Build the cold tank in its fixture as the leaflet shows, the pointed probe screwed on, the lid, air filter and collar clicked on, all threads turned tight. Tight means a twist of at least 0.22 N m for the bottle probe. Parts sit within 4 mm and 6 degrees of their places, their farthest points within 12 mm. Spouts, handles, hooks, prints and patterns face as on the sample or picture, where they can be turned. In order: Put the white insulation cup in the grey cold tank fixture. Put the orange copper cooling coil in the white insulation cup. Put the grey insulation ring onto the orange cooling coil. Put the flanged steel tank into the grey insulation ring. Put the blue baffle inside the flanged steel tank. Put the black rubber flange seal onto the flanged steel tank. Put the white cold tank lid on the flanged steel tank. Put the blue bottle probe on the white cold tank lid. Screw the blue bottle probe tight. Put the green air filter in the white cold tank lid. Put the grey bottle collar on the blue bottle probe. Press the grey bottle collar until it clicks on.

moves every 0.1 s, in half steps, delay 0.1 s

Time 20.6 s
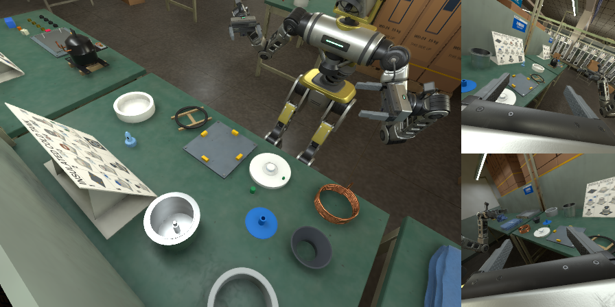C551 R525604500511507401401508489110e563654573 L606599392402507519518485597110e683656413

hold
B504500500
B513500500
B525500500
B537500500
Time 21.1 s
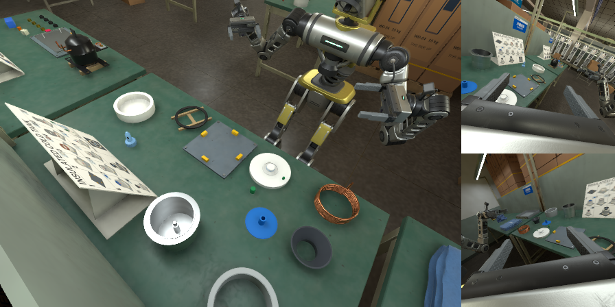C551 R523604497511507401401508489110e562654571 L604599389402507519518485597110e681656411

B547500500
B555500500
B560500499
B562500499
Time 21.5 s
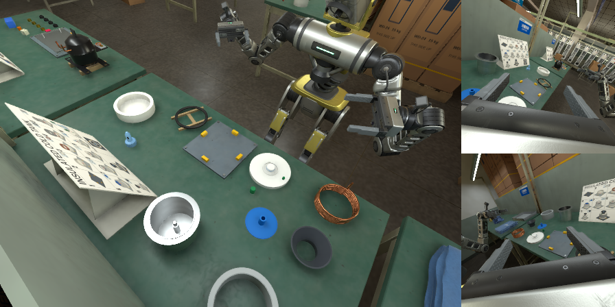C551 R508604481511507401401508489110e549654557 L589599373402507519518485597110e668656396

B562500500
B559500500
B554500500
B546500500
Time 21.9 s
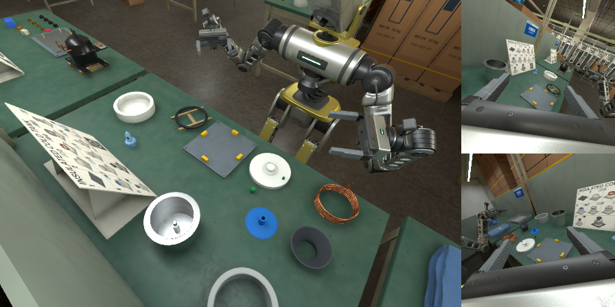C551 R492604463511507401401509489110e531654536 L573599355402507519518485597110e649656376

B535500500
B524500500
B512500500
hold
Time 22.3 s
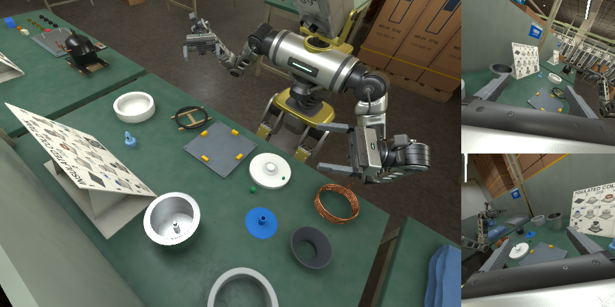C551 R481604449511507401401509489110e519654524 L561599342402507519518485597110e638656363

hold
hold
hold
hold
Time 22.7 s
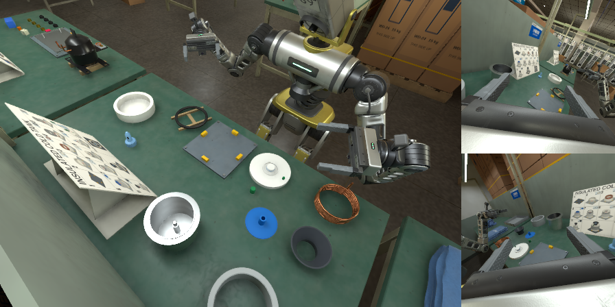C551 R481604450511507401401508489110e519654523 L561599342402507519518485597110e638656363

R496502501500502500460
R473510507505510497460
R447520511511520495460
R428526516513528495477
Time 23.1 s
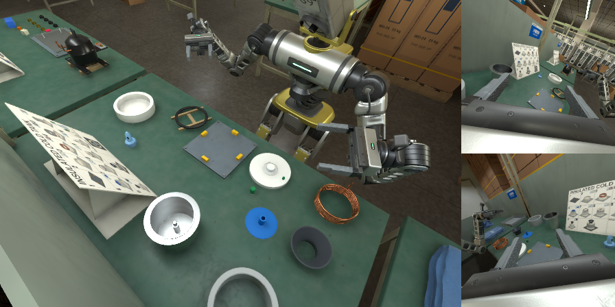C551 R477606451506510401401510495070e519654524 L561599342402507519518485597110e638656363

R418532519515532494500
R415534522516534492500
R415536522516534492500
R415538522516534492500
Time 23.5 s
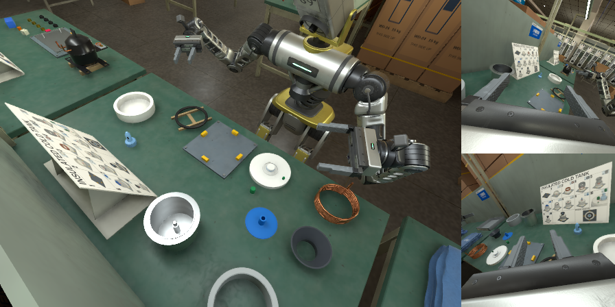C551 R461612454486520403402514517047e518650527 L561599342402507519518485597110e638656363

R415538523516534492500
R417538523517534494500
R419540523517534494500
R420542524516534492500
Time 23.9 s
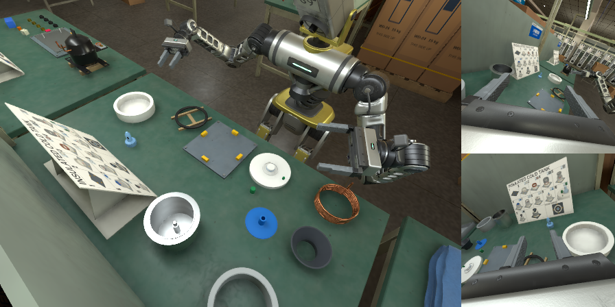C551 R442620459464533413411516543047e515646531 L561599342402507519518485597110e638656363

R420544524516534492500
R421546524517534494500
R426550525517534494500
R428552524516534492500
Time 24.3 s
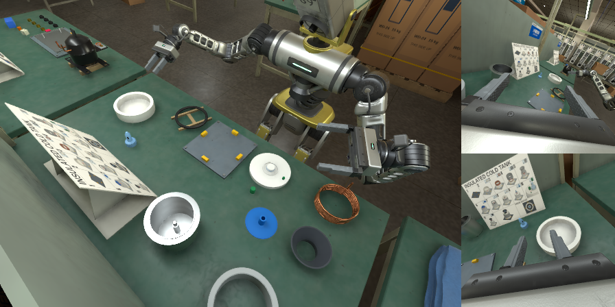C551 R422632466444547432428513568047e510641532 L561599342402507519518485597110e638656363

R428552524516534492500
R430554524517534494500
R433556521517534494500
R440558517515534492500
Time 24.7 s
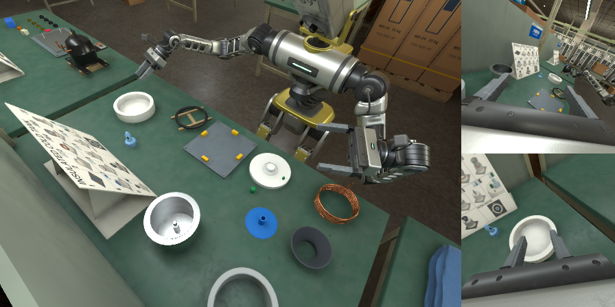C551 R406644471432558455449507586047e503636532 L561599342402507519518485597110e638656363

R450558515515532492500
R469544510511524495500
R486524503506512499500
R496510499502504500500
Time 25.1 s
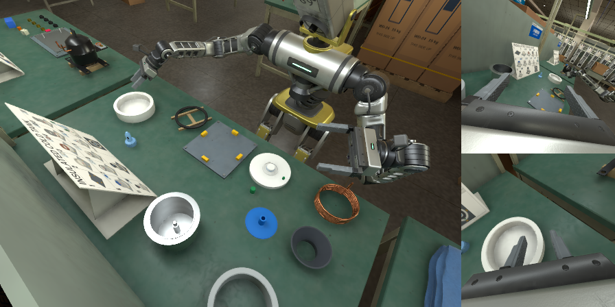C551 R397654474428565475467500594047e495633528 L561599342402507519518485597110e638656363

R500502498
hold
hold
hold
R495520495
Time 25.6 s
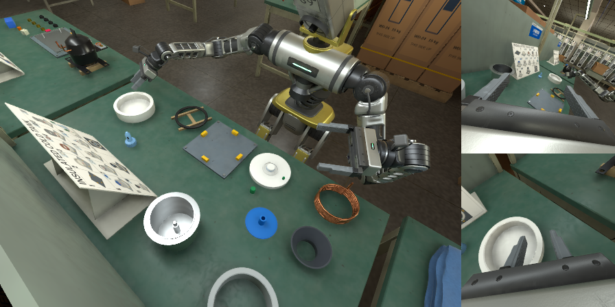C551 R397655474428565476468500595047e495633528 L561599342402507519518485597110e638656363

R487538491
R485544491
R488540493e494504491
R488536495
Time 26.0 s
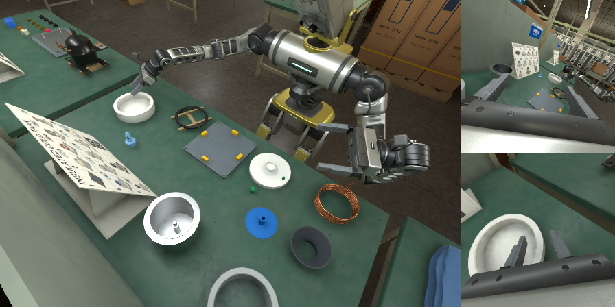C551 R394663472428565476468500595047e494635526 L561599342402507519518485597110e638656363

R489532497
R496520499
R500506500
hold
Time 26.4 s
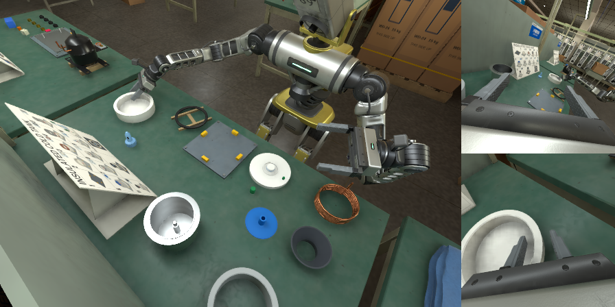C551 R393668471428565476468500595047e493636524 L561599342402507519518485597110e638656363

R500500500500502500463
hold
hold
hold
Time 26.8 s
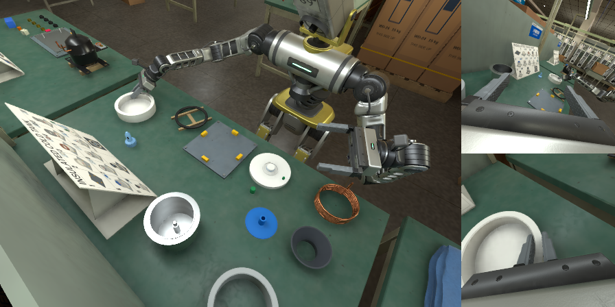C551 R393668471428565476469500595016e493636524 L561599342402507519518485597110e638656363

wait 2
R501472498500498500500
R508444492500496500500
R534436471500486498500
R560444450500476498500
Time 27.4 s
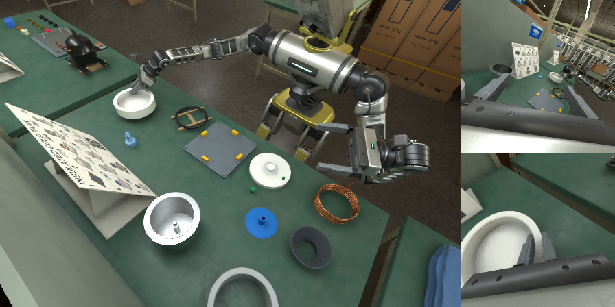C551 R394662471428565475467500595016e492634525 L561599342402507519518485597110e638656363

R575456436500470500500
R579468430500466500500
R577476431500466500500
R574482434500468500500
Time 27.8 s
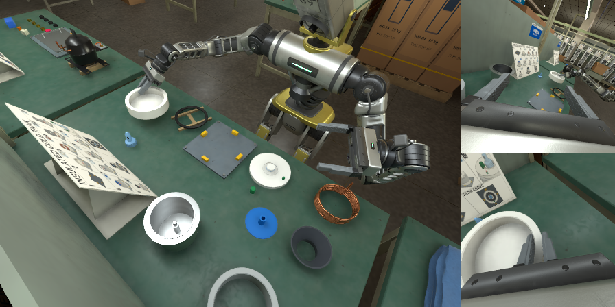C551 R409652458435565461448500585016e495632529 L561599342402507519518485597110e638656363

R576484433500468500500
R582486432498466499500e499490504
R585490429498466499500e495486503
R587494428500466500500
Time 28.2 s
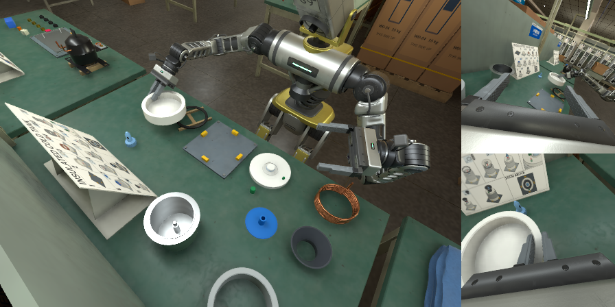C551 R428648441449565444426500568016e495631530 L561599342402507519518485597110e638656363

R587496428500464500500
R587498428500464500500
R586502431500466500500
R584506431500466498500
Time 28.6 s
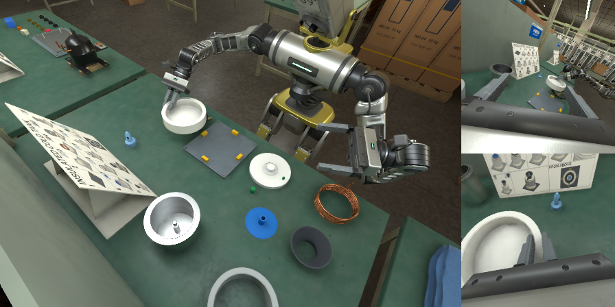C551 R445647427463565434413499549016e492628528 L561599342402507519518485597110e638656363

R580510434500468498500
R579512437498468500500
R581516436498466500500
R583520436500464498500
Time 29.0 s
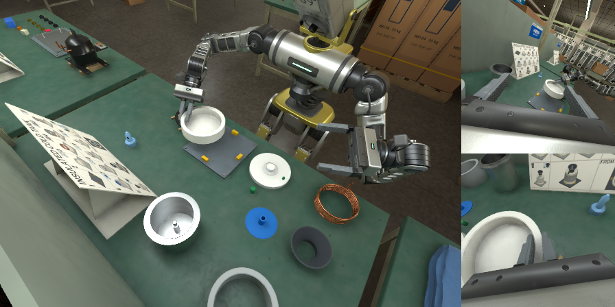C551 R464649412480565427403500525016e485626523 L561599342402507519518485597110e638656363

R576528442500464498500
R564534451500468500500
R538528472500478500500
R514520490500488500500
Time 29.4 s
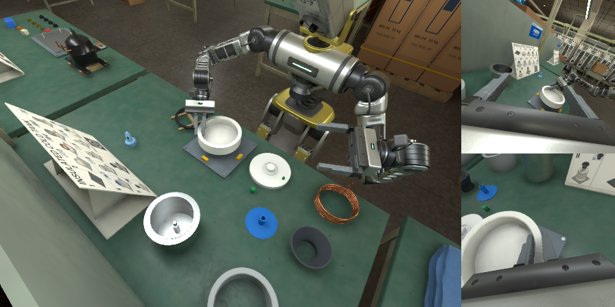C551 R480655399500565424400500499016e483636511 L561599342402507519518485597110e638656363

R504510499
hold
hold
hold
R497512497
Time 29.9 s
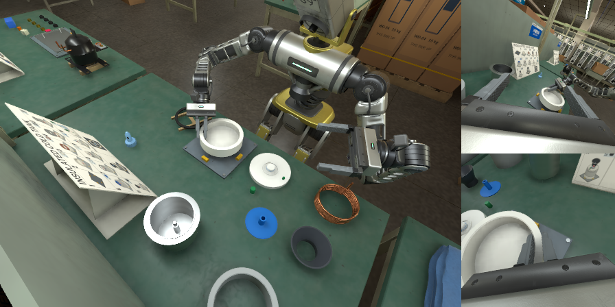C551 R482658398505565424400500494016e483637510 L561599342402507519518485597110e638656363

R497524495
R499526496
R500522500
R500520500
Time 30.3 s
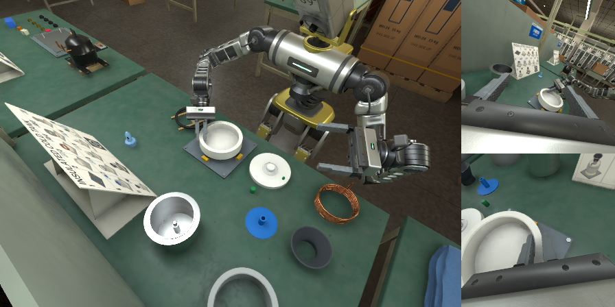C551 R482662397504565424400500494016e484639510 L561599342402507519518485597110e638656363

R500520500
R500512500
hold
hold
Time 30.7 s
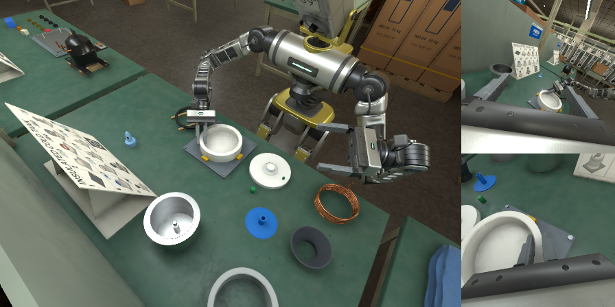C551 R482666397505565424400500494016e485640510 L561599342402507519518485597110e638656363

hold
R502500500498500500517
hold
hold
hold
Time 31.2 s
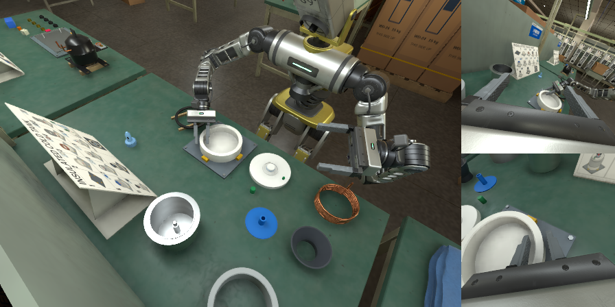C551 R482666397504564424400500494033e486640510 L561599342402507519518485597110e638656363

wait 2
R498476509
R496450517
R486430518500506500500
R473422515500514500500
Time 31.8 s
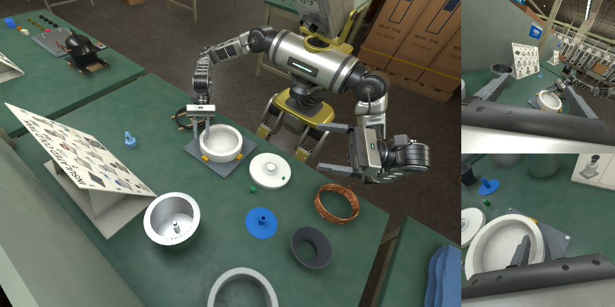C551 R482660399504564424400500494033e484637512 L561599342402507519518485597110e638656363

R463428507500518500500
R455438501500522500500
R446444497500526498500
R439446497500530500500
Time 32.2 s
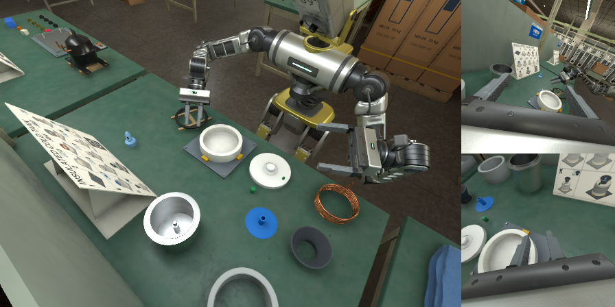C551 R473643401492564424401500510033e480631512 L561599342402507519518485597110e638656363

R433446494500532500500
R431444495500532500500
R431448497500530500500
R437454497500528500500
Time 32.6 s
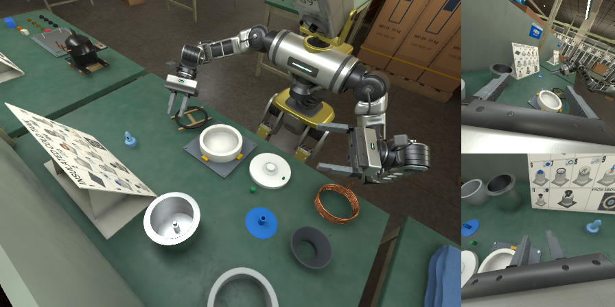C551 R458631400474564428406500533033e476629505 L561599342402507519518485597110e638656363

R458468496500520500500
R481484497500510500500
R494496500
hold
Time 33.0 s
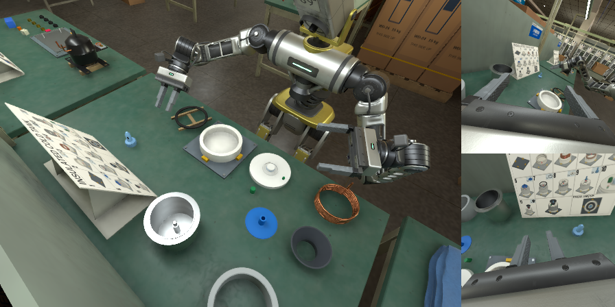C551 R450625399466565432410501545033e473628498 L561599342402507519518485597110e638656363

hold
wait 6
L497500503
L493498506498504499500
R500500502 L488498509493506498500
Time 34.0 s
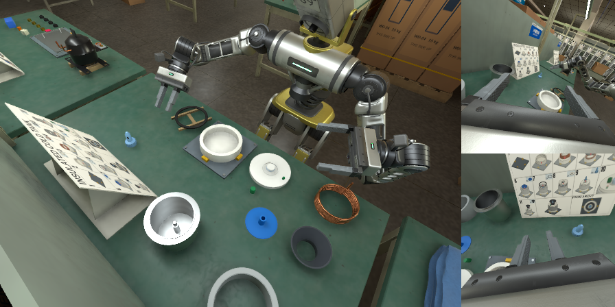C551 R450625400466565432411500545033e473628498 L561599342402507519518485597110e638656363

L483498513491508496500
L478498518491510496500
L473498523488512495500
L470498526486512493500
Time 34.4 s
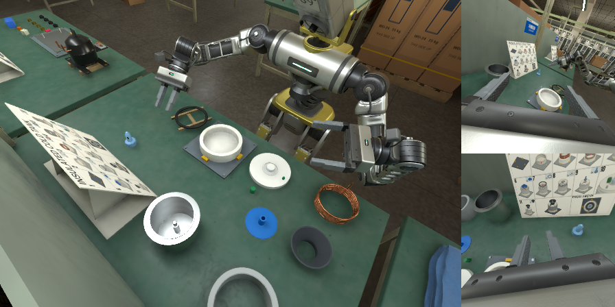C551 R450625400466565432411500545033e473628499 L558598344403510524522489597110e636654359

L470500528485514491500e494474468
L469504533483516490500e496470466
L468508535481516488500e492468467
L468512535478516487500e490464468
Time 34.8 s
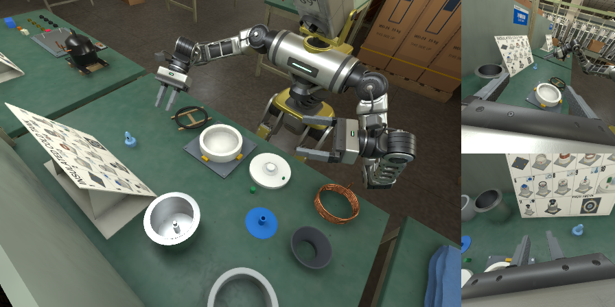C551 R450625400466565432411500545033e473628499 L550599351408520533534500594110e634648353

L469516533476518486500e491460465
L471520532476518486500e493456465
L474526529475516484500e496454466
L480532526475516482500e498450468
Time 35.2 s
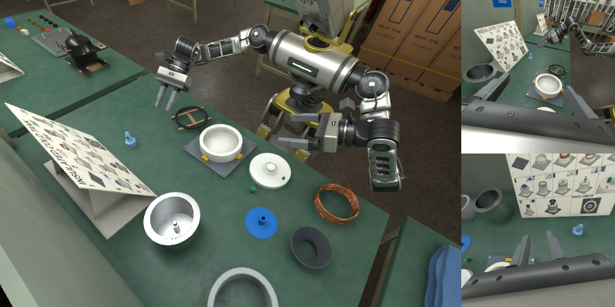C551 R450625400466565432411500545033e473628499 L543602359416537540547512588110e632640345

L485538520472516480500e498448469
L489544513472514478500e501446473
L495548503473510476500e506444476
L503550495473510476500e509442479
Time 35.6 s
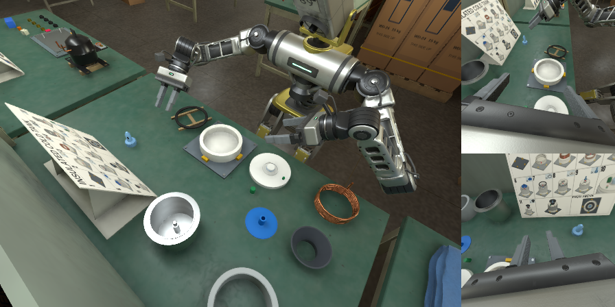C551 R450625400466565432411500545033e473628499 L539611364428557539559521578110e632628338

L509552485473508476500e512442483
L515554478473506476500e515442486
L524554471475504473500e520446489
L530552464477502473500e523448492
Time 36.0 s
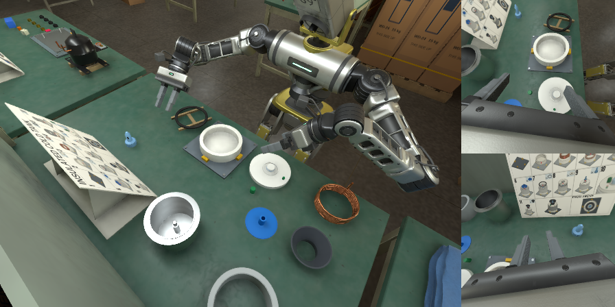C551 R450625400466565432411500545033e473628499 L540621362441575531567524570110e635615334

L536550456479500474500e522448497
L542546452482498476500e525452500
L547544451483498475500e530456503
L553540449484496477500e531460507
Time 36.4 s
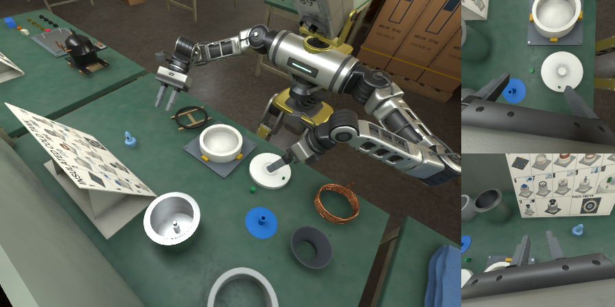C551 R450625400466565432411500545033e473628499 L549633352459590515573522565110e640604333

L557538448486494477500e531464507
Re500502500 L560536450490494478500e529468509
L560532452491494480500e532472513
L560528458494494483500e530478513
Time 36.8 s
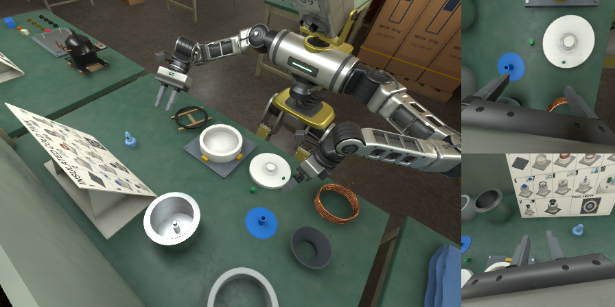C551 R450625400466565432411500545033e473628499 L561642340475597505573516566110e647596335

L559526464494492483500e530484513
L558524467496492484500e528484514
L555522472499494486500e528488514
L552520477499494488500e522488513
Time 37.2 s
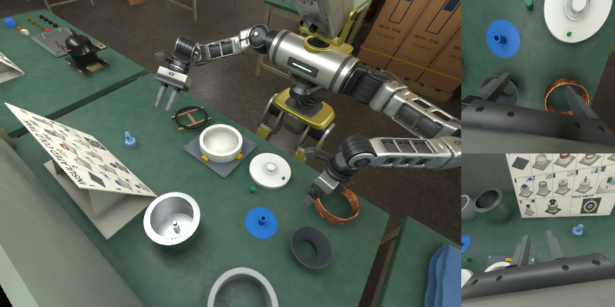C551 R450625400466565432411500545033e473628499 L574648332487599499571510569110e653592338

L547520482499494490500e524494513
L542516485500494492500e519496512
L538516486500494492500e517494510
L531514490500496494500e515498509
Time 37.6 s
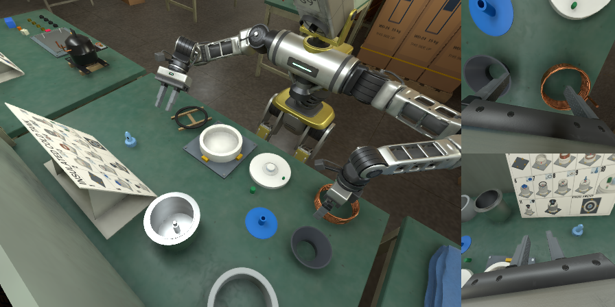C551 R450625400466565432411500545033e473628499 L585652327495600499569504573110e658590341

L525512494501498496500e512502507
L521510495501498496500e510500506
L516506496501498496500e505498503
L510504499501498498500
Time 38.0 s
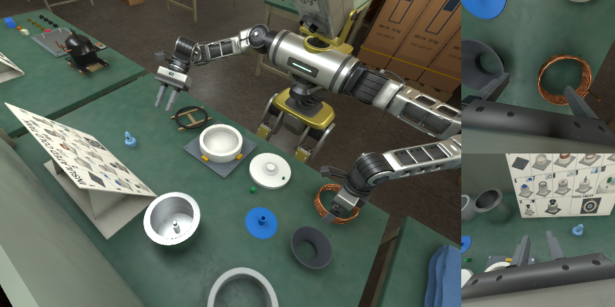C551 R450625400466565432411500545033e473628499 L591655325499600499567501574110e661590343

hold
hold
hold
L500514500500500500460
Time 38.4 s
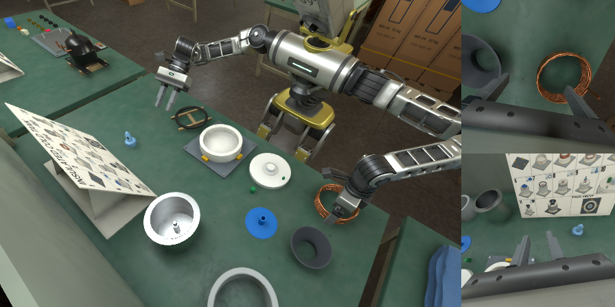C551 R450625400466565432411500545033e473628499 L592655325500600500566500575110e662590343

L500530500500500500460
L502538500500500500460
L500538500500500500468
L500536500
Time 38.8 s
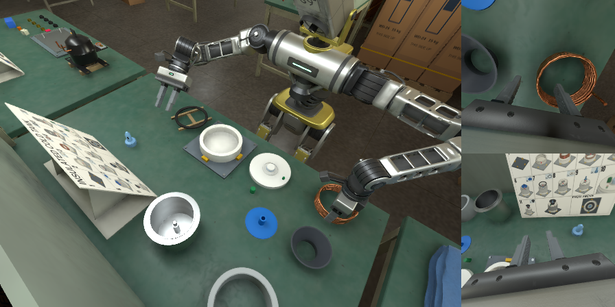C551 R450625400466565432411500545033e473628499 L592661325500600500566500575053e661591342

L500532500
L500518500
L500506500
hold
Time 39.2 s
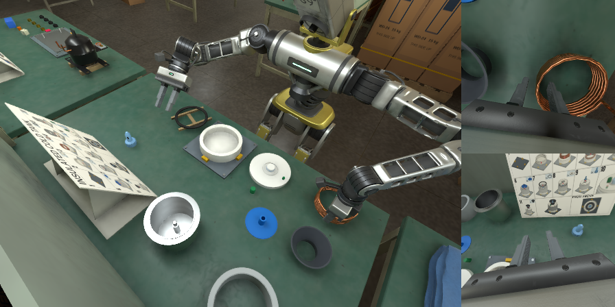C551 R450625400466565432411500545033e473628499 L593667325500600500566500575038e660592342

L500500500500500500462
hold
hold
hold
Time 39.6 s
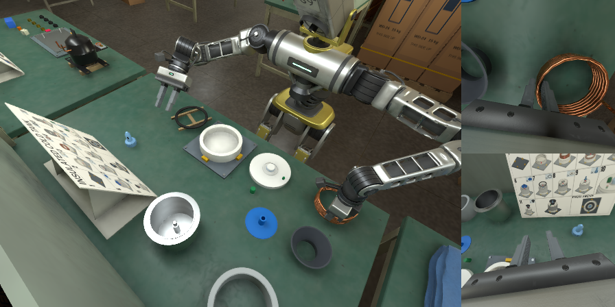C551 R450625400466565432411500545033e473628499 L592667325500600500566500575007e660592342

hold
hold
L499472502
L493446506500498500500
L475434523500484500500
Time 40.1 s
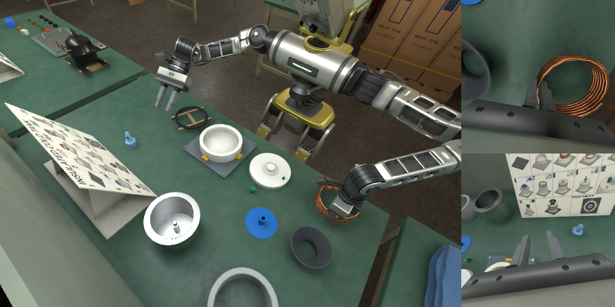C551 R450625400466565432411500545033e473628499 L592665325500600500566500575007e660592342

R500500500 L455436540500472500500
L442448550501468498500
L441462552501466498500
L440472550502464500500
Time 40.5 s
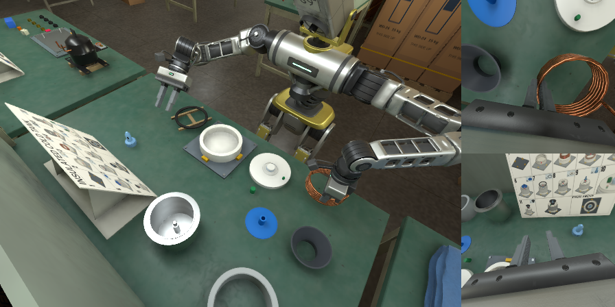C551 R450625400466565432411500545033e473628499 L582652334500600499549500587007e655588339

L440474550502464500500
L441476552502466500500
L441480552502466500500
L441482552502464501500e428468493
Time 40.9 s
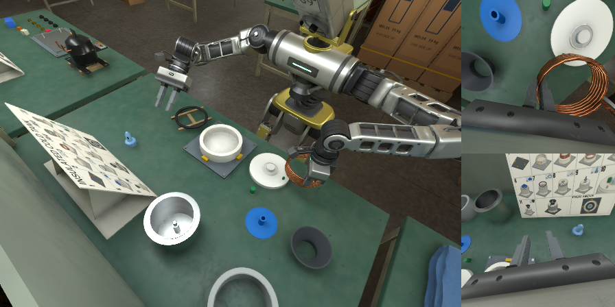C551 R450625400466565432411500545033e473628499 L570647344500600499527501596007e641582335

L441482552502464501500
L440484550500466500500
L439488553502466500500
L439490553502464500500
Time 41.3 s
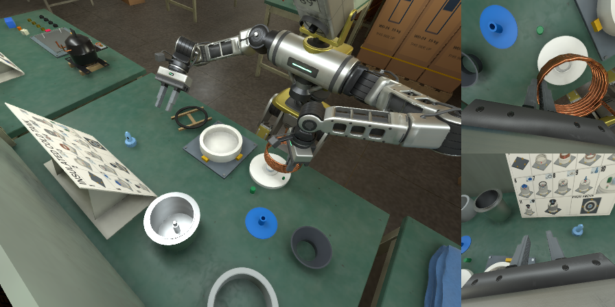C551 R450625400466565432411500545033e473628498 L557644355500600499499501600007e625575334

L439490553502464501500
L439492553502466501500
L441496552502466501500e423482523
L439498553502464501500
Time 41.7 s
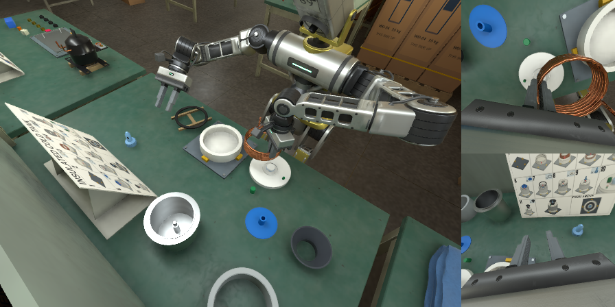C551 R450625400466565432411500545033e473628498 L544642367500600499472501596007e607572337

L439498553502464501500
L441502552502466501500
L443504552500466502500
L444506549500466502500
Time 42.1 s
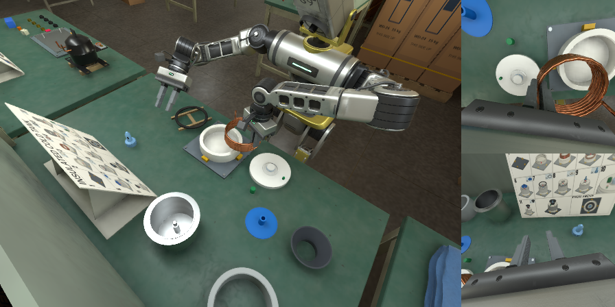C551 R450625400466565432411500545033e473628499 L530643379500600499447501585007e590569343

L446510547502466501500
L451518541502464501500
L459524533502466501500
L476522520502478501500
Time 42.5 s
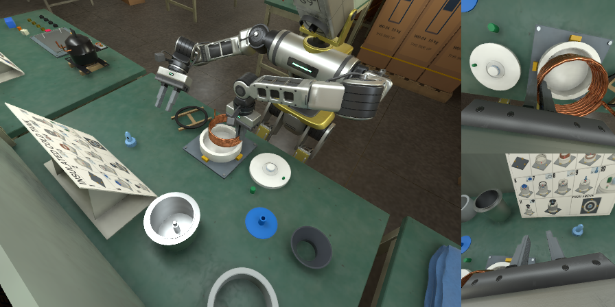C551 R450625400466565432411500545033e473628499 L517647390501600499424501565007e576570352

L492514508500488502500
L500506500
hold
hold
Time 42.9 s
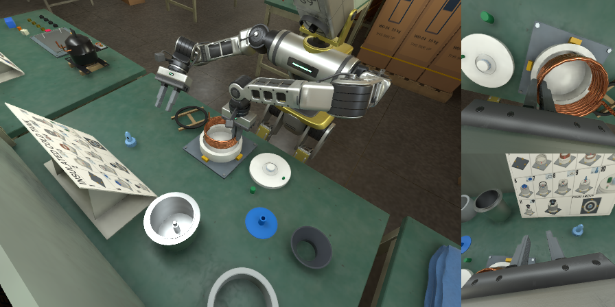C551 R450625400466565432411500545033e473628499 L515650392501600499418501558007e572572355

L500496500503500503500
hold
hold
L497510503
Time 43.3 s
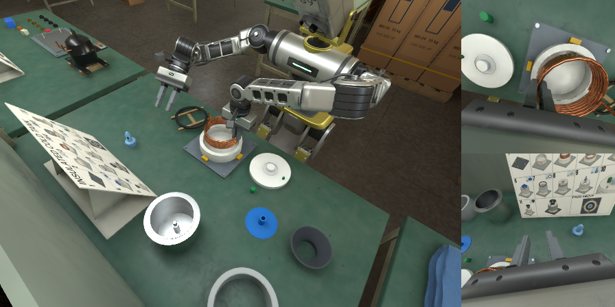C551 R450625400466565432411500545033e473628499 L515650392500600500418500558007e573572354

L497524503
L499528502502498501500
L499526502
L500524500500500502500
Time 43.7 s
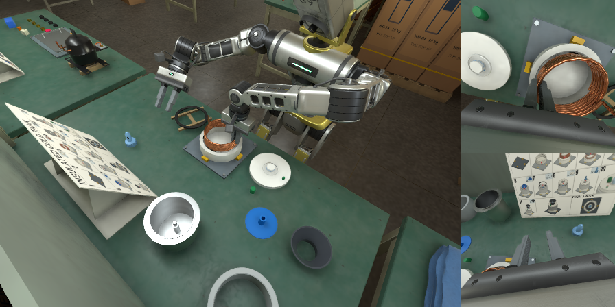C551 R450625400466565432411500545033e473628499 L515655392500600501418499557007e571575354

L500522500
L500520500
L500516500
L500510502
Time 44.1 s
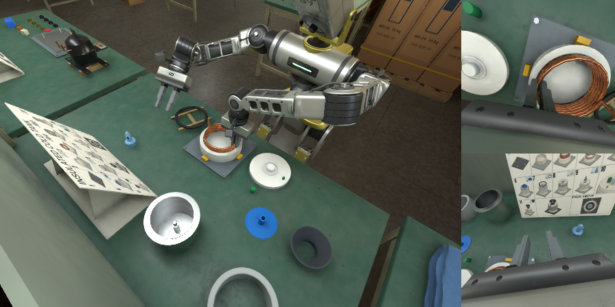C551 R450625400466565432411500545033e473628499 L515660392500600500418500557007e570577354

hold
hold
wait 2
L500500498500500498517
hold
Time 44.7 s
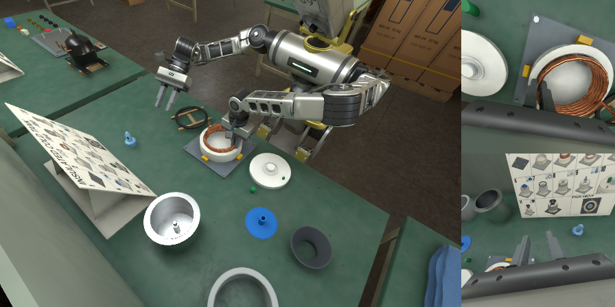C551 R450625400466565432411500545033e473628499 L515661392500600500418499557007e570578354

hold
L500500500
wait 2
L501472496500500502500
L500444485499502502523
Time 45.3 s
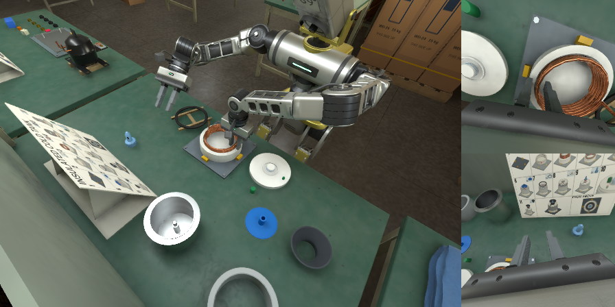C551 R450625400466565432411500545033e473628499 L515661392500600500418500557024e570578355

L499438455491504506500
L497446422486506512500e546460478
L498456403485508516500e555466472
L497466398485510516500e555478472
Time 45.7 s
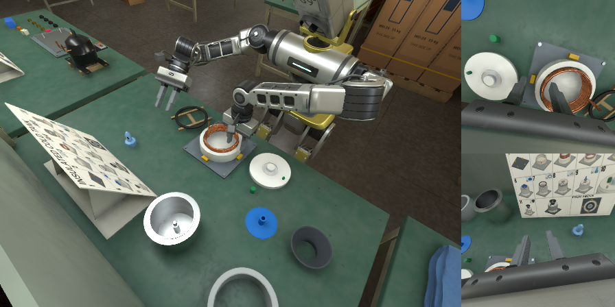C551 R450625400466565432411501545033e473628499 L514648380493600493420498560047e577571351

L495474400485508514500
L496480404485508514500
L498480402484508517500
L497482398484508517500
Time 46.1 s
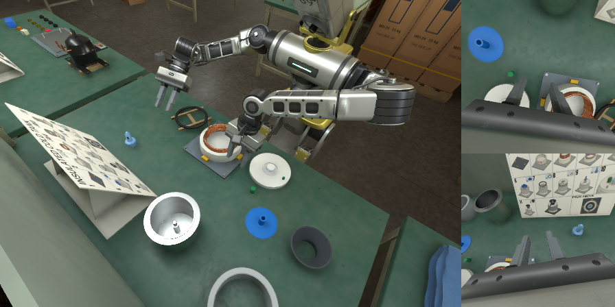C551 R450625400466565432411500545033e473628499 L514643360482597485424496565047e588568345

L496486394484510517500
L495490392482510517500
L497494391482508517500
L498496393484508518500
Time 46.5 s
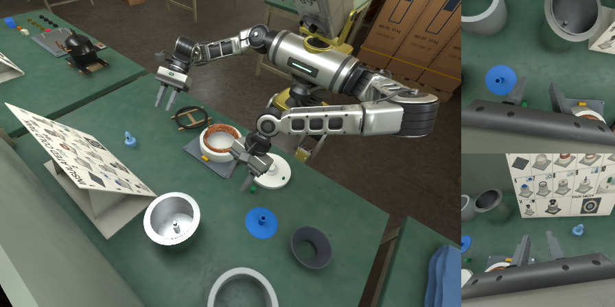C551 R450625400466565432411500545033e473628499 L513639334467590473430496572047e599569340

L496498396484510518500e535520483
L496502396484508517500e528520487
L497504400484508517500e521526486
L496508404484508517500
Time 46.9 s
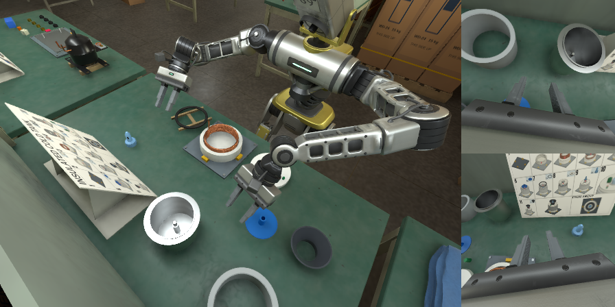C551 R450625400466565432411500545033e473628499 L512639313455582466435496576047e606574336

L496512402484508517500
L493516401482510517500
L491524407482510519500
L489532422484508518500
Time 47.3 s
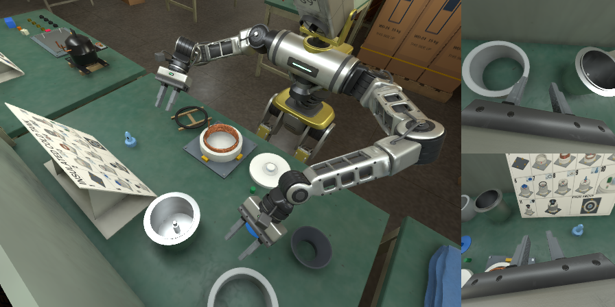C551 R450625400466565432411500545033e473628499 L511643289441570459442499581047e609583333

L490528453489506513500
L492518484
L493506498499500502500
L496502501498500500500
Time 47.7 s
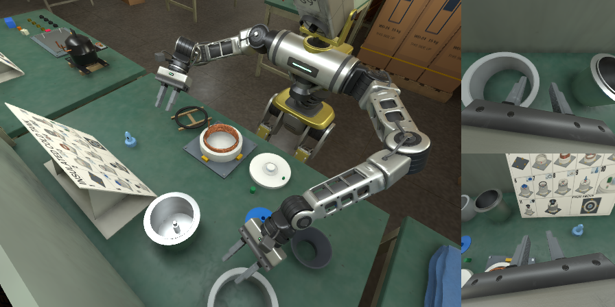C551 R450625400466565432411500545033e473628499 L509648280434562457445500584047e608591332

hold
hold
L495520497
L490538494
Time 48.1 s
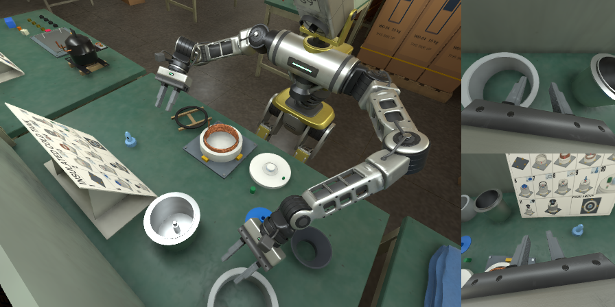C551 R450625400466565432411500545033e473628499 L509648280434561457445500584047e607591332

L488544493e472520505
L488540493500498502500e472522505
L490536492
L492534492
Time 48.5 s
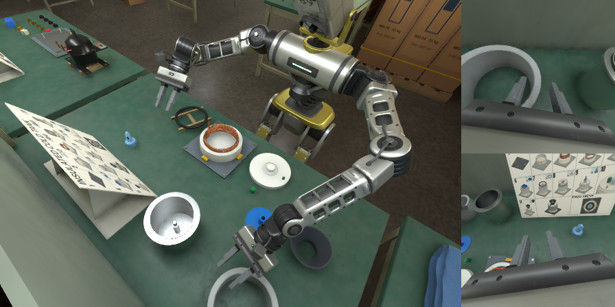C551 R450625400466565432411500545033e473628498 L506657278434561456445500583047e602596333

L495518495
hold
hold
L500500500500500500463
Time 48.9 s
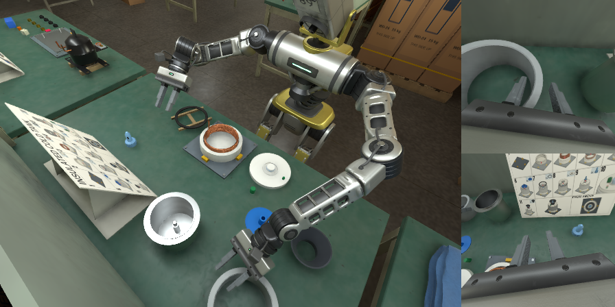C551 R450625400466565432411500545033e473628498 L505661278434561456445500583047e600599334

hold
hold
hold
hold
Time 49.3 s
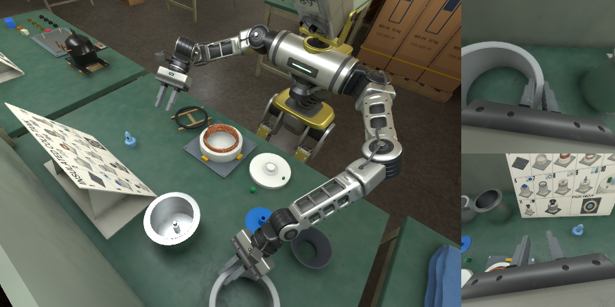C551 R450625400466565432411500545033e473628498 L505661278434561456445500583015e600599334

hold
L500472502
L502446510500502500500
L509434537500506500500
L515438568500510500500
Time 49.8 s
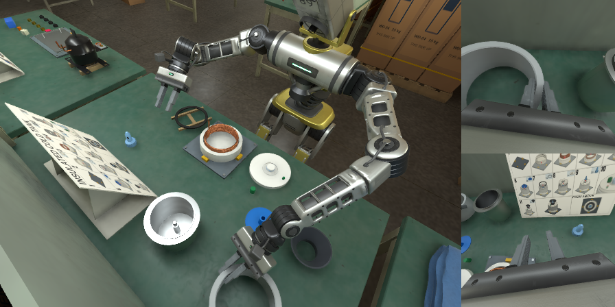C551 R450625400466565432411500545033e473628498 L505655278434561457445500584015e602596333

L518446586500514500500
L520454594502516500500
L521460598502516500500e551468499
L521464598500516500500e548470502
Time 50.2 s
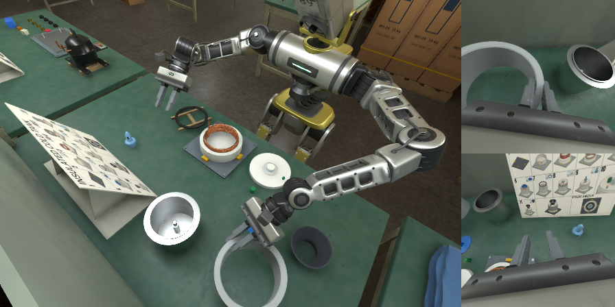C551 R450625400466565432411500545033e473628498 L509644293431561462452500588015e614586332

L521468600500516498500
L519470600500516498500
L517470601500516500500
L514472604502516500500e522482505
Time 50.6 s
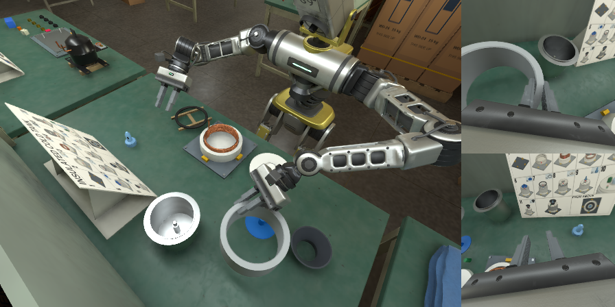C551 R450625400466565432411500545033e473628499 L514635318427561471464500593015e624582332

L510474605502516500500e510478506
L508478603500516500500
L504480604500516500500
L500480605500516500500
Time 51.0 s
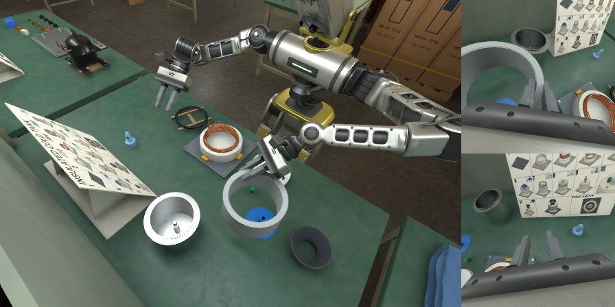C551 R450625400466565432411500545033e473628498 L517630341424561480475500597015e626579333

L493484605500518500500e466480504
L489486604500518500500
L488490606502516500500
L485494605502516500500e436486510
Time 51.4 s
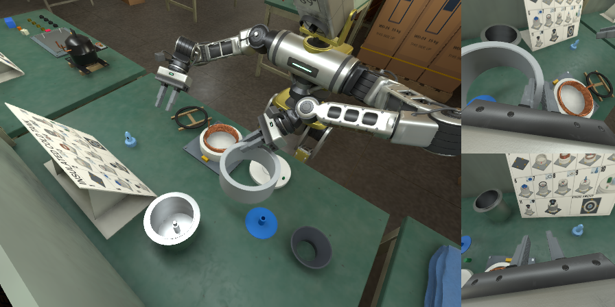C551 R450625400466565432411500545033e473628499 L516626364422561490488500599015e619575334

L480494602500516500500e429484514
L476496601500514500500e420486520
L476500601500516500500e418492525
L474500600500516500500e417494531
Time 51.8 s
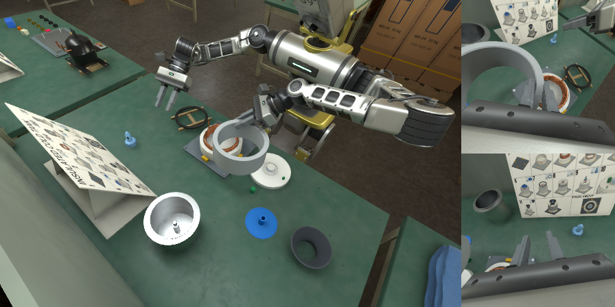C551 R450625400466565432411500545033e473628499 L512624387421562499499500600015e603572337

L474502601500516500500e417498538
L474508601500516500500e418502541
L476516595500516500500e425510539
L481522581500516502500e437516537
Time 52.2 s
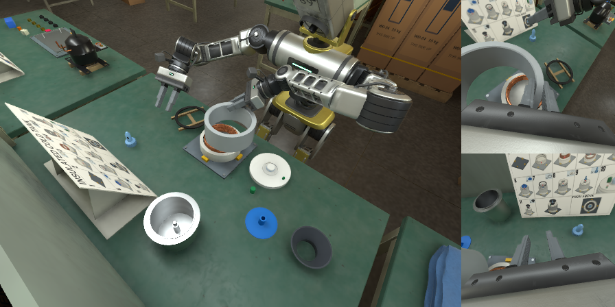C551 R450625400466565432411500545033e473628499 L506625409422562509511500599015e585571345

L489520548500512502500
L496516517
L500510502500502500500
L500504500
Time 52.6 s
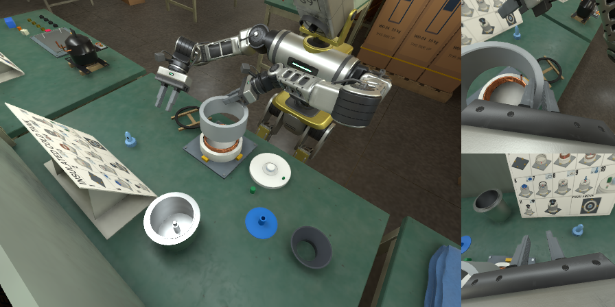C551 R450625400466565432411500545033e473628499 L503630421423561515520500598015e576574351

hold
hold
L495516497502500500500
L491534496504500499500
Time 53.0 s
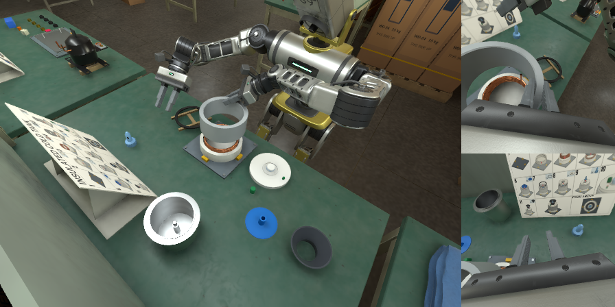C551 R450625400466565432411500545033e473628499 L503630421423561516520500598015e576575350

L493546498
L498550500e487538499
L500546500e490532501
L500540500e492530500
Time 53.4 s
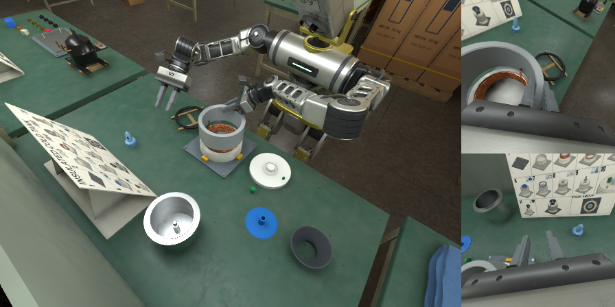C551 R450625400466565432411500545033e473628499 L502641421423562517520498598015e573583350

L500534500e494526500
L500526500
L502516500
hold
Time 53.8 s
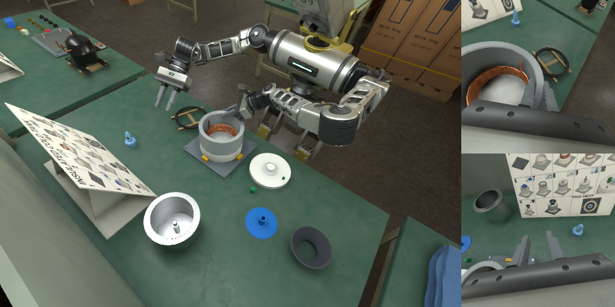C551 R450625400466565432411500545033e473628499 L502647421423562517520498598015e572589350

hold
hold
L500500500500500500518
hold
hold
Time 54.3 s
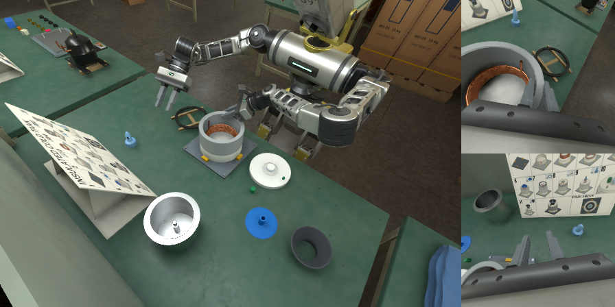C551 R450625400466565432411500545033e473628499 L502648421423562517520499598029e572589350

hold
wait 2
L510470498
L517440487500498500516
L511434454500490500500e543440481
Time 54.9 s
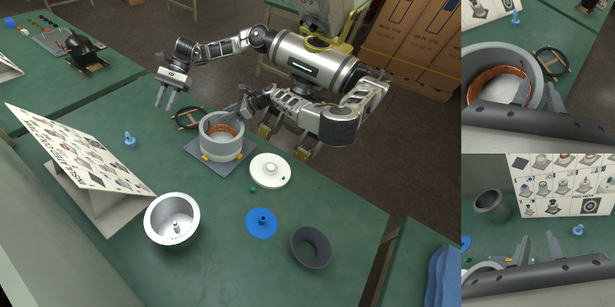C551 R450625400466565432411500545033e473628499 L503645421423562517520498598033e573588349

L498442420500482500500e556442476
L490452402500476500500
L484462395500474500500
L480474396500474498500e545480482
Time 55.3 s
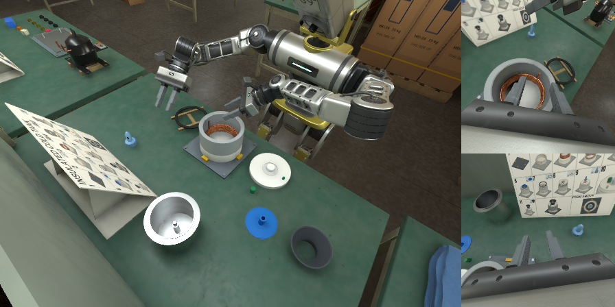C551 R450625400466565432411500545033e473628499 L503632405421561507508499600049e584577344

L478480398500474498500e536482489
L480482398498474500500e532490490
L481484391498474500500e529494491
L480488388500472500500e523496492
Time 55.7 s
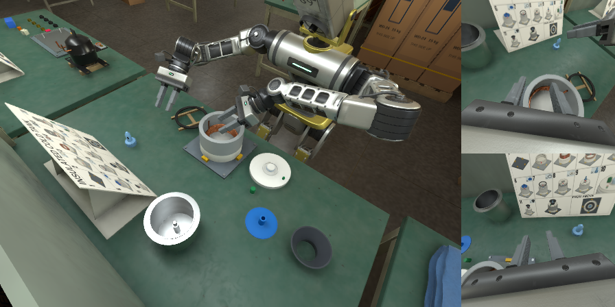C551 R450625400466565432411500545033e473628499 L499627382422562491488499599049e593573340

L478490388500472500500
L478494388498472500500
L480498388498472500500e501506498
L480502389500472500500e496502501
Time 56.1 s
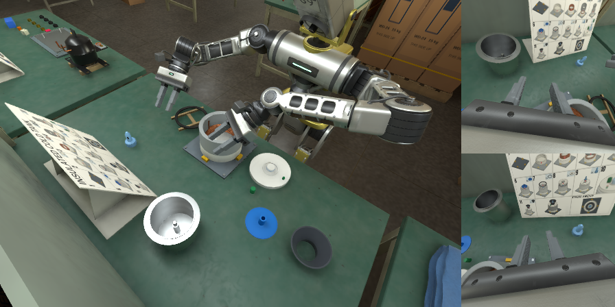C551 R450625400466565432411500545033e473628499 L494625357425562475468499595049e597574339

L481504393500472500500
L482508397498474500500
L483512399498474500500
L482516397500474500500
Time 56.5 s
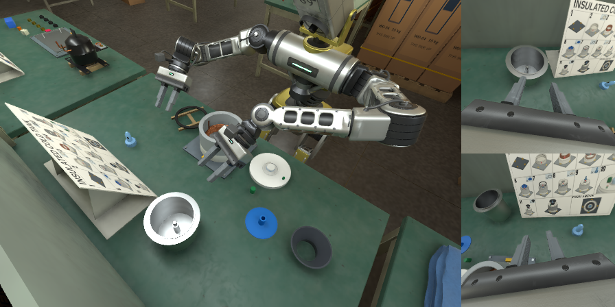C551 R450625400466565432411500545033e473628499 L490626333432562460448499586049e595576339

L480520396500472500500e463522509
L479530402498472500500e456524515
L481538416498474500500
L487532450500482500500
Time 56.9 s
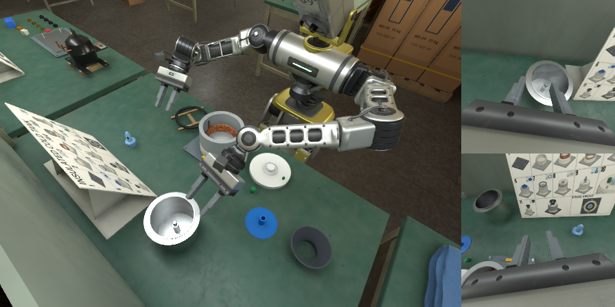C551 R450625400466565432411500545033e473628499 L485630310442562446432500573049e588581340

L493520481500490500500
hold
hold
L500500500
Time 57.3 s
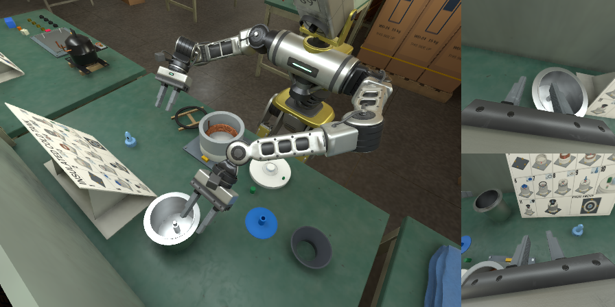C551 R450625400466565432411500545033e473628499 L484636304448562441425500566049e582586343

hold
L500504498
L497518495
L492534492
L489540490
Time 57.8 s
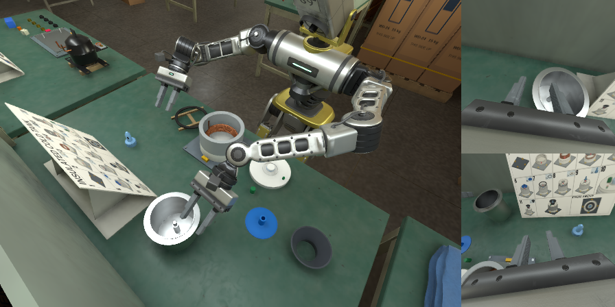C551 R450625400466565432411500545033e473628499 L483637303448562441425500566049e582587343

L491536490498500500500
L493534489
L492530492
L495518497
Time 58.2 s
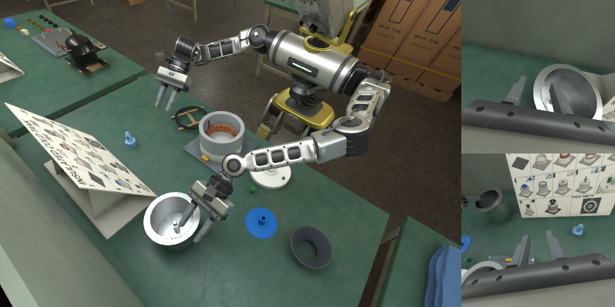C551 R450625400466565432411500545033e473628499 L481645300448561441425500566049e579593344

hold
L500500500
L500500500500500500460
L500500500500500500460
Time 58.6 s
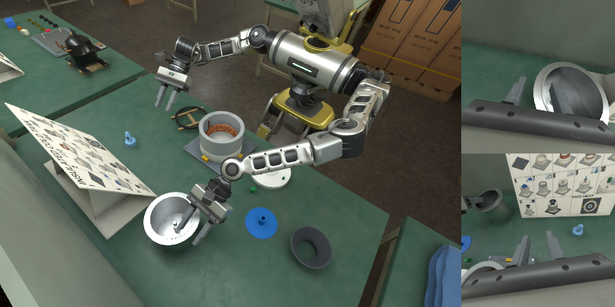C551 R450625400466565432411500545033e473628499 L481648300448561441425500566049e578594345

L500500500500500500463
hold
hold
L500500500
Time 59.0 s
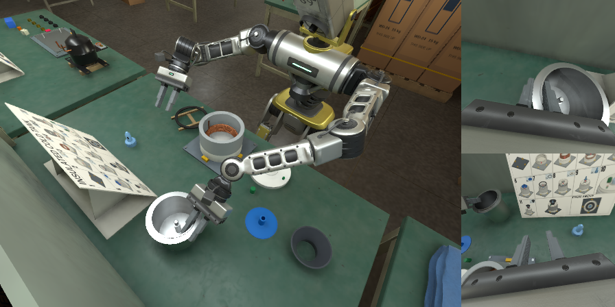C551 R450625400466565432411500545033e473628499 L481648300448562441425500566019e578594345

hold
hold
L500472500
L501444506500502500500
L505420528500508502500
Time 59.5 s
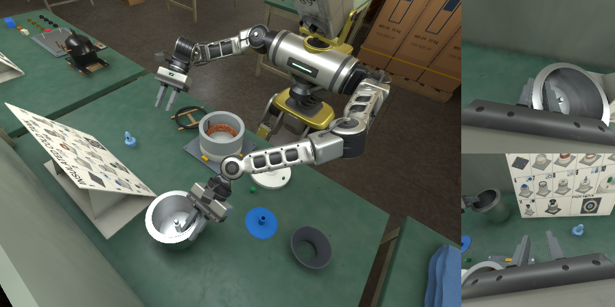C551 R450625400466565432411500545033e473628499 L481644300448562441425501567019e578593344

L511414551500514502500e537442484
L513416567500518502500e542438487
L515426575500520502500e541446490
L515436575501520504500e539456492
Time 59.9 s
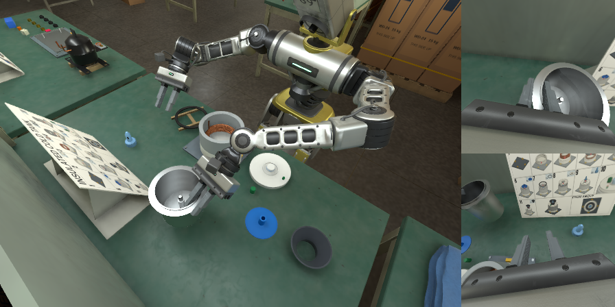C551 R450625400466565432411500545033e473628499 L483627312442562447434501575019e585581342

L516440572502520501500e536462495
L516444579502520501500e532464498
L517444584500522502500e533464500
L521450592500524502500e531468500
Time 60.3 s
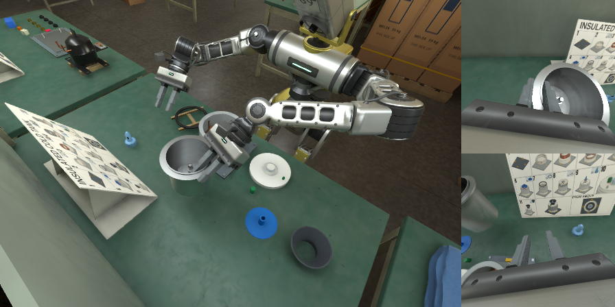C551 R450625400466565432411500545033e473628499 L487615329434562457446501584019e593572341

L522456596502524501500e527472501
L521466598502524501500e521476503
L521474600502524501500e517480504
L523484597500522502500e513486503
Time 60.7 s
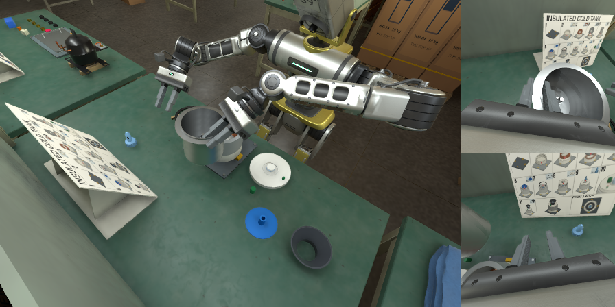C551 R450625400466565432411500545033e473628499 L492606350427562470463501593019e599566341

L524494593500522502500e507490504
L522502594502522501500e501492504
L522508594502522501500e497494503
L522520587502524500500e492502502
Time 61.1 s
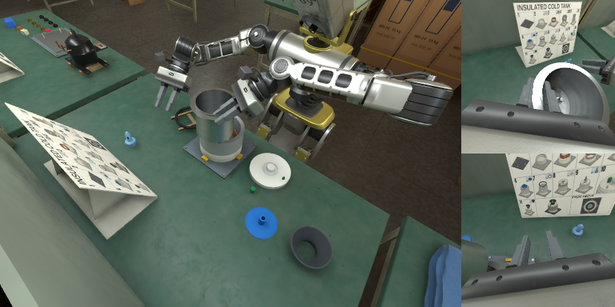C551 R450625400466565432411500545033e473628499 L497606371423562483479501598019e600563342

L519530576502524500500e489512499
L510526547502516500500e493514496
L504518517502508501500e497510497
hold
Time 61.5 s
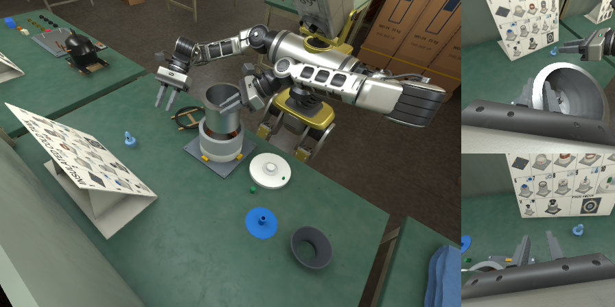C551 R450625400466565432411500545033e473628499 L500611384422562494493501600019e598564342

hold
L500498500502500500500
hold
hold
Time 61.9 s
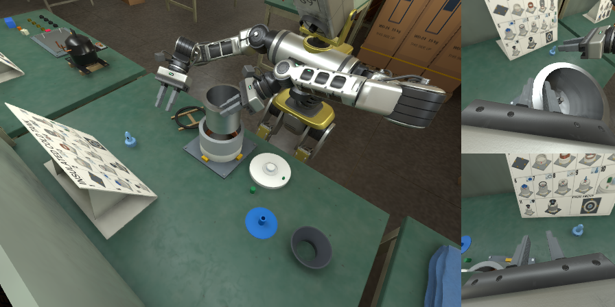C551 R450625400466565432411500545033e473628499 L500612384421562495494500600019e598565342

L496518501
L492538502
L494550501501500498500
L500554500
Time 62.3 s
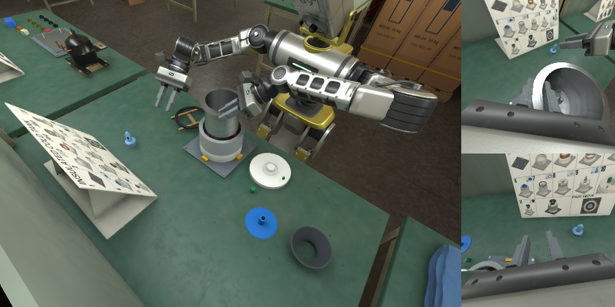C551 R450625400466565432411500545033e473628499 L499618385421562495494501600019e596568341

L502554500e488532493
L502554501e486532495
L500550502e488534495
L502546501e492532494
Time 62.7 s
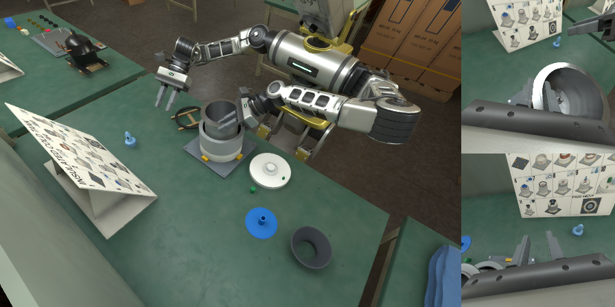C551 R450625400466565432411500545033e473628499 L499629384422562495494501600019e593575340

L502540500
L500534502
L500530500
L502524500
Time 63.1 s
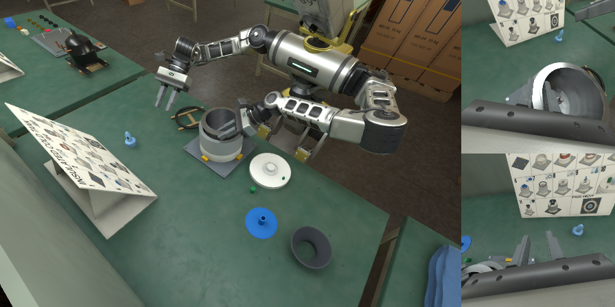C551 R450625400466565432411500545033e473628499 L499639385422562495494501600019e591582339

L502512500
hold
L500498502
hold
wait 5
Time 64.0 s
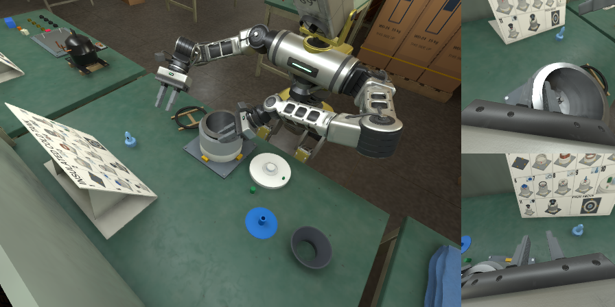C551 R450625400466565432411500545033e473628499 L499642385422563495494501600019e590585338

L500498502500500500516
hold
L500500500
hold
hold
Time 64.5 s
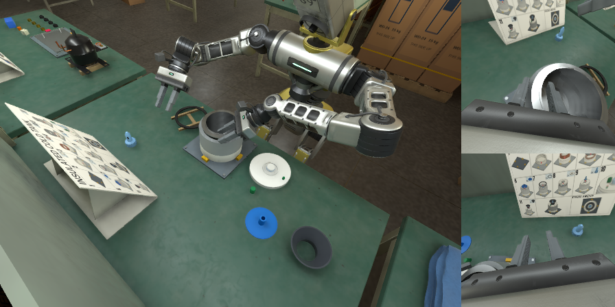C551 R450625400466565432411500545033e473628499 L499641385422562495494501600035e590585339

hold
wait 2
L512472499e514474499
L525446492500500498519e531450498
L542450463500500492500e562444491
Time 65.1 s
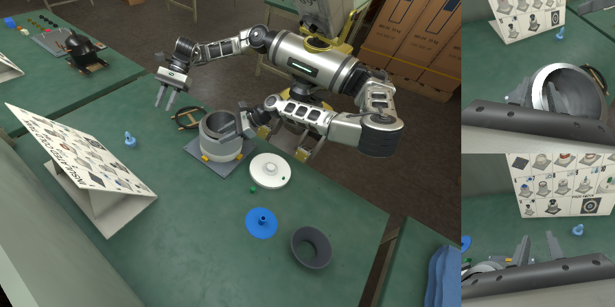C551 R450625400466565432411500545033e473628499 L500639385422563495494500600035e591583338

L553468433500500485500e585450487
L552486421502500483500e586464489
L546504422502500483500e573478494
L545514416501500481500
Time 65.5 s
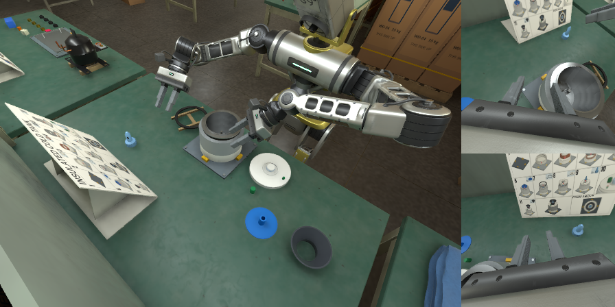C551 R450625400466565432411500545033e473628499 L511632372428569495494501600054e607572336

L549520409501500479500
L553526406501500479500
L553532408501500479500
L548536414501500479500e534516496
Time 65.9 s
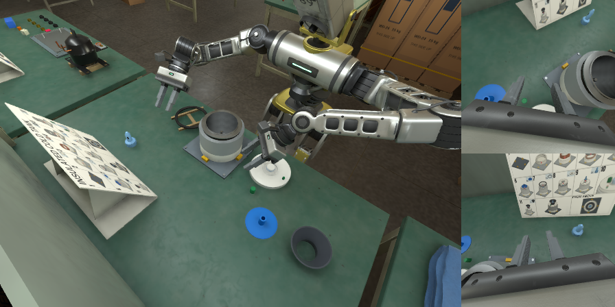C551 R450625400466565432411500545033e473628499 L520635355437578496494500600054e621572335

L545538418501500479500e524516496
L544542421501500479500e515522494
L544548423501500479500e507522494
L538558431501500479500
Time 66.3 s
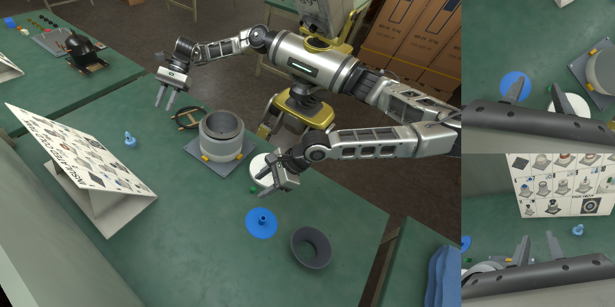C551 R450625400466565432411500545033e473628499 L532644334452588497494500600054e628577334

L529562443501500479500
L514548467500500485500
L503526489500500494500
L500510498
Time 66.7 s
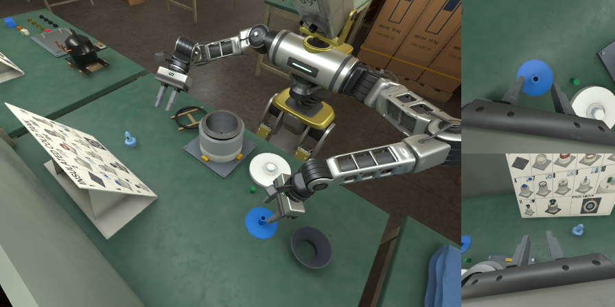C551 R450625400466565432411500545033e473628499 L538656322465594498494499600054e625582332

L500502500
hold
hold
L498516499498500499500
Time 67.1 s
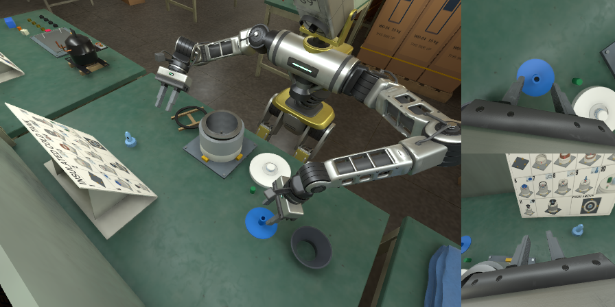C551 R450625400466565432411500545033e473628499 L538658322465594498494499600054e625582332

L493534498
L493540498
L496536499
L496534499
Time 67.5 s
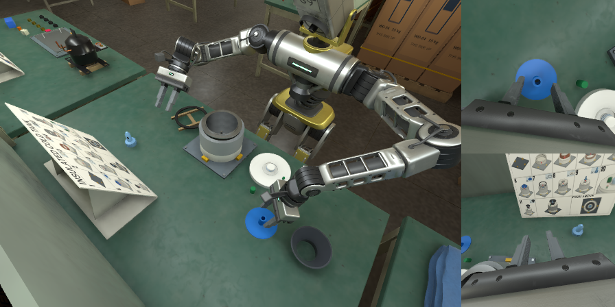C551 R450625400466565432411500545033e473628499 L537663321466594498494500600054e622584332

L496530499
L498518500
L500506500
hold
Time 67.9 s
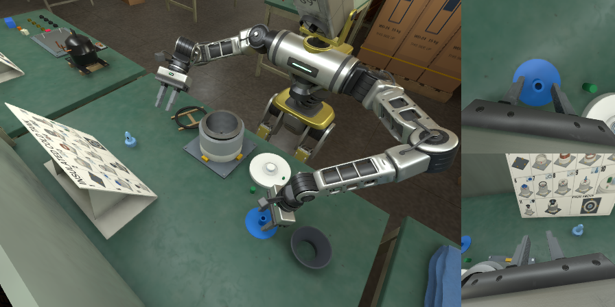C551 R450625400466565432411500545033e473628499 L536670321466594498494500600054e620587331

L500500500500500500460
L500500500500500500460
L500500500500500500461
hold
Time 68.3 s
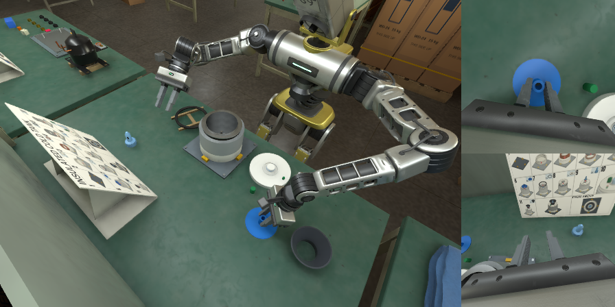C551 R450625400466565432411500545033e473628499 L536670321466594498494500600024e620587331

hold
hold
L499470502
L496440507e510464506
L488422528
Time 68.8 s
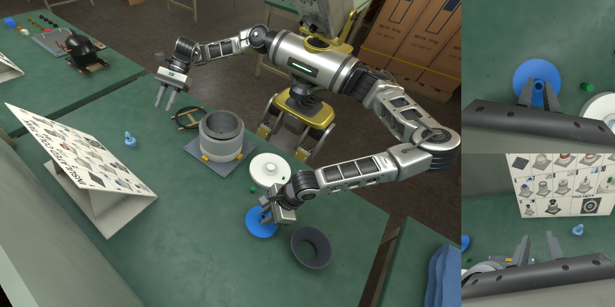C551 R450625400466565432411500545033e473628499 L536665321466594497494500600020e620586331

L479418549
L471420563
L469426572
L469434572
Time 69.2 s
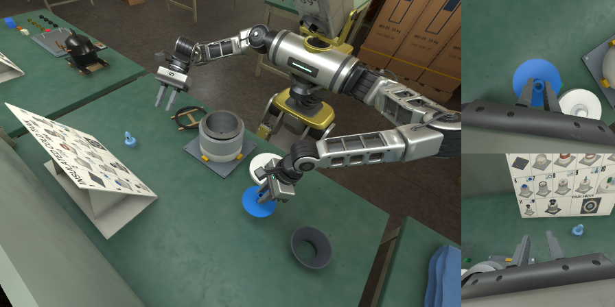C551 R450625400466565432411500545033e473628499 L532650331466594497494501600020e620576334

L468440570
L467444572e464456521
L464446577
L461448584
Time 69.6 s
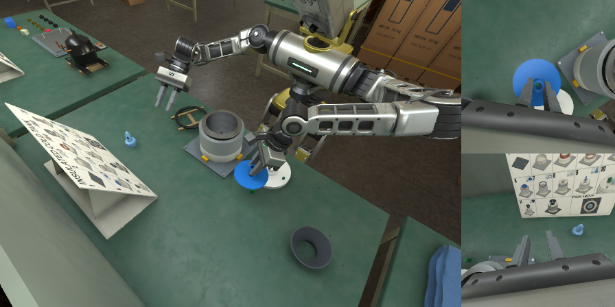C551 R450625400466565432411500545033e473628499 L524634349466594497494501600020e613567337

L460454588
L459462591
L459472593
L461482590
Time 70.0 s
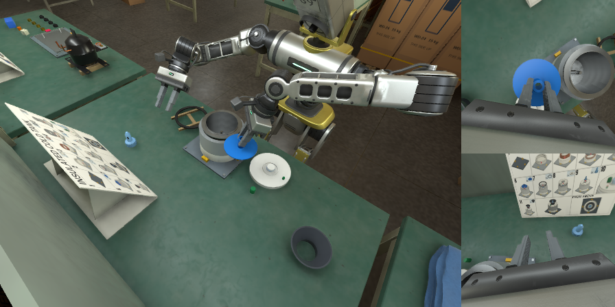C551 R450625400466565432411500545033e473628499 L515625369466594497494501600020e601559344

L460490586e441478544
L460498586e438482549
L460506588e439488551
L461518584e439496551
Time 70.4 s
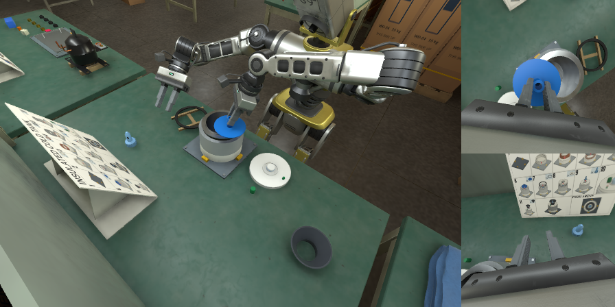C551 R450625400466565432411500545033e473628498 L508623386466594497494501600020e588554354

L467526572
L482526544
L494518516
L500510500
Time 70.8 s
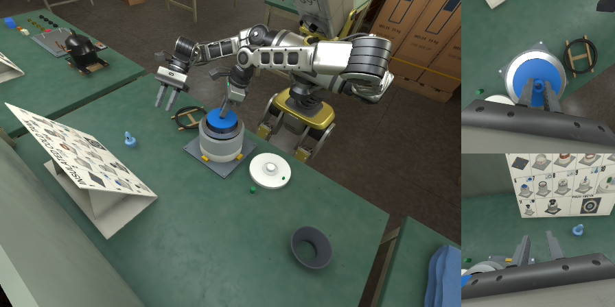C551 R450625400466565432411500545033e473628499 L501629402466594497494501600020e576554364

hold
L500500500
hold
L500502500
L501518498
L501536498
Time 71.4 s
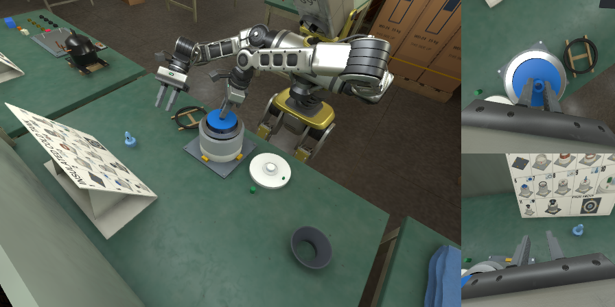C551 R450625400466565432411500545033e473628499 L501630402466594498494500600020e576555364

L500544498
L500548498
L500544500
L502536500
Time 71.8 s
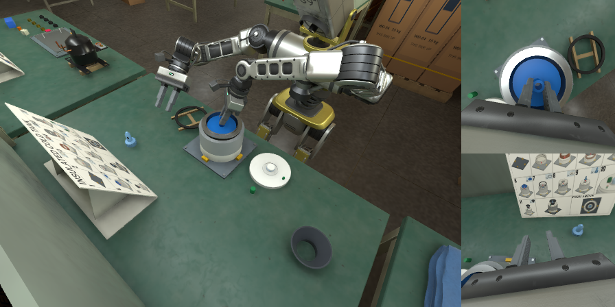C551 R450625400466565432411500545033e473628499 L501639401466594497494500600020e573558363

L502530500
L500524502
L500514500
hold
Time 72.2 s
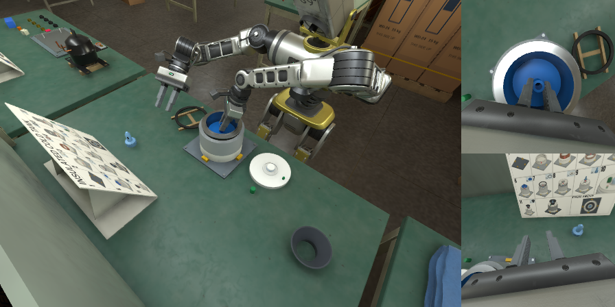C551 R450625400466565432411500545033e473628499 L501646401466594498494500600020e571561364

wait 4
L500500498
hold
hold
L500512498
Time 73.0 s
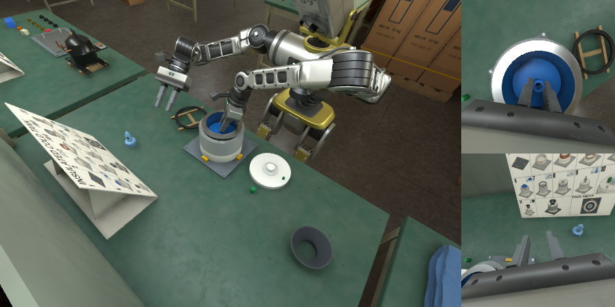C551 R450625400466565432411500545033e473628499 L501646401466594498494500600020e571561364

L501526498
L503532497
L503530497500500498500
L504524499
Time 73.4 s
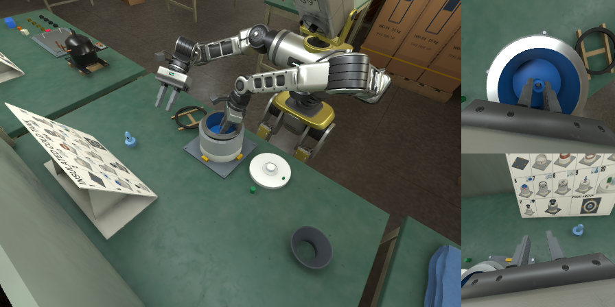C551 R450625400466564432411500545033e473628499 L501650401465594498494500600020e570563363

hold
hold
hold
L502510500
L500500500500500498520
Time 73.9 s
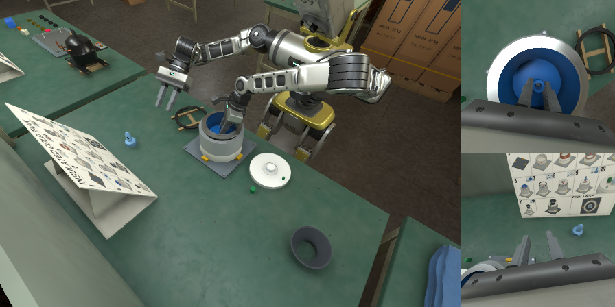C551 R450625400466564432411500545033e473628499 L501650401465594498494500600020e570563363

L500496500
hold
L498498500
Le499494504
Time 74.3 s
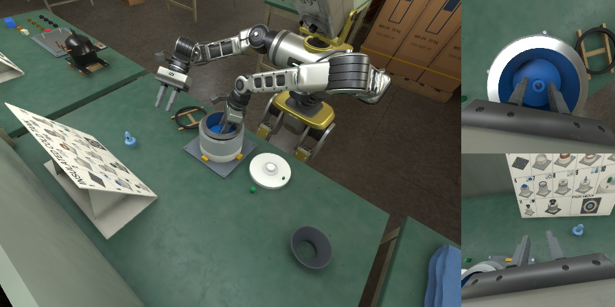C551 R450625400466565432411500545033e473628499 L501650401466594498494500600040e570563363

hold
hold
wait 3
L500500502
hold
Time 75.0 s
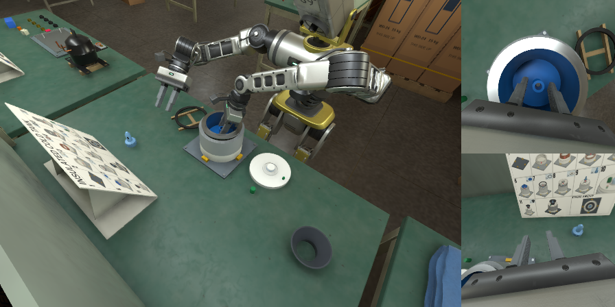C551 R450625400466565432411500545033e473628499 L501649401466594498494500600040e569562364

hold
hold
R501512529500500500511 L500470500
R502522555502500500500 L500440500
R503524561e520458586 L505438495
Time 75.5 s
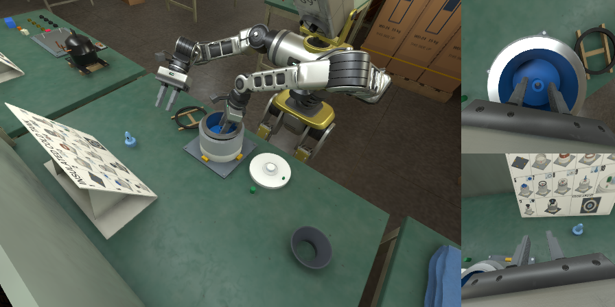C551 R450626402466565432411500545038e474627502 L501647401466594498494500600040e570561364

R503522553504500499500e519452576 L507452486499498502500
R502522547e522456564 L508458482
R504522547502500500500e528478555 L510458481499498502500
R506528556503500497500e543536539 L518464466499494504500
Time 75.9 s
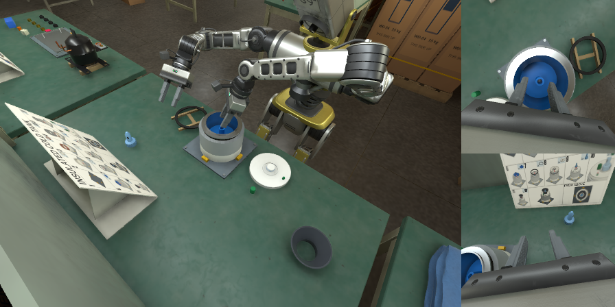C551 R450631413466566433411500545044e479618519 L502636399465594497493501600040e576556362

R505534567505500497500e559578528 L530468447498490509500
R501540576 L535472435497490511500
R502548582506500499500 L541476426497488511500
R503556584 L544478421497486511500
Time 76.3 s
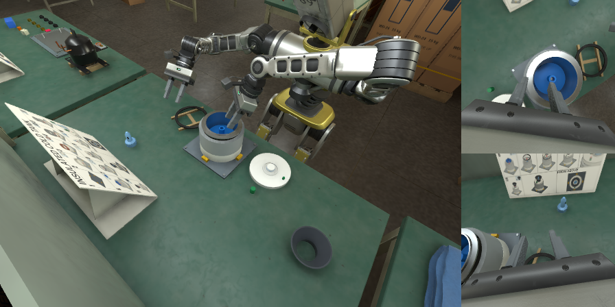C551 R451638428467568434410500544044e491630527 L508627388459591493487502599040e588552357

R504558580505502497500 L545482416495488512500e580488474
R502562572505502497500 L545486416495488514500
R500572558506500499500 L548488414495486514500
R498572540506500499500 L549492409495484514500
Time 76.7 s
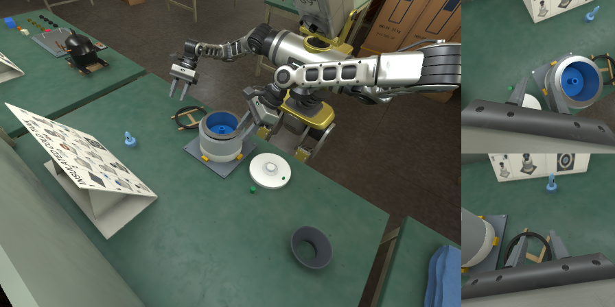C551 R452650446468571437411500545044e510641533 L518623370451586486477503597040e606550350

R497550519 L551494409495484514500
R497526505 L551498409495486514500e588540472
R500510498502500500500 L551500409493486514500e587558470
L551504407495486514500e586572474
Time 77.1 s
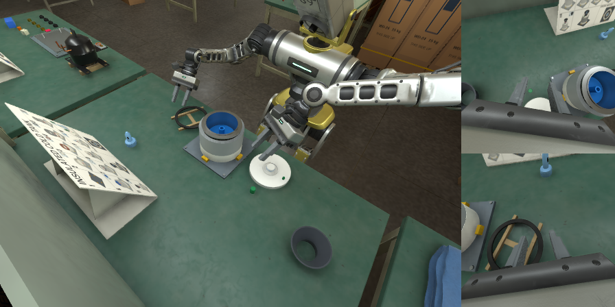C551 R452661451469572438411500545044e517643534 L529622350444580478466503594040e626556343

R500500500 L549506409495486514500e584582481
L551506409495484514500e579576493
L553508408495484514500
L550510411495486514500
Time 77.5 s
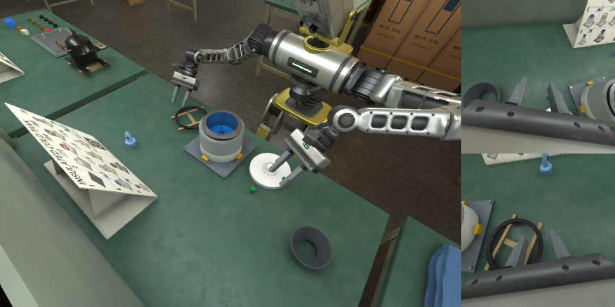C551 R452662451469573439411499545044e517644534 L540623329439573468455502589040e645573339

L545510416495486512500e556554511
L538510431494488510500e542546510
L526506456498492507500e523522509
L511500479
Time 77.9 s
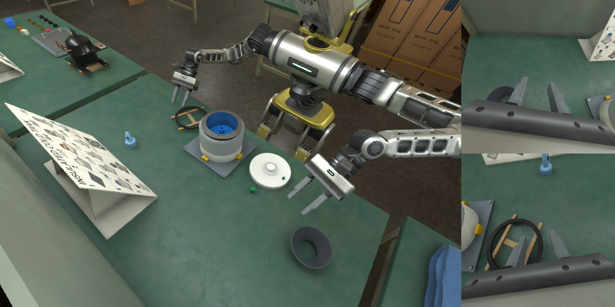C551 R452662451469573439411499545044e517643534 L551625311436566459447501585040e657584341

hold
hold
R499518496501500498500
R496534491 L500500500
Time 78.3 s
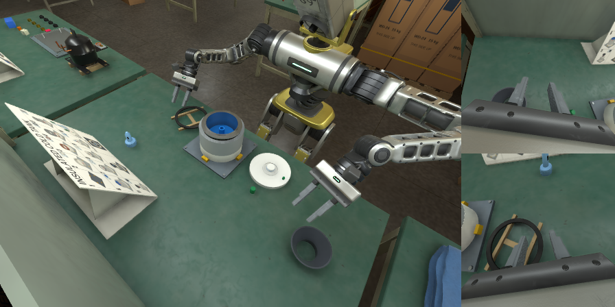C551 R452662451469573439411499545044e517643534 L552625308436565458445500584040e658585342

R495540489
R496536491
R499520494
hold
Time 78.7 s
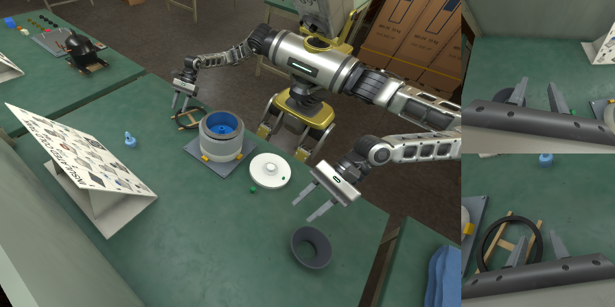C551 R451670449470573439411500545044e517645532 L552625308436565458445500584040e658585342

hold
R500500500500500498464
hold
hold
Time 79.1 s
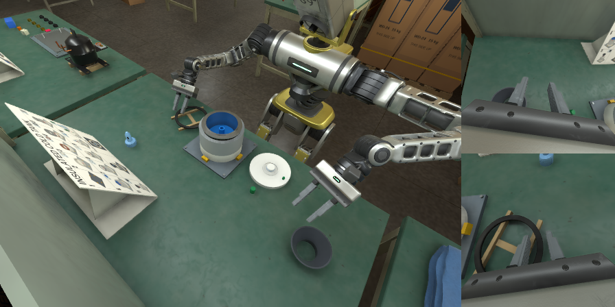C551 R451670449470573439411501545017e517645532 L552625308436565458445500584040e658585342

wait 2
R500500500500500502497
hold
R500500502500500500500
hold
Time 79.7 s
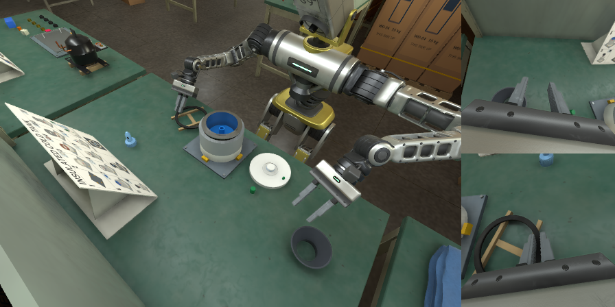C551 R451670449470573439411500545010e517645532 L552625308436565458445500584040e658585342

hold
R500470500
R500438498500498500500
R501412498500492500500
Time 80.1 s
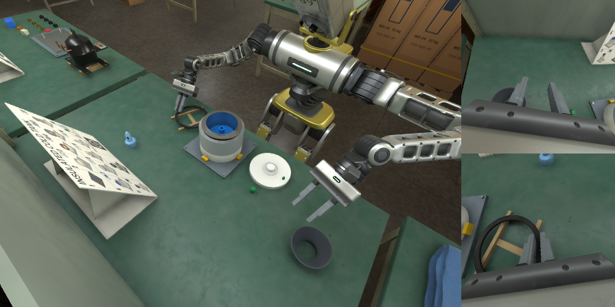C551 R451668449470573439411501545010e516645532 L552625308436565458445500584040e658585342

R502400500500486500500
R503400497500484500500
R505408495500482500500
R515416478500476500500
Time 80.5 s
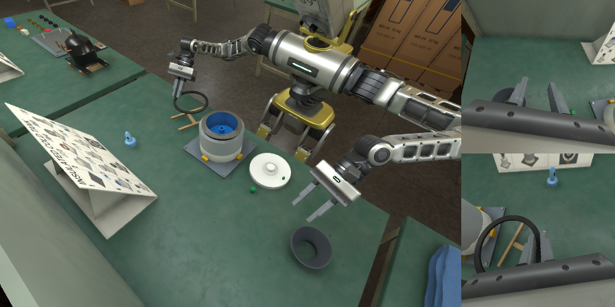C551 R451650449474573437408500538010e507638533 L552625308436565458445500584040e658585342

R529422458500470500500
R541438434500470500500
R551458417498470500500
R556476410498470500500e440410484
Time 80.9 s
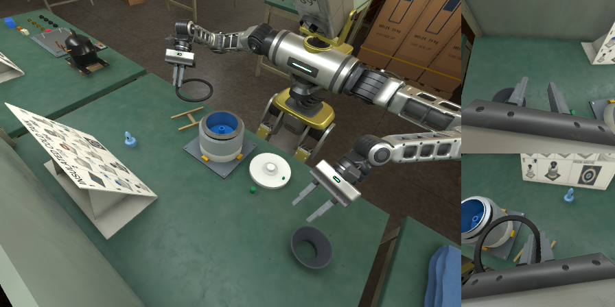C551 R457630440489574433401500517010e493627531 L552625308436565458445500584040e658585342

R558488409498472500500
R556496412500476500500
R553498416500478498500
R553504414498478499500e467342436
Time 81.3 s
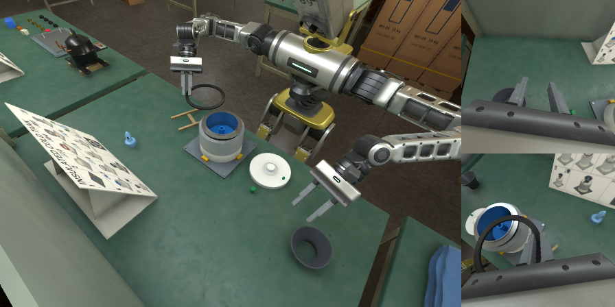C551 R468627422501574432400500498010e480602526 L552625308436565458445500584040e658585342

R556508410498476500500e470370406
R556518412498472500500 L500502500
R548526420498472499500
R530526449498482499500
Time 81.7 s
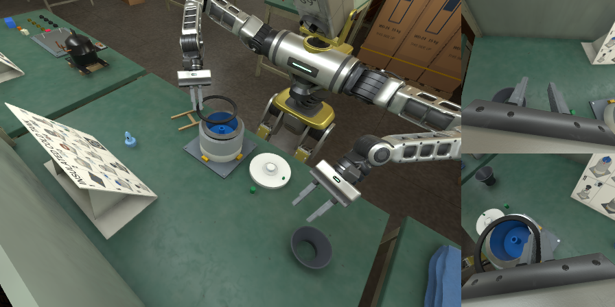C551 R481629401515574435403500478010e474572507 L552625308436565458445500584040e658585342

R514520480496490501500
R503510497
R500504500
hold
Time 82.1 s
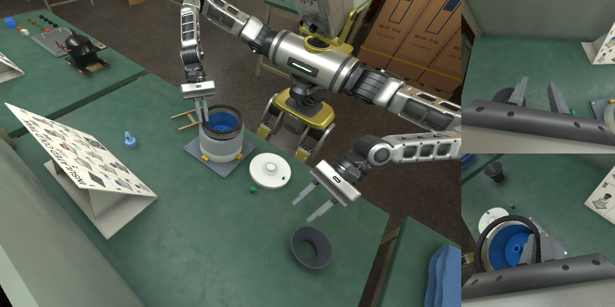C551 R486633394521573435405499468010e471571498 L552625308436565458445500584040e658585342

hold
R500510500
R502518500
R501520498
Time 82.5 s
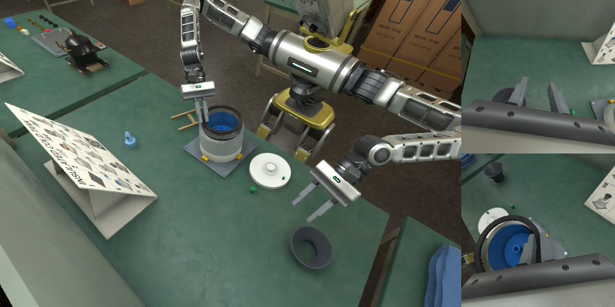C551 R486633394521573435405499468010e471571498 L552625308436565458445500584040e658585342

R500516500500500502500
R500510500
hold
hold
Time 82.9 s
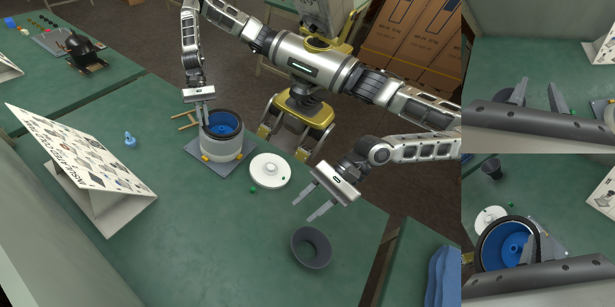C551 R486637394521573435405499468010e471571497 L552625308436565458445500584040e658585342

hold
R498500500500500500520
hold
R500500500
hold
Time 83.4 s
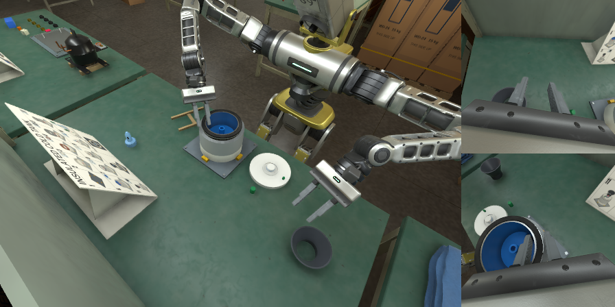C551 R486637394521573435405499468030e471571497 L552625308436565458445500584040e658585342

hold
hold
R499480504
R497458511500500500534
R497440511
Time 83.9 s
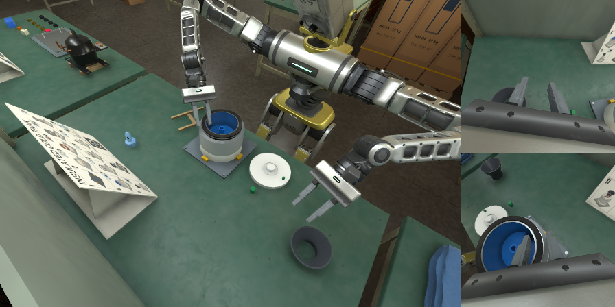C551 R486636394521573435405499468030e471571498 L552625308436565458445500584040e658585342

R498432509
R497432505
R499440502
R500460500
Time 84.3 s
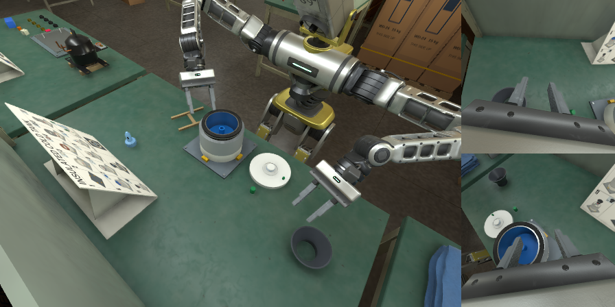C551 R485622396521573435405499468064e473569503 L552625308436565458445500584040e658585342

R500482498
R500494498
hold
hold
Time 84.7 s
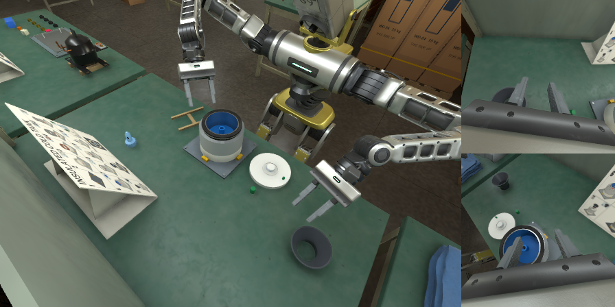C551 R485616396521573435405499468064e474567504 L552625308436565458445500584040e658585342

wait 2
R499500502502502500500
R493500506501504498500
R488498509500506498500
R485496512500508498500
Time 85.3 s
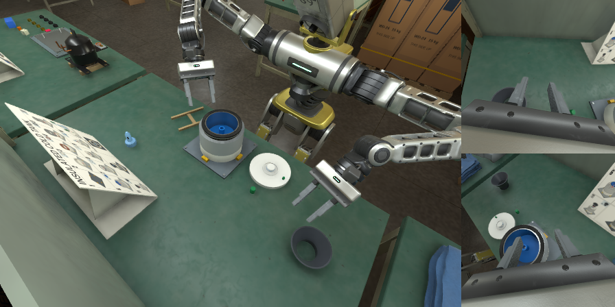C551 R484616397520574435405500470064e474568504 L552625308436565458445500584040e658585342

R481496515500510498500
R476496518501512498500
R475494523501516498500
R473494525501518496500
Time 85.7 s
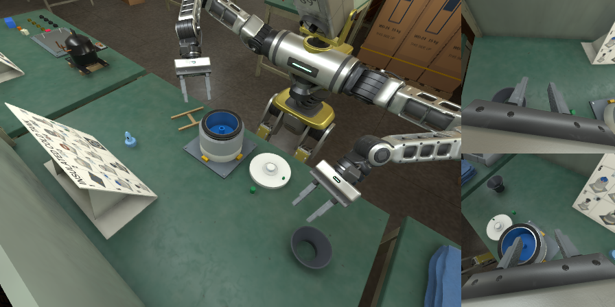C551 R480615400517573434403501477064e475570508 L552625308436565458445500584040e658585342

R474496527499518494500e510516532
R472496530498520492500e512516532
R472496530499520490500e510522532
R474500529499520488500e510526531
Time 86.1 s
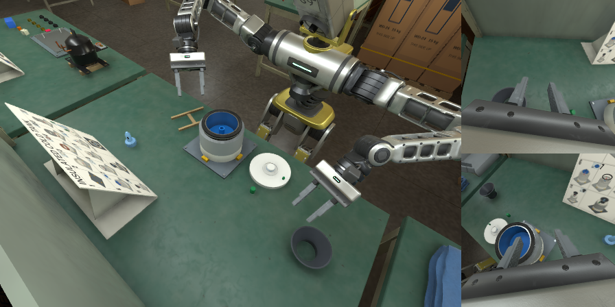C551 R474614406510572432401506491064e478573516 L552625308436565458445500584040e658585342

R478502528497520488500e510532531
R484502525497520486500e507540529
R487504522498520484500e506540525
R492506517498520482500e505542521
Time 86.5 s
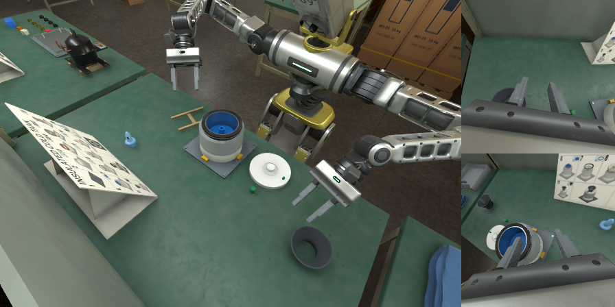C551 R470614412507570429401514505064e480581522 L552625308436565458445500584040e658585342

R499508511495518481500e501550512
R503510505495514481500e497554505
R510510498497512480500e498552500
R518508489497510480500e492552492 Le498502500
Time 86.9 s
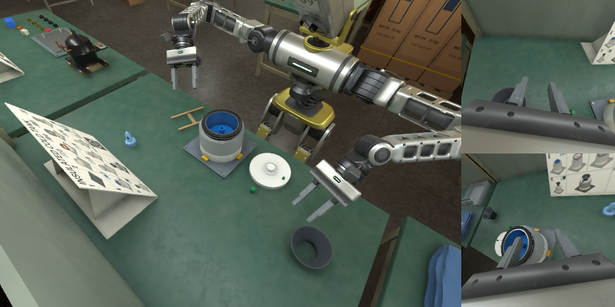C551 R469615415507567426406530519064e480592525 L552625308436565458445500584040e658585342

R525508483497506480500e487552483
R530504474497504480500e483552473
R535504468498502482500e481546466
R543498464500500485500e479538456
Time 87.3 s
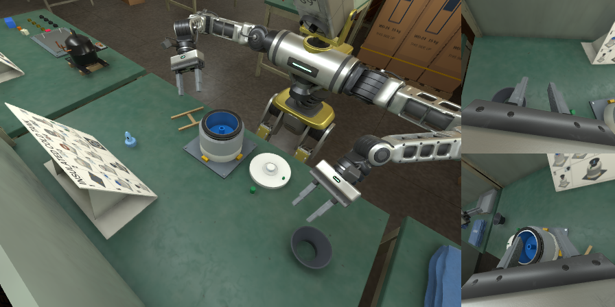C551 R474617412513563424414545523064e477603522 L552625308436565458445500584040e658585342

R548496461501496487500e476532446
R551494458501494489500e475522442
R556494459504494493500e474514438
R558490461505494497500e476504436
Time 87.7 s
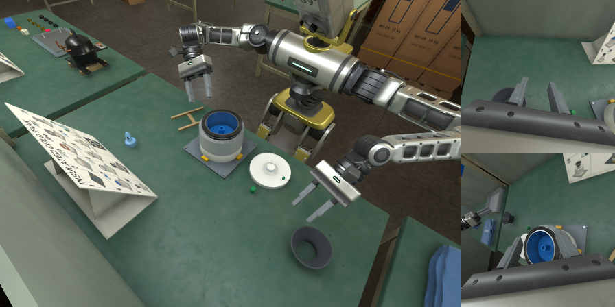C551 R484617403521562425418553521064e472611511 L552625308436565458445500584040e658585342

R561488462506494499500e477496434
R559488464507494502500e478486431
R558490467508494506500e480480431
R555490472509494510500e483470434
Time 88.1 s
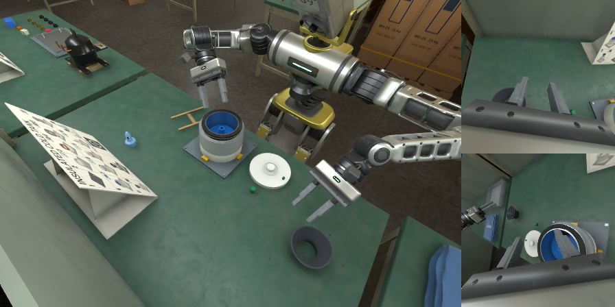C551 R496615395524565428418553520064e467610496 L552625308436565458445500584040e658585342

R552492477509496512500e487460439
R547494480508498515500e492456442
R541496483506498517500e496454445
R536496487507500519500e499450449 Le500500500
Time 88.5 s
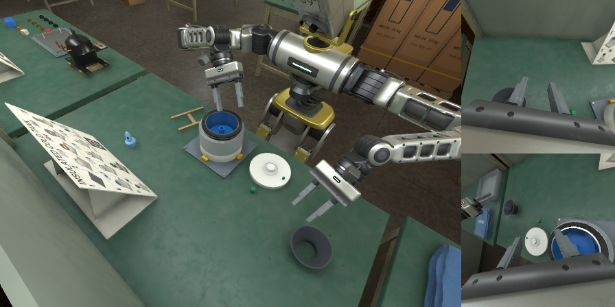C551 R509613389520573434412543521064e464602482 L552625308436565458445500584040e658585342

R530496488507502519500e502450452
R524498490505502519500e508448457
R519500493505504519500e510446465
R514498497503504520500e511450470
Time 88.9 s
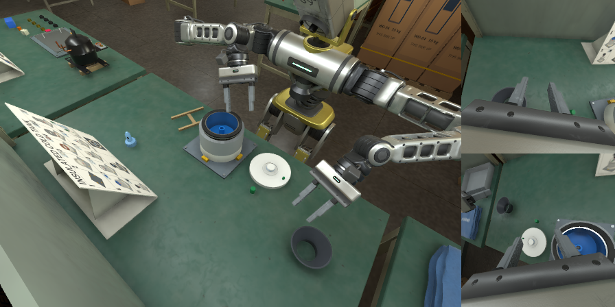C551 R516612386508578438407529524064e464590471 L552625308436565458445500584040e658585342

R509498496502504518500e514452474
R505498497502506516500e515454478
R501498498500506516500e514460482
R500498498500504516500e513466484
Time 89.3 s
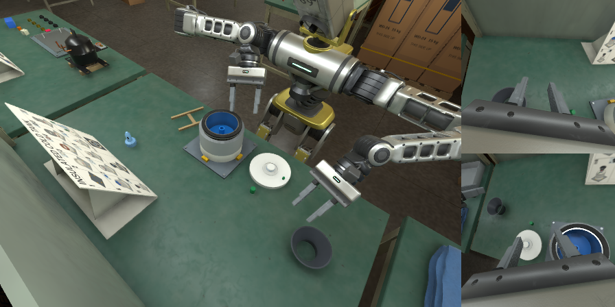C551 R518612385495580440405515528064e467580465 L552625308436565458445500584040e658585342

R500498498501504512500e513470486
R500498498501504510500
R498498500500504508500e509478494
R498498500500502506500
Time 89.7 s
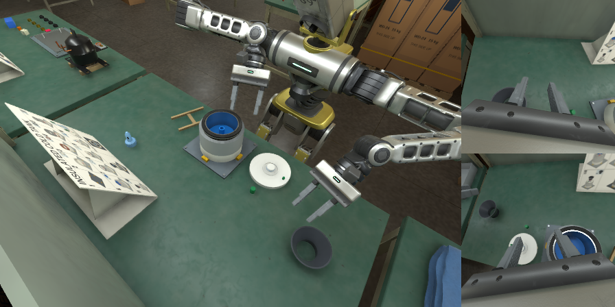C551 R518611384484579440405505531064e470573462 L552625308436565458445500584040e658585342

R500498500499502504500
hold
hold
R519520493500508500500
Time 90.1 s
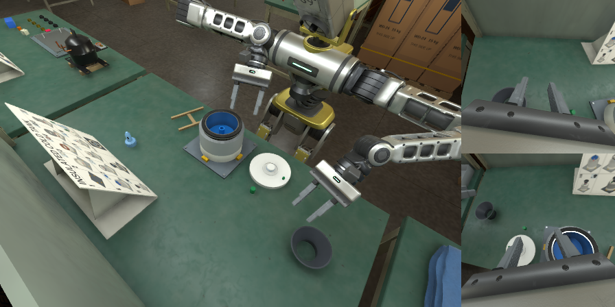C551 R518611384481578440406502533064e471571461 L552625308436565458445500584040e658585342

R538540488502516500500
R556556484504524499500
R564566482503530497500e561496392
R567572481502530500500
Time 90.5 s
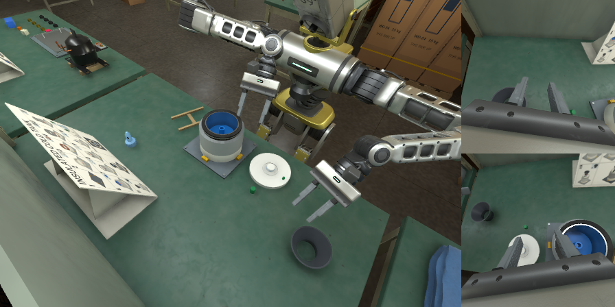C551 R525619382474579444410502543064e476570448 L552625308436565458445500584040e658585342

R565572481502530500500
R562572484503530497500
R556570486503528497500
R552568487502526500500
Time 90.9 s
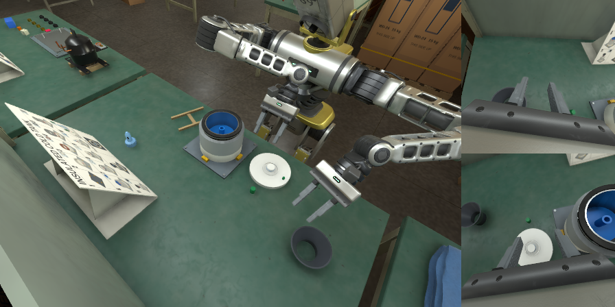C551 R539635378463580453422501563064e493574425 L552625308436565458445500584040e658585342

R547570488502526500500
R536576489501528498500
R524576490501526498500
R511554493502518500500
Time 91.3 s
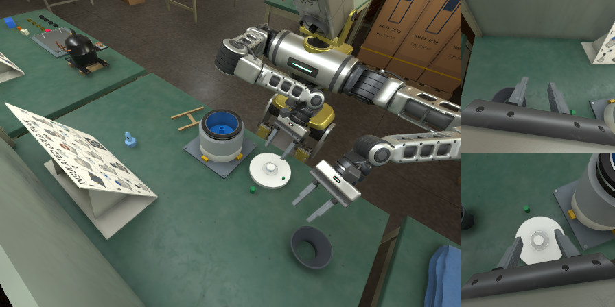C551 R549651375455581463438500578064e508584412 L552625308436565458445500584040e658585342

R501528498502508500500
hold
R500502500500500498500
hold
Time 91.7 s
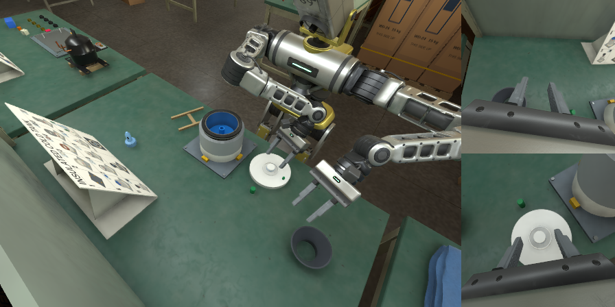C551 R551659374452582468445500583064e512590410 L552625308436565458445500584040e658585342

hold
R495520497
R490540494
R490544494
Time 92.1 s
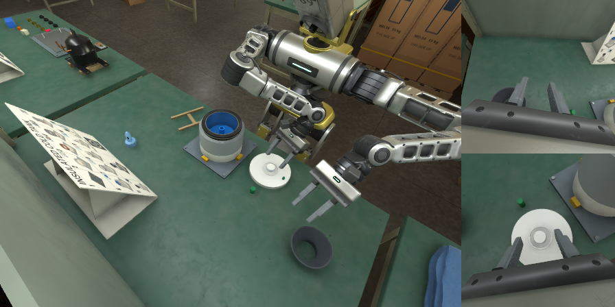C551 R551659374452582468445500583064e511591410 L552625308436565458445500584040e658585342

R493538496
R495522497
R500508498
hold
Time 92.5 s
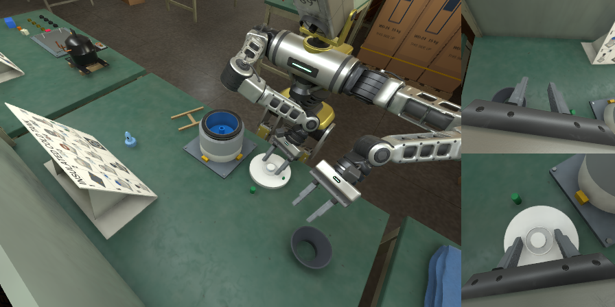C551 R549669373452582468445500583064e511595410 L552625308436565458445500584040e658585342

R500500500500500500460
R500498500500500500460
R500498500500500500460
R500498500500500500490
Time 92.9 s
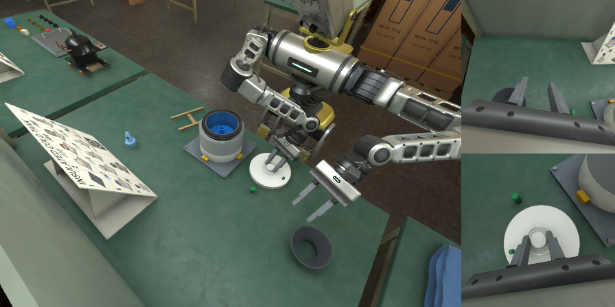C551 R549669373452582468445500583031e512595409 L552625308436565458445500584040e658585342

R500500500500500500490
R500500500500500500490e502490500
Re502490500
hold
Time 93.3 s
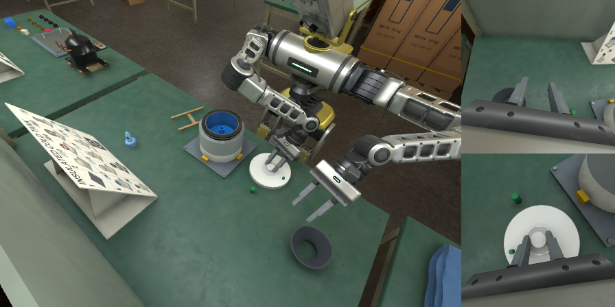C551 R549669373452582468445500583031e512594409 L552625308436565458445500584040e658585342

hold
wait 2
R500472500
R500440500500498500500
R501418498500488500500
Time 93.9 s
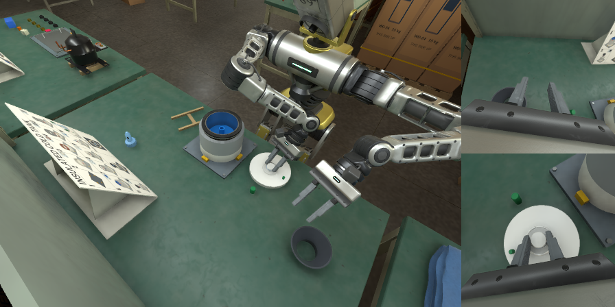C551 R549667373453582468445500583031e512593410 L552625308436565458445500584040e658585342

R503406497500476500500
R501404498500470502500
R501412498500466502500
R501424498500464500500
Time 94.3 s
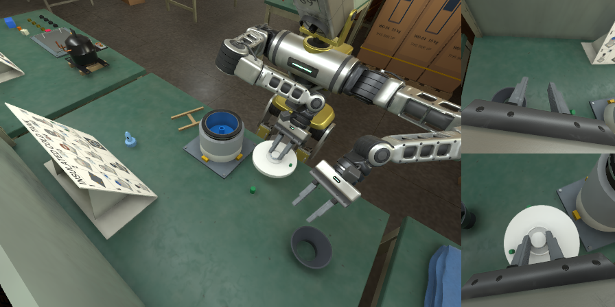C551 R549647372458582461432500573031e506581414 L552625308436565458445500584040e658585342

R498432499500464500500
R489442505500466500500
R482452509500466500500
R472460513498464500500
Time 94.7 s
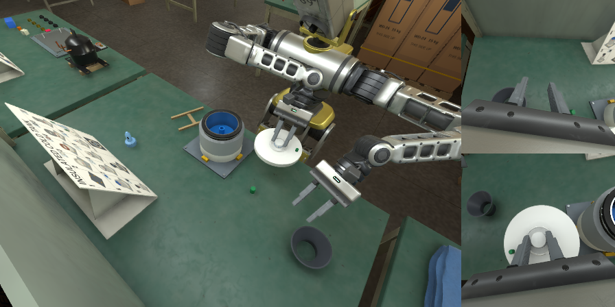C551 R549633372469582452416500555031e497573421 L552625308436565458445500584040e658585342

R467468517498464500500
R462474522500466500500
R457480525502466500500
R453484526500464500500
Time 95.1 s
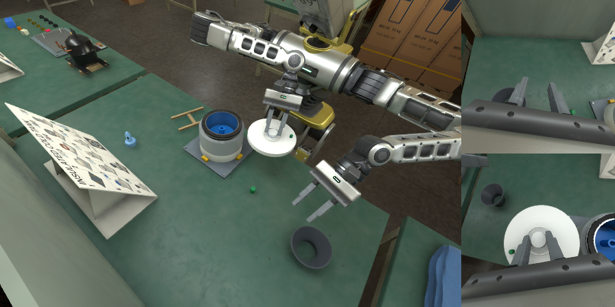C551 R542625376483582445405500530031e484572435 L552625308436565458445500584040e658585342

R450488529500464500500e441520593
R446492532500464500500e447526600
R442496533500464500500e454534604
R440500534500464500500e465534606
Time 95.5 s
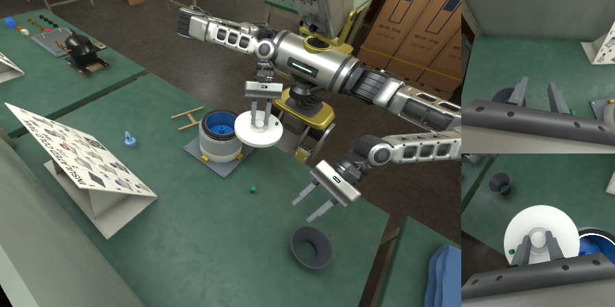C551 R530622383501582443400500500031e470577455 L552625308436565458445500584040e658585342

R441500536500464500500
R443500535500464502500
R443504535500464502500
R444506533500464500500
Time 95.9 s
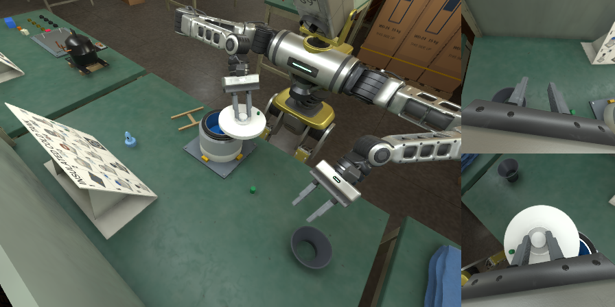C551 R517622391516582445404501472031e465585478 L552625308436565458445500584040e658585342

R446508532500464500500
R452516531500464502500
R461522526499466502500
R477520516498476500500
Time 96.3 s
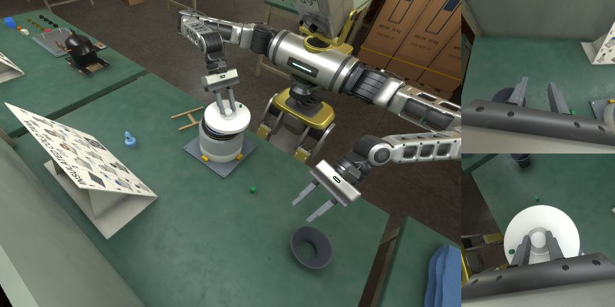C551 R505624398531582452415501447031e465592491 L552625308436565458445500584040e658585342

R491516506500486500500
hold
hold
hold
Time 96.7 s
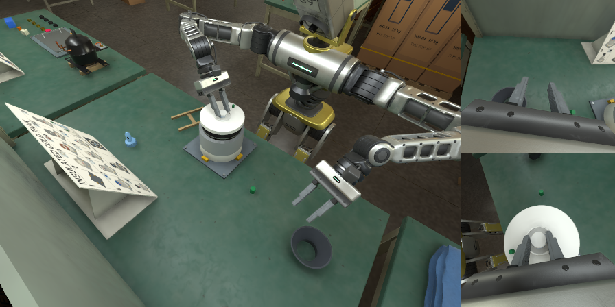C551 R502628400536582456422501437031e465594494 L552625308436565458445500584040e658585342

R500510500498496500500
R500522500498494500500
R500522500
R500518500
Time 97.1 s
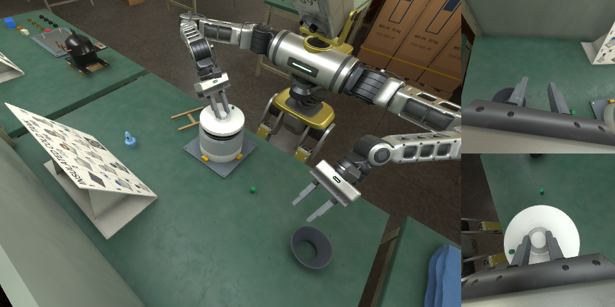C551 R502630400537582456424500435031e465595494 L552625308436565458445500584040e658585342

R500516500
R500516500
hold
R500502500
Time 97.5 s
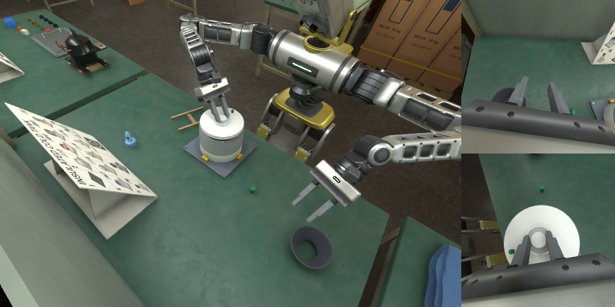C551 R502634400537582456424500435031e465597494 L552625308436565458445500584040e658585342

R500500500
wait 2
R500510502500500502500
R501520504
R499528504
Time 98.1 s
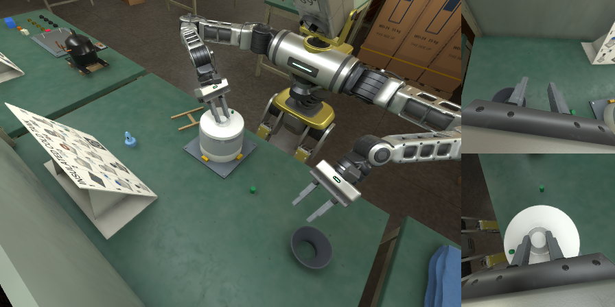C551 R502635400537582456424500435031e465597494 L552625308436565458445500584040e658585342

R500536506502500501500
R500538506
hold
hold
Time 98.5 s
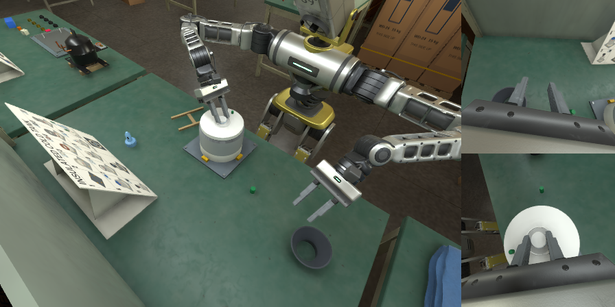C551 R502635400538581455424499436031e465597495 L552625308436565458445500584040e658585342

hold
R500540506
R500542508
R500544508507498504500
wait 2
R501526504507498504500e496496491
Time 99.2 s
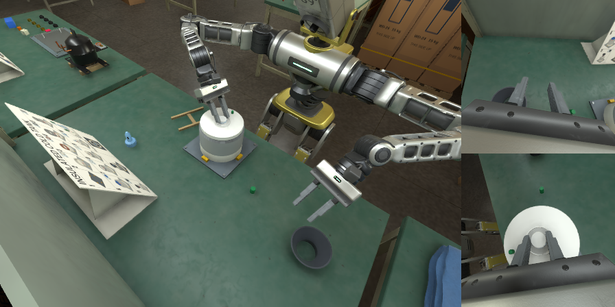C551 R502635400538580454424499436031e465598495 L552625309436564458445500584040e658585342

R500508502505498503500
R500498502
R500490500
R502488500
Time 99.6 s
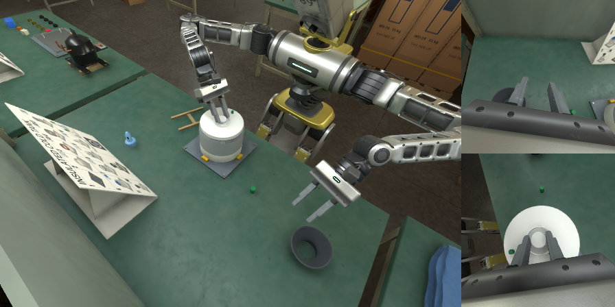C551 R502635400538581455424500435031e465597495 L552625308436565458445500584040e658585342

hold
R500494500
hold
hold
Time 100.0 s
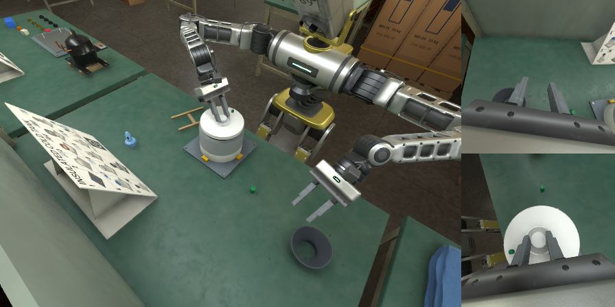C551 R502634400537582456424500435031e465596494 L552625308436565458445500584040e658585342

R500502500
R500508500500500500519
R500508500
hold
hold
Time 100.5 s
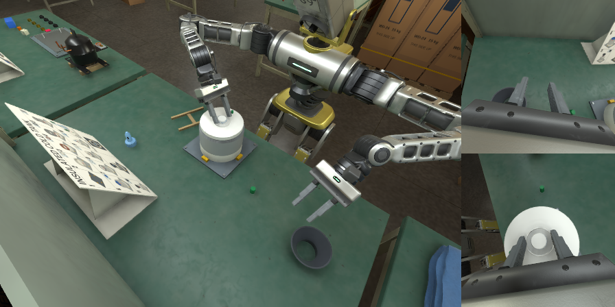C551 R502635400537582456424499435050e465596494 L552625308436565458445500584040e658585342

hold
hold
R490478509500502500500
R476458518502502501503
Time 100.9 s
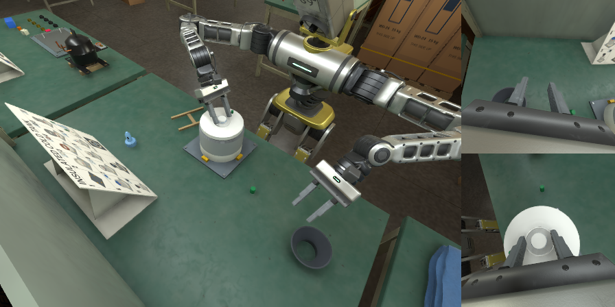C551 R502635400537582457424500435050e465596494 L552625308436565458445500584040e658585342

R451458533507506504500
R426470543512508505500
R414480551512510505500
R412490551514510507500
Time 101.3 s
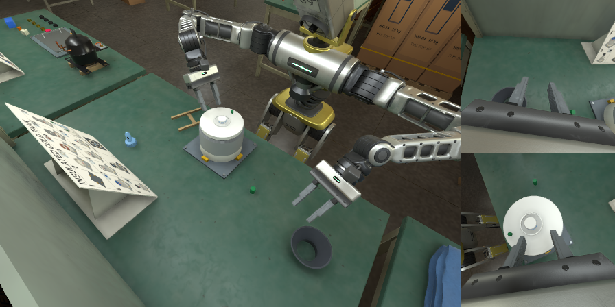C551 R489626408532586460421501439050e467594500 L552625308436565458445500584040e658585342

R415496548515510509500
R417500546514510507500
R415504548514510507500e506496517
R412508551515510509500e508492516
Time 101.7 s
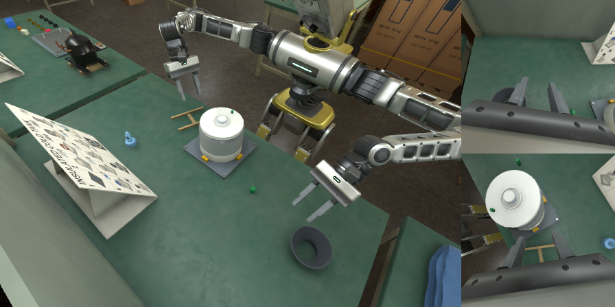C551 R471625419525591466416503446053e469594506 L552625308436565458445500584040e658585342

R410512552515510509500
R410514552515512509500
R410516552515512509500
R410520552515510509500
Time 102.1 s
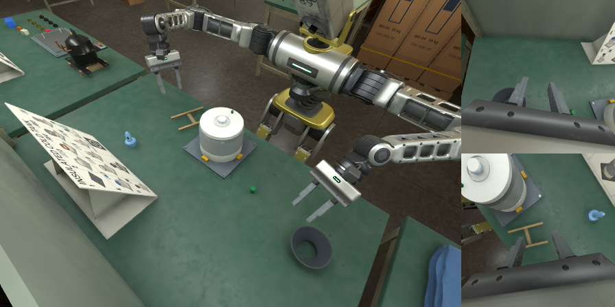C551 R451628431517595475412503453053e470593509 L552625308436565458445500584040e658586342

R412522551515510509500
R412524551515512509500
R412526551515512509500
R412528551517510508500
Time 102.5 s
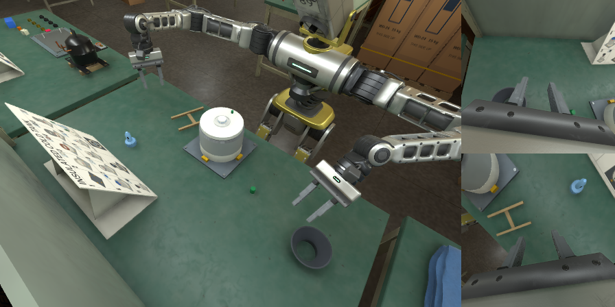C551 R431633443510598484408503461053e469594507 L552625308436565458445500584040e658586342

R413530549515510509500
R415530548515512509500
R419528545515510509500
R427524539513508509500e490494461
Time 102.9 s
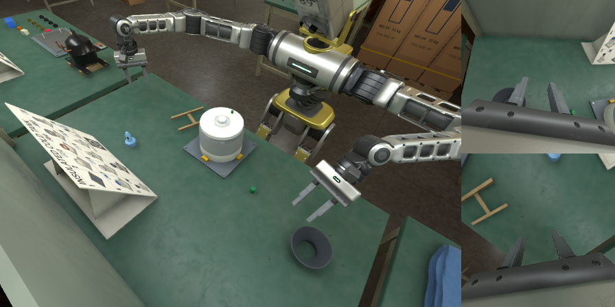C551 R412639454504600495405502469053e467594501 L552625308436565458445500584040e658586342

R451516525508506506500
R474508513
R491504504503500503500
hold
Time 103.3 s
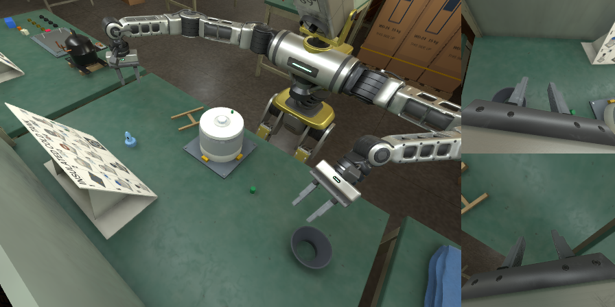C551 R403642459501600499404501473053e465594495 L552625308436565458445500584040e658585342

R500500498
hold
B499500501
B499500510
B500500526
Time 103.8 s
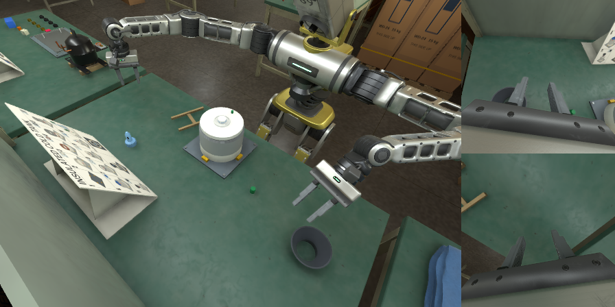C551 R403642459500600501404500472053e465594495 L553625308436565458445500584040e659585342

R501500496 L502500500 B500500543
L504502499 B500500555
R501498498 L504500499 B500500561
B500500562
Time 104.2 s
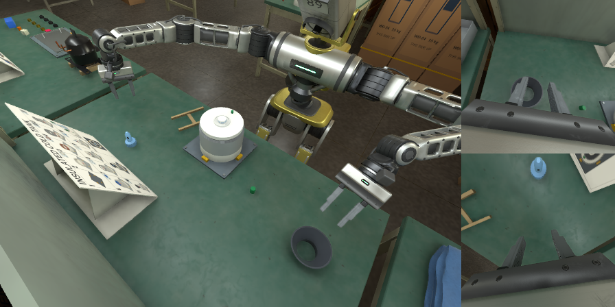C551 R403642437500600500408500461053e461594480 L570625305442565451436500577040e672585351

B500500556
B500500544
L498500500 B500500527
R499502502 B500500510
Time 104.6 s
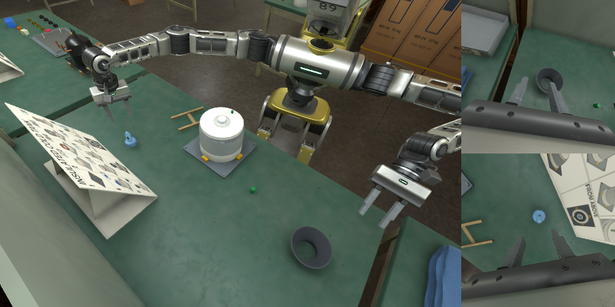C551 R409642404500600501416500445053e458593457 L597625304451565441423500564040e687586367

R497502505 L496500501
hold
hold
hold
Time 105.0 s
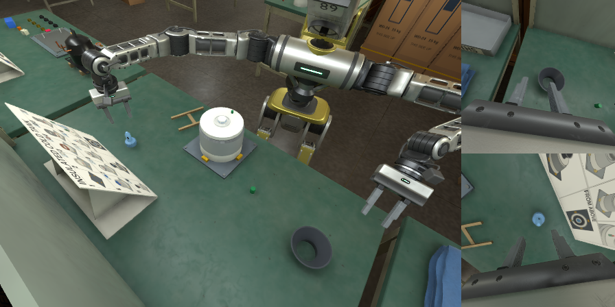C551 R409642403500600500417500445053e458594456 L597625305452565441423500563040e689585368

R501530496
R500556492
R501550489500498500500
R502528491
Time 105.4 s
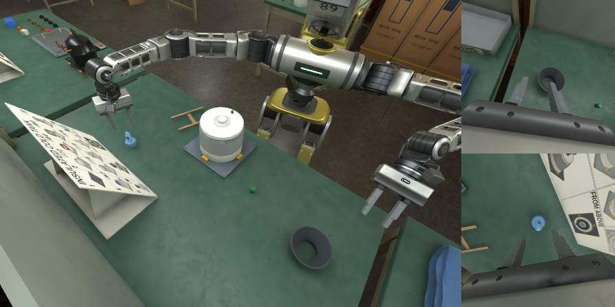C551 R409650402500600501417500445053e458596455 L597625304452565441423500563040e689585368

R503512495
hold
hold
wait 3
R498500499
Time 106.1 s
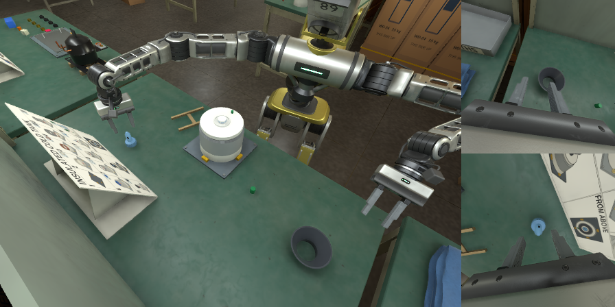C551 R410652401500600500417500444053e458597454 L597625304452565441423500563040e689585368

hold
hold
hold
R499518504
R498538509500498500500
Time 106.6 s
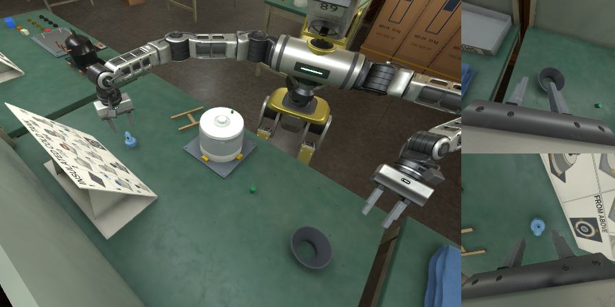C551 R409652401500600500417500444053e458597454 L597625304452565441423500563040e689585368

R498546509
R498544507
R499538502
R500534500498500499500
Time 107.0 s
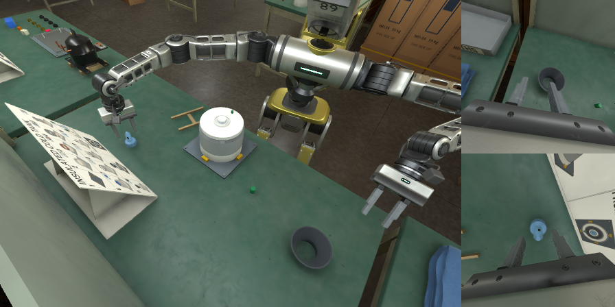C551 R409660402500600500418500443053e458600455 L597625305452565441423500563040e689585368

R500534500
R498532500500500500500
R500520500
hold
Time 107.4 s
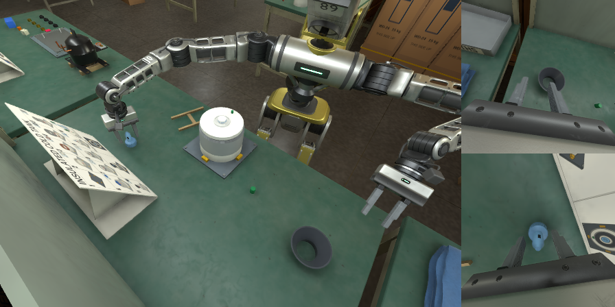C551 R409669402500600500418500443053e458603454 L597625305452565441423500563040e689585368

hold
R500498500500500500460
R500500500500500500460
R500500500500500500460
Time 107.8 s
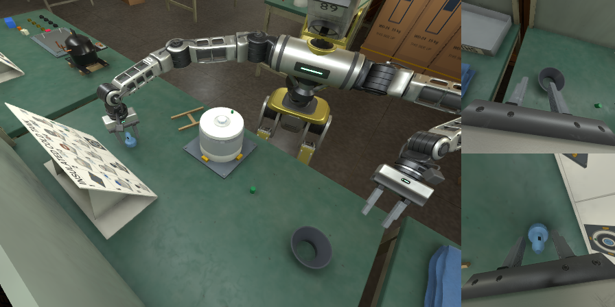C551 R409670402500600500418500443051e459603454 L597625304452565441423500563040e689585368

R500500500500500500480
hold
hold
R502470500
R510440499500502500500
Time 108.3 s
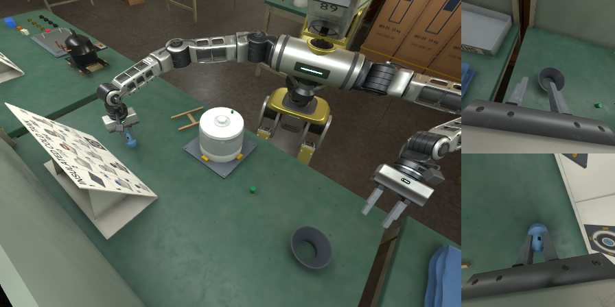C551 R409670402500600500418500443019e459603454 L597625304452565441423500563040e689585368

R535424499500510500500
R562424501500516500500
R579428501500520500500
R586436499500522498500
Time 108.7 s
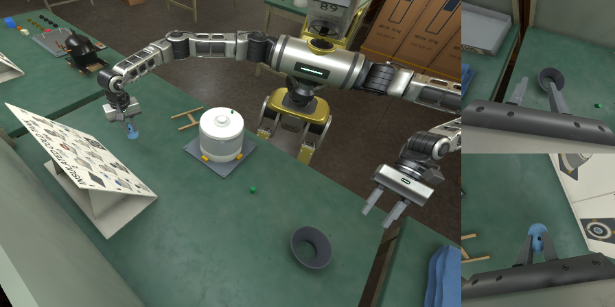C551 R417655402500600500414499449019e458598462 L597625304452565441423500563040e689585368

R586444499501522498500
R584450499501522498500
R588452498500522500500
R595452499500524500500
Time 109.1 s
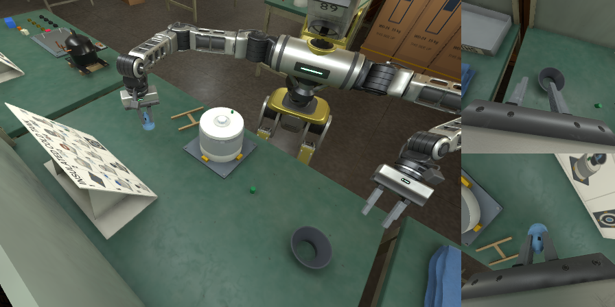C551 R435642402500600500407500464019e458596470 L597625304452565441423500563040e689585368

R599454500501524498500
R599456500501524498500e501486498
R600460497500526498500e500484492
R602462497500526498500e499488486
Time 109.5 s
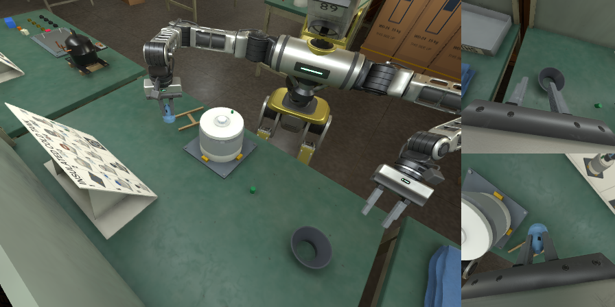C551 R456631402499600500402499481019e458594472 L597625304452565441423500563040e689585368

R601468499501524498500e498486478
R598472498501522498500
R598476498500522498500
R598480498500524498500
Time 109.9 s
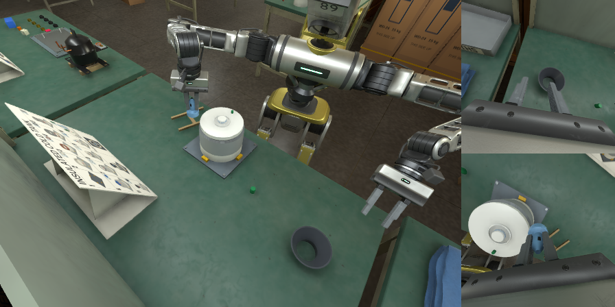C551 R478624402499600500400499500019e458590468 L597625304452565441423500563040e689585368

R597492498501526498500
R586504499501526498500
R553512499500518500500
R520514499500510500500
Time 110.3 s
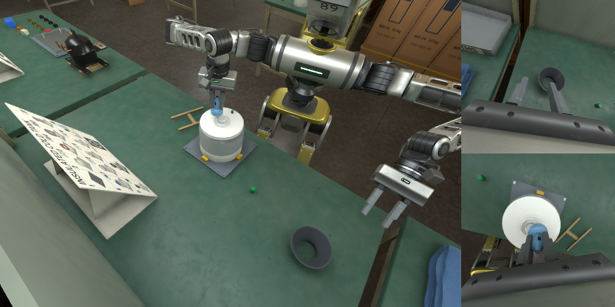C551 R499622402500600500402500519019e459587458 L597625304452565441423500563040e689585368

R504510499
R500504500500500498500
hold
hold
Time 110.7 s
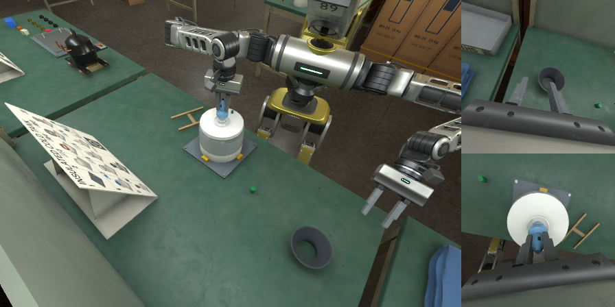C551 R501624401500600500403500523019e459587457 L597625304452565441423500563040e689585368

R500510498500498500500
R500520498
R500522500500498500500
R500518500
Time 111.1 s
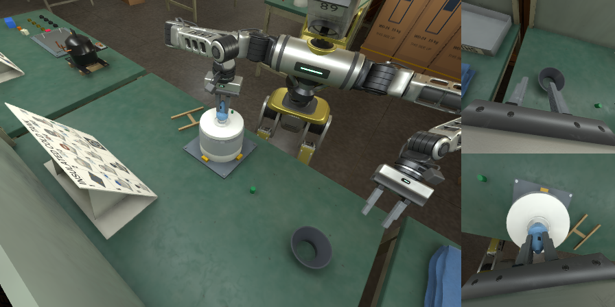C551 R501626401500600500402500522019e458588457 L597625304452565441423500563040e689585368

R500518500
R500516500e501496504
R500510500e501494504
hold
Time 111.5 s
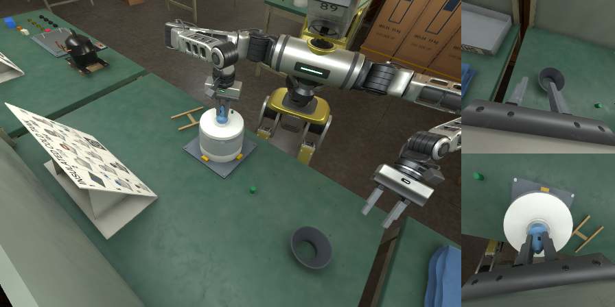C551 R501630401500600500402500521019e458589458 L597625304452565441423500563040e689585368

hold
hold
R500506498500514500500
R500510498500532500500
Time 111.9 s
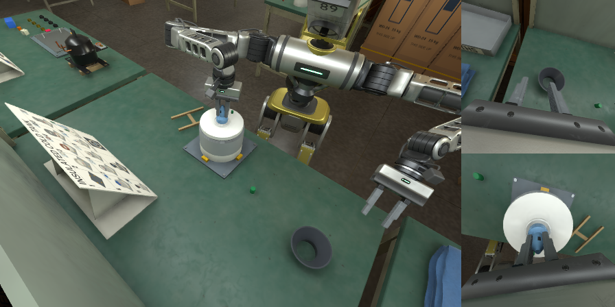C551 R501630401500600500402500521019e458589458 L597625305452565441423500563040e689586369

R500510498500556500500
R500510498500578500500
R500510498500588500500
R500510498500590500500
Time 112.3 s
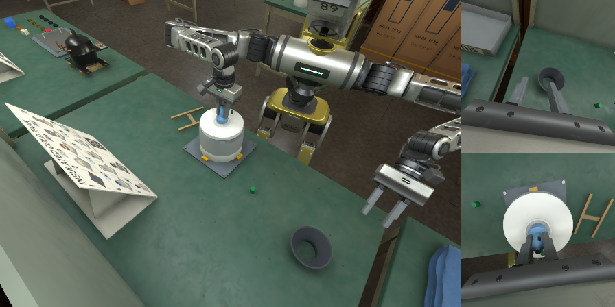C551 R501631401500600500423500564019e458589458 L597625305452565441423500563040e689585368

R498510499500590500500
R498510500500590500500
R498510500500592500500e502492501
R498510500500592500500
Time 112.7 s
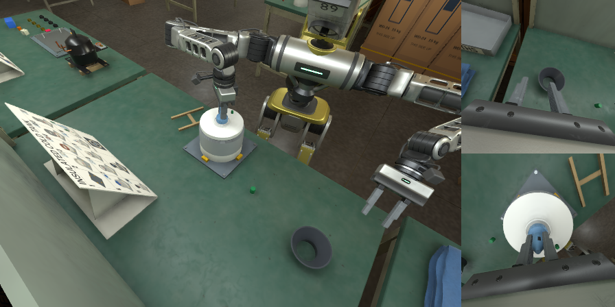C551 R501631401500600500481500598019e458589458 L597625305452565441423500563040e689586369

R498510500500590500500
R498508500500586500500
R500504500500568500500
R500500498500546500511
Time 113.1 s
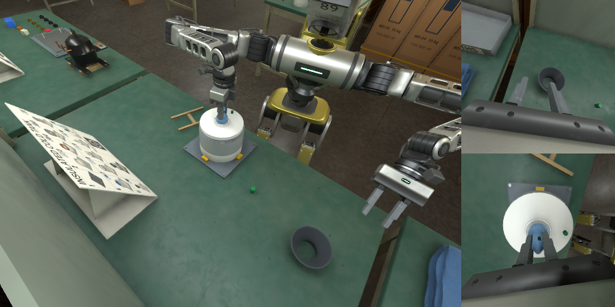C551 R501631401500600500538500592019e459587458 L597625305452565441423500563040e689585368

R500500500500524500500
R500500500
R500500500500502500500
hold
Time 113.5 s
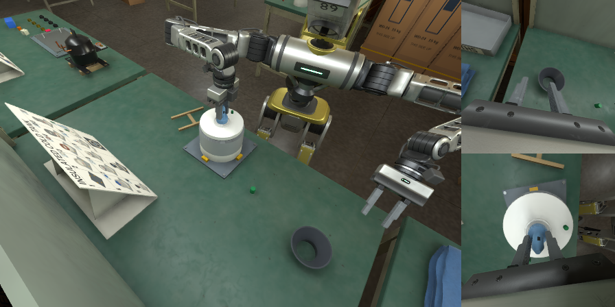C551 R501631401500600500557500582030e459587458 L597625305452565441423500563040e689585368

hold
R500500500500454500500
R500500500500408500500
R500500500500392500500e500500500
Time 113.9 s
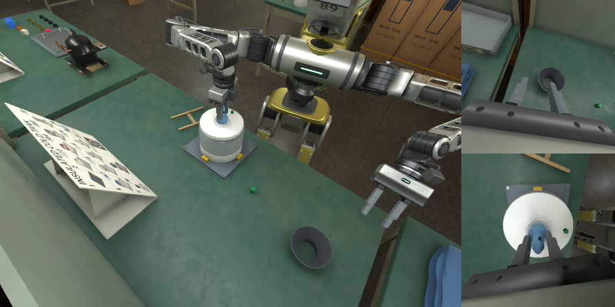C551 R501631401500600500545500589030e459587458 L597625304452565441423500563040e689585368

R500500500500392500500
R500500500500392500500
R498500500500392500500
R500500500500392500500
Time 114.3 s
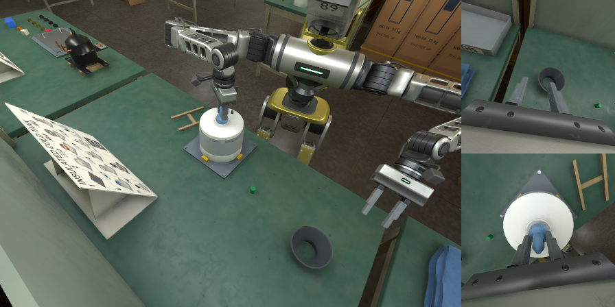C551 R501631401500600500456500590030e458588458 L597625304452565441423500563040e689585368

R500500500500392500500e500502500
R500500500500392500500
R500500500500392500500
R500500500500390500500
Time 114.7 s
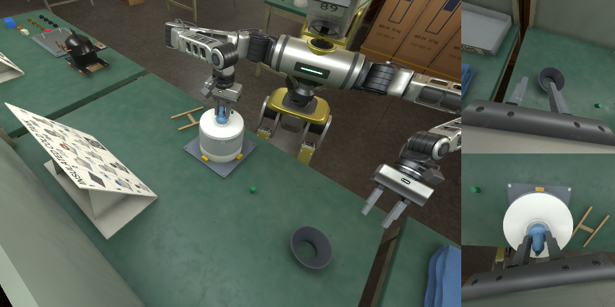C551 R501631401500600500404500529030e458589458 L597625304452565441423500563040e689585368

R500500500500390500500e501500498
R500500500500392500500
R500500500500392500500
R500500500500392500500
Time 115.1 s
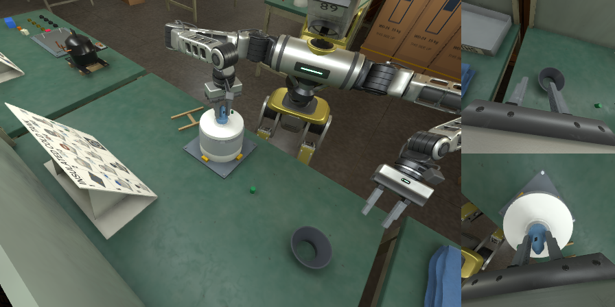C551 R501631401500600500409500458030e458590457 L597625304452565441423500563040e689585368

R500500500500392500500
R500500500500392500500e501500498
R500500500500392500500
R500500500500392500500
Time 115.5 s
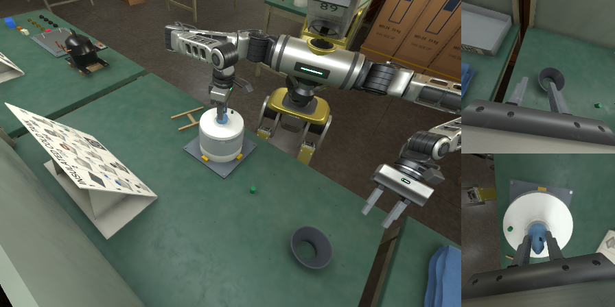C551 R501631401500600500480500402030e458591457 L597625304452565441423500563040e689585368

R500502500500392500500
R500500500500392500500
R500500500500392500500e501500498
R500500500500392500500
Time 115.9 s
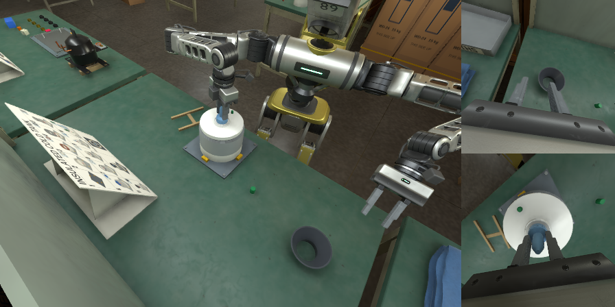C551 R501631401500600500558500419030e458593457 L597625304452565441423500563040e689585368

R500500500500392500500
R500500500500392500500
R500500500500392500500
R500500500500392502500e500502498
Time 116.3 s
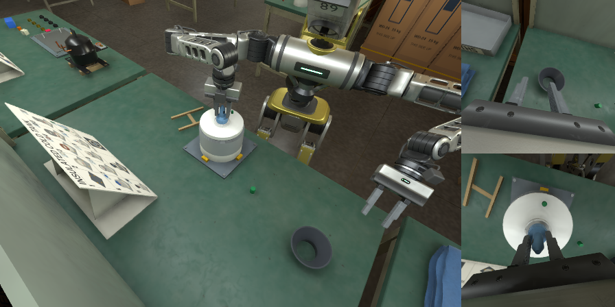C551 R501631401500600500597500478030e458594456 L597625304452565441423500563040e689585368

R500500500500398502500
R500500500500436500500
hold
hold
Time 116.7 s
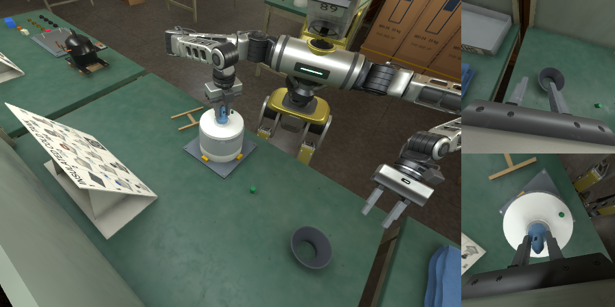C551 R501631401500600500589500545030e458595456 L597625304452565441423500563040e689586369

R500500500500500500470
hold
hold
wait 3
R500508500500514500500
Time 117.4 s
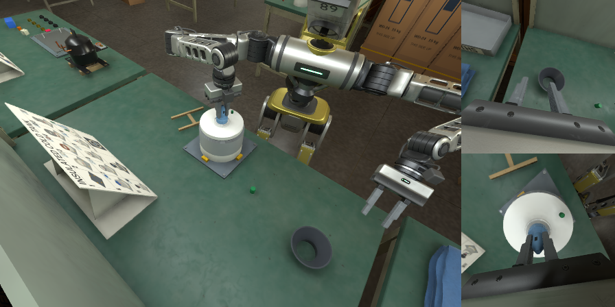C551 R501631401500600500589500546019e458595456 L597625304452565441423500563040e689585369

R500514500500532500500
R500516500502562500500
R500516500502590500500e499496504
R500516502500602500500
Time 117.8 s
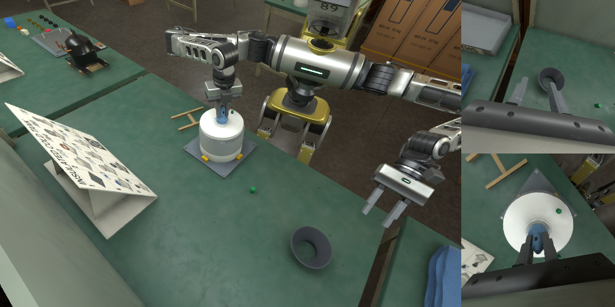C551 R501631401500600500596500529019e458595456 L597625305452565441423500563040e689585368

R500516502500604500500
R500514500502604500500
R500514500500604500500
R500514500500604500500
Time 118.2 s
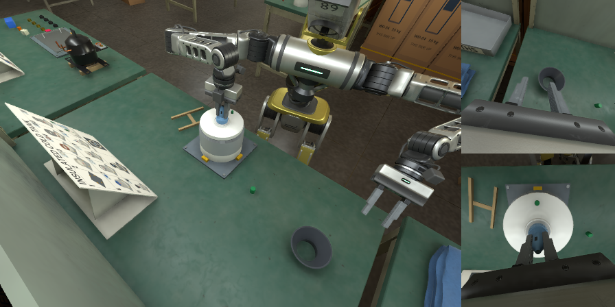C551 R501631401500600500585500447019e458593456 L597625305452565441423500563040e689585368

R500514500500604500500e500494506
R500514500500604500500
R500514500500604500500
R500514500500604500500
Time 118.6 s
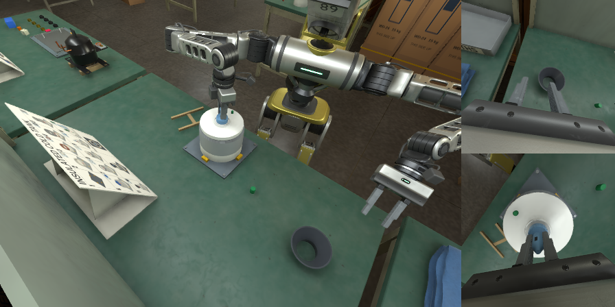C551 R501631401500600500532500405019e458592457 L597625305452565441423500563040e689586369

R500514500500604500500
R500514500500604500500
R500514500500604500500e500492506
R500514500500604500500e500492506
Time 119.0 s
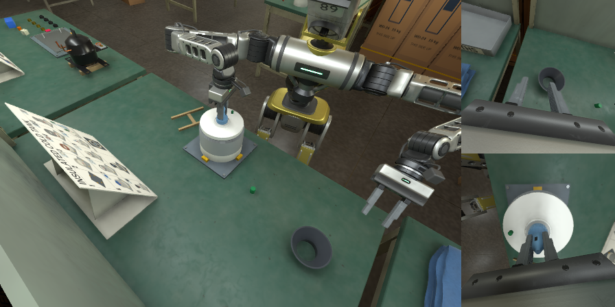C551 R501631401500600500447500415019e458592457 L597625305452565441423500563040e689586369

R500512500500604500500
R500512500500606500500
R500512500500606500500
R500512500500604500500
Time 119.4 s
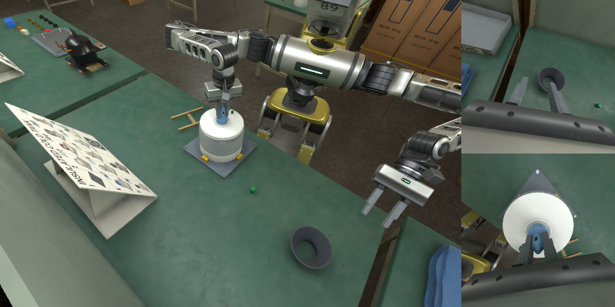C551 R501631401500600500405500469019e458590457 L597625305452565441423500563040e689585368

R500512500500604500500
R500512500500604502500e500492502
R500512500500604502500
R498512500500604500500
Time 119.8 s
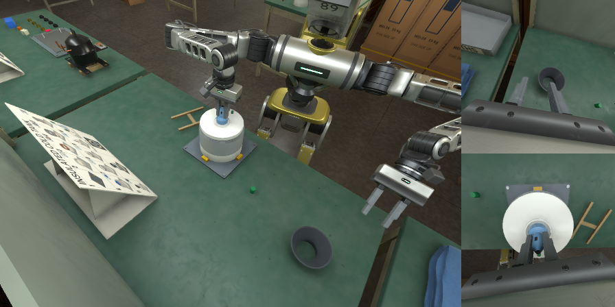C551 R501631401500600500416500554019e458589458 L597625305452565441423500563040e689585368

R498512500500604500500
R498512500500604502500
R498512500500604502500
R498510500500606500500
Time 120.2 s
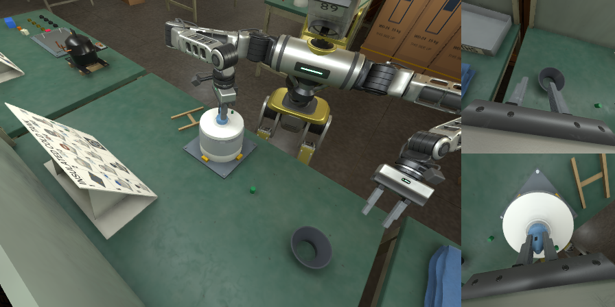C551 R501631401500600500469500595019e458589458 L597625305452565441423500563040e689585368

R498510500500600500500e502492501
R498506500502576501500
R500502500502548500511
R498500500500524500500
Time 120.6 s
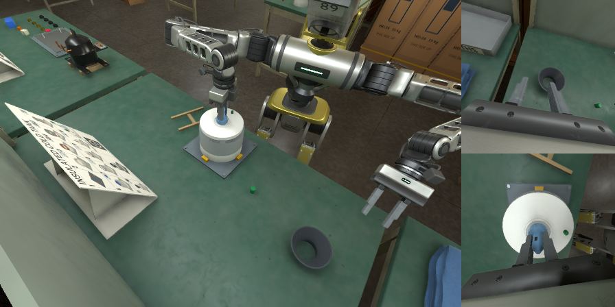C551 R501631401500600500546500589019e458588458 L597625305452565441423500563040e689585369

hold
R500500500500502502500
hold
hold
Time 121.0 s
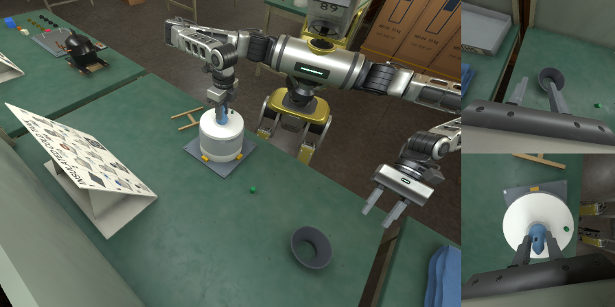C551 R501631401500600500556500583030e458588458 L597625305452565441423500563040e689585368

hold
R500500500500454500500
R500500500500408500500
R500500500500394500500
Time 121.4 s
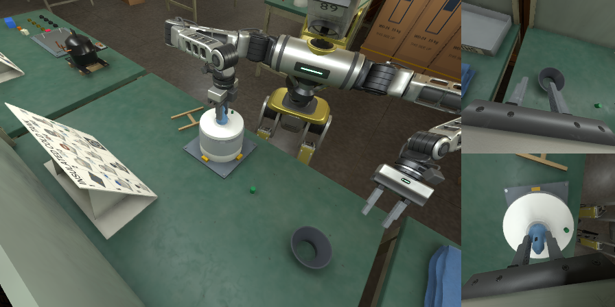C551 R501631401499600500543500590030e458588458 L597625304452565441423500563040e689585368

R500500500502392500500
R500500500502392500500e500502498
R500502500500392500500
R500500500500392500500
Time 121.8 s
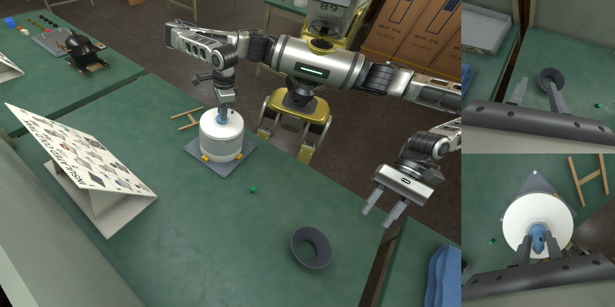C551 R501631401500600501474499596030e458589457 L597625304452565441423500563040e689585368

R500500500500392500500
R500500500500392498500e502500500
R500500500500392500500
R500500500500392500500
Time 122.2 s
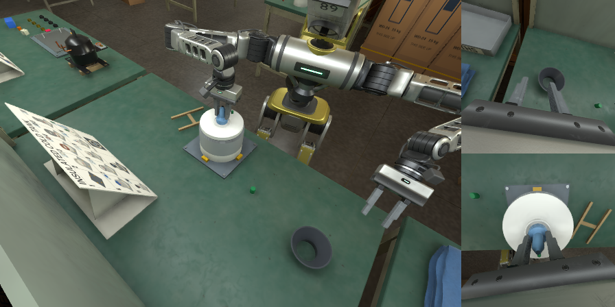C551 R501631401500600500407500537030e458590457 L597625304452565441423500563040e689585368

R500502500500392500500
R500500500500392500500
R500500500500392500500e500500500
R500500500500392500500
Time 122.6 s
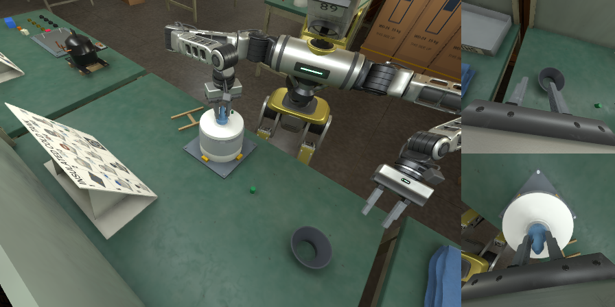C551 R501631401500600500406500466030e458592457 L597625304452565441423500563040e689585368

R500500500500392500500
R500500500500392500500
R500500500500392500500
R500502500502392500500e500504498
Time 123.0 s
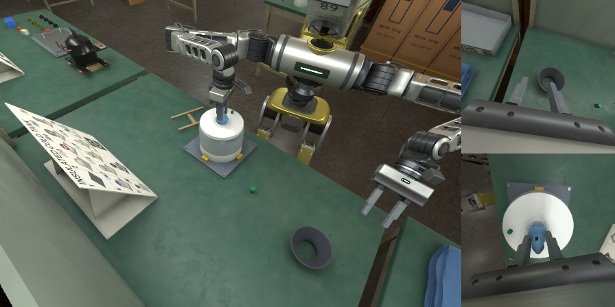C551 R501631401500600500471500404030e458592457 L597625304452565441423500563040e689585368

R500500500502392500500
R500500500500392500500
R500500500500394500500
R500500500500394500500e501500498
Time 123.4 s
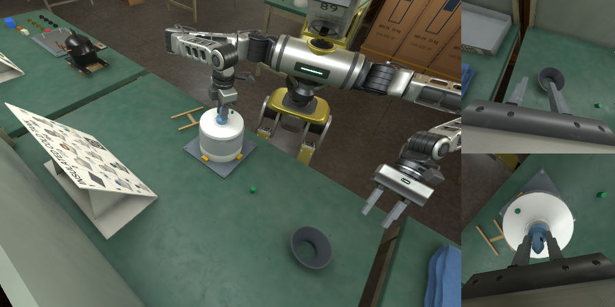C551 R501631401500600500551500414030e458594456 L597625304452565441423500563040e689585368

R500500500500392500500
R500500500500392500500
R500500500500392500500
R500500500500392500500e501502498
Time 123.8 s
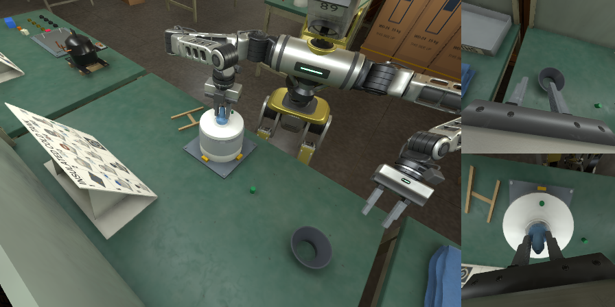C551 R501631401500600500598500478030e458594456 L597625304452565441423500563040e689585368

R500500500500400500500
R500500500500438500500
R500500500500478500500
R500500500
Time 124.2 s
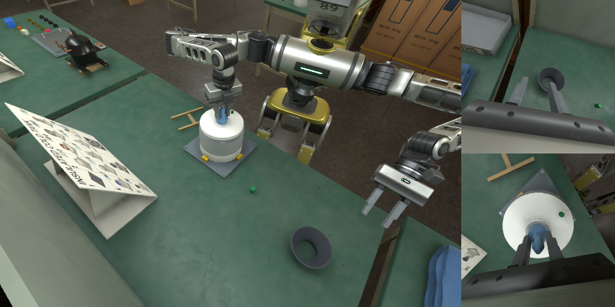C551 R501631401500600500590500544030e458595456 L597625304452565441423500563040e689585368

R500500500500500500470
hold
hold
hold
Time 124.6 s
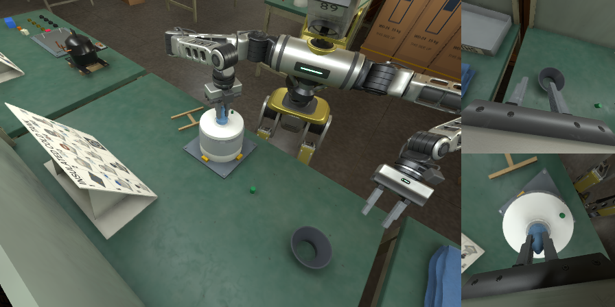C551 R501631401500600500589500546019e458595456 L597625304452565441423500563040e689585368

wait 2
R500522502500514500500
R499540504500532500500
R499544502502564500500
R499544502502592500500e500510506
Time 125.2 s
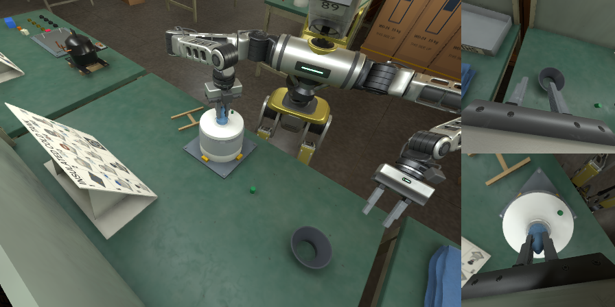C551 R501631401500600499594500535018e458595456 L598625305452564441423500563040e689585368

R499544502502604500500e499506511 Le500502500
R499544504502606500500e499504513
R499544504502606500500e500508508
R497502497500464500500 L495500497
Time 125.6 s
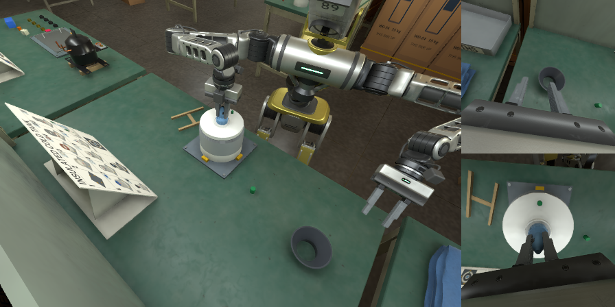C551 R501631401500600499588500453018e458594457 L598626305451565441423500563040e689585368

hold
R498504499500454500500
hold
hold
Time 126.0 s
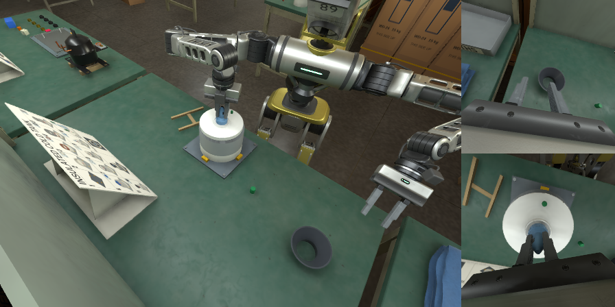C551 R501631401500600500597500478018e458594456 L597625305452565441423500563040e689586368

R500518502500514500500
R503532505500532500500
R503534505502560500500
R503536505501586498500
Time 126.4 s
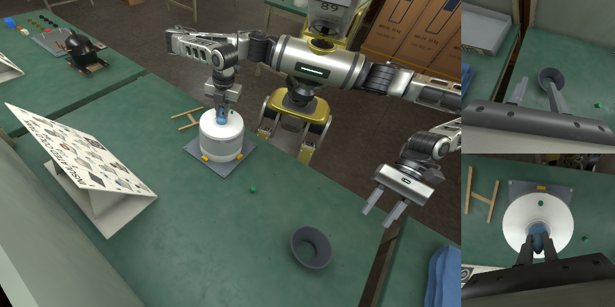C551 R501631401500600499592500461018e458594456 L598625305452565441423500563040e689585368

R503534505501598498500
R503534505502600500500
R503534505501600498500e500502508
R501534506501600498500
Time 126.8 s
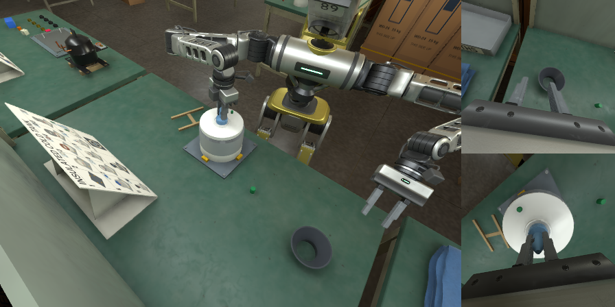C551 R501631401499600500542500409018e458594456 L597626305452565441423500563040e689586368

R503534503501600498500
R503534503500602498500
R503534503500602498500
R503534503500600498500
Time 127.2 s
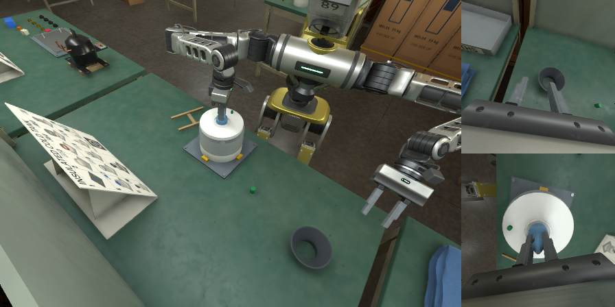C551 R501632401500600500467500405018e458593457 L598626305452565441423500563040e689585368

R501534504500600498500e501504510
R501534504500602498500e501502510
R501534504500602500500e499502511
R501532504500600500500
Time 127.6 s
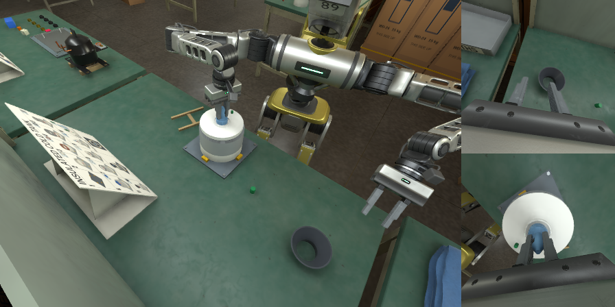C551 R501632401500600500411500454018e458592457 L598626305452565441423500563040e689585368

R501532504500600500500
R501532504500602500500
R501532504500602500500
R501532504500600500500
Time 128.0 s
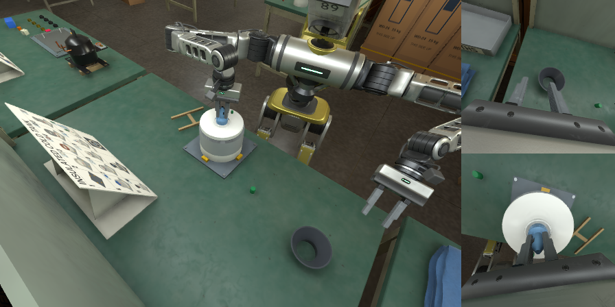C551 R501632401500600500404500529018e458592457 L598625305452565441423500563040e689585368

R501532504500600500500
R501532504500598500500
R501532504500582500500e500504506
R501532504500566500500e500498508
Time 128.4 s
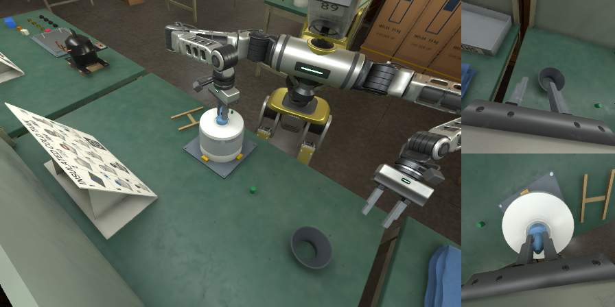C551 R501632401500600500441500581018e458592457 L598625305452565441423500563040e689585368

R501532504500558500500e500506506
R501532504500554500500e500508506
R501532504500534500500e499510504
Re499512504
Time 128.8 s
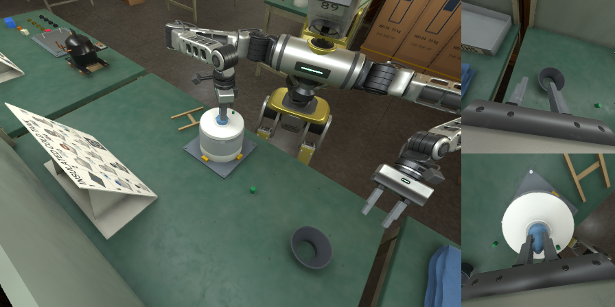C551 R502632401500600500485500599018e458590458 L598625305452565441423500563040e689585368

R498532500
R498532500500504500500
R498528500
R498516500500502500500
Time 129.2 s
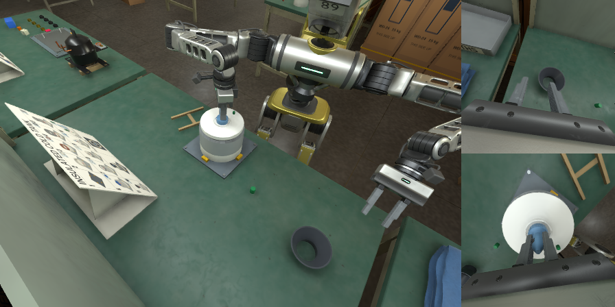C551 R502632401500600500486500599018e458591458 L598625305452565441423500563040e689585368

R498504499500498500500
R498498499500494500500
R498494499500492500500 L500500500
R498494499500494500500
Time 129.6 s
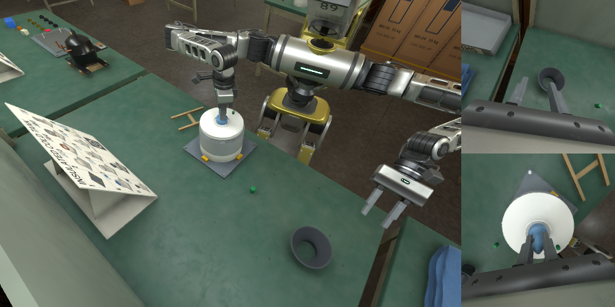C551 R501632401500600500484500599018e458591458 L597626304452565441423500563040e689585368

R500496500
R500500500
R500502500500500500519
hold
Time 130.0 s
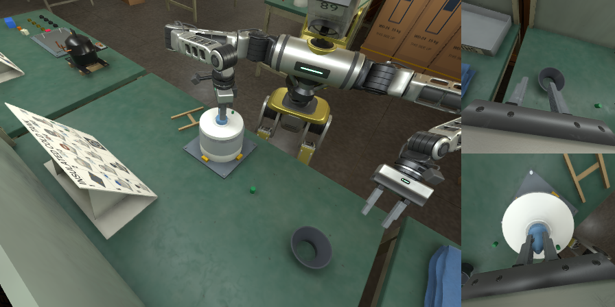C551 R501632401500600500482500598018e458591458 L597625304452565441423500563040e689585368

R500502500
hold
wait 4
R502502500
hold
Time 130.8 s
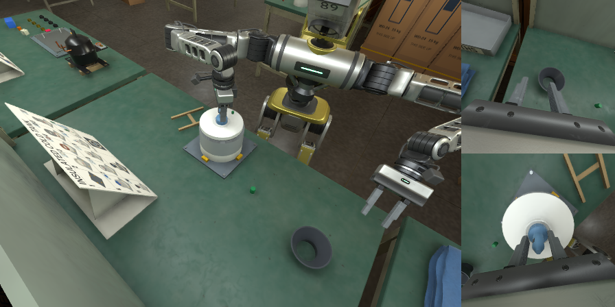C551 R501632401500600500482500598037e458591458 L597625304452565441423500563040e689585368

R500502500
hold
hold
R500472500 L477506516500508500512
R500442500498498500500 L453512535500516500500
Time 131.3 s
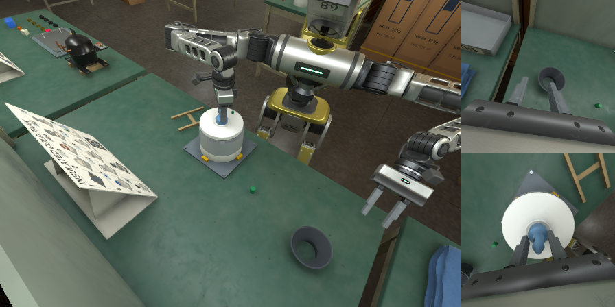C551 R501631401501600500482500598037e458591457 L597626305451565441423500564040e689585368

R494428493497494503500 L434520548500522500500
R488432486494490508500 L420524557500526500500e463482468
R482454476490482511500 L414528561501528498500
R475478467485474514500 L417528562501528498500
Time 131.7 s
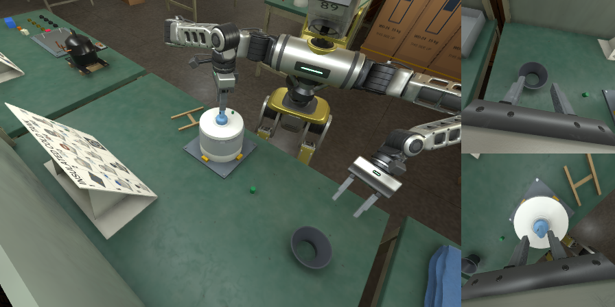C551 R499617399497600496475503597037e459586455 L581630316442565451436500576052e683583363

R470494464484472517500 L417530562500528500500
R472500464484472517500 L419532562500528500500e443494463
R472504464483474515500 L420536559500528500500e435498463
R472508464483474515500 L422540559500528500500e435506465
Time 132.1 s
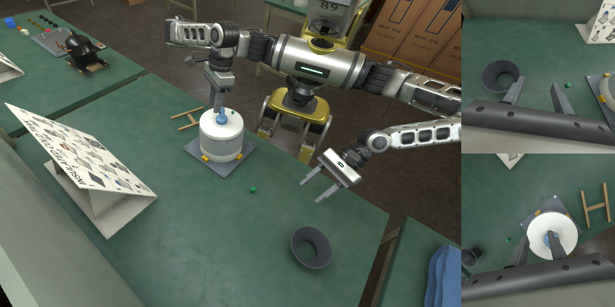C551 R493615391487598482455510589037e459586454 L563637330434566464453501588052e670581355

R475510465484472517500 L429540555502526500500
R475510465484472517500 L436540549502524500500
R475510465483472515500e499508519 L436544547500526500500
R475510465483472515500e498508523 L432552550500528500500
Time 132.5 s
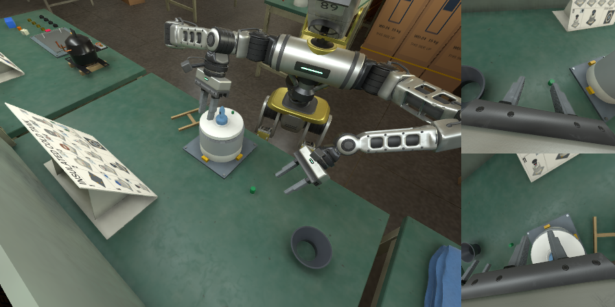C551 R488617384481593469438513577037e458588457 L549645340429566477469500595052e656584347

R477510467484474517500e497510521 L437558545500528500500
R477512467484474517500 L449558534500524500500
R477512467483472515500 L469542518500516500500
R477512467483472515500 L487524505500508500500
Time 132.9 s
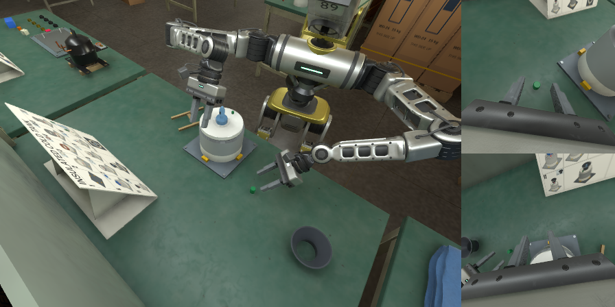C551 R483619376478586454422513561037e458590461 L535657350426567492489500599052e641590344

R477512467484472517500 L496510501
R479514466484472517500
R480514468483474515500
R480512468483474515500
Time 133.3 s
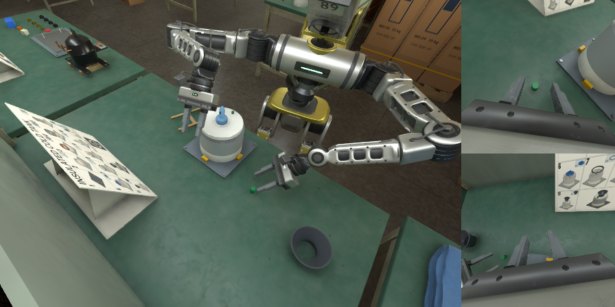C551 R477623368481576437408508538037e458594466 L533661351426567495493500600052e638592343

R480512468485472514500
R482514469485474514500
R486510479488482511500
R493506489493490506500
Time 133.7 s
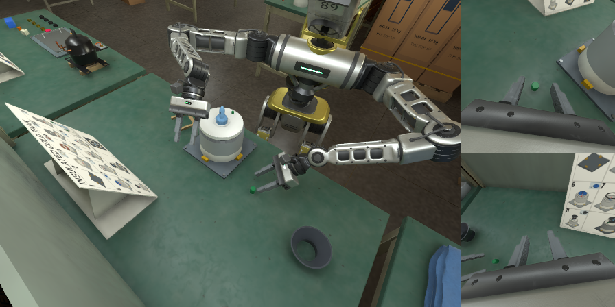C551 R473626361487566426402501519037e458596470 L533661351426567495493500600052e638592343

R497502495
hold
hold
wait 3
R502498500 L500500498
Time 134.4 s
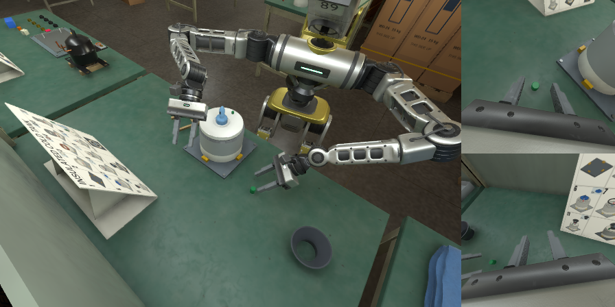C551 R472626360488564425401500516037e458597471 L533660351426567494493500600052e638592343

R502498500500498500500
hold
R498500500
hold
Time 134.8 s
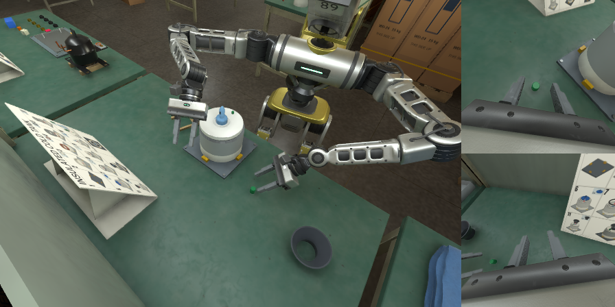C551 R472626360488564424401500515037e458597471 L533661350426567494493500600052e638592343

L500504500
L496518499500502500500
L490532501
L488536501e483526498
L489534499
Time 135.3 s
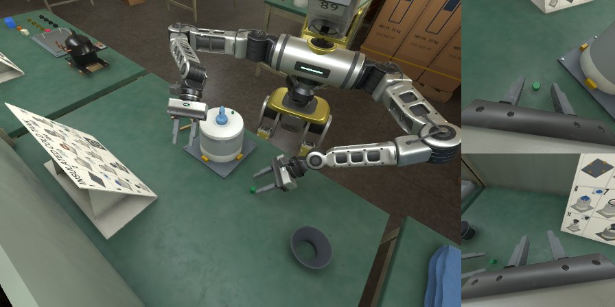C551 R472626360488564424401500515037e458597471 L532664350426567495494500600052e637595343

L489534499
L490530501
L494518500
hold
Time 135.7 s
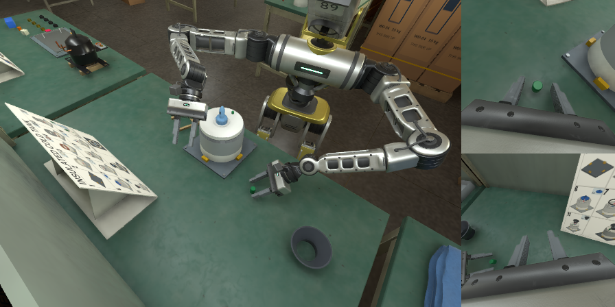C551 R472626360488564424401500515037e458597471 L530672350426567495494500600052e634601343

hold
L500498500500500500460
L500500500500500500460
L502500500500500500460
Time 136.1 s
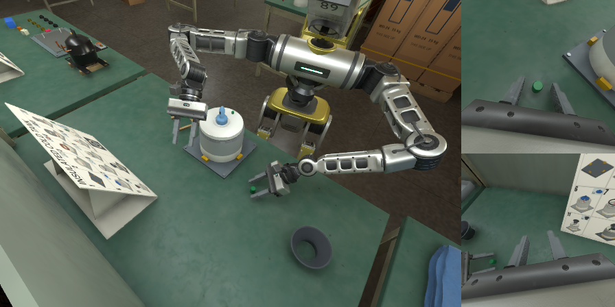C551 R472626360488564424401500515037e458597471 L530672350426567495494500600052e634602343

L502500500500500500481
L500500500
hold
hold
L500472502
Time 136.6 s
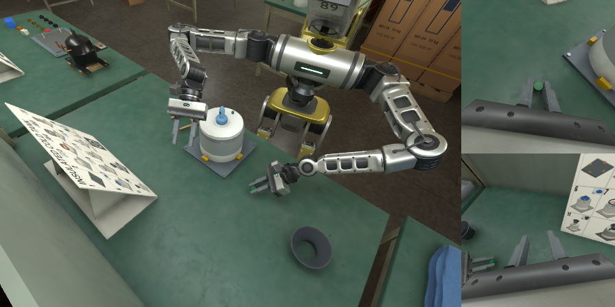C551 R472626360488564424401500515037e458597471 L530672350426567495494500600019e634602343

L502440508
L504422526500504500500e504430501
L508416548502506500500e507426504
L510416564502506500500e510438508
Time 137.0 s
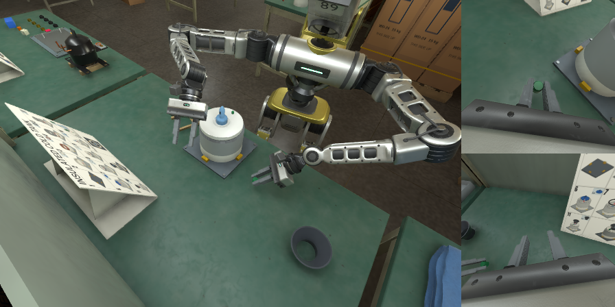C551 R472626360488564424401500515037e458597471 L530659354425566496495500600019e635593343

L511422569500508500500e508448508
L509430570500508500500e502450510
L509438568500508500500
L504438573500508500500
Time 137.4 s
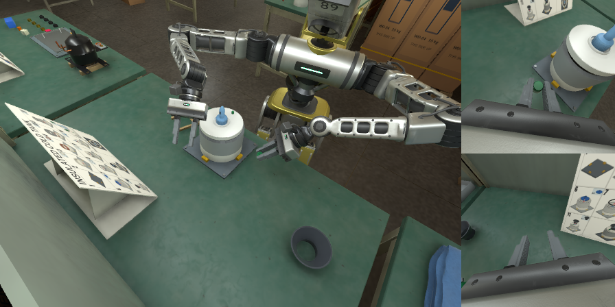C551 R472626360488564424401500515037e458597471 L533642369425566500501500600019e637580345

L496436582500510500500
L485442586500510500500e458452515
L472448585500510500500e443454519
L457460583500510500500e429466520
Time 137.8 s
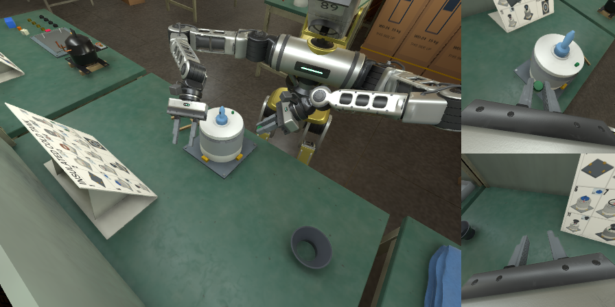C551 R472625360488564424401500515037e458597471 L531629387426567505508500600019e632571348

L447472577502508500500e419478523
L439482569502508500500e416486525
L438492563500508502500e416496527
L439508561499508502500e418508527
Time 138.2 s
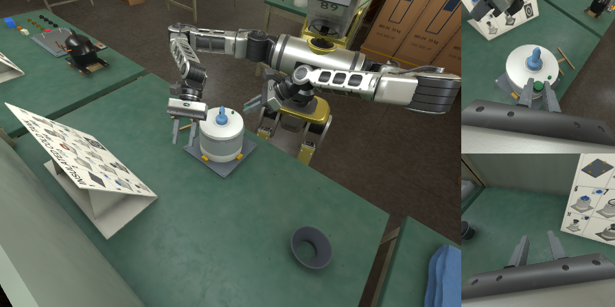C551 R472626360488564424401500515037e458597471 L519623404427567511514500599019e614565353

L444520555500508502500e426518525
L465522534500506500500e454520514
L488518511500504500500e482516502
hold
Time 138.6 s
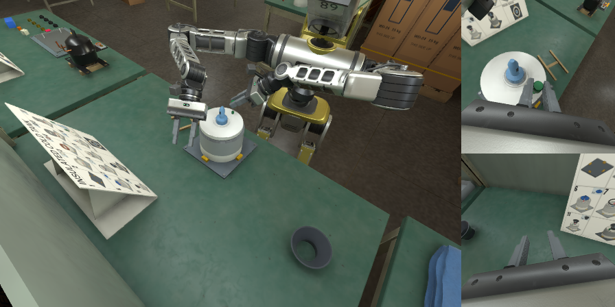C551 R472626360488564424401500515037e458597471 L510627414427567514519500598019e599567358

hold
L500500500
hold
L500502498
L500510498
L501520496
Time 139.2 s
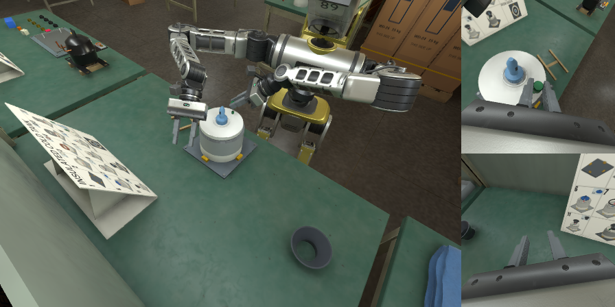C551 R472626360488564424401500515037e458597471 L509628414427567515520500598019e599569358

L501522496
L500520498
L500518500
L500516500
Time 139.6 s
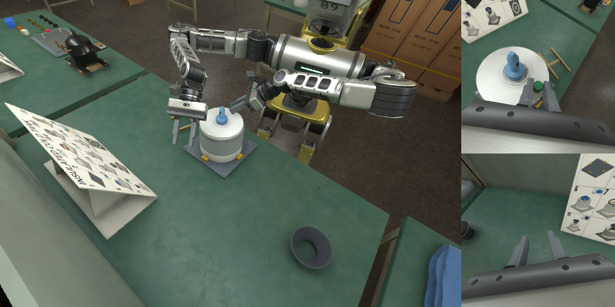C551 R472626360488564424401500515037e458597471 L509632413427567515519500598019e598572357

L500510500
hold
hold
L501512498
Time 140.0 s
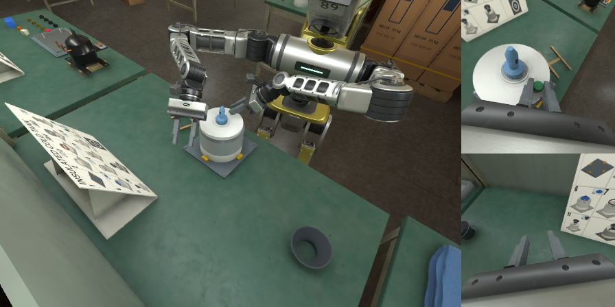C551 R472626360488564424401500515037e458597471 L509634413427566515520500598019e597574356

L501522496500500498500e496506501
L500532494
L502540491498498492500
L499540490498498492500
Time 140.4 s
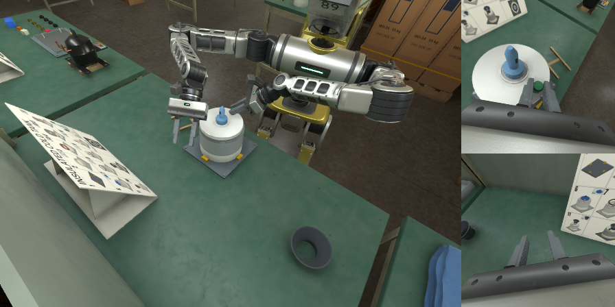C551 R473625361488564424401500515037e458597471 L510635413426565515520500598019e598575356

hold
hold
L499524494
L500508498499498494500
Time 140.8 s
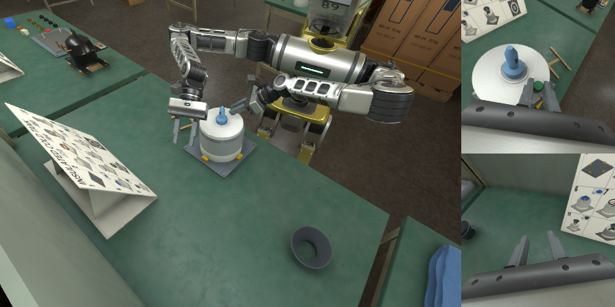C551 R473625361488564424401500515037e458597471 L510635413426565516521500598019e598575356

L498498500499498496500
L498492500
hold
L500492500
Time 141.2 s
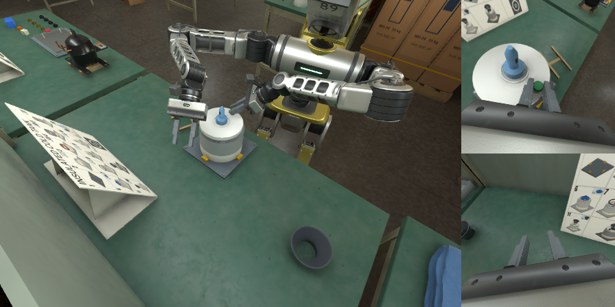C551 R472626360488564424401500515037e458597471 L509634413427567515519500598019e597574357

L500494500
hold
hold
L500502500
L502508500499500502519
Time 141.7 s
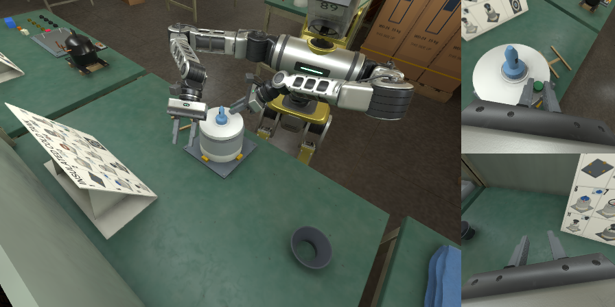C551 R472626360488564424401500515037e458597471 L509634413428567515519499598019e597573357

hold
hold
L500502500
hold
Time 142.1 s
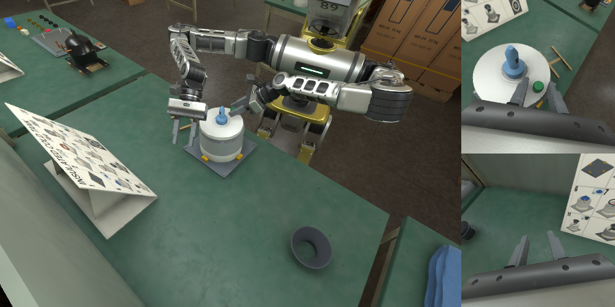C551 R472626360488564424401500515037e458597471 L509635413427567514519500598038e597575356

hold
R479500524500508500500 L509476496e515474500
R457500552500516500500 L524452488502496501497e534456497
R445498569500520500500 L540450463505486503500
R441500575500522500500 L554464435509478504500
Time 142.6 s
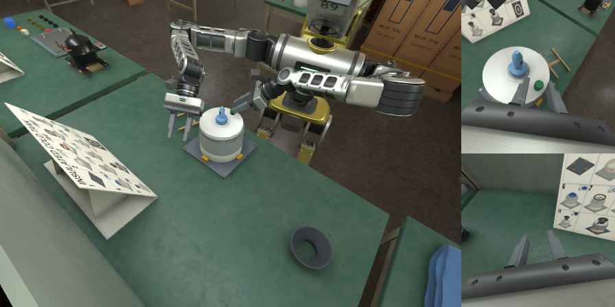C551 R466626368482564425403500523037e459596477 L513628411426566513517499599035e601570356

R441500575500524500500 L562480418512472505500e596508463
R445500569500522500500 L563490416514468505500e597516469
R461500549500514500500 L559498417514468505500e595524476
R478502526500508500500 L557504415512468505500e593528483
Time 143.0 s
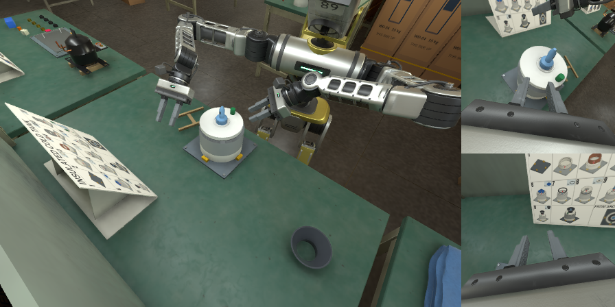C551 R454625384470564429408500539037e464596493 L527624393422562502495490599035e621571349

R490500511 L557506415512468505500e592530489
L557508415512468505500e594532495
L558510413514468505500e596534503
L560514413514468505500e592532512
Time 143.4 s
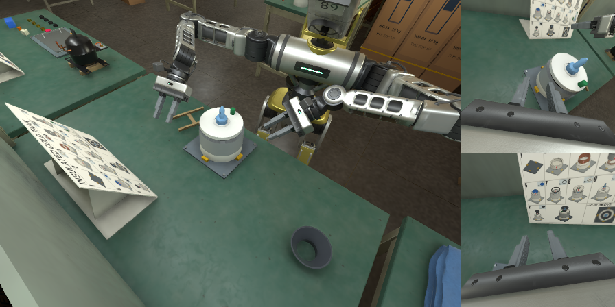C551 R452625386469564430409500541037e466596496 L538625377420559490474481595035e642577346

L563518414514466505500e587528519
L560520413514466505500
L560522413512466505500
L560526413512466505500
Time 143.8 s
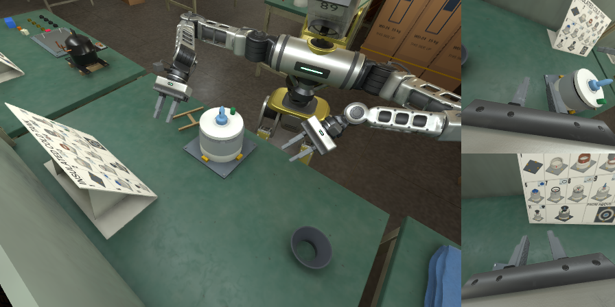C551 R452625386469564430409500541037e466596496 L553629355423558474450469581035e662585350

L561528414514468505500e559524530
L559530417514468505500e549518529
L558532419512468505500e542520527
L557534422512468505500e533520523
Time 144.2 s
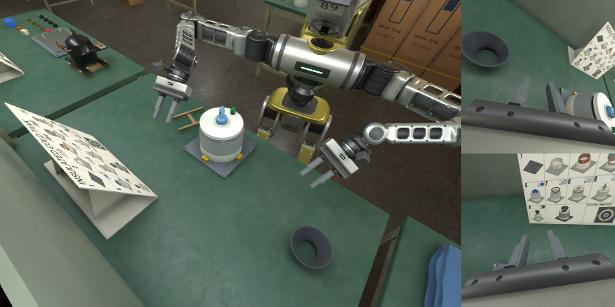C551 R452625386469564430409500541037e466596496 L566636336428558461433459562035e676591356

L557536422512468505500e528516520
L556538420514466505500
L554540420514466505500
L550542421514466505500
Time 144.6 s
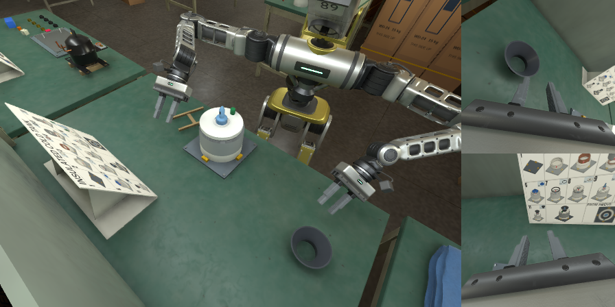C551 R452625386469564430409500541037e466596496 L579644318437560450422451540035e682595361

L539546426512468505500
L527546433511470503500
L512532458507480502500
L499518482502490501500
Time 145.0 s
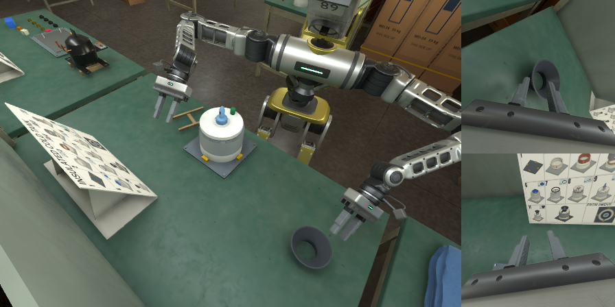C551 R452625386469564430409500541037e466596496 L587654303447563443418446516035e681599360

L497508495
L500502498500498500500
hold
hold
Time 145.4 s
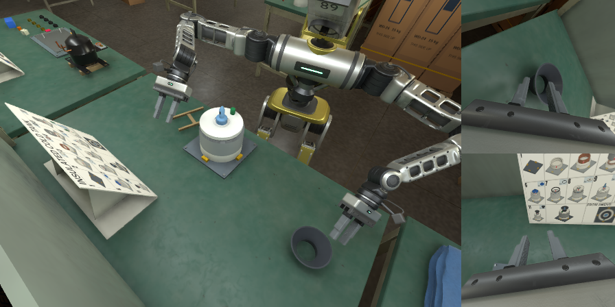C551 R452625386469564430409500541037e466596496 L586655301449563441417445513035e679600358

L492512492e487500491
L483524484500500500493e477502483
L481530482
L485528483500500500493
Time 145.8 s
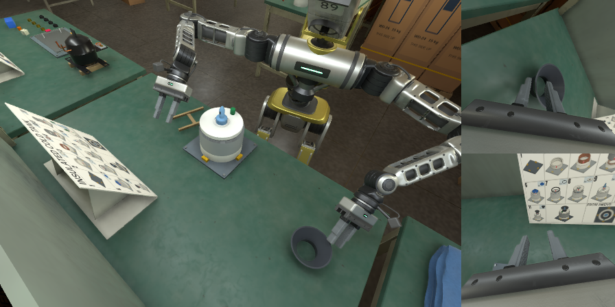C551 R452625386469564430409500541037e466596496 L584659299449563441417445513028e676600356

L486524485
L488522485500500500495
L492514492
hold
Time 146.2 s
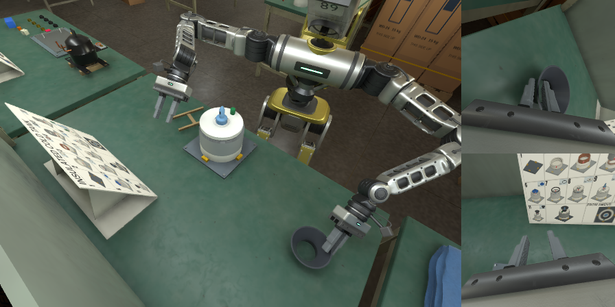C551 R452625386469564430409500541037e466596496 L581664296449563441417445513016e672603354

L500500500
L500500500500500500494
hold
L500500500500500500497
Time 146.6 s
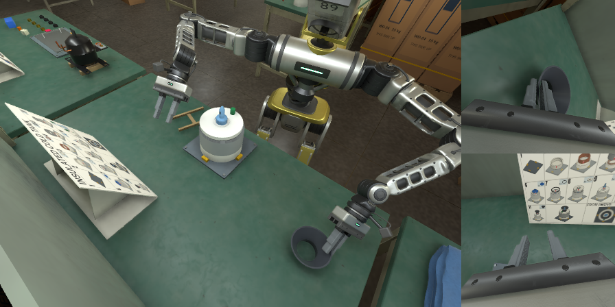C551 R452625386469564430409500541037e466596496 L581664296449563441417445513009e671603353

hold
L500500500500500500497
hold
hold
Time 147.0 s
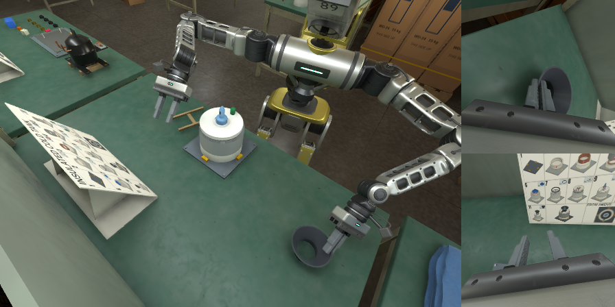C551 R452625386469564430409500541037e466596496 L581664295449563441417445513005e671603353

L500500500500500500504
hold
hold
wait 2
L499470502
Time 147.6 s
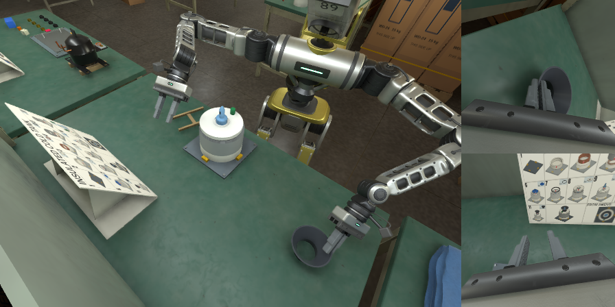C551 R452625386469564430409500541037e466596496 L581664296449563441417445513005e671603353

L494440510500502500500
L476424529500508500500e506460500
L459422550500512500500e498458500
L448428563500516500500
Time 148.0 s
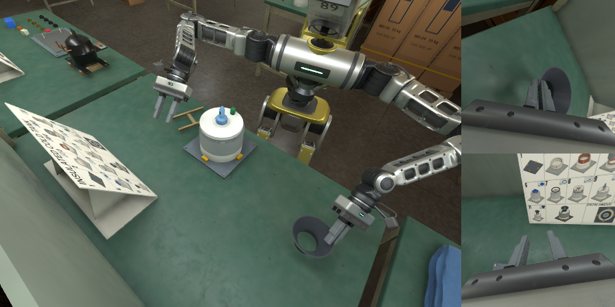C551 R452625386469564430409500541037e466596496 L579653299447563443418445515005e673598354

L445434569500518500500
L443438570500518500500
L442442572500518500500e474472488
L442446572500516500500e466468486
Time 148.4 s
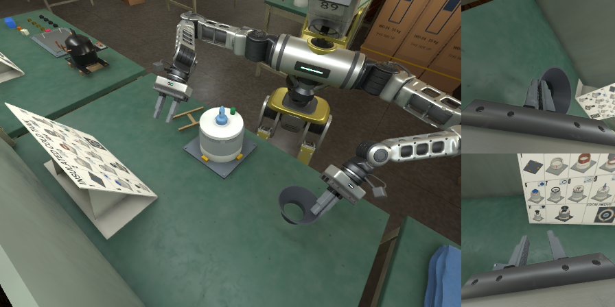C551 R452625386469564430409500541037e466596496 L565637315440563451421445527005e670592352

L442446572500518502500e462470487
L441448575500518502500e460468487
L439448577500518500500
L438450580500520500500
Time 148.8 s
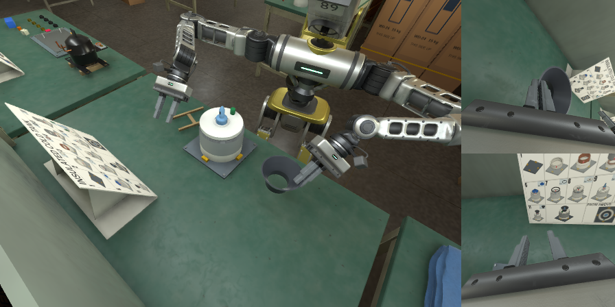C551 R452625386469564430409500541037e466596496 L552625332434563459425445537005e662585350

L436454580500520500500
L436456580500518500500e436462491
L436458582500518502500e433462496
L436462582502518501500e432464501
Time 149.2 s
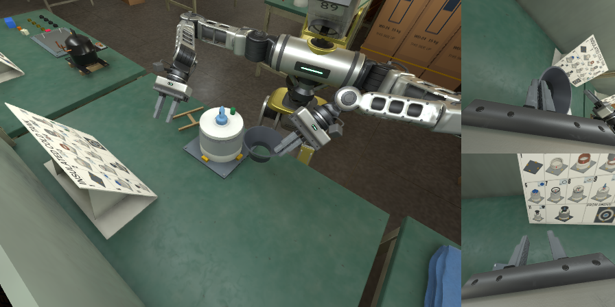C551 R452625386469564430409500541037e466596496 L538614350429563469431446548005e648577347

L436464582500518500500
L438466580500518500500
L439472577500518500500
L440474579500518502500e428476516
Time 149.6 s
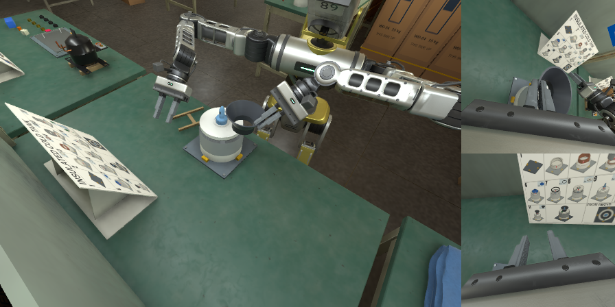C551 R452625386469564430409500541037e466596496 L526608366426563478437445556005e632570348

L437476584500520502500e427476521
L439488584500520500500e427488521
L444500574500520500500e435498519
L466508546500514502500
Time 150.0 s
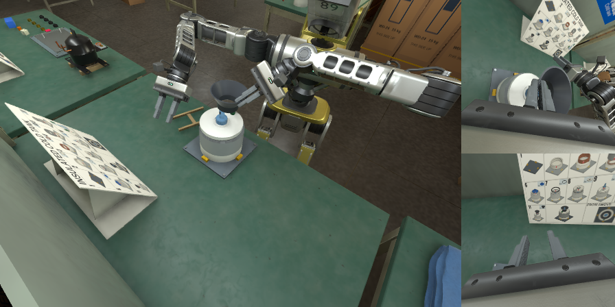C551 R452625386469564430409500541037e466596496 L511604387423563491447446565005e615566352

L487512516500508502500
hold
hold
L500500500
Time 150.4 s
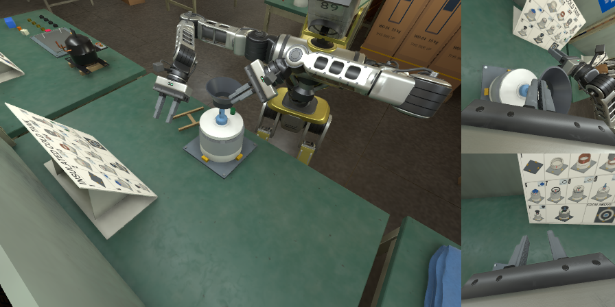C551 R452625386469564430409500541037e466596496 L508605390422563495451445568005e610567353

hold
L500504500
L498516499500500494500
L493532498499500490500
L493542498
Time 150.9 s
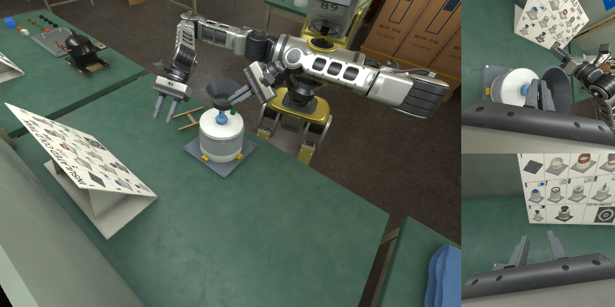C551 R452625386469564430409500541037e466596496 L507607390423564495450446568005e609567353

L498548499
L502548501
L500544502e493518496
L500538500
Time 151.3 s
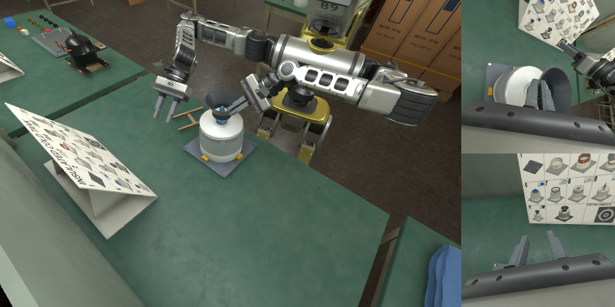C551 R452625386469564430409500541037e466596496 L507617390425566495449447568005e607572352

L500534500
L500530500
L500524500
hold
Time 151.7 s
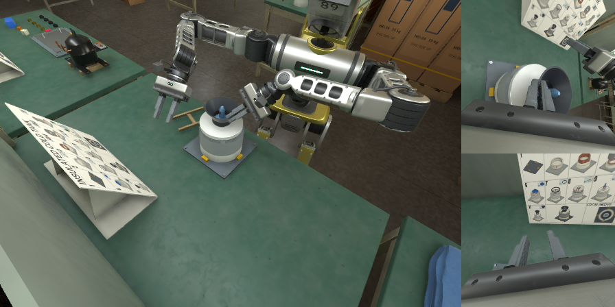C551 R452625386469564430409500541037e466596496 L506625390425566495449447568005e605576352

L502502500
hold
L500500500
L500500500500500500516
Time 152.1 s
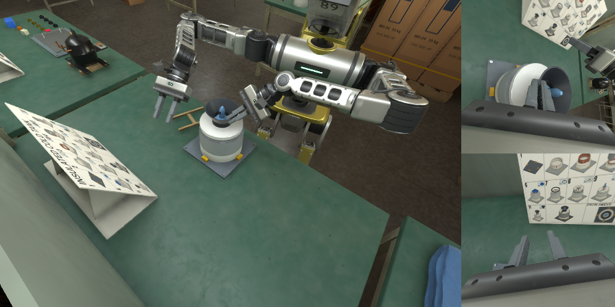C551 R452625386469564430409500541037e466596496 L507626390425566495449447568005e605578351

hold
hold
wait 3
L516478500
L530458503498502499540e527464501
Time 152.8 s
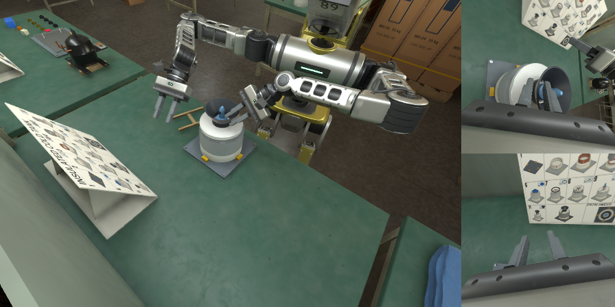C551 R452625386469564430409500541037e466596496 L507626390425566495449447568021e605578351

L519462510489510497540
L498476515478520495540
L484484518474526494540
L480488519474526496540
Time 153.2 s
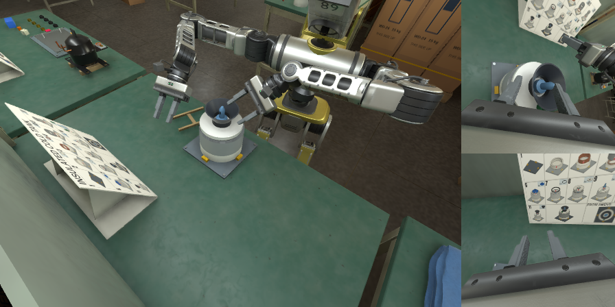C551 R452625386469564430409500541037e466596496 L510619392426567495454455576063e608570353

L478492520472526497512
L478494518472526495500
L478492518472526495500
L480492518474526494500
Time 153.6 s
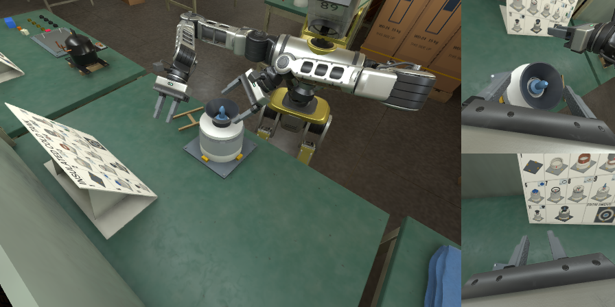C551 R452625386469564430409500541037e466596496 L506617396427568495467471590105e603565357

L480496518474526494500e479480524
L480500518474526496500e479482524
L485514512481518499500
L491526506489510499500
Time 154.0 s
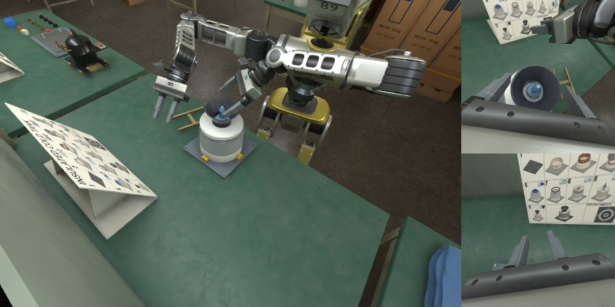C551 R452625386469564430409500541037e466596496 L501616400429571495488495599105e598561363

L499532502496506499500
L502534500
L504532499500500498500
L506538499
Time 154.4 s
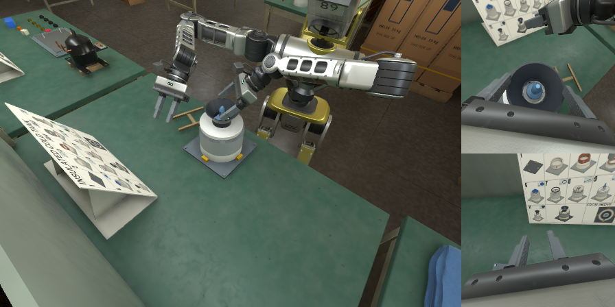C551 R452625386469564430409500541037e466596496 L499621401429570496494500600105e595564363

L506538499
hold
L503538497501498489500
hold
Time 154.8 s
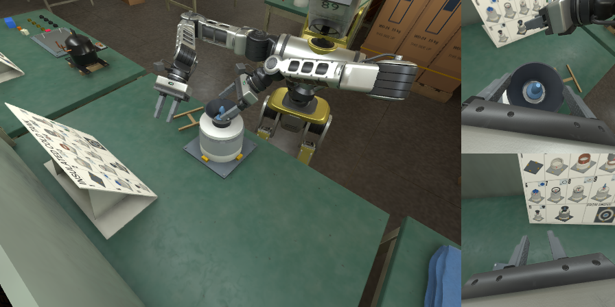C551 R452625386469564430409500541037e466596496 L500622401427569495494500600105e595564362

hold
L504542499
L504546499
hold
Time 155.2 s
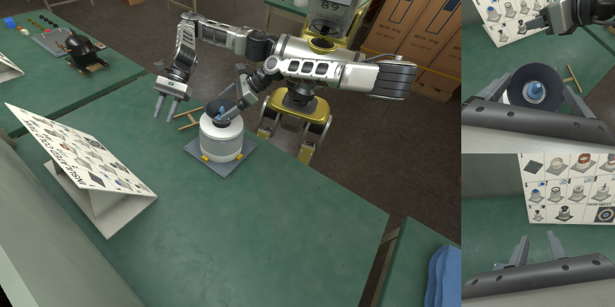C551 R452625386469564430409500541037e466596496 L500622401427569495493500600105e595564362

hold
L500528500501500489500
L498510500500500492500
L496490501
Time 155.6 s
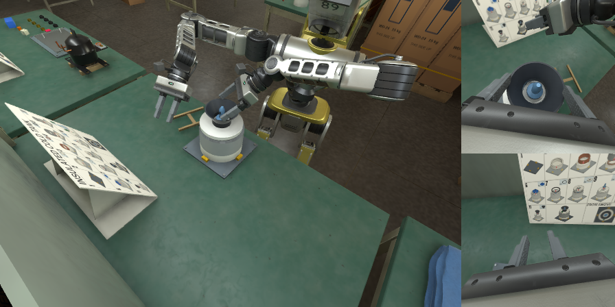C551 R452625386469564430409500541037e466596496 L500622401427568495493500600105e596564362

L498472500e502480510
L498464500e506476509
R500500500 L500474500
L500486500
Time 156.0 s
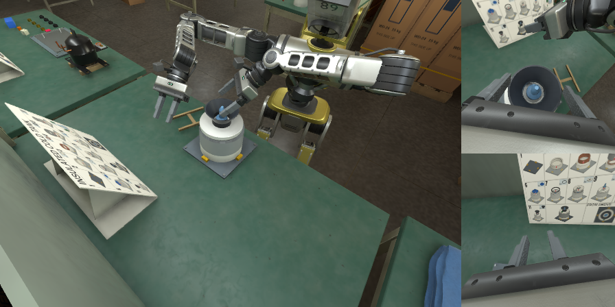C551 R452625386469564430409500541037e466596496 L500618401429571495494500600105e596561364

hold
L500500500
hold
R500500500500500500540 L502498500
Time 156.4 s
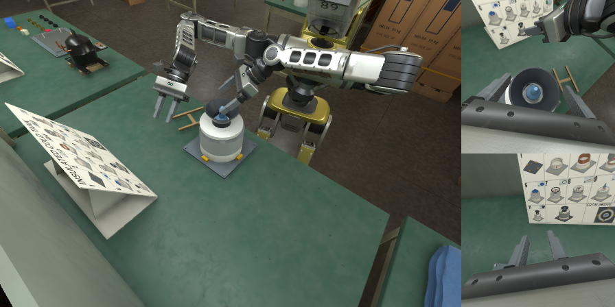C551 R452625386469564430409500541037e466596496 L500615401430571495493500600105e596560364

R500500500500500500540 L506476499
R500500500500500500540 L514452499
R500500500500500500522 L524442498
L534440496
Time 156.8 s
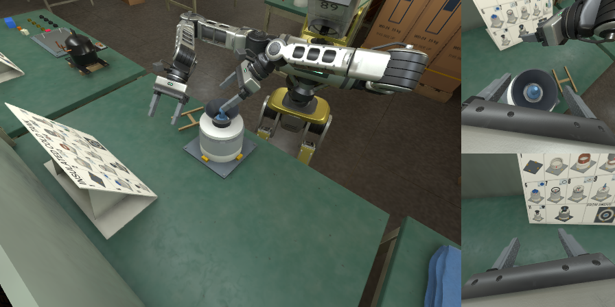C551 R452625386469564430409500541086e466596496 L501610401430571495493500600105e599558364

L546434493
L554432493
L554436493
L534460496
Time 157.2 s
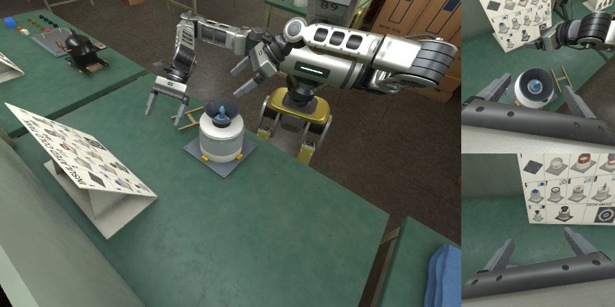C551 R452625386469564430409500541100e466596496 L511595400429571495493500600105e609553362

hold
hold
hold
L500500500
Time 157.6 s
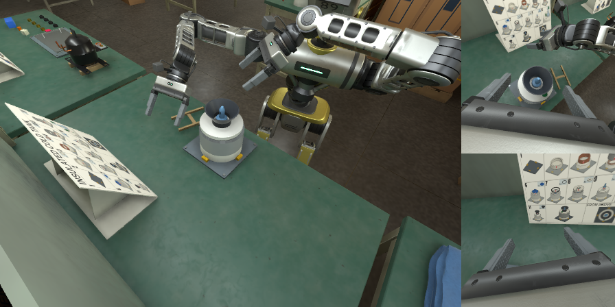C551 R452625386469564430409500541100e466596496 L515590399430571495493500600105e614552362

hold
hold
hold
hold
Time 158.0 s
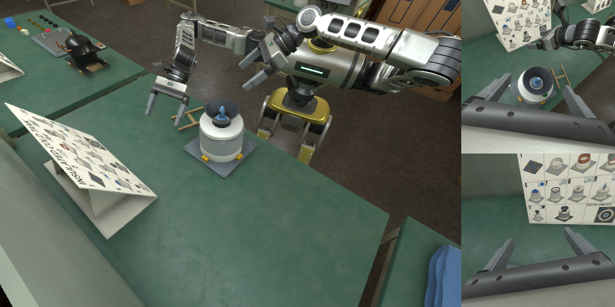C551 R452625386469564430409500541100e466596496 L515590399430571495493500600105e614552362

hold
hold
hold
hold
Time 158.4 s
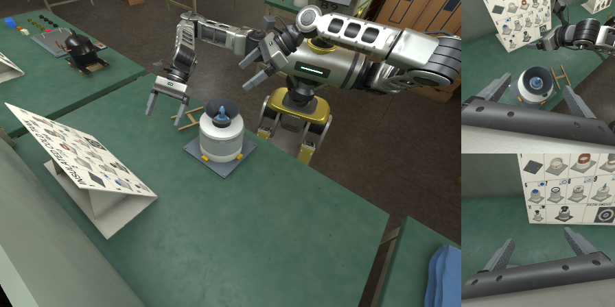C551 R452625386469564430409500541100e466596496 L515590399430571495493500600105e614552362

done
